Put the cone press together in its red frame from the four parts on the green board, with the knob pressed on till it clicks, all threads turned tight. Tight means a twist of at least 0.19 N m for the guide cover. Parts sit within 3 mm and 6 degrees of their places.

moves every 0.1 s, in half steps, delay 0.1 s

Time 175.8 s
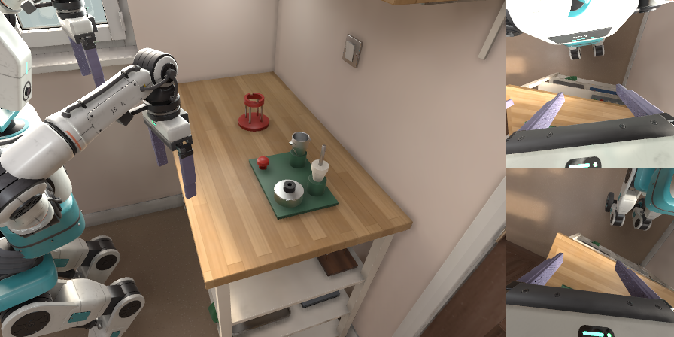C540 R459630387500600500438500579128e416581329 L393604457500600500438500579128e328566480

hold
B501500497
B505500489
B510500477
B515500466
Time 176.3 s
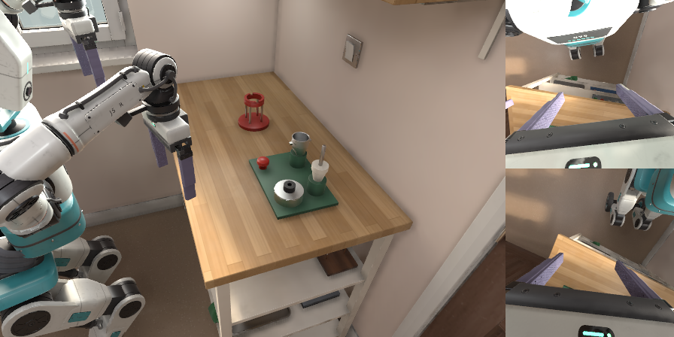C540 R460630384500600500441500581128e414581328 L396604457500600500441500581128e332566482

R500500498 B519499456
R500500498 B523499447
L502500498 B527498438
B530498432
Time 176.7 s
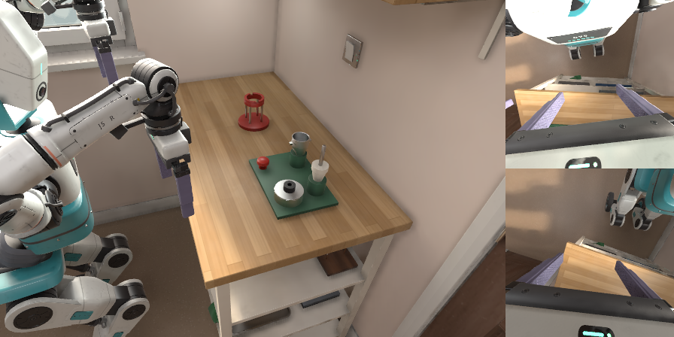C540 R463630370500600500454500589128e409581321 L411604452500600500454500589128e352566486

B531498428
R500500498 B532498425
B533498423
B533497423
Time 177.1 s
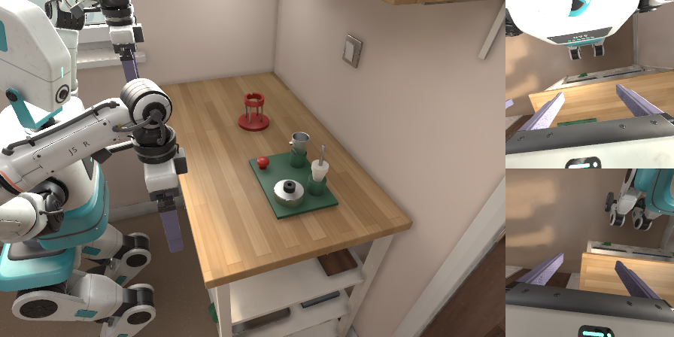C540 R463630349500600500476500597128e399582314 L431604440500600500476500597128e381566488

B532497425
L499500498 B530498429
B528499435
B525499442
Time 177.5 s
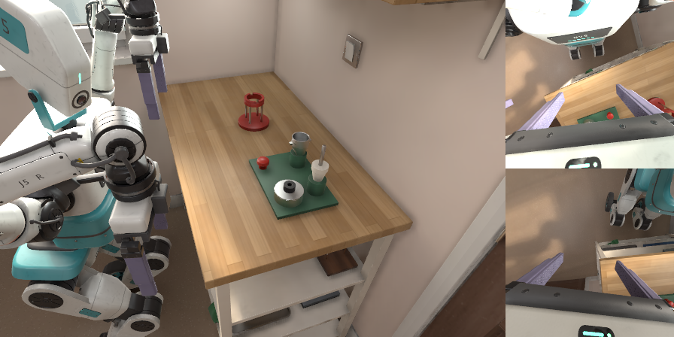C540 R458630330500600500498500600128e388582309 L448604426500600500497500600128e409566483

B522499450
R500500500 B518499459
B513499470
L500500503 B508500481
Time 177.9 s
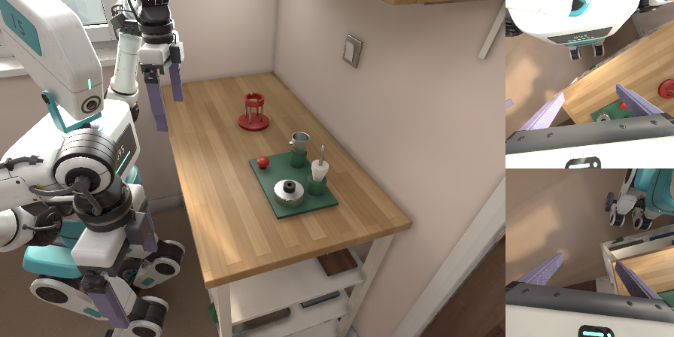C540 R454630319500600500511500599128e382582308 L456604415500600500510500599128e425566477

R500500503 B503500492
hold
R501500502
hold
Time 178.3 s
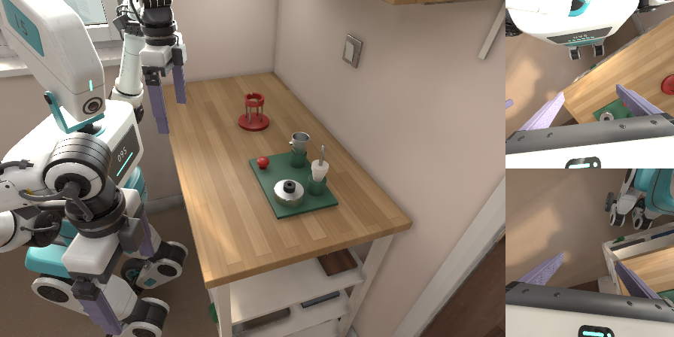C540 R453630318500600500512500599128e381581308 L456604414500600500512500599128e426566477

hold
hold
hold
R500494500 L500494500
R500484500e500484500 L500484500e500484500
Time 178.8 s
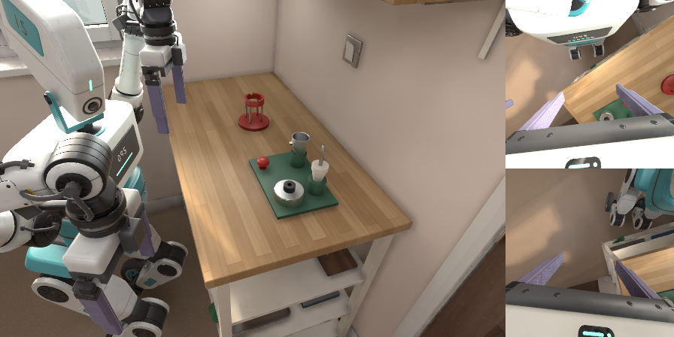C540 R454630318500600500512500599128e382581308 L456603414500600500512500599128e426566476

R500474500e499470498 L500474500e501470502
R500464500e499462498 L500464500e501460502
R500454500e501458502 L500454500e500460497
R500448500e502456503 L500448500e500460493
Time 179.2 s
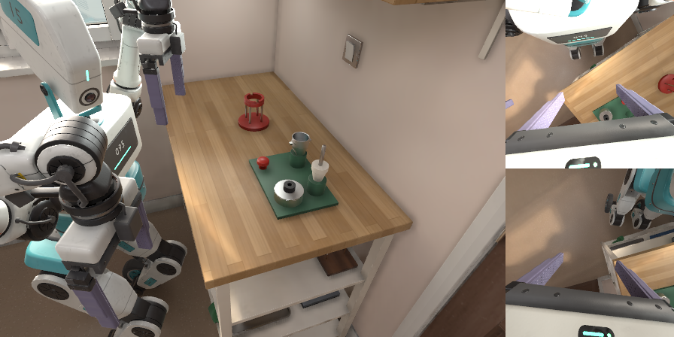C540 R454622318500600500512500599128e382573308 L456595414500600500512500599128e426558476

R500454500e501458502 L500454500e499460496
R500460500e500460500 L500460500e500460500
R500460500e500460500 L500460500e500460500
R500462500e500460500 L500462500e501460502
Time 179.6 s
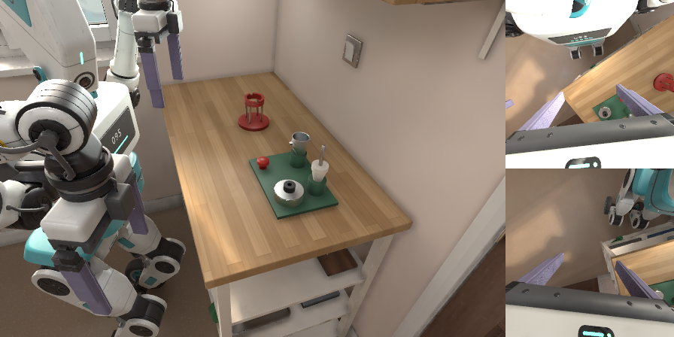C540 R454612318500600500512500599128e382564308 L456586414500600500512500599128e426549476

R500462500e500460500 L500462500e501460502
R500460500e500460500 L500460500e500460500
R500462500e499460498 L500460500e500460500
R500460500e500460500 L500458500e500460500
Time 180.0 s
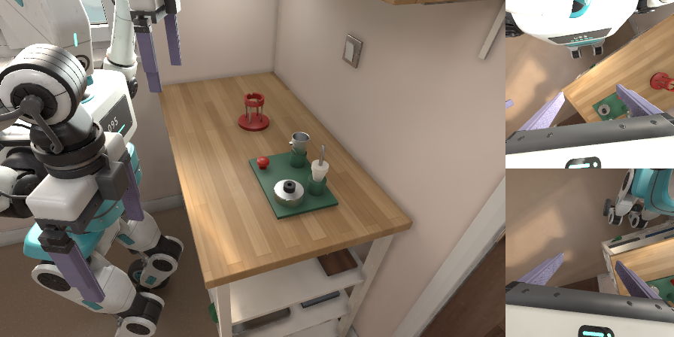C540 R454603318500600500512500599128e382555308 L456577414500600500512500599128e426541476

R500462500e499460498 L500462500e500460500
R500460500e500460500 L500462500e500460500
R500460500e500460500 L500460500e500460500
R500462500e500460500 L500460500e500460500
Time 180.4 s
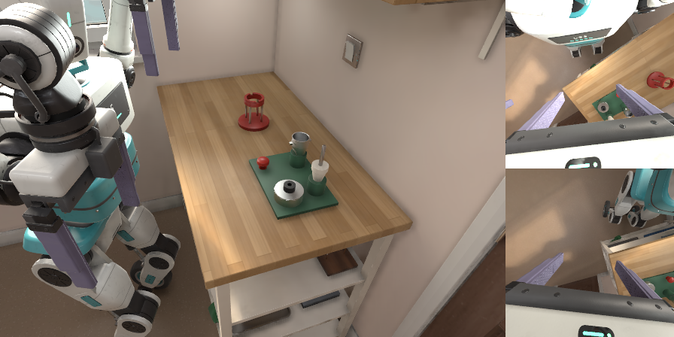C540 R454594318500600500512500599128e382546308 L456568414500600500512500599128e426532476

R500462500e500460500 L500462500e500460500
R500462500e499462498 L500464500e498460501
R500468500e498464497 L500470500e499460506
R500480500e498472497 L500480500e499468506
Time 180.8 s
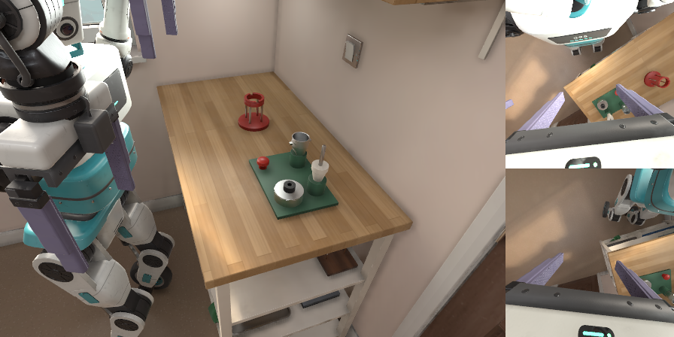C540 R454586318500600500512500599128e382538308 L456560414500600500512500599128e426523476

Le500484503
L500498500
hold
hold
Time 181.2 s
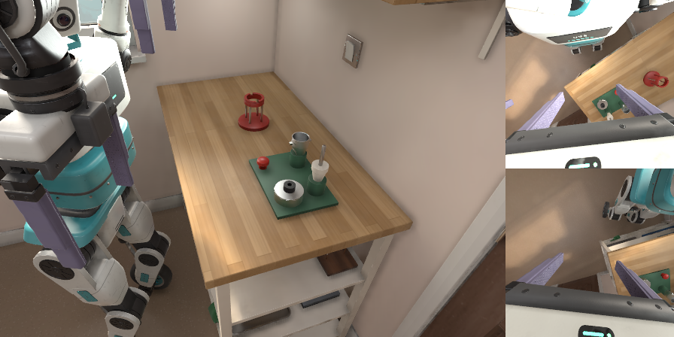C540 R454585318500600500512500599128e382536308 L456559414500600500512500599128e426521477

hold
L515514509500498500460
L532530518500496500460
L550546529500494500460
L564556537500492500500
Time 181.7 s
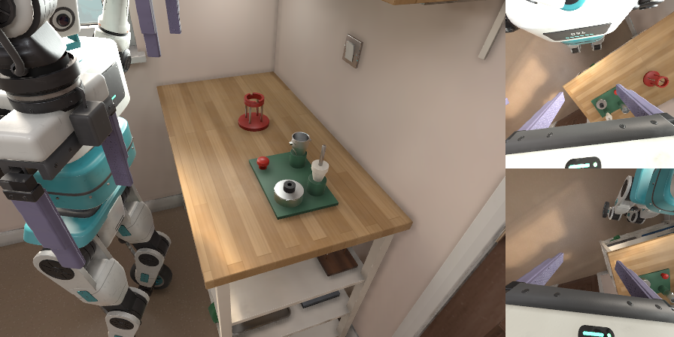C540 R454585318500600500512500599128e382536308 L461564417500600500510500600127e429522481

L572564541500490500462e530516535
L576568543500490500500e539524538
L577570544500490500500e551532539
L578572546500490500500
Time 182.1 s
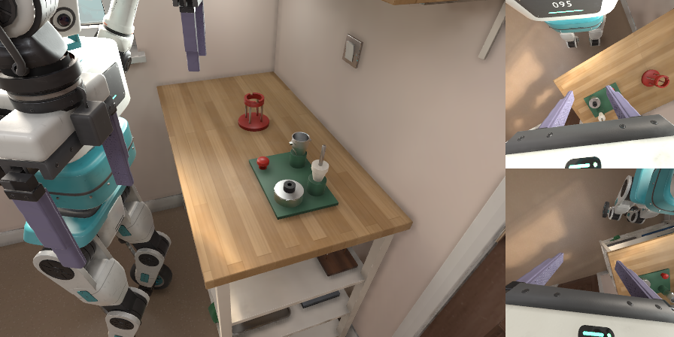C540 R454585318500600500512500599128e382536308 L477578426499600500503500600080e439528489

L578572546502490499500
L575570545500490497500
L575570545500490497500
L577570544500490500500
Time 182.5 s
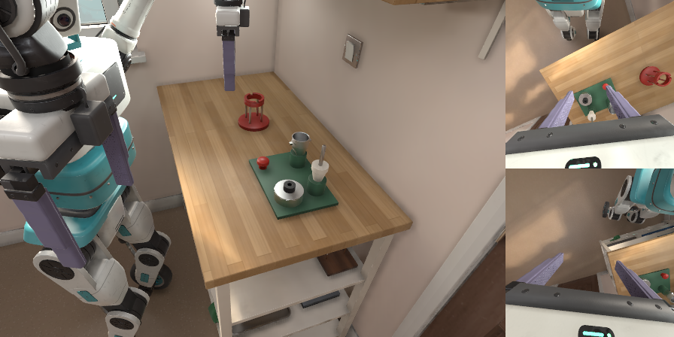C540 R454585318500600500512500599128e382536308 L494594436500600500495500600080e448535495

L577570544500490500500e545546519
R500500500 L577570544500488497500e545550519
L577570544500490497500e545556516
L577570544500490500500
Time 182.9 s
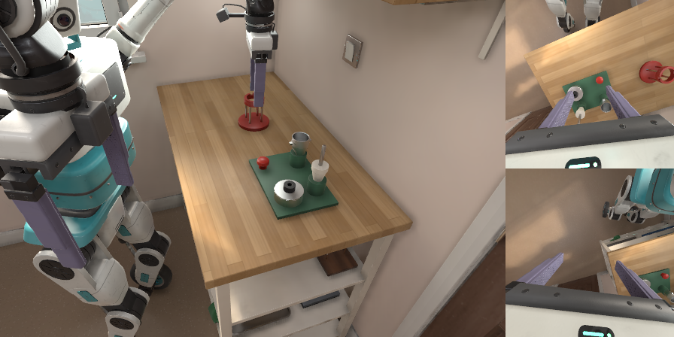C540 R454585318500600500512500599128e382536308 L511610446500600500487500599080e458546498

L577572544500490500500
L577572544500490497500
L574568544500490497500e538560496
L571564539500490497500
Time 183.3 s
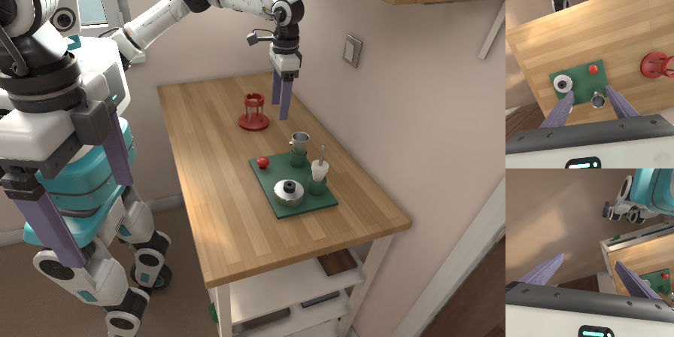C540 R454585318500600500512500599128e382536308 L527626456499600500479500598080e467559498

L561556534502492499500
L549546528502494499500
L536532520500494497500
L527522515
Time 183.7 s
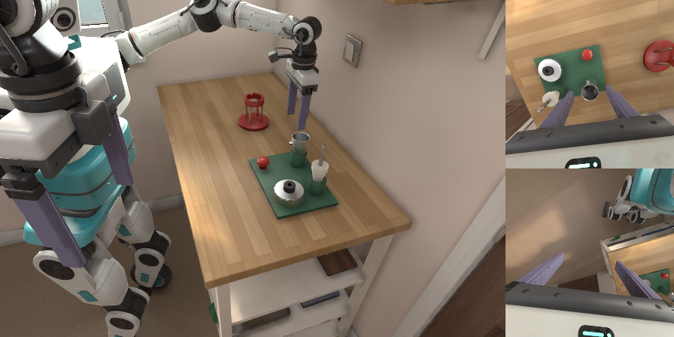C540 R454585318500600500512500599128e382536308 L540637463499600500473500596080e472569493

L515510506
L506504501500500500500
L500498500
hold
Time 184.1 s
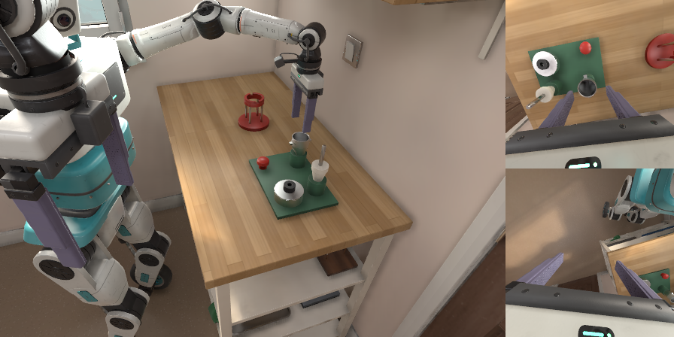C540 R454585318500600500512500599128e382536308 L543640464500600500472500596080e473570492

L502502499
L507516492
L509532485
L505548491
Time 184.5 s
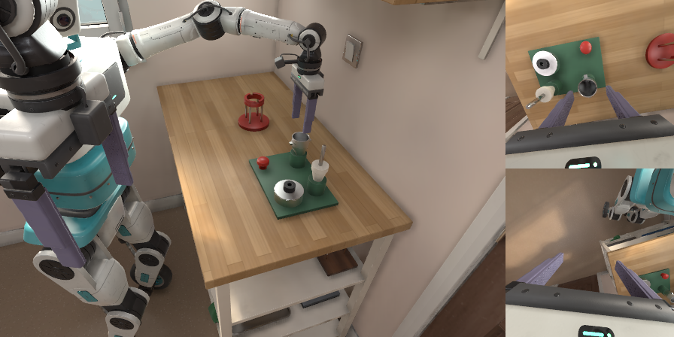C540 R454585318500600500512500599128e382536308 L543642463500600500472500596080e474573490

L503554498
L501548502
L500534500
L500516500
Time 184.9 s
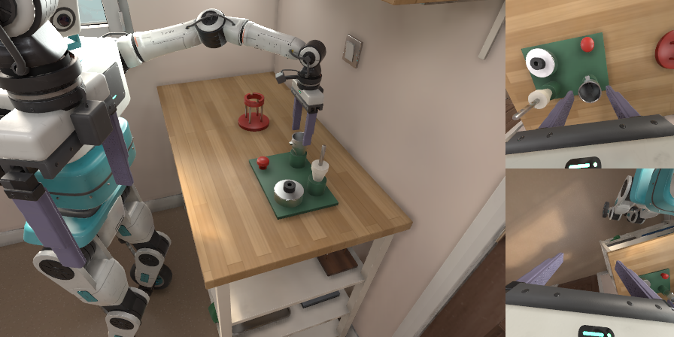C540 R454585318500600500512500599128e382536308 L544652463500600500472500596080e475577491

hold
L500500500
hold
L500500500500500500460
L500500500500500500460
L500500500500500500460
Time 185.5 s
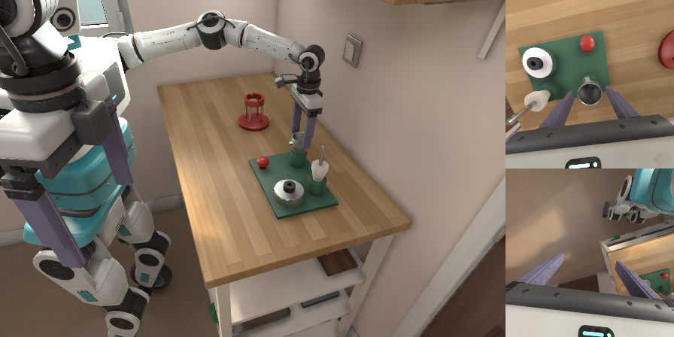C540 R454585318500600500512500599128e382536308 L544654463500600500472500596071e475577491

L500500500500500500460
L499500498500500500490
L500500500500500500490
L500496500500500500490
L500478500
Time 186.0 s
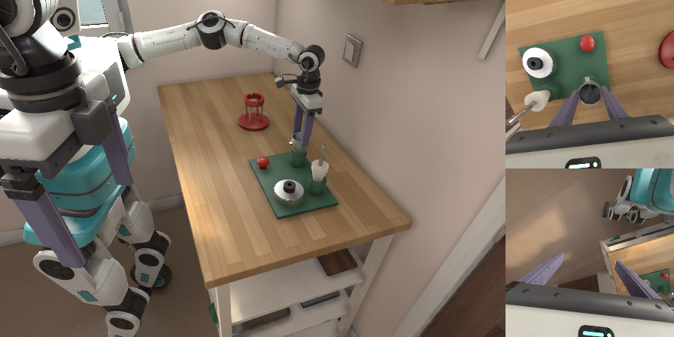C540 R454585318500600500512500599128e382536308 L544653463500600500472500596057e475577491

L500454500
L496428505500496500500
L489412516500488500500
L479410539500474500500
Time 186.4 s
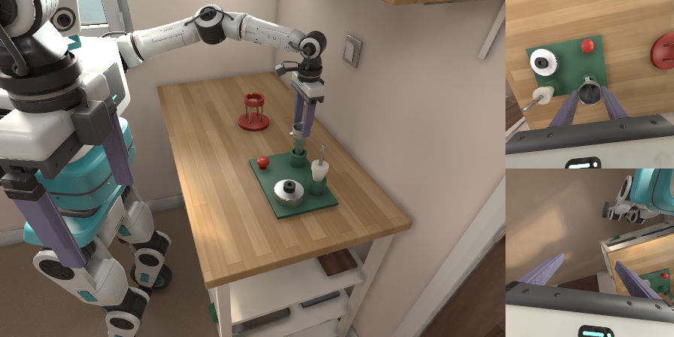C540 R454585318500600500512500599128e382536308 L543639464500600500468500595057e473571492

L468416560500462500500e466440551
L461424573500454500500e463452566
L457434579498450501500e459470575
L453454587500444503500
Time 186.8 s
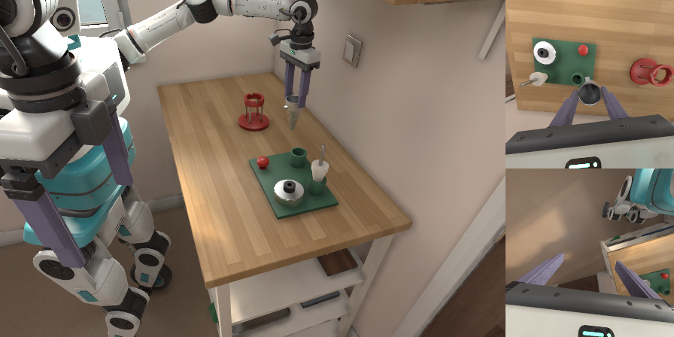C540 R454585318500600500512500599128e382536308 L535623479501600500439501579057e465561506

L449472595501440502500
L446490597500438500500
L446504597500436500500e446514587
L447512599500434503500e447522579
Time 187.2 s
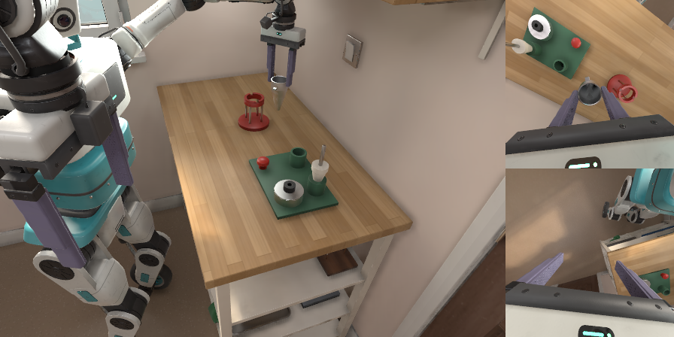C540 R454585318500600500512500599128e382536308 L523620500501600500410501543057e452560525

L449514597500436503500e445526570
L450514592500440500500e444534566
L452512588500442500500
L457510576501450502500
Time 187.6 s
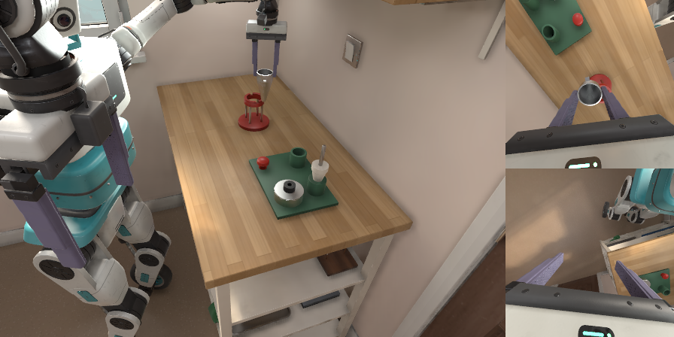C540 R454585318500600500512500599128e382536308 L512623521501600499400501497057e440567540

L466508561501460502500
L476506544501470502500
L483504531501478502500
L491502517
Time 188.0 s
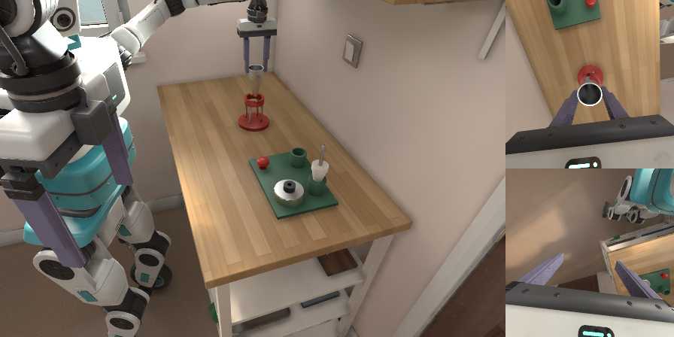C540 R454585318500600500512500599128e382536308 L507625531500600500404500473057e434570545

L496500505500498500500
hold
L502498499
L502502499
L502520499
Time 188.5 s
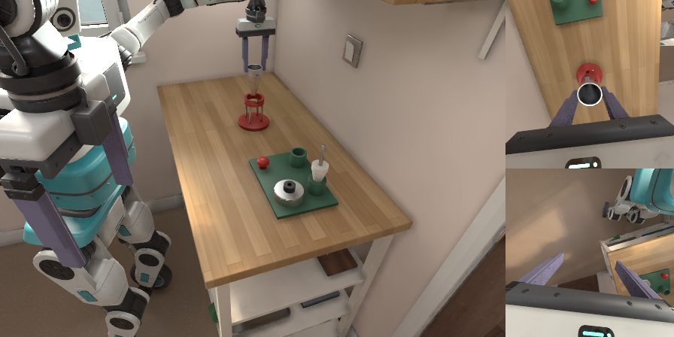C540 R454585318500600500512500599128e382536308 L506625532500600500404500472057e434571545

L500540497500498500500e499524508
L500556497
L502568496
L500568497e499530508
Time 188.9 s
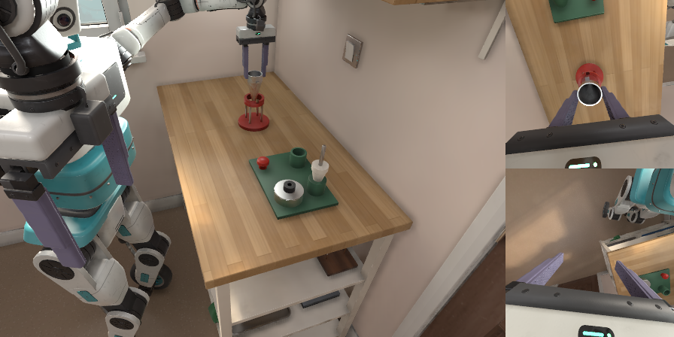C540 R454585318500600500512500599128e382536308 L506635532500600500404500471057e434576547

L499560498e496528508
L500546500
L500534500
L500522500
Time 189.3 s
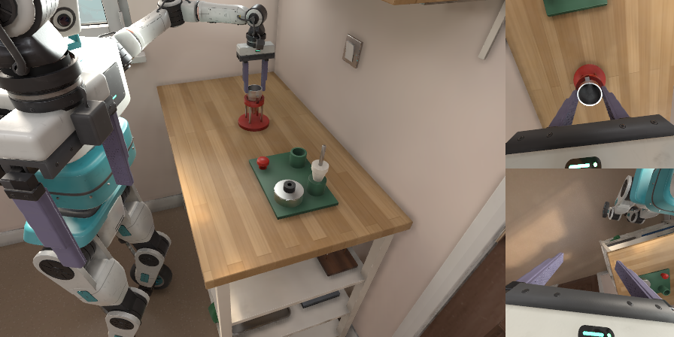C540 R454585318500600500512500599128e382536308 L507647531500600500404500471057e433580548

L500516500
L499512498
L499510498
L500506497
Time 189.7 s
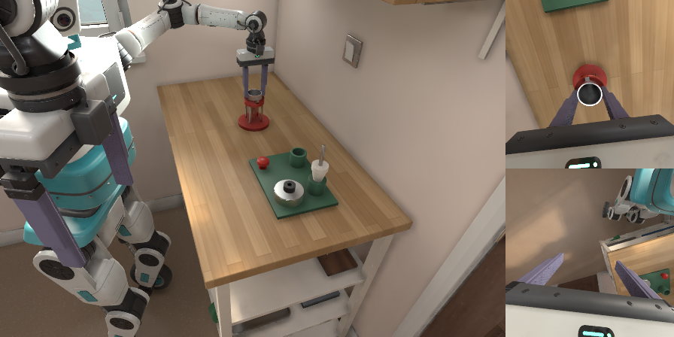C540 R454585318500600500512500599128e382536308 L506650532500600500404500471057e433581548

L500502497
hold
hold
L500500497500500500517
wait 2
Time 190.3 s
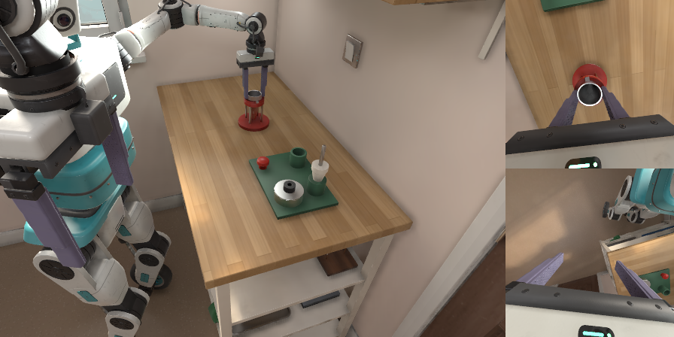C540 R454585318500600500512500599128e382536308 L506651532500600501404500471057e433581548

hold
hold
hold
L500488497
L504466492500504500500
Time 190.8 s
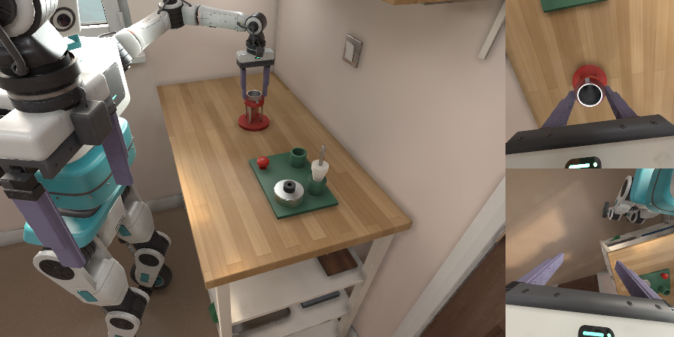C540 R454585318500600500512500599128e382536308 L506651531500600500404500471074e433581548

L515456471503514500500
L531460438508526501500
L543468414511536501500
L547472401511544501500
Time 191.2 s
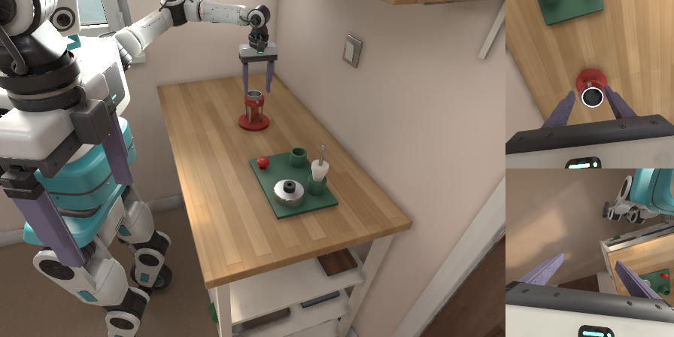C540 R454585318500600500512500599128e382536308 L511642522500600504401500485074e442575542

L547474398513546500500e566458432
L549474397513546500500
L552474397512546499500
L551476395512546496500
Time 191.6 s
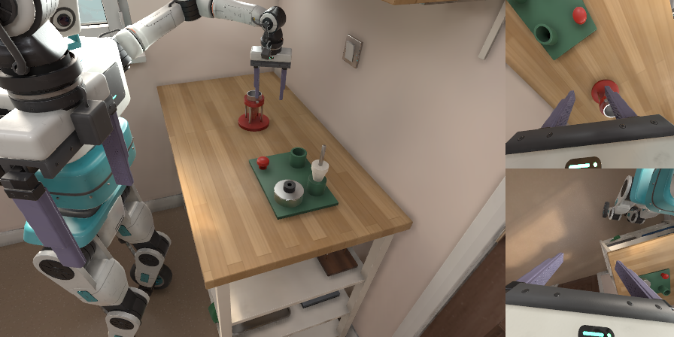C540 R454585318500600500512500599128e382536308 L522636499502599514402499519074e457568525

L552474397511544494500
L551474395510546493500
L551476395511546491500
L552476397511546491500
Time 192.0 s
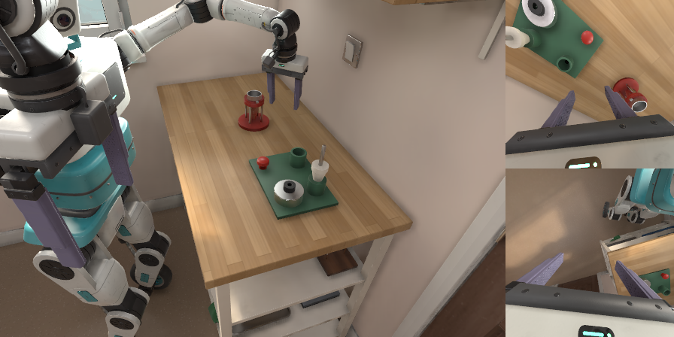C540 R454585318500600500512500599128e382536308 L533631476512597520415500552074e467565506

L552480397508546491500
L552486394507546490500e518496415
L551496395509546488500
L550504398507544490500
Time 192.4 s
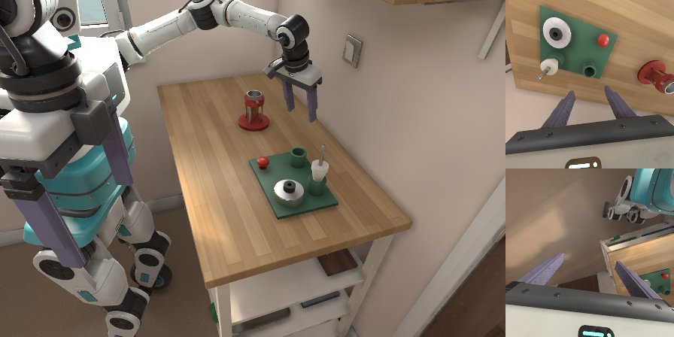C540 R454585318500600500512500599128e382536308 L544627453525595521438500578074e471565487

L545514407504540489500
L539518422504534489500
L530516441503526490500
L523512457501518494500
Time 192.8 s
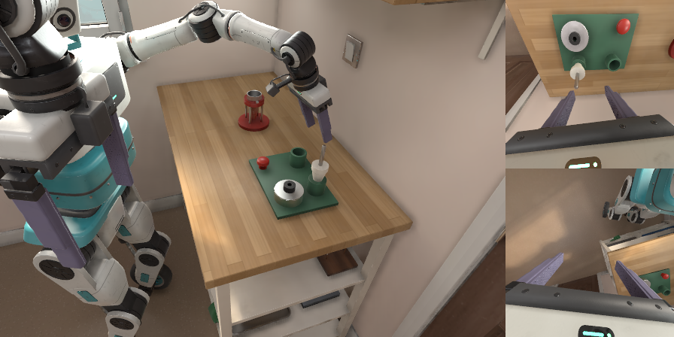C540 R454585318500600500512500599128e382536308 L553630434537592516462499593074e473570473

L513510475499512496500
L505504491
hold
hold
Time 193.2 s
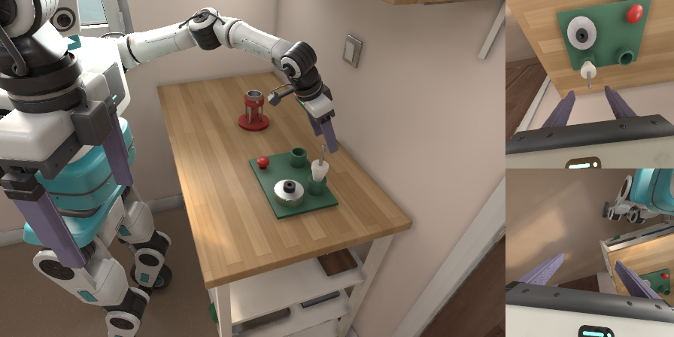C540 R454585318500600500512500599128e382536308 L556632429540591513469500595074e474571472

hold
L501524502500500500467
L500548503
L500564503
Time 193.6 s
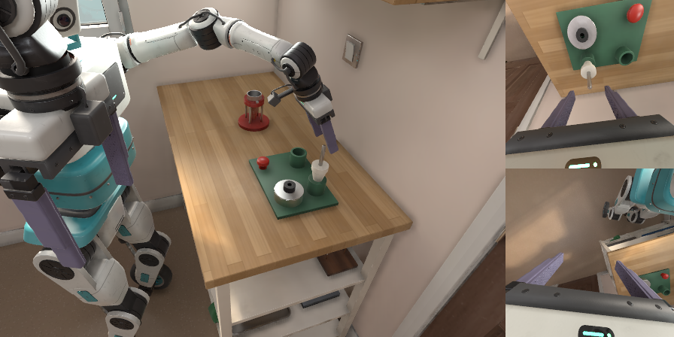C540 R454585318500600500512500599128e382536308 L556635430540591513469500595074e474573473

L500566500
L499556498
L500538500
L500520500
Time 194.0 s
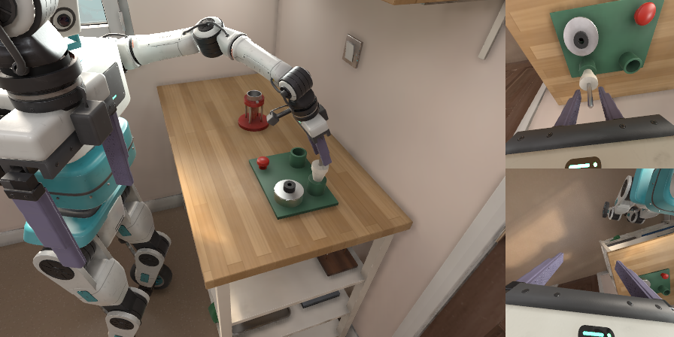C540 R454585318500600500512500599128e382536308 L556648430540591513469500595041e476578473

hold
L500500500
hold
L500500500500500500460
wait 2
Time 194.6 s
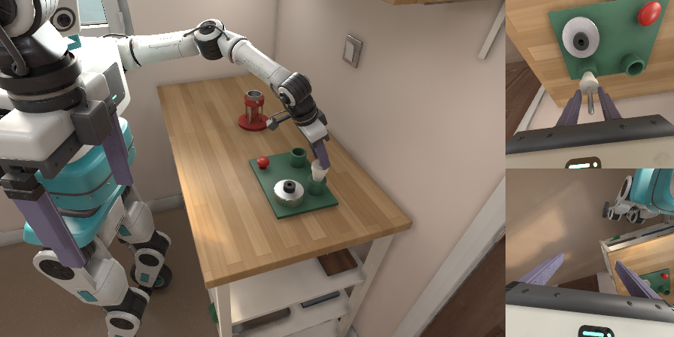C540 R454585318500600500512500599128e382536308 L556650430541590513469500595041e476578474

hold
hold
hold
L500496500
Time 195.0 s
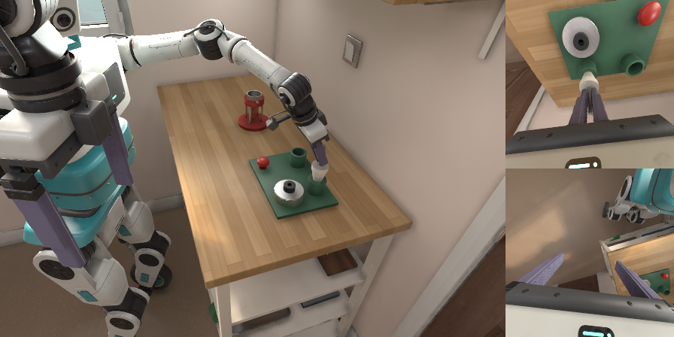C540 R454585318500600500512500599128e382536308 L556650430541590513469500595011e476578474

L500474500
L500448500
L495420509
L490404523
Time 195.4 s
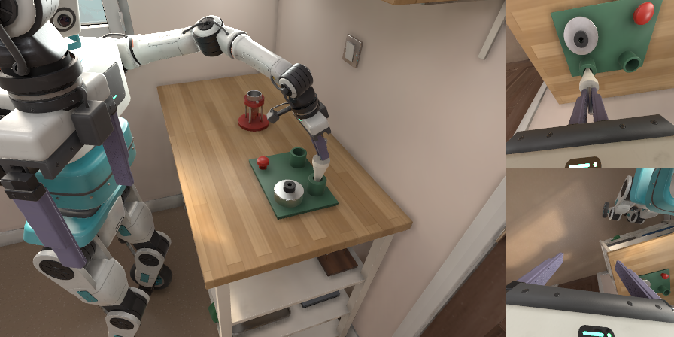C540 R454585318500600500512500599128e382536308 L555640430541590513469500595011e475574474

L480400543
L470406563
L464414578e471444580
L459426585e466450584
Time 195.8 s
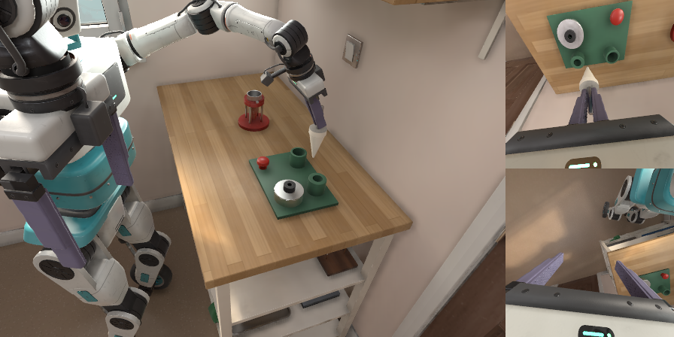C540 R454585318500600500512500599128e382536308 L550619443541590513469501595011e470561488

L455446595e462466595
L451468603e458482603
L449490610e452494605
L447504611
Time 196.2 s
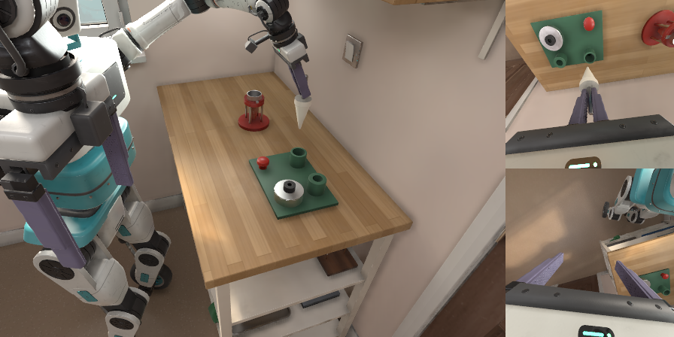C540 R454585318500600500512500599128e382536308 L539611465541590513469501595011e460556511

L447510611
L447510611
L447512609
L447510609
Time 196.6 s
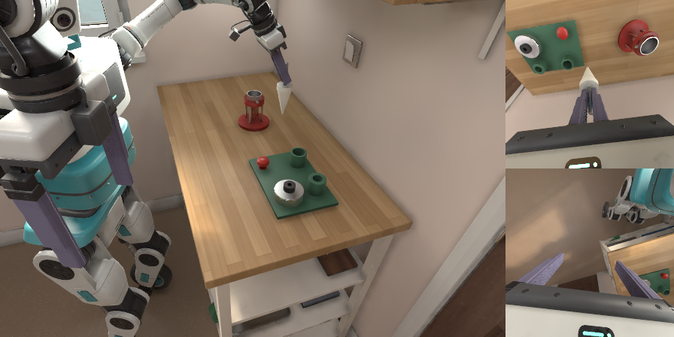C540 R454585318500600500512500599128e382536308 L528613489541590513469501595011e447562533

L447510609
L449510610
L449510607e429550555
L451508601
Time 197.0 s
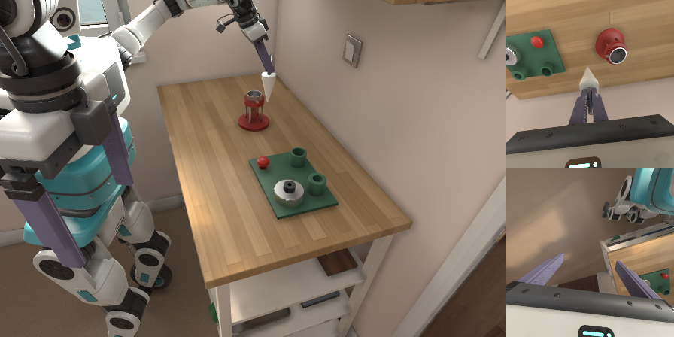C540 R454585318500600500512500599128e382536308 L516615513541590513469501595011e430574548

L457508589
L466506574
L476504554
L482502536
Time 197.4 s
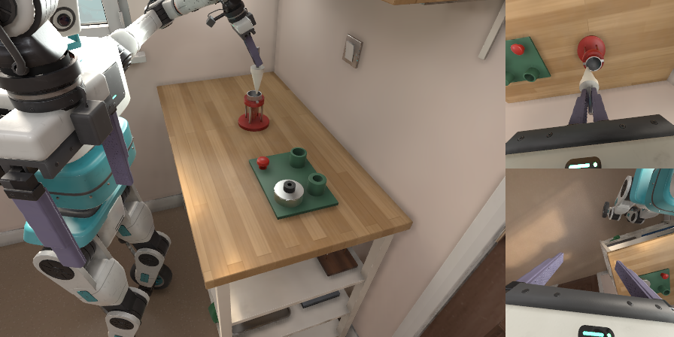C540 R454585318500600500512500599128e382536308 L509617530541590513469501595011e420584554

L492500519
hold
hold
hold
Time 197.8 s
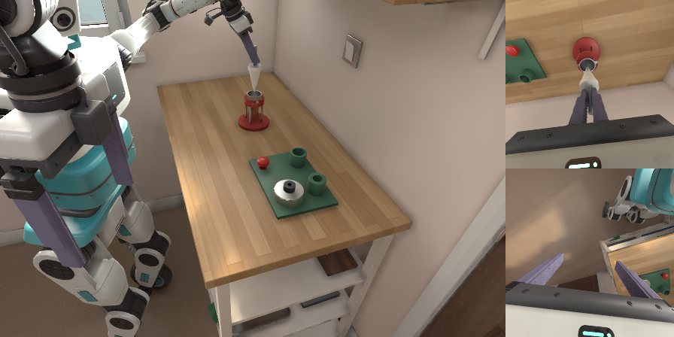C540 R454585318500600500512500599128e382536308 L508617532541590513469500595011e419586554

L499524498
L497550500
L498570501
L500580500
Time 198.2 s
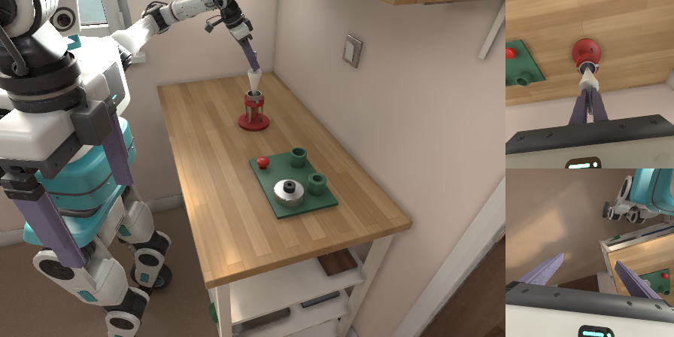C540 R454585318500600500512500599128e382536308 L507626532541590513469500595011e416590555

L500580500
L500572500
L499556498
L499538498
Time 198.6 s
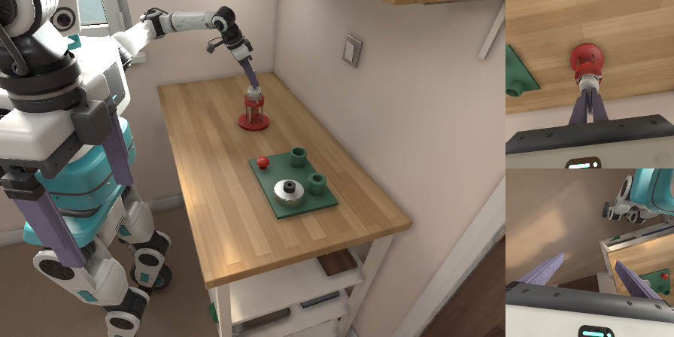C540 R454585318500600500512500599128e382536308 L507642532541590513469500595011e413594556

L500524500
L500516500
hold
hold
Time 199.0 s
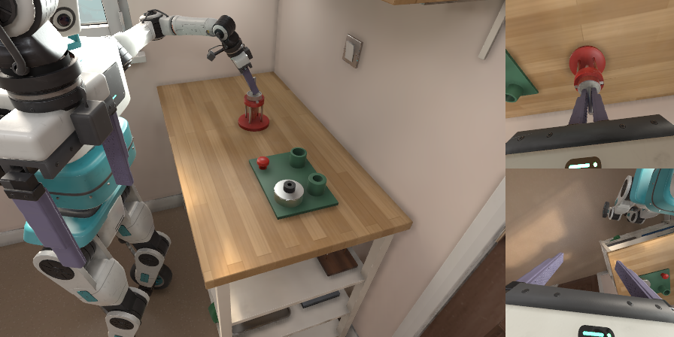C540 R454585318500600500512500599128e382536308 L507646532541590513469500595011e413594556

hold
L500500500498500501540
L500500500498500501540
L500498500500500500540
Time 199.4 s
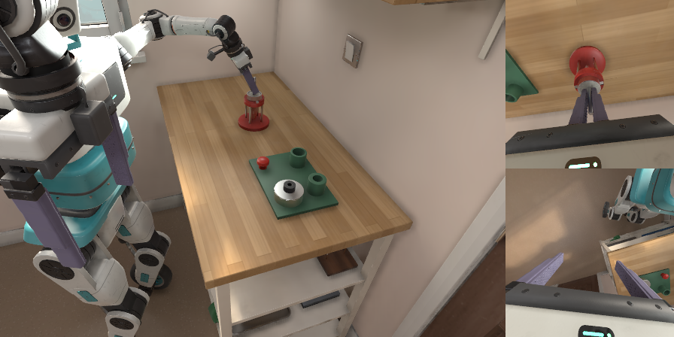C540 R454585318500600500512500599128e382536308 L507646532540591513469500595011e413594556

L500496500500500500540
L500496500500500500540
L500494500500500500540
L500474500500500500540
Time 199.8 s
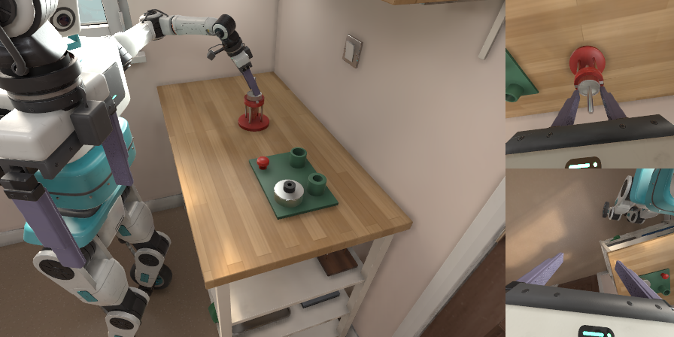C540 R454585318500600500512500599128e382536308 L507645532540591513469500595051e413594556

L500450497500498500540
L500430487501492502540
L501424472500482503540
L504458436496460508536
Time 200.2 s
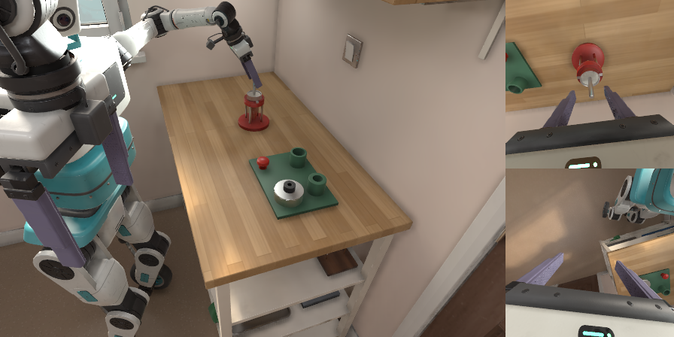C540 R454585318500600500512500599128e382536308 L507631529539591515463500593091e418589555

L506502402495438509500e599416454
L505530388493428510500
L505534388492426509500
L503538386489426509500
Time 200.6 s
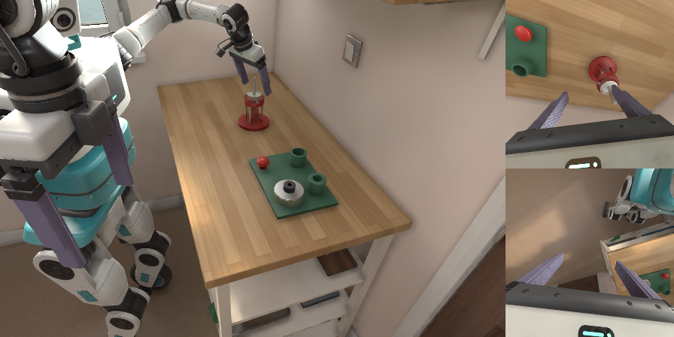C540 R454585318500600500512500599128e382536308 L508635506521594526422499563106e441573542

L505536385486428505500
L509536384487428503500e580482411
L513536386486426501500e572492409
L519536387487426500500e563506414
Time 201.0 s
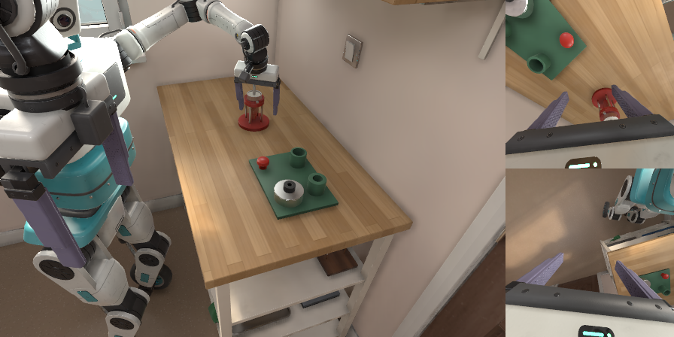C540 R454585318500600500512500599128e382536308 L510643481502597524401500512106e460569521

L527538388486428498500e555514414
L534538390486428495500
L541536393487428493500
L544534393487428493500
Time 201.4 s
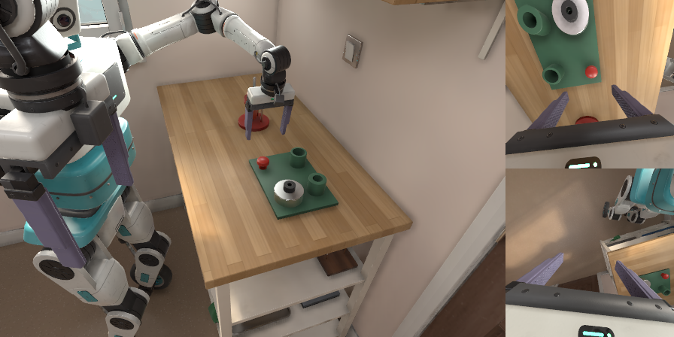C540 R454585318500600500512500599128e382536308 L517651457493599514409500458106e471573502

L545536395488428491500
L546536399490430490500
L547532403491432489500
L541528415493440488500
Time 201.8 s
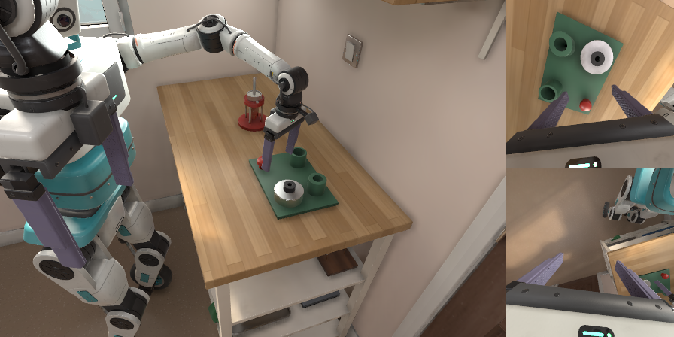C540 R454585318500600500512500599128e382536308 L526659434494600503444500417106e476580483

L535522430496452488500
L528516451498464491500
L520512467498476494500
L511506484498488497500
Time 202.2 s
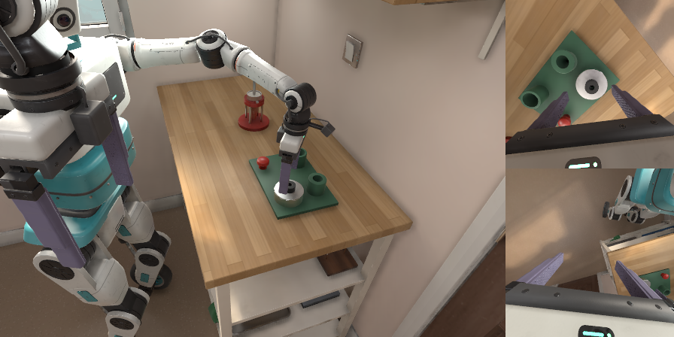C540 R454585318500600500512500599128e382536308 L532663422499600501470500405106e476585470

hold
L500500500
hold
L500502500
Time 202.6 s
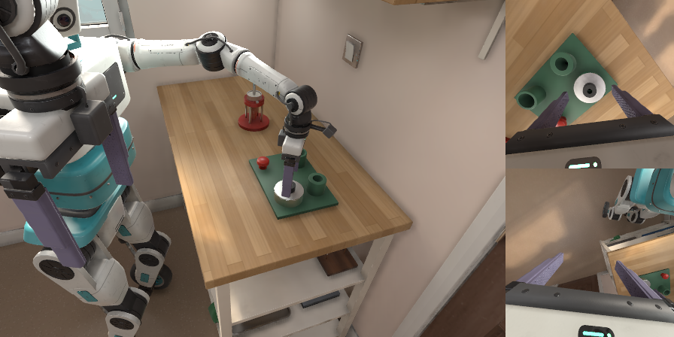C540 R454585318500600500512500599128e382536308 L532663421499600500471500404106e476585470

L500518500
L498536501
L500548500
L501550502
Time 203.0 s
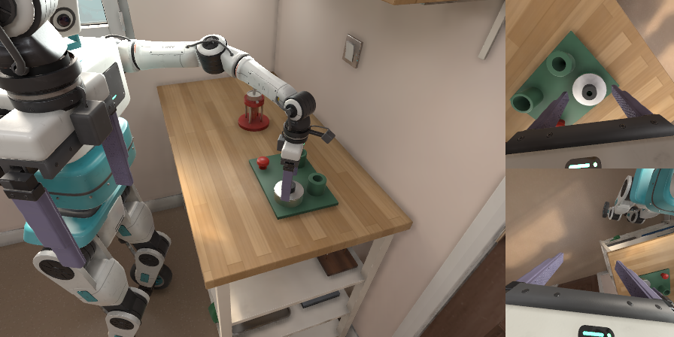C540 R454585318500600500512500599128e382536308 L532670421499600500471500404106e477589470

L500542500
L500528500
L500514500
hold
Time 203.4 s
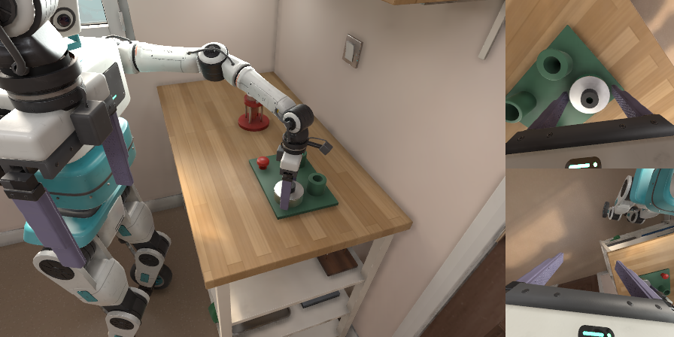C540 R454585318500600500512500599128e382536308 L532677422499600500471500404106e477593469

L500500500
hold
L500500500502500499460
L500500500500500500460
L500500500500500500460
hold
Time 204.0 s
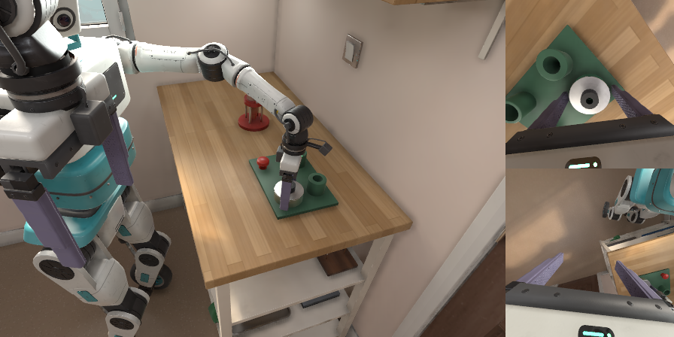C540 R454585318500600500512500599128e382536308 L532677422500600500471500404102e477593469

L500500500500500500460
L500500500500500500490
L500496500500500500490
L500476500500500500490
L498450504500496500500
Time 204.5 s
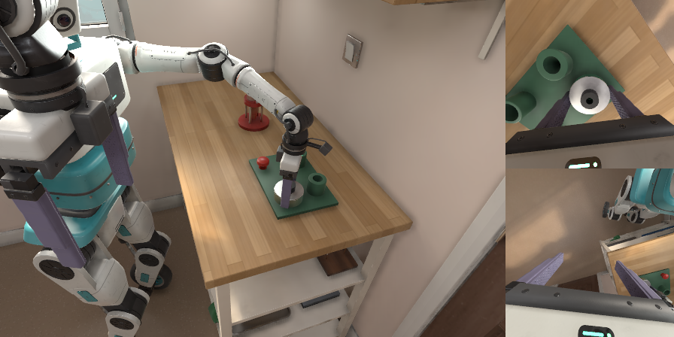C540 R454585318500600500512500599128e382536308 L532676422500600500471500404088e477591470

L496430524500484500500
L489420549500468500500e496436561
L483426576500450500500e490432586
L476440597498436501500e484442601
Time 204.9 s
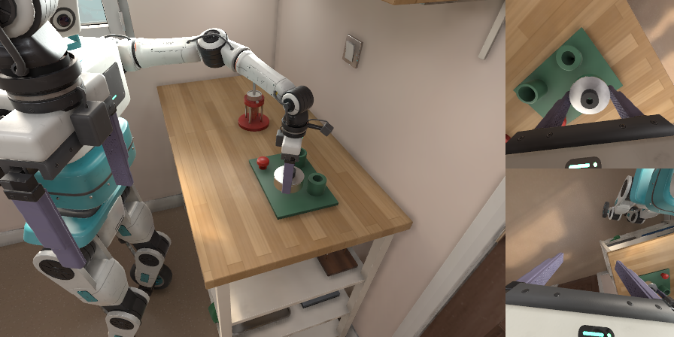C540 R454585318500600500512500599128e382536308 L531661429501600500489500401088e476579482

L475448605500430503500e474450601
L475448605501428502500
L474446604501428502500
L475446605501430502500
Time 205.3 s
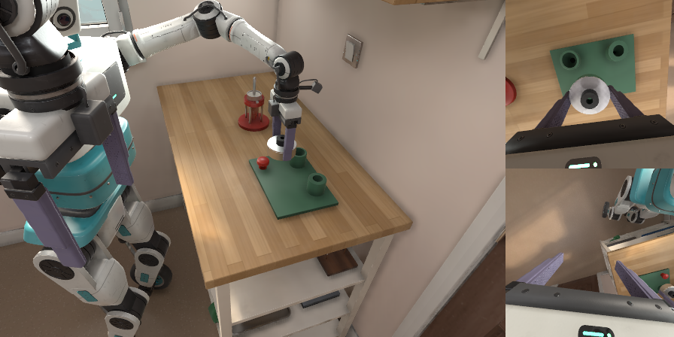C540 R454585318500600500512500599128e382536308 L525649451501600500541500409088e469568504

L476446607501430502500
L475448605501430502500
L475448605501430502500
L475446605501428502500
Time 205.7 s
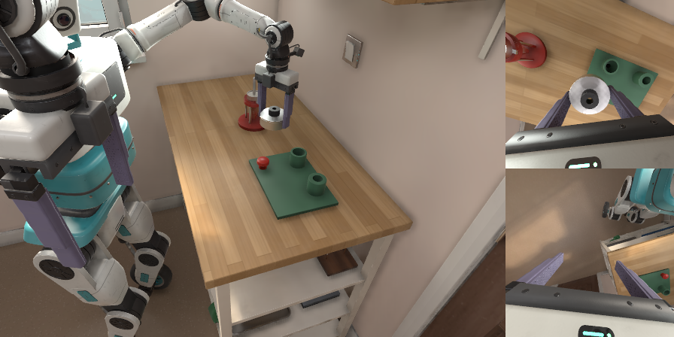C540 R454585318500600500512500599128e382536308 L520637474500600500582499442088e458563521

L475446605501428502500e448500560
L476450607501430502500e447504556
L476460610501428502500
L476470610501426502500
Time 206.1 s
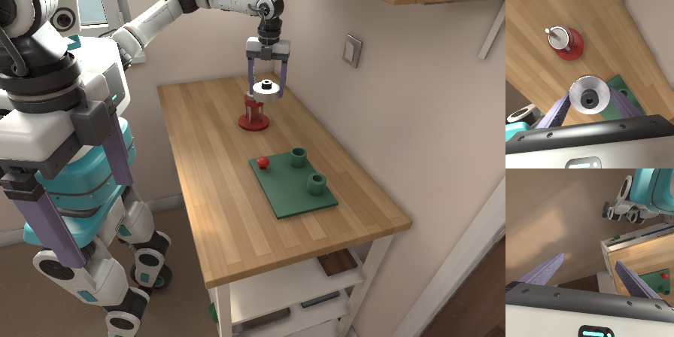C540 R454585318500600500512500599128e382536308 L514626498500600500600500493088e446563534

L475484608501426502500e455526547
L477498604501430502500
L480510591503440500500
L483514573503450500500
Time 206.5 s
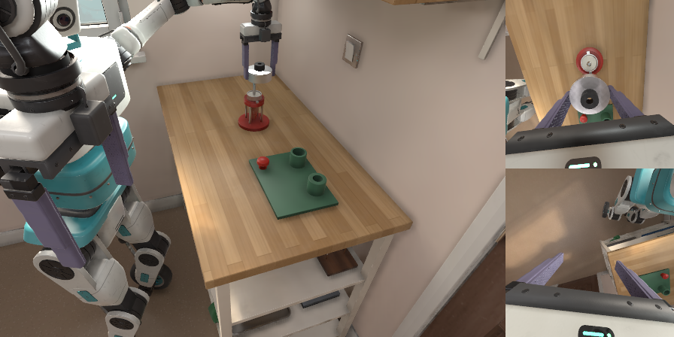C540 R454585318500600500512500599128e382536308 L509624521500600499589501546088e437569543

L487514553500464500500
L491512537500476500500
L496506521502486499500
hold
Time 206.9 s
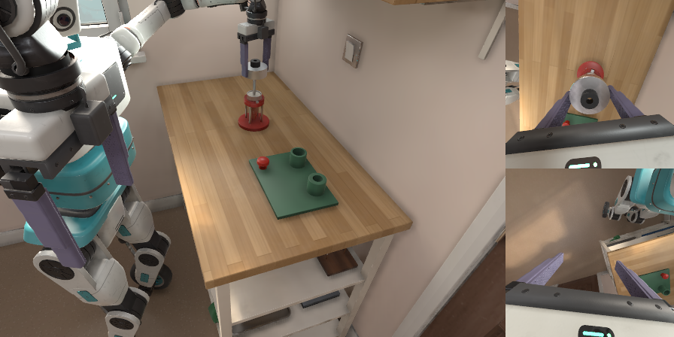C540 R454585318500600500512500599128e382536308 L506627532500600499575500566088e433572546

hold
hold
L499518498
L499536498
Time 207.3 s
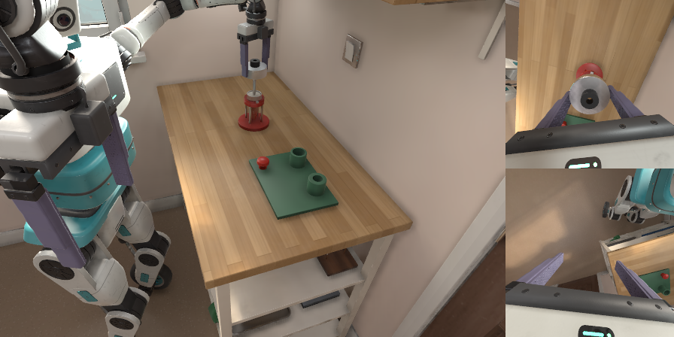C540 R454585318500600500512500599128e382536308 L507627532501600500574499567088e433573546

L500540500e502522506
L501534502
L500524500
L500516500
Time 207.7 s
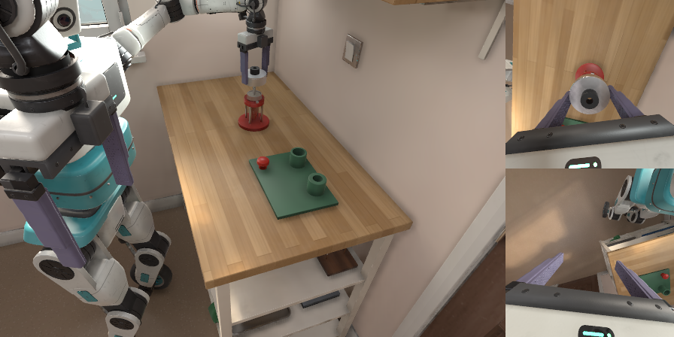C540 R454585318500600500512500599128e382536308 L507636532500600500574500567088e433576547

L500514500
L500512500
L500508500
hold
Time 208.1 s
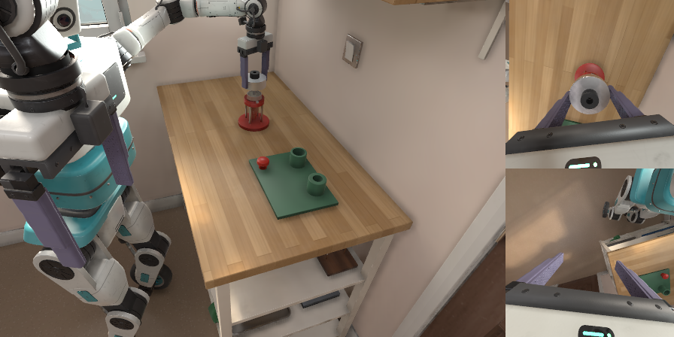C540 R454585318500600500512500599128e382536308 L507638532501600500574500567088e433577548

hold
hold
L500516500
L500532500
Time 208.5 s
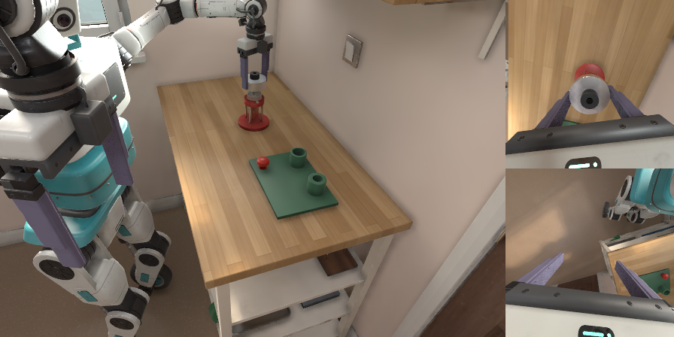C540 R454585318500600500512500599128e382536308 L507640532500600500574500567088e433578548

L500542500e501520504
L499542498e501520504
L500532500e500512503
L500520500e501508502
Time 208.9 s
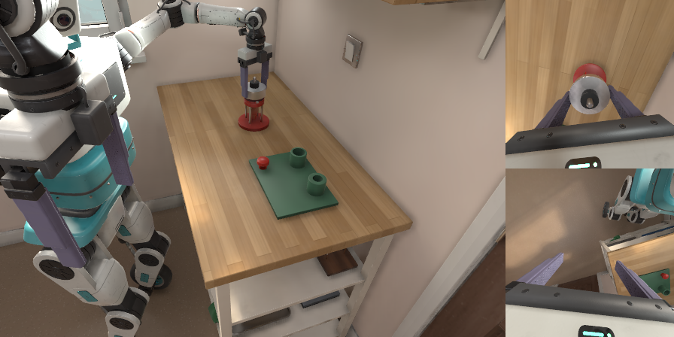C540 R454585318500600500512500599128e382536308 L506649532500600500574500567088e433581548

L500514500
L500510500500508500500
L500506500500546500500
L500502500500586500500
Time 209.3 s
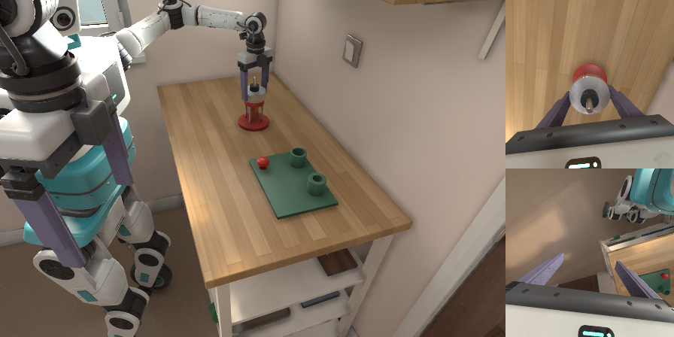C540 R454585318500600500512500599128e382536308 L506651532500600500583500555088e433582549

L500502500500604500500
L500502500500608500500
L500502500500608500500e502498499
L500502500500608500500
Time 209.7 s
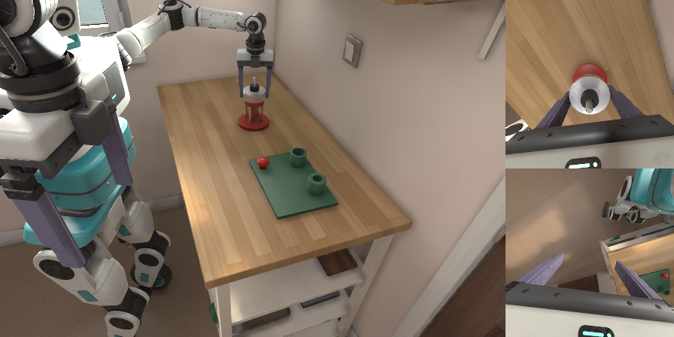C540 R454585318500600500512500599128e382536308 L506651532500600500598500478088e433583549

L500502500500608500500
L500502500500608500500
L503502500500608500500e502498499
L503502500500608500500
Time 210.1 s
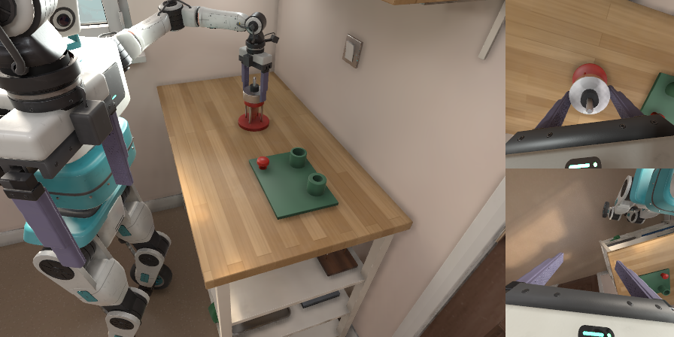C540 R454585318500600500512500599128e382536308 L506651532500600500551500414088e433583549

L502502499500608500500
L502502499500608500500
L502502499500608500500e500500500
L502502499500608500500
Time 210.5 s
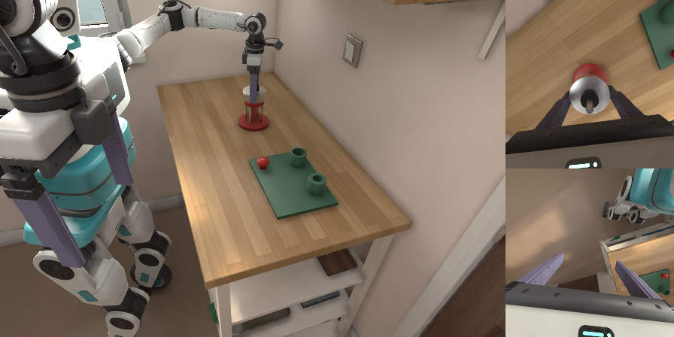C540 R454585318500600500512500599128e382536308 L506651532500600500472500404088e433584549

L503502498500608500500
L503502498500608500500
L503502498500608500500e502498499
L502502496500608500500
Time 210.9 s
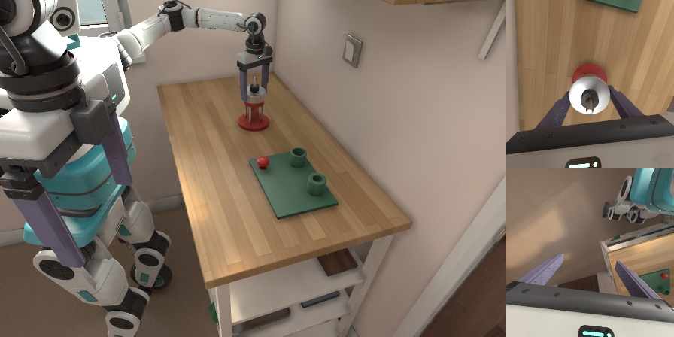C540 R454585318500600500512500599128e382536308 L506651532500600500411500455088e433584549

L502502496500608500500
L500502497500610500500
L500502497500610500500e502496499
L500502497500608500500
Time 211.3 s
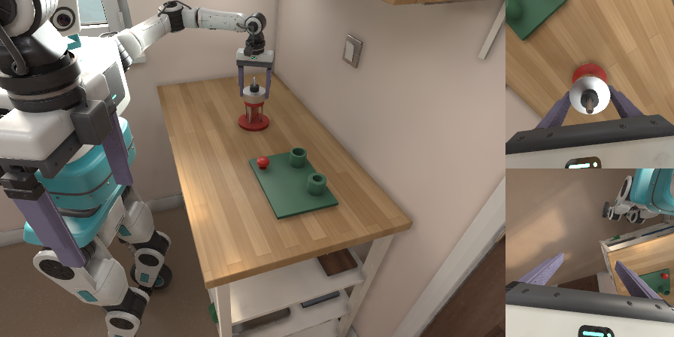C540 R454585318500600500512500599128e382536308 L506651532500600500406500535088e433584549

L500502497500608500500
L500502497500608500500
L500502497500608500500
L500502497500600500500e502494499
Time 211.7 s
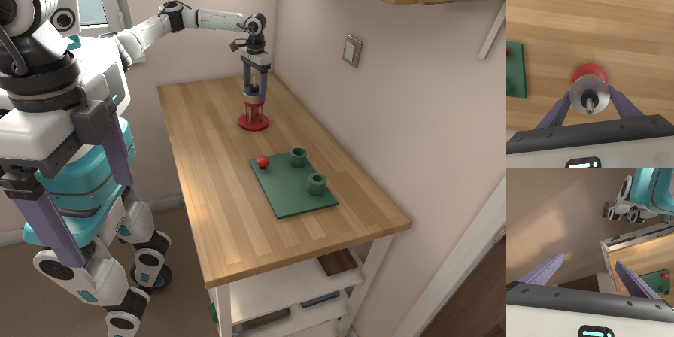C540 R454585318500600500512500599128e382536308 L507652532500600500462500592088e433585549

L499502498500562500500
L499502498500522500500
hold
hold
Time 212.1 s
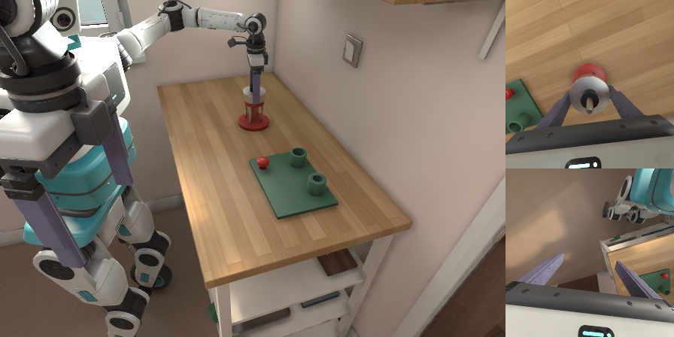C540 R454585318500600500512500599128e382536308 L507652532500600500489500599088e433584549

L500500500500500500500
hold
hold
hold
L500500500500500500511
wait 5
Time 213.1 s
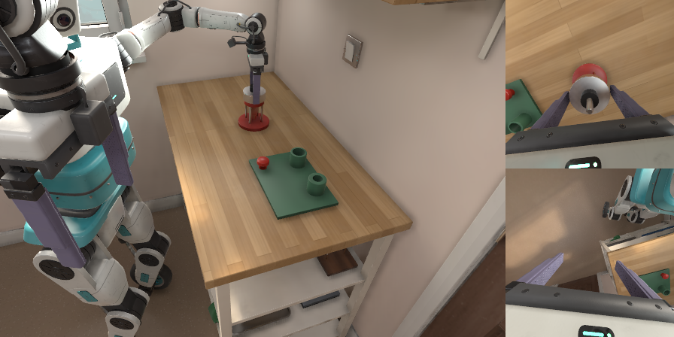C540 R454585318500600500512500599128e382536308 L507652532500600500489500599099e433584549

L500500500500496500500
L500500500500464500500
L499502498500424500500
L497502500500404500500
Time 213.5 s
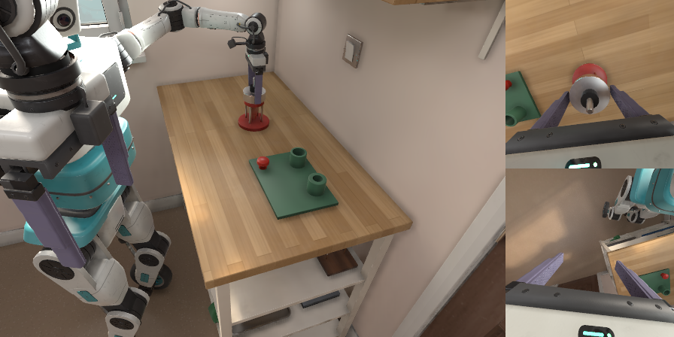C540 R454585318500600500512500599128e382536308 L507652532500600500462500592099e433584549

L500500500500398500500
L500500500500398500500e502494499
L500500500500398500500
L500500500500398500500
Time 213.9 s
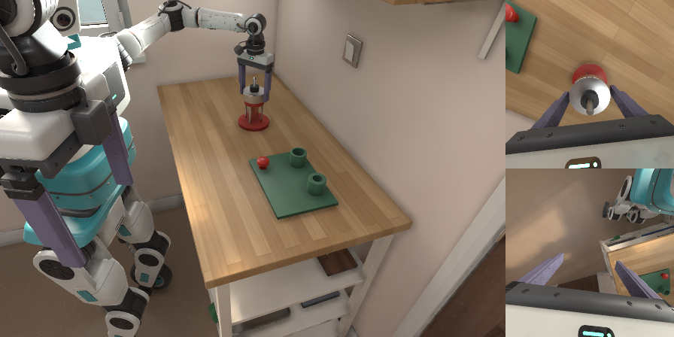C540 R454585318500600500512500599128e382536308 L506652532500600500408500539099e433584549

L500500500500398500500
L500500500500398500500
L500500500500398500500e497494500
L500500500499398498500
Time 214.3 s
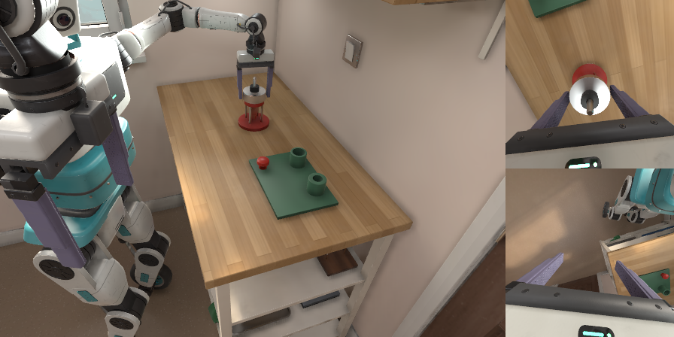C540 R454585318500600500512500599128e382536308 L506652532500600500407500464099e433583549

L502498499499400498500
L500500500500400500500
L501500502500398500500
L500500500500398500500e502494499
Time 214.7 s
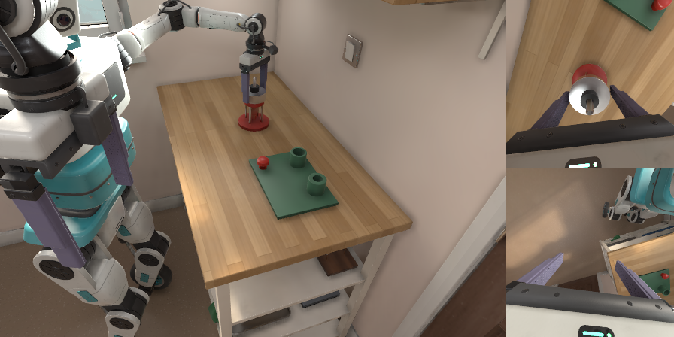C540 R454585318500600500512500599128e382536308 L507652532500600500458500409099e433584549

L500500500500398500500
L500498500500398500500
L498500501500398500500
L500500500500398500500
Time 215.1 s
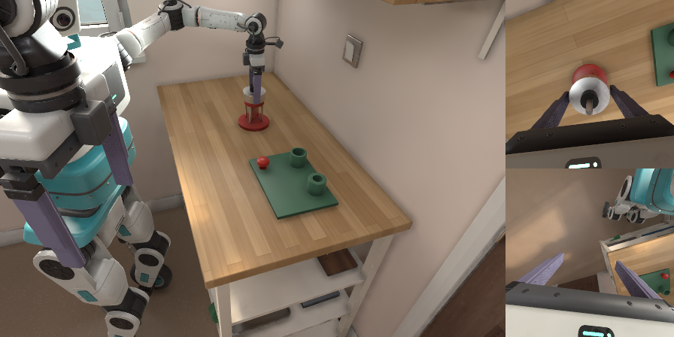C540 R454585318500600500512500599128e382536308 L506652532500600500534500406099e433583549

L500500500500398500500e503492498
L500500500500398500500
L500500500500398500500
L500500500500400500500
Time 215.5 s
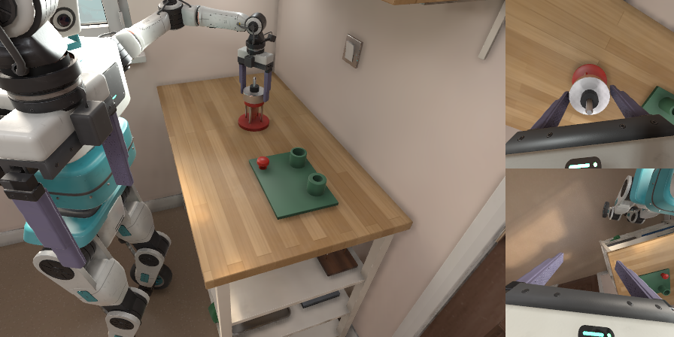C540 R454585318500600500512500599128e382536308 L506652532500600500590500457099e433582549

L501500502500402500500
L500500500500432500500
hold
L500500500500496500500
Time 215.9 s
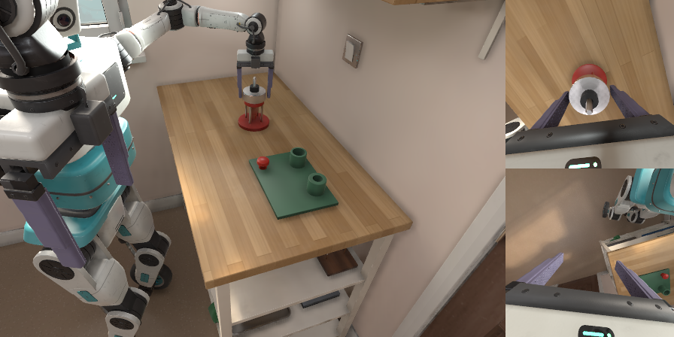C540 R454585318500600500512500599128e382536308 L507652532500600500600500504099e433583549

hold
L500500500500500500460
L500500500500500500460
L500500500500500500460
L500500500500500500460
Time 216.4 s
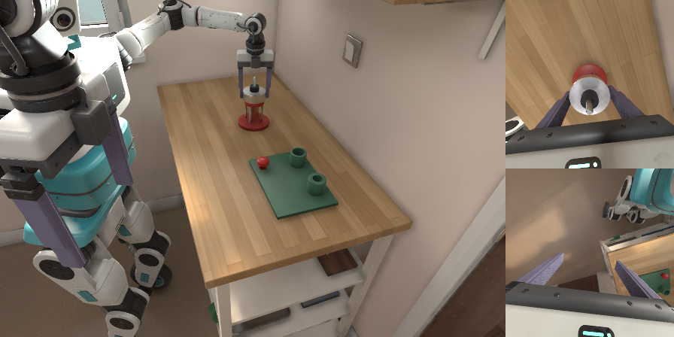C540 R454585318500600500512500599128e382536308 L506652532500600500600500505088e433583549

R500500500 L502500499500504500490
L502500499500538500490e503492498
L502500499500580500490
L500500500500602500500
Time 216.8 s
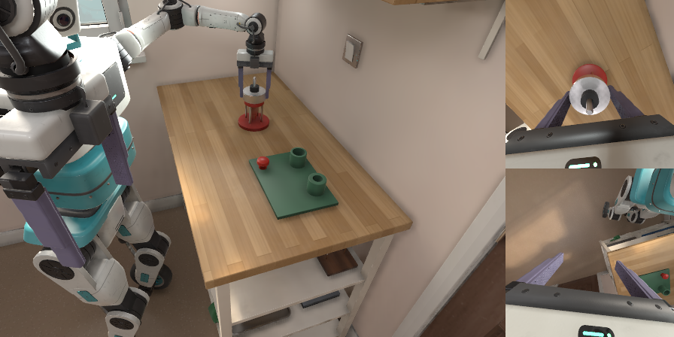C540 R454585318500600500512500599128e382536308 L506652532500600500597500475088e433582548

L500500500500606500500
L500500500500608500500
L500500500500608500500
L500500500500608500500e502496499
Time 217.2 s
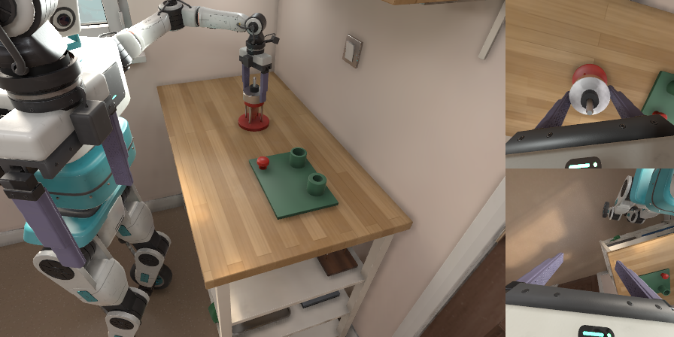C540 R454585318500600500512500599128e382536308 L506652532500600500548500412088e433583549

L500500500500608500500
L500500500500606500500
L500500500500606500500
L500500500500608500500
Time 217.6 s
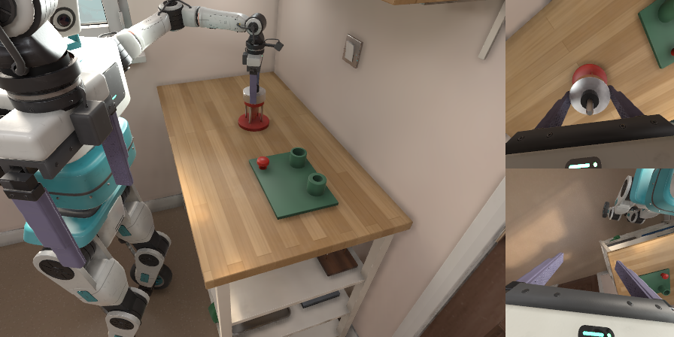C540 R454585318500600500512500599128e382536308 L506652532500600500469500405088e433583549

L501500502500608500500e502496499
L501500502500608500500
L501500502500608500500
L501500502500608500500
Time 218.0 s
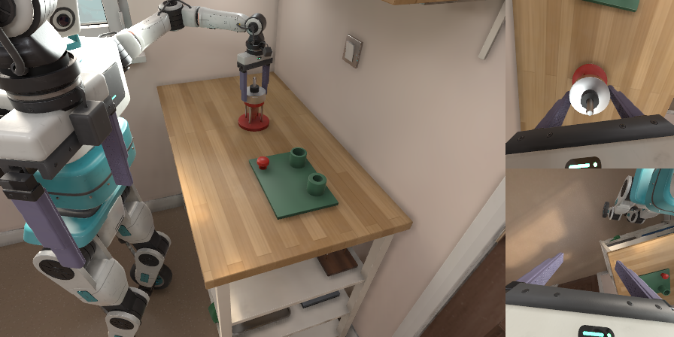C540 R454585318500600500512500599128e382536308 L506652532500600500409500458088e433584549

L501500502500606500500
L501500502500606500500e502496499
L501500502500608500500
L501500502500608500500
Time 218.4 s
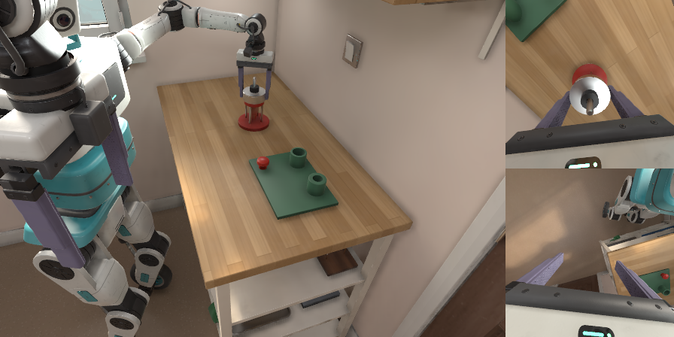C540 R454585318500600500512500599128e382536308 L506652532500600500407500537088e433584549

L501500502500608500500
L501500502500608500500
L503500500500604500500
L503500500500570500500e503492498
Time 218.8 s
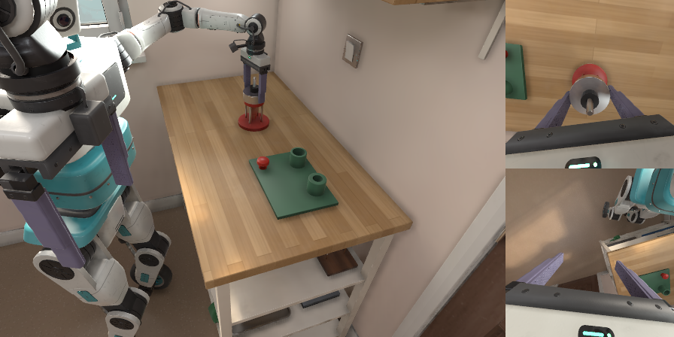C540 R454585318500600500512500599128e382536308 L506652532500600500462500593088e433585549

L503500500500528500500
hold
hold
L503500500500498500511
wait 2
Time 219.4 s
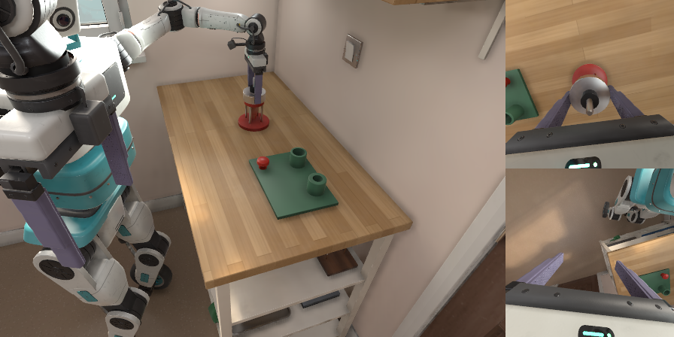C540 R454585318500600500512500599128e382536308 L506652532500600500474500597088e433584549

hold
hold
hold
L498500501500484500500
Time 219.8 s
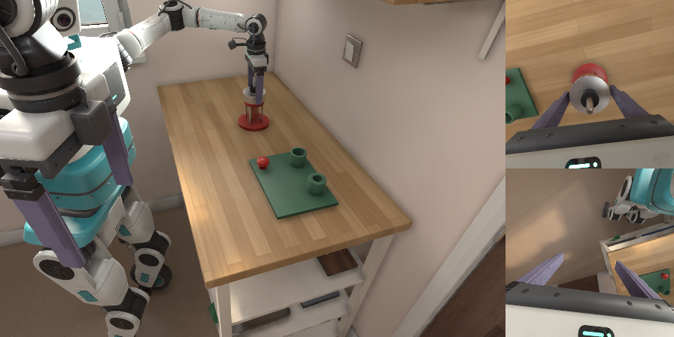C540 R454585318500600500512500599128e382536308 L507652532500600500474500597099e433584549

L498500501500442500500
L500500500500406500500
L500500500500394500500
L500500500500392500500
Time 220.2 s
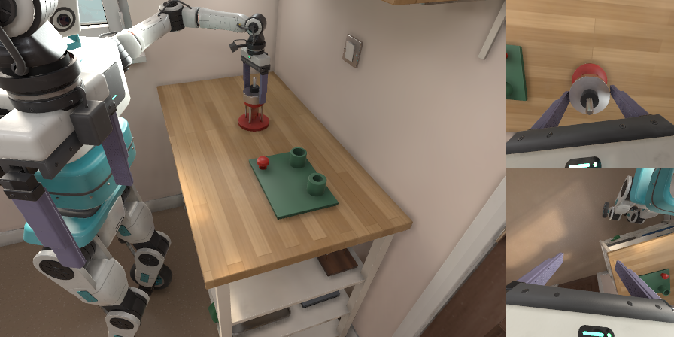C540 R454585318500600500512500599128e382536308 L507652532500600500431500572099e433584549

L500500500500392500500
L500500500500394500500e502496499
L500500500500394500500
L502500499499392498500
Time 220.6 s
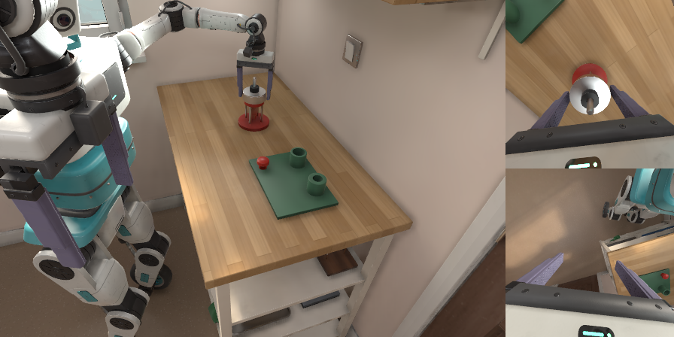C540 R454585318500600500512500599128e382536308 L507652532500600500400500500099e433584549

L500500500500392500500e496496501
L500500500500392500500
L500500500500392500500
L500500500500392500500
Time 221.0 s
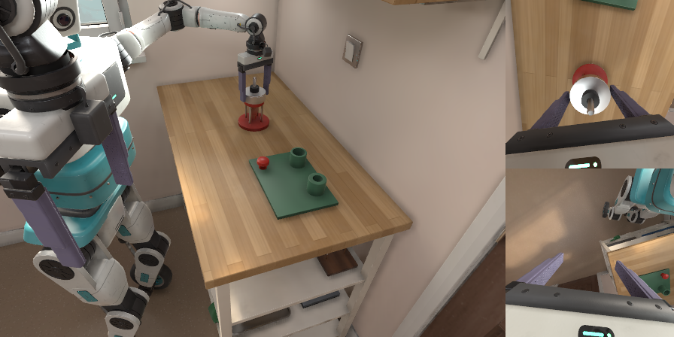C540 R454585318500600500512500599128e382536308 L507652532500600500432500427099e433584549

L500500500500394500500e497494500
L500500500500394500500
L500498500500392500500
L500500500500392500500
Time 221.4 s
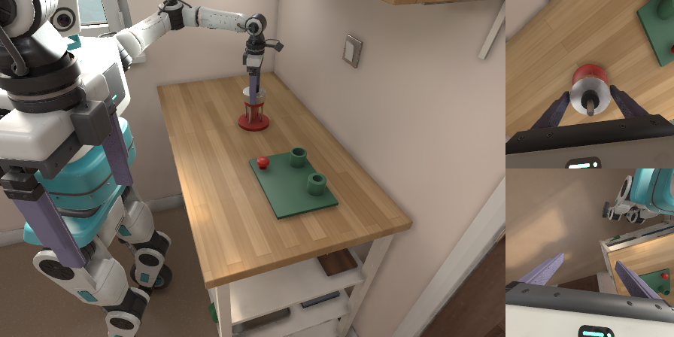C540 R454585318500600500512500599128e382536308 L507652532500600500507500400099e433583549

L500500500500392500500
L500500500501392502500e499492498
L500500500501394502500
L500500500500394500500
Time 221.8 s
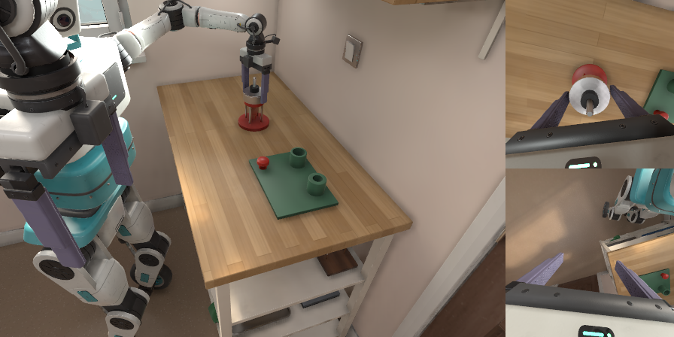C540 R454585318500600500512500599128e382536308 L507652532500600500578500437099e434582548

L499500498500392500500
L500500500500410500500
L500500500500452500500
L500500500500486500500
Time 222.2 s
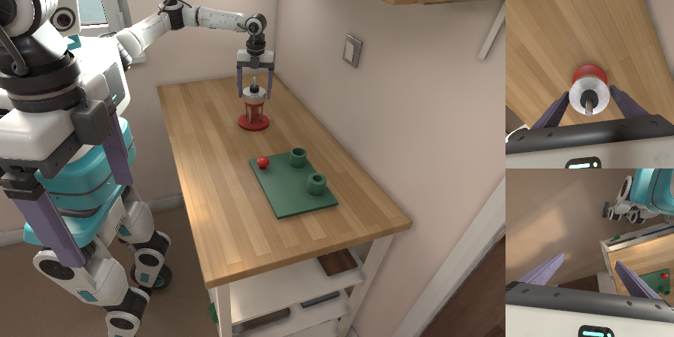C540 R454585318500600500512500599128e382536308 L507652532500600500600500502099e433583549

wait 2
L500500500500500500460
L500500500500500500460
L500500500500500500460
hold
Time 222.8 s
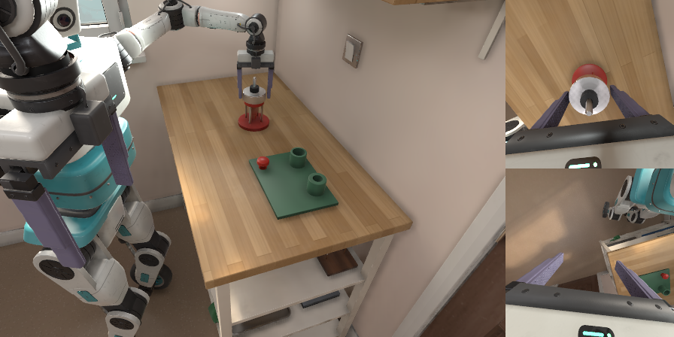C540 R454585318500600500512500599128e382536308 L507652532500600500600500504099e433583548

hold
L503500500502500499490
L503500500500518500490
L502500499500560500490e502496499
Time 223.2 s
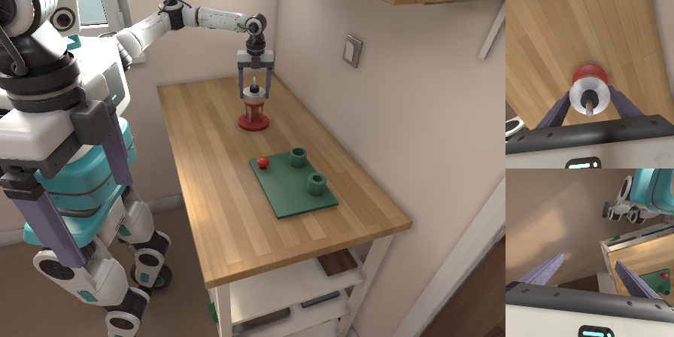C540 R454585318500600500512500599128e382536308 L506652532499600500600501499088e433583548

L502500499500594500500
L502500499500606500500
L500500500500606500500
L500500500500606500500e496498501
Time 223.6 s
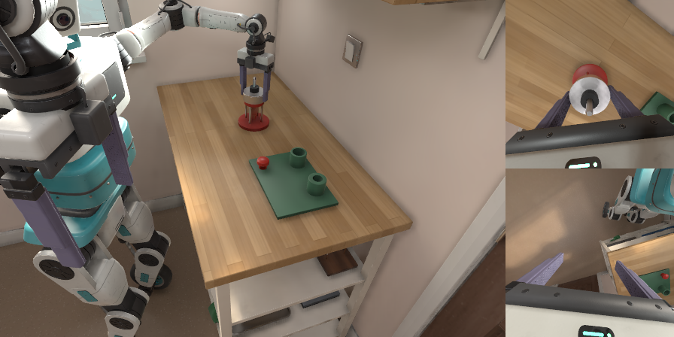C540 R454585318500600500512500599128e382536308 L506652532500600500572500431088e433583549

L502500499500608500500
L502500499500608500500
L502500499500608500500
L500500500500608500500
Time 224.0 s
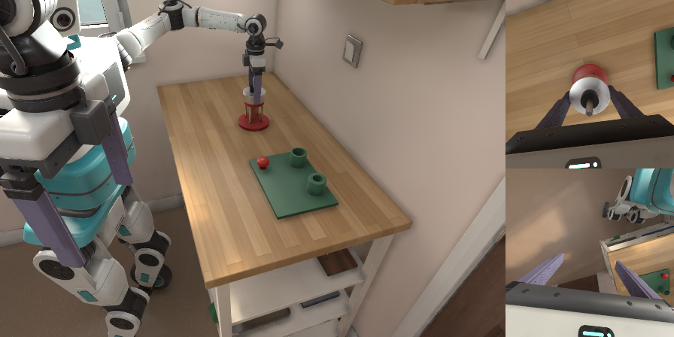C540 R454585318500600500512500599128e382536308 L506652532500600501499501400088e433583549

L500500500498608501500e502496499
L500500500498606501500
L500500500498606501500
L500500500498608501500
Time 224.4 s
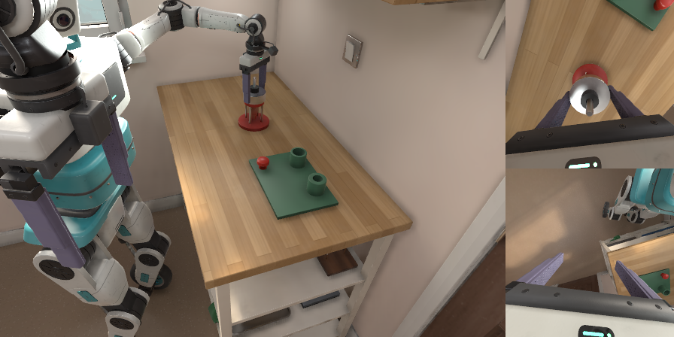C540 R454585318500600500512500599128e382536308 L506652532500600500427501432088e433584549

L500500500498608501500
L501500502498608501500e502498499
L501500502500608500500
L501500502501606502500
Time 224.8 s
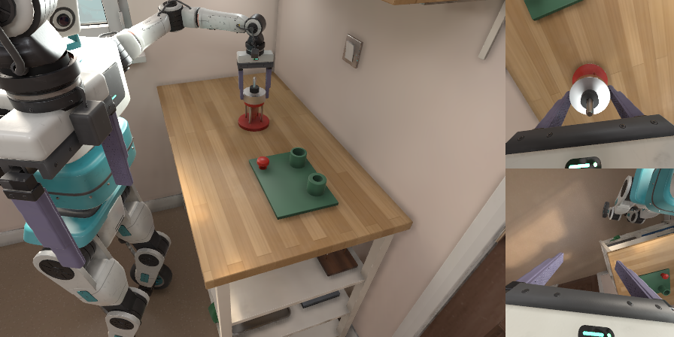C540 R454585318500600500512500599128e382536308 L506653532501600500400501507088e433584549

L501500502501606502500
L501500502501608502500e503496498
L501500502501608502500
L501500502501608502500
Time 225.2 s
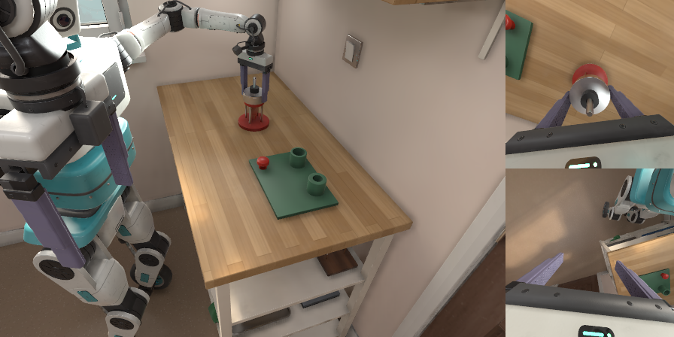C540 R454585318500600500512500599128e382536308 L506653532500600500437501578088e433584549

L501500502501590502500
L501500502501548502500
hold
hold
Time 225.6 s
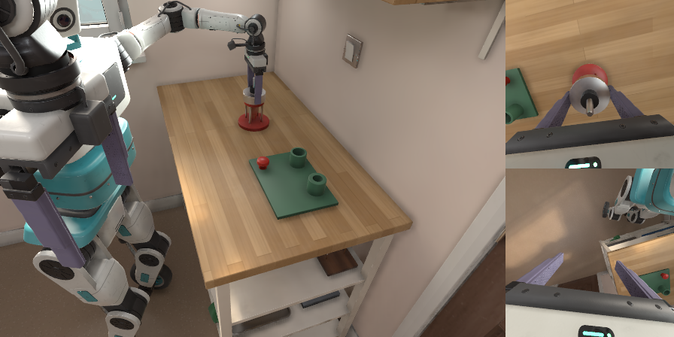C540 R454585318500600500512500599128e382536308 L506653532500600499474501597088e433585549

L503500500501500502511
hold
hold
hold
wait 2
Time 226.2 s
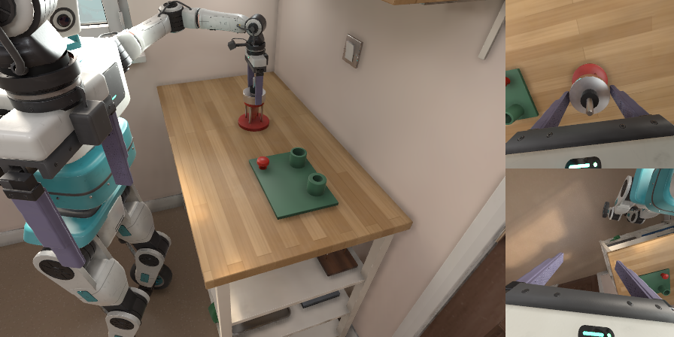C540 R454585318500600500512500599128e382536308 L507653532500600500474500597099e434585549

L497500500500496500500
L498500501500464500500
L500500500500422500500e496494501
L500500500500402500500
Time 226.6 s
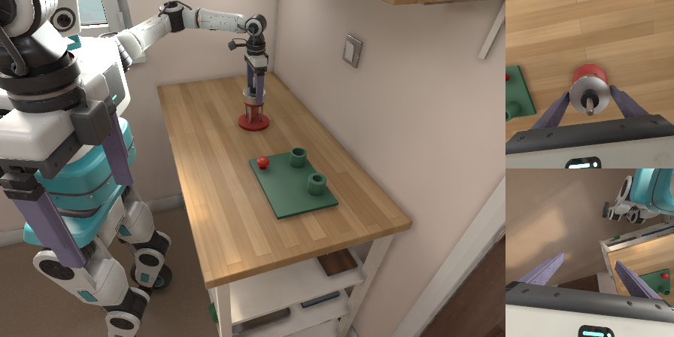C540 R454585318500600500512500599128e382536308 L507653532500600500456500590099e433584549

L500500500500398500500
L500500500500396500500
L500500500500396500500
L500500500500396500500e502496499
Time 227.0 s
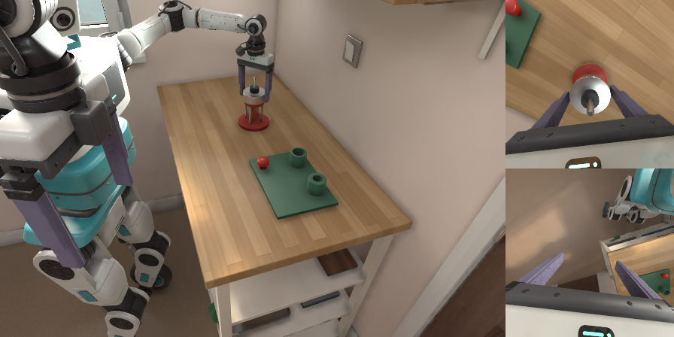C540 R454585318500600500512500599128e382536308 L507653532500600500406500533099e433584549

L500500500500396500500
L500500500500398500500
L498502501500398500500
L500500500500396500500e502494499
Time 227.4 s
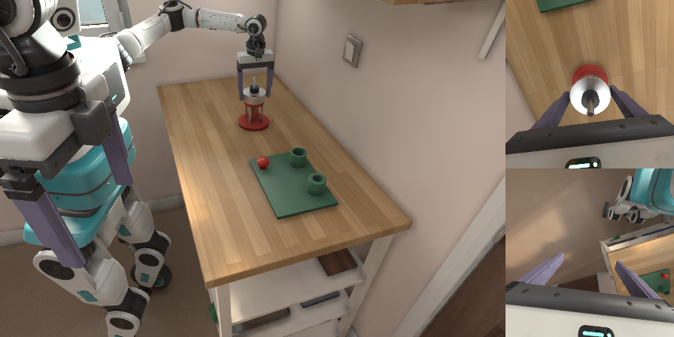C540 R454585318500600500512500599128e382536308 L507653532500600500410500457099e433584549

L500498500500396500500
L500498500500396500500
L500500500500396500500
L500500500502398499500
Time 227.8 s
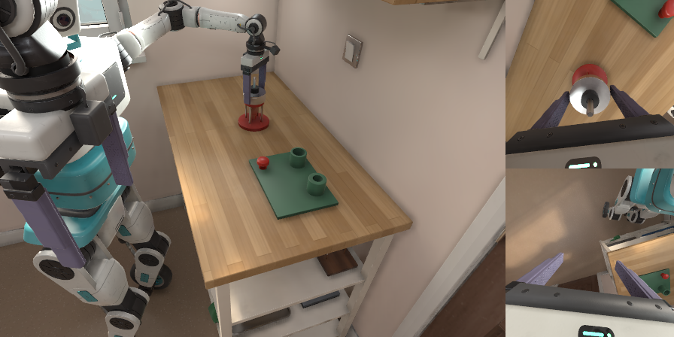C540 R454585318500600500512500599128e382536308 L507653532500600500468500405099e433584549

L500502500500398500500e502494499
L500502500500396500500
L500498500500396500500
L500500500500398500500
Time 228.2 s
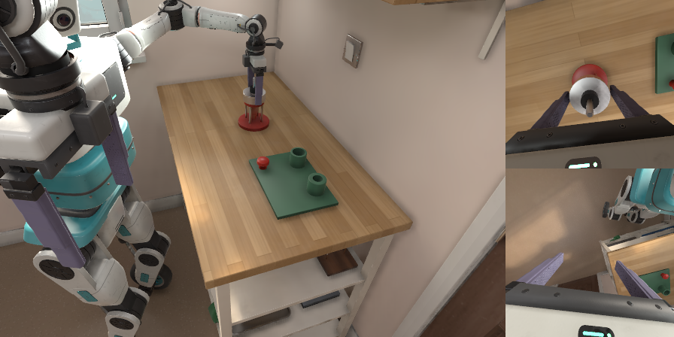C540 R454585318500600500512500599128e382536308 L507653532500600500544500410099e433583549

L500500500500398500500
L500500500500396500500e502494499
L500500500500396500500
L500500500500396500500
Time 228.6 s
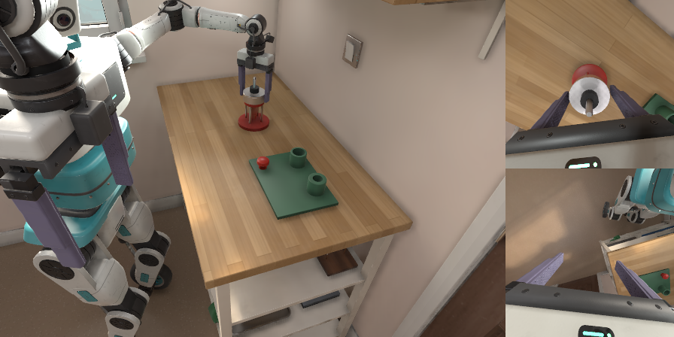C540 R454585318500600500512500599128e382536308 L507653532500600500595500467099e433583549

L500500500500400500500
L500500500500432500500
L500500500500474500500
hold
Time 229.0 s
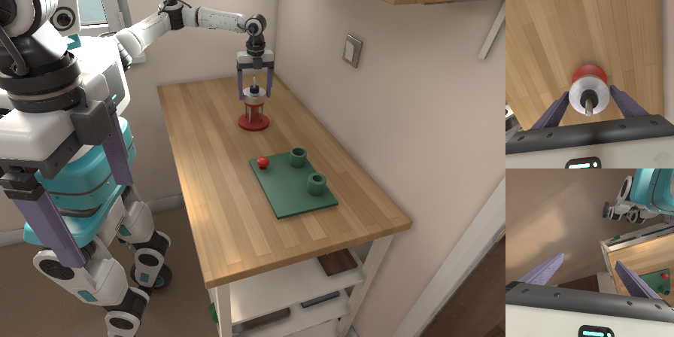C540 R454585318500600500512500599128e382536308 L507653532500600500596500526099e433583549

L500500500500500500500
hold
L500500500500500500460
L500500500500500500460
L500500500500500500460
hold
L500500500500500500460
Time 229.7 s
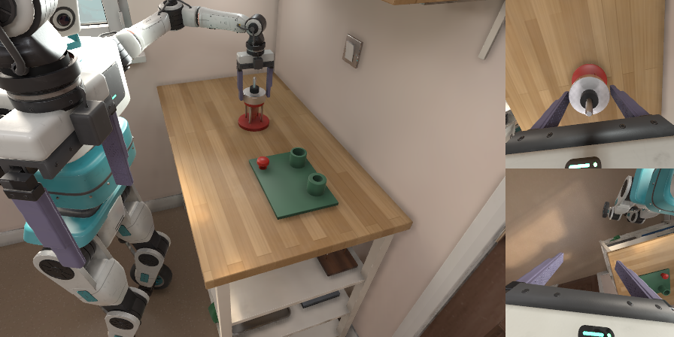C540 R454585318500600500512500599128e382536308 L506653532500600500596500527088e433583549

L501500502500500500490
L501500502500504500490
L501500502500534500490
L501500502500574500500e503494498
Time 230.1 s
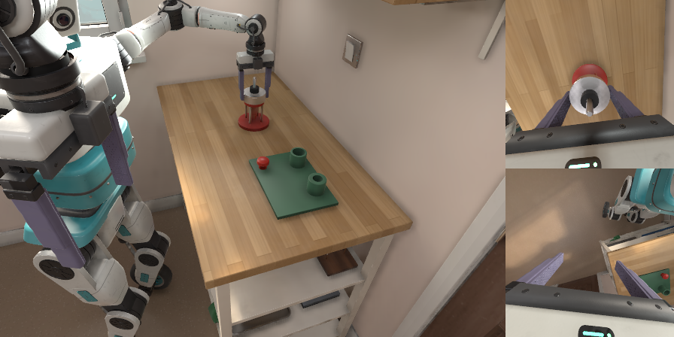C540 R454585318500600500512500599128e382536308 L506653532500600500597500522088e433583549

L501500502500596500500
L501500502500602500500
L501500502500602500500
L501500502500602500500
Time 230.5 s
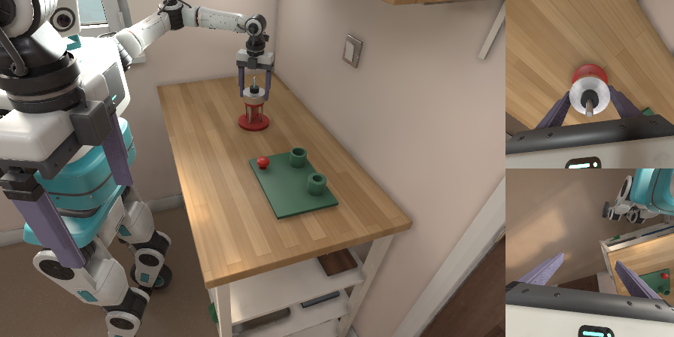C540 R454585318500600500512500599128e382536308 L506653532500600500589500454088e433583549

L501500502500602500500e502496499
L501500502500602500500
L503500500500602500500
L503500500500602500500
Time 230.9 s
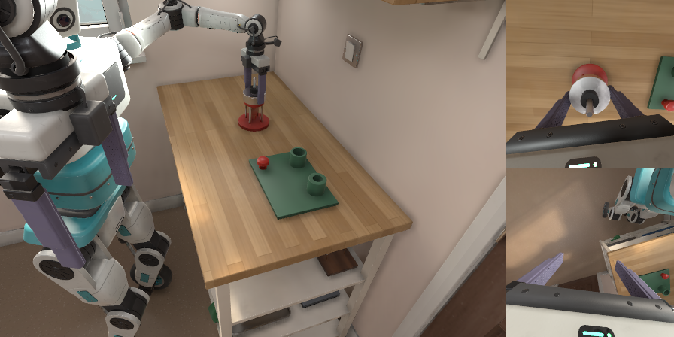C540 R454585318500600500512500599128e382536308 L506653532500600500532500405088e433583549

L501500502500602500500
L501500502500600500500
L501500502500600500500e502494499
L503500500500602500500
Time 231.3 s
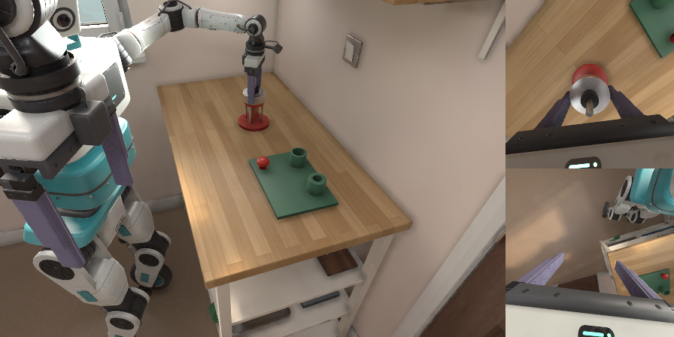C540 R454585318500600500512500599128e382536308 L506653532500600500458500409088e433583549

L503500500500602500500
L503500500500602500500
L501500502500602500500
L501500502500602500500
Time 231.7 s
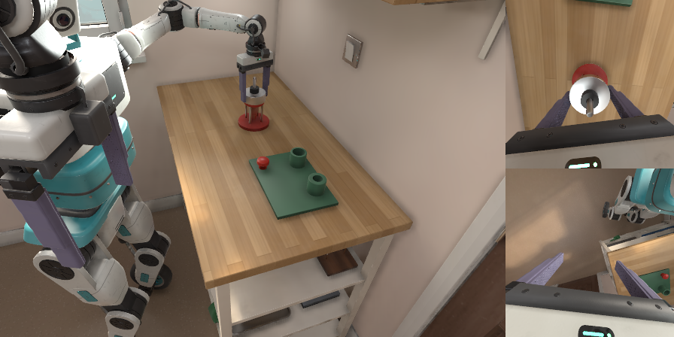C540 R454585318500600500512500599128e382536308 L506653532500600500407500464088e433584549

L502500499500602500500e502496499
L502500499500602500500
L502500499500592500500
L500502500500580500500
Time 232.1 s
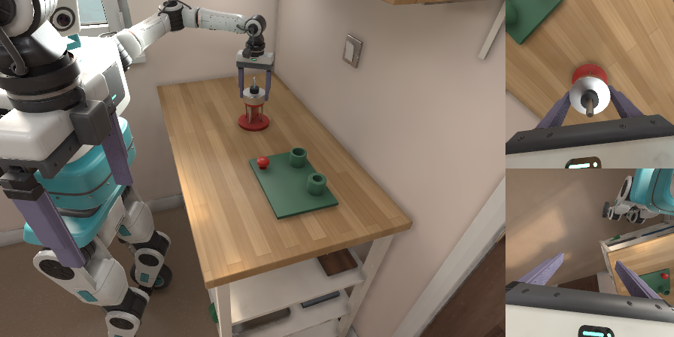C540 R454585318500600500512500599128e382536308 L506653532500600500408500539088e433584549

L501502502500566500500
L500502500500554500500
L500502500500544500500
L502502499500536500500
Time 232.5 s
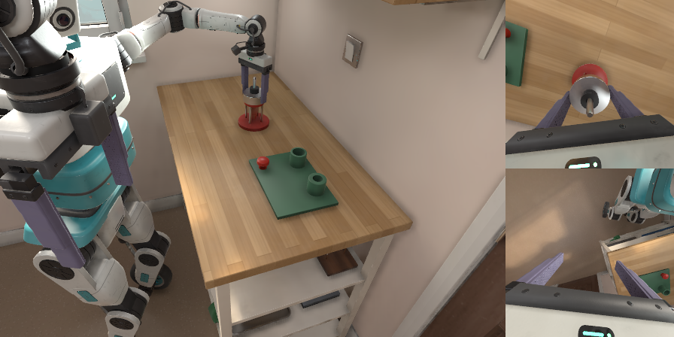C540 R454585318500600500512500599128e382536308 L506653532500600500435500576088e433585549

L502502499500524500500
L500502500500514500500
L500502500500510500500
L500502500500510500500
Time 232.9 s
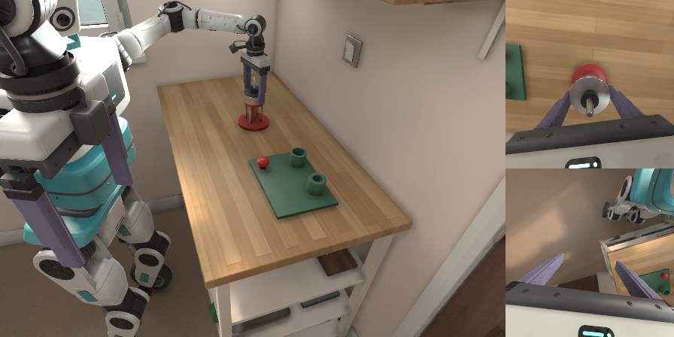C540 R454585318500600500512500599128e382536308 L506653532500600500447500585088e433585549

L500502500500510500500
L500502500500508500500
L500502500500508500500
L500500500500498500500
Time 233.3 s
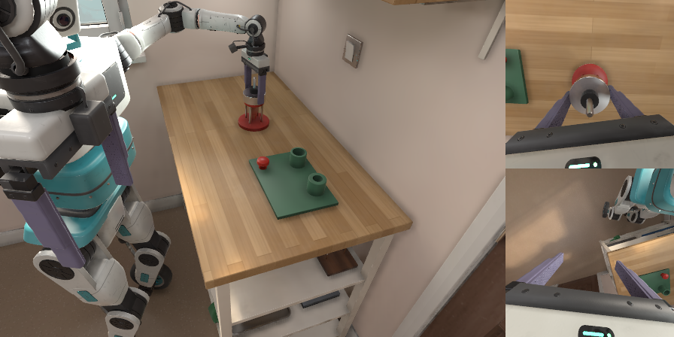C540 R454585318500600500512500599128e382536308 L506653532500600500451500587088e433585549

hold
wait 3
L500500500500498500517
hold
hold
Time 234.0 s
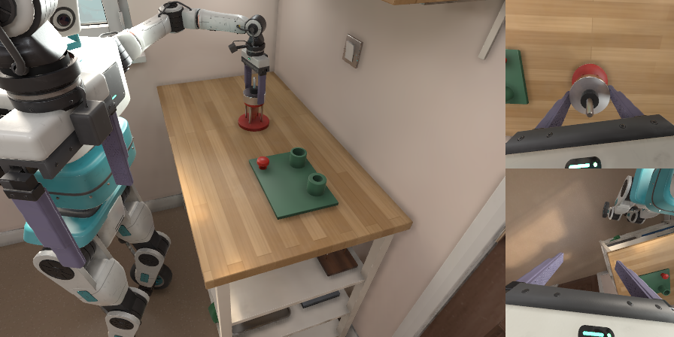C540 R454585318500600500512500599128e382536308 L506653532500600500451500587088e433585549

hold
hold
hold
L500490500
L500468500
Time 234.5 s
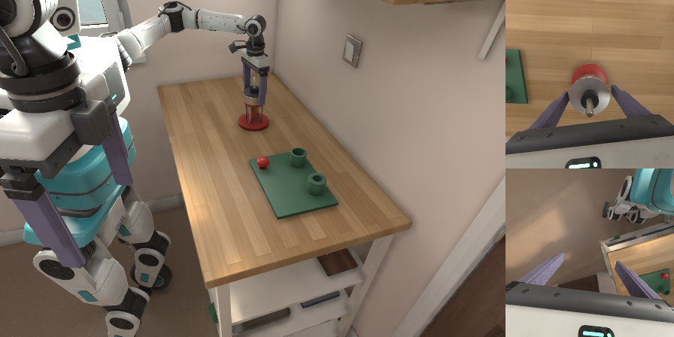C540 R454585318500600500512500599128e382536308 L506653532500600500451500587105e433585549

L500440500
L502416499
L498418481
L491446449
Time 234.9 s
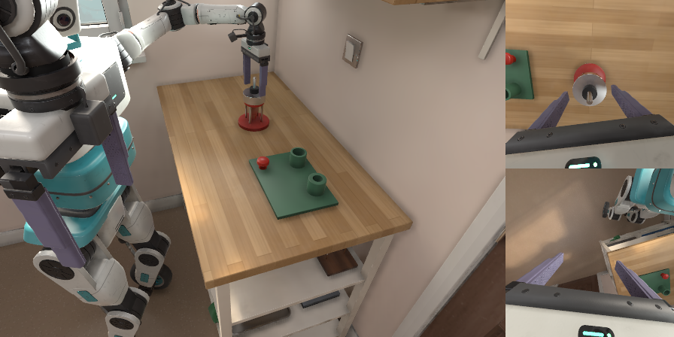C540 R454585318500600500512500599128e382536308 L507639532501600500450501587105e434581548

L488484419
L484522404e515492491
L486544397e519492488
L489552395e531496481
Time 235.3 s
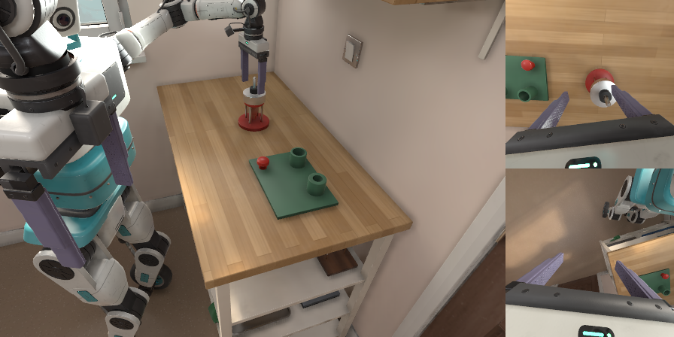C540 R454585318500600500512500599128e382536308 L504638514500600501450500587105e437579546

L494554394e540496474
L502552395498502501500e549492465
L511552396
L520552399
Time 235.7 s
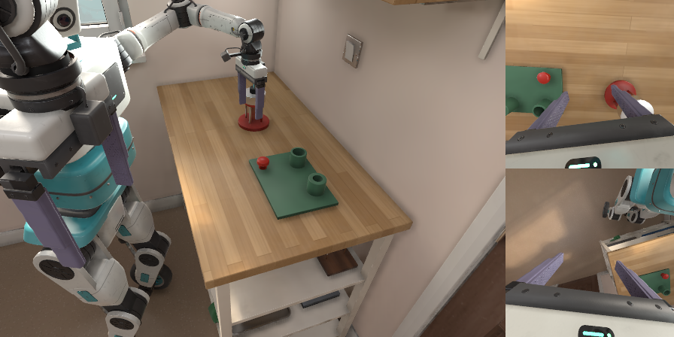C540 R454585318500600500512500599128e382536308 L503649490500600501451499587105e448578538

L527552401
L532548404
L534544413
L529538427
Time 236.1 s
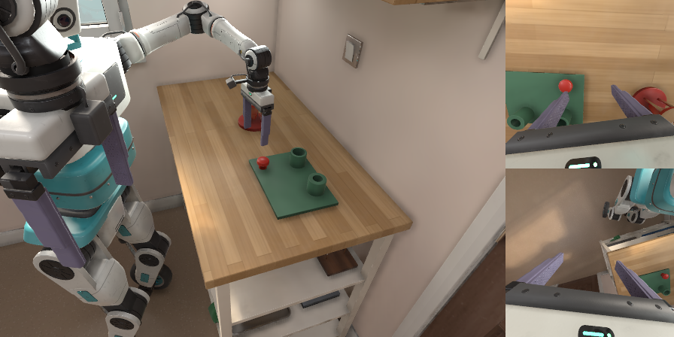C540 R454585318500600500512500599128e382536308 L509660469499600501451499587105e463580523

L522530443e534506449
L517520459
L510512474
L506506488
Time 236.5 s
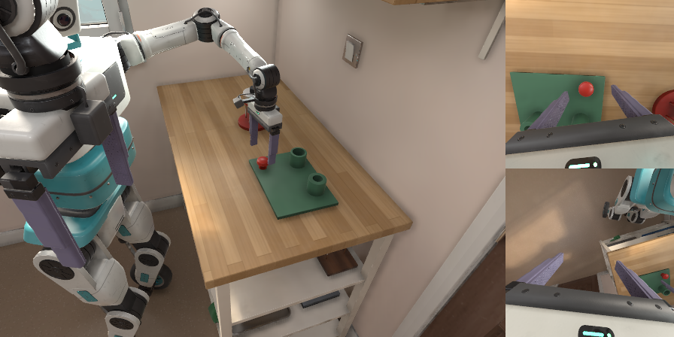C540 R454585318500600500512500599128e382536308 L514666458499600500451499587105e468581514

hold
hold
hold
L498520501500500500460
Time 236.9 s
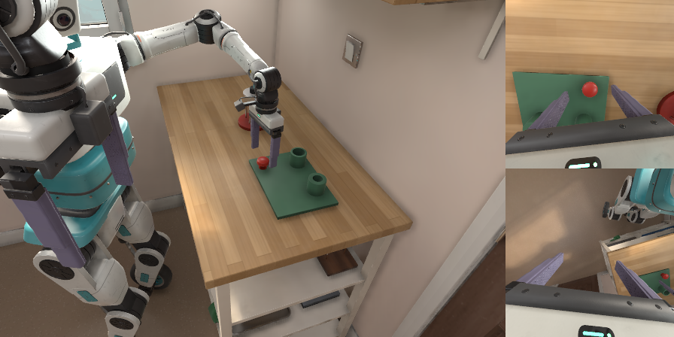C540 R454585318500600500512500599128e382536308 L514667457500600500451500587105e468582514

L498542501500500500460
L501546502500500500460
L501536502
L500520500499502498469
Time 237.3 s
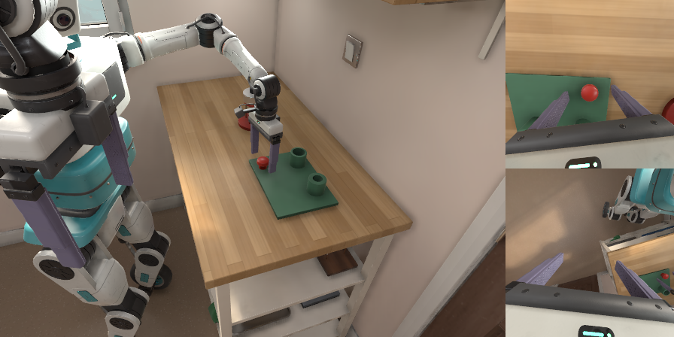C540 R454585318500600500512500599128e382536308 L514674457500600500451500587084e469586513

hold
L500500500500500500500
hold
hold
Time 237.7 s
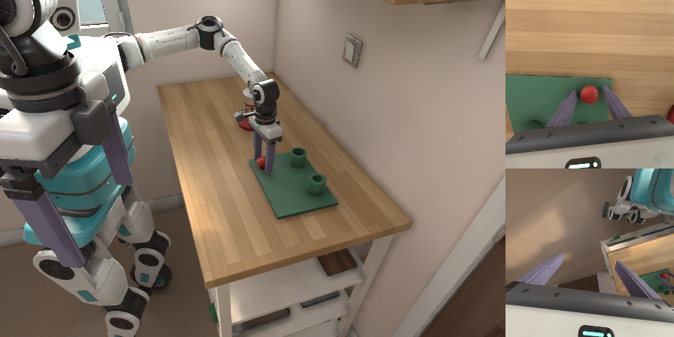C540 R454585318500600500512500599128e382536308 L514676457500600500452500588063e469586513

hold
L500500500500500500460
L500500500500500500460
L500500500500500500460
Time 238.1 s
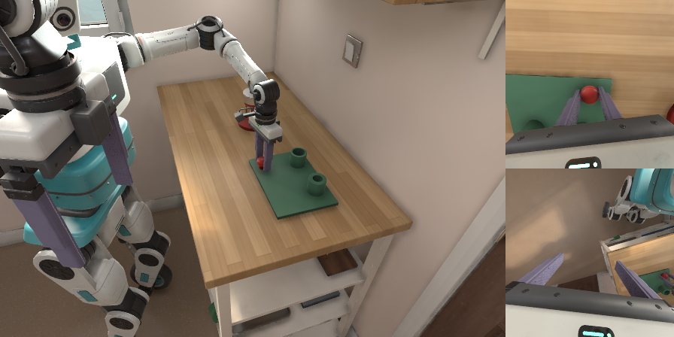C540 R454585318500600500512500599128e382536308 L514676457500600500452500587040e469586513

L500500500500500500490
L500488500500500500490
L498466501500500500490
L499442508
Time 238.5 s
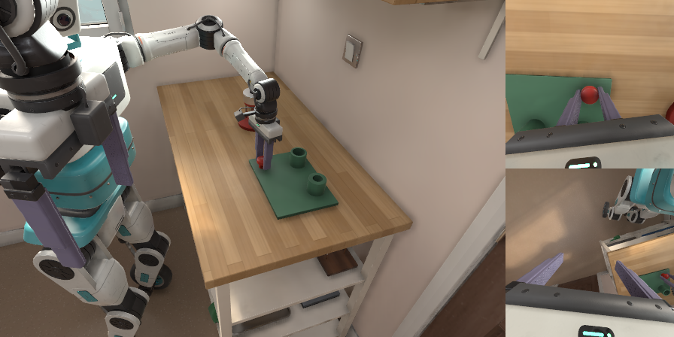C540 R454585318500600500512500599128e382536308 L514673457500600500452500588040e469585514

L497424522
L496418544
L493420566e464464545
L491424580
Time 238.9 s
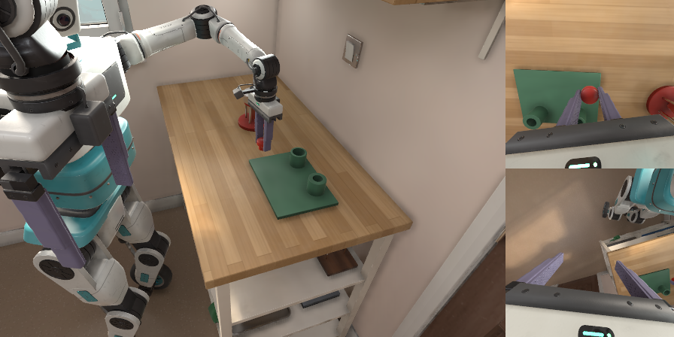C540 R454585318500600500512500599128e382536308 L513656466500600499452501588040e463578522

L492426585
L492428585
L492428587
L492428587
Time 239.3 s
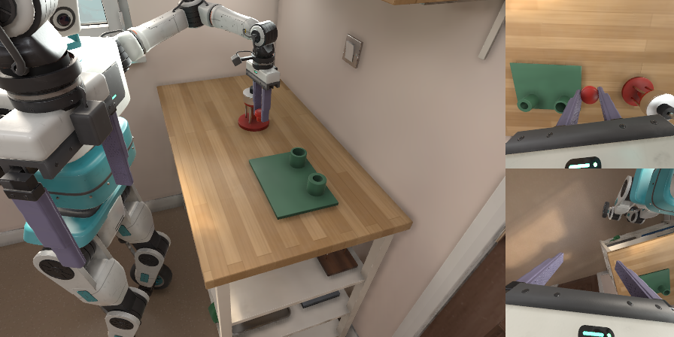C540 R454585318500600500512500599128e382536308 L511639485500600499452501588040e452574533

L492430587
L491436590
L489448597e462494526
L490464601e462500526
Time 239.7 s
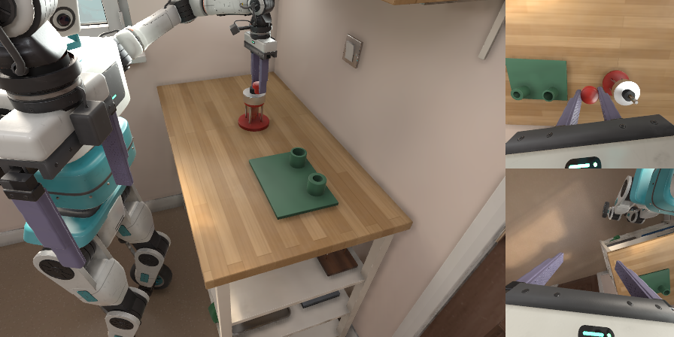C540 R454585318500600500512500599128e382536308 L509625505500600499452501588040e444573540

L491484603e465510527
L492500595
L493510579
L495514559
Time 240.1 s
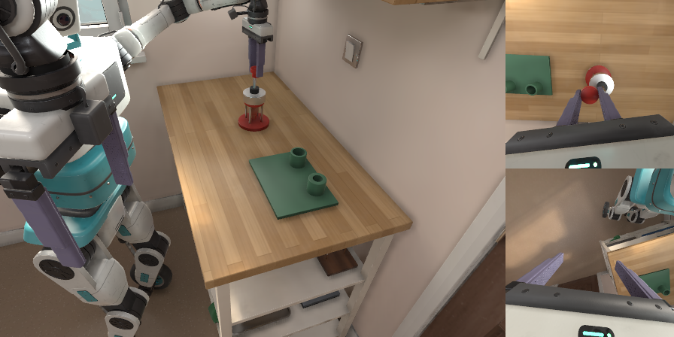C540 R454585318500600500512500599128e382536308 L507624526500600499452501588040e437576545

L496514544
L498508527
hold
L500500500
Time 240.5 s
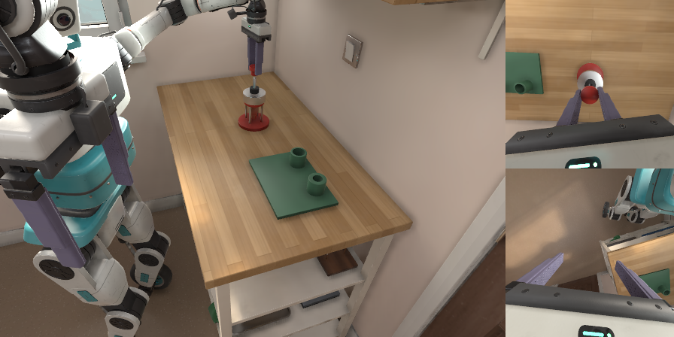C540 R454585318500600500512500599128e381536308 L506626532500600499452501588040e435578547

hold
hold
L500502500
L500506500
L501510502
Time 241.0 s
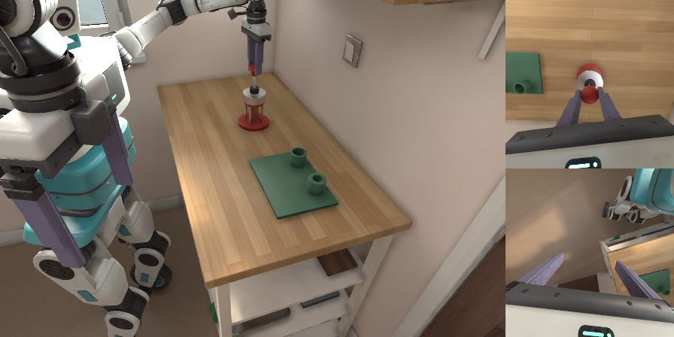C540 R454585318500600500512500599128e382536308 L506627532500600500452500588040e435578547

L501510502
L500510500
L500512500
L500512500
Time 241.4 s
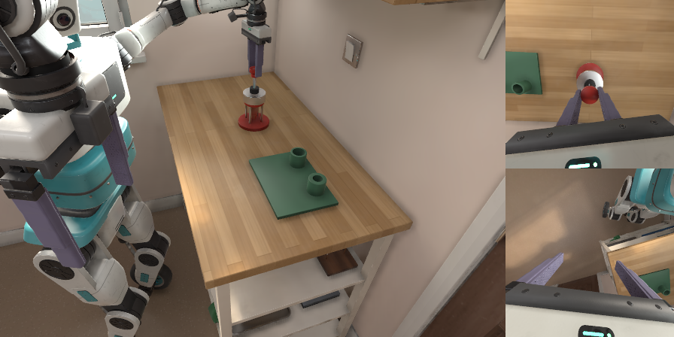C540 R454585318500600500512500599128e382536308 L506629532500600500452500587040e435579547

L500512500
L500510500
L500510500
L500512500
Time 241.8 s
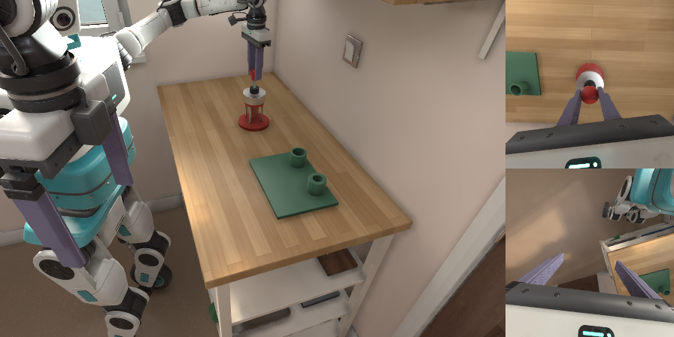C540 R454585318500600500512500599128e382536308 L506631532500600500452500588040e435580547

L500512500
L498514501
L498520501
L498524501
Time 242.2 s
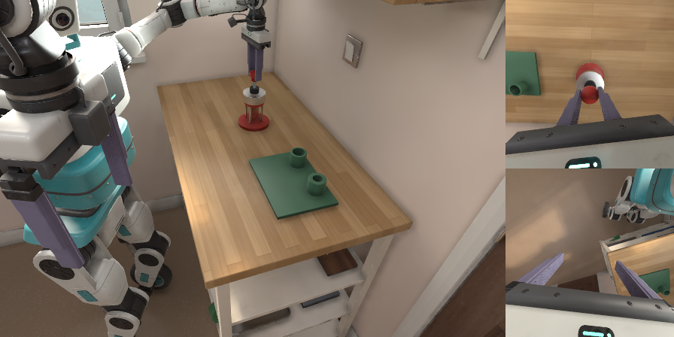C540 R453585318500600500512500599128e382536308 L506632532501600500452501588040e434580548

L500528503
L500534503
L498538501
L504504502500500500500
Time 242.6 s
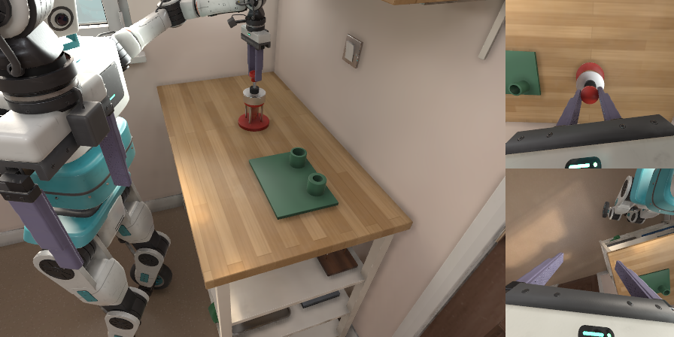C540 R453585318500600500512500599128e382536308 L507632532501600500452501587040e434580548

L501504502498500501500
hold
hold
R500500500
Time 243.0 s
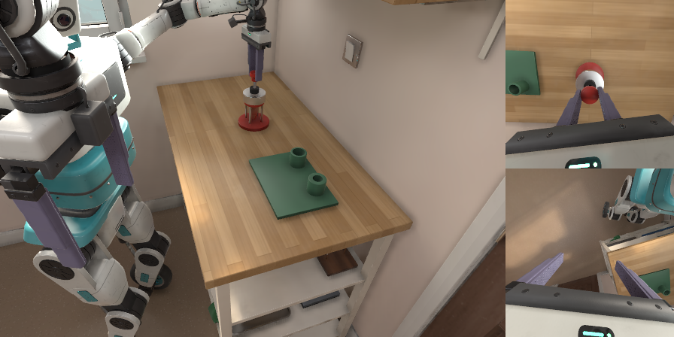C540 R454585318500600500512500599128e382536308 L507632532501600500452500587040e434580548

L500504500498500501500
L499504498498500501540
L496502498500500503540
L497502500498500501540
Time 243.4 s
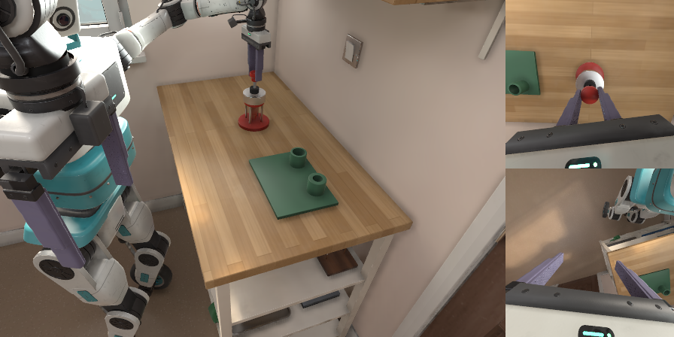C540 R454585318500600500512500599128e381536308 L507632532501600500451500587040e434580548

L500500500498500501540
L500498500500500500539
hold
L499492498
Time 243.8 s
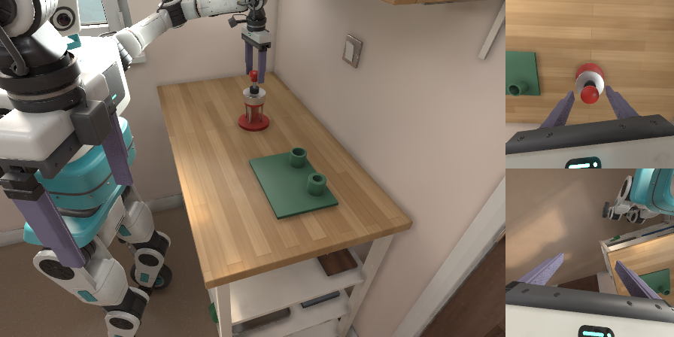C540 R454585318500600500512500599128e381536308 L506632532500600500451500587080e434580548

L499474496
L497454487
L490454455
L485462418
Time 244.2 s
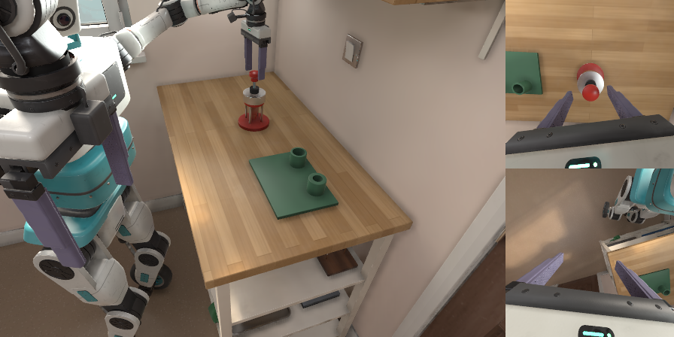C540 R454585318500600500512500599128e382536308 L506625530501600500451500587085e435578546

L481480396
L479494390e518478484
L480500402
L482498418
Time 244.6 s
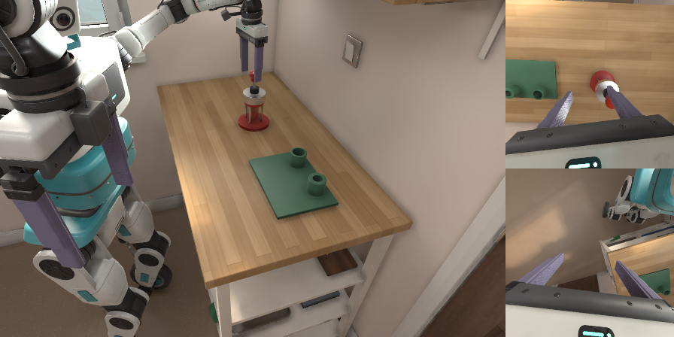C540 R454585318500600500512500599128e382536308 L502622507501600501451500587085e439574543

L486500440
L493500458
L497500477
hold
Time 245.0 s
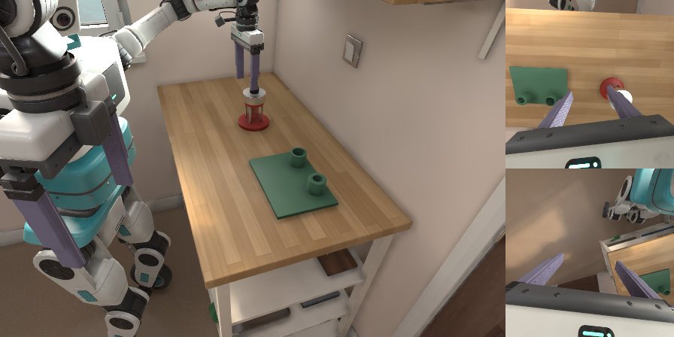C540 R454585318500600500512500599128e382536308 L499621495501600501451500587085e442572541

hold
hold
hold
hold
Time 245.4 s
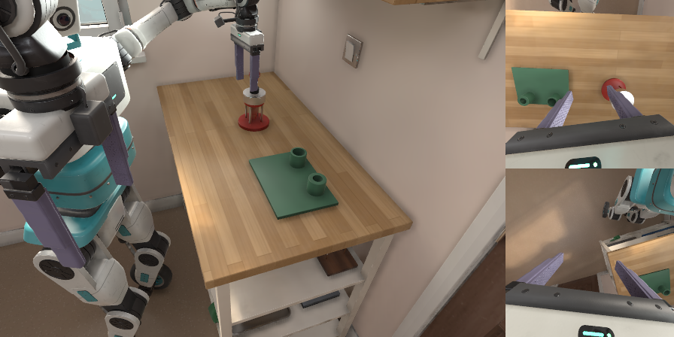C540 R454585318500600500512500599128e381536308 L499621495500600500451500587085e442572541

hold
hold
hold
hold
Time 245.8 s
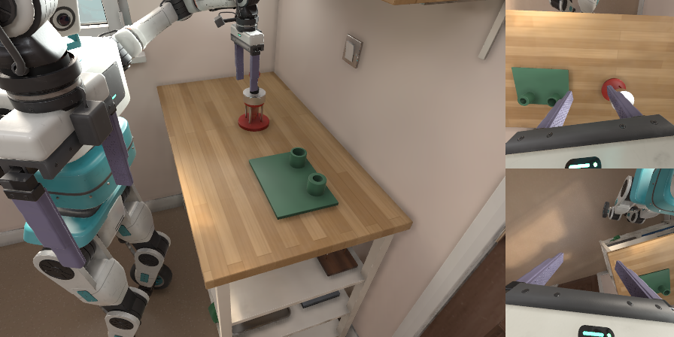C540 R454585318500600500512500599128e381536308 L499621495500600500451500587085e442572541

hold
hold
hold
hold
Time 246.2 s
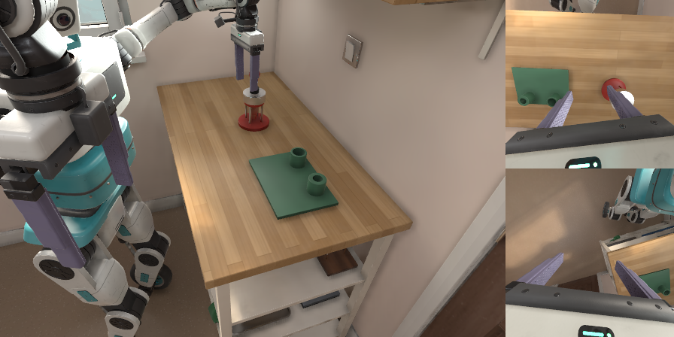C540 R454585318500600500512500599128e381536308 L499621495500600500451500587085e442572541

done
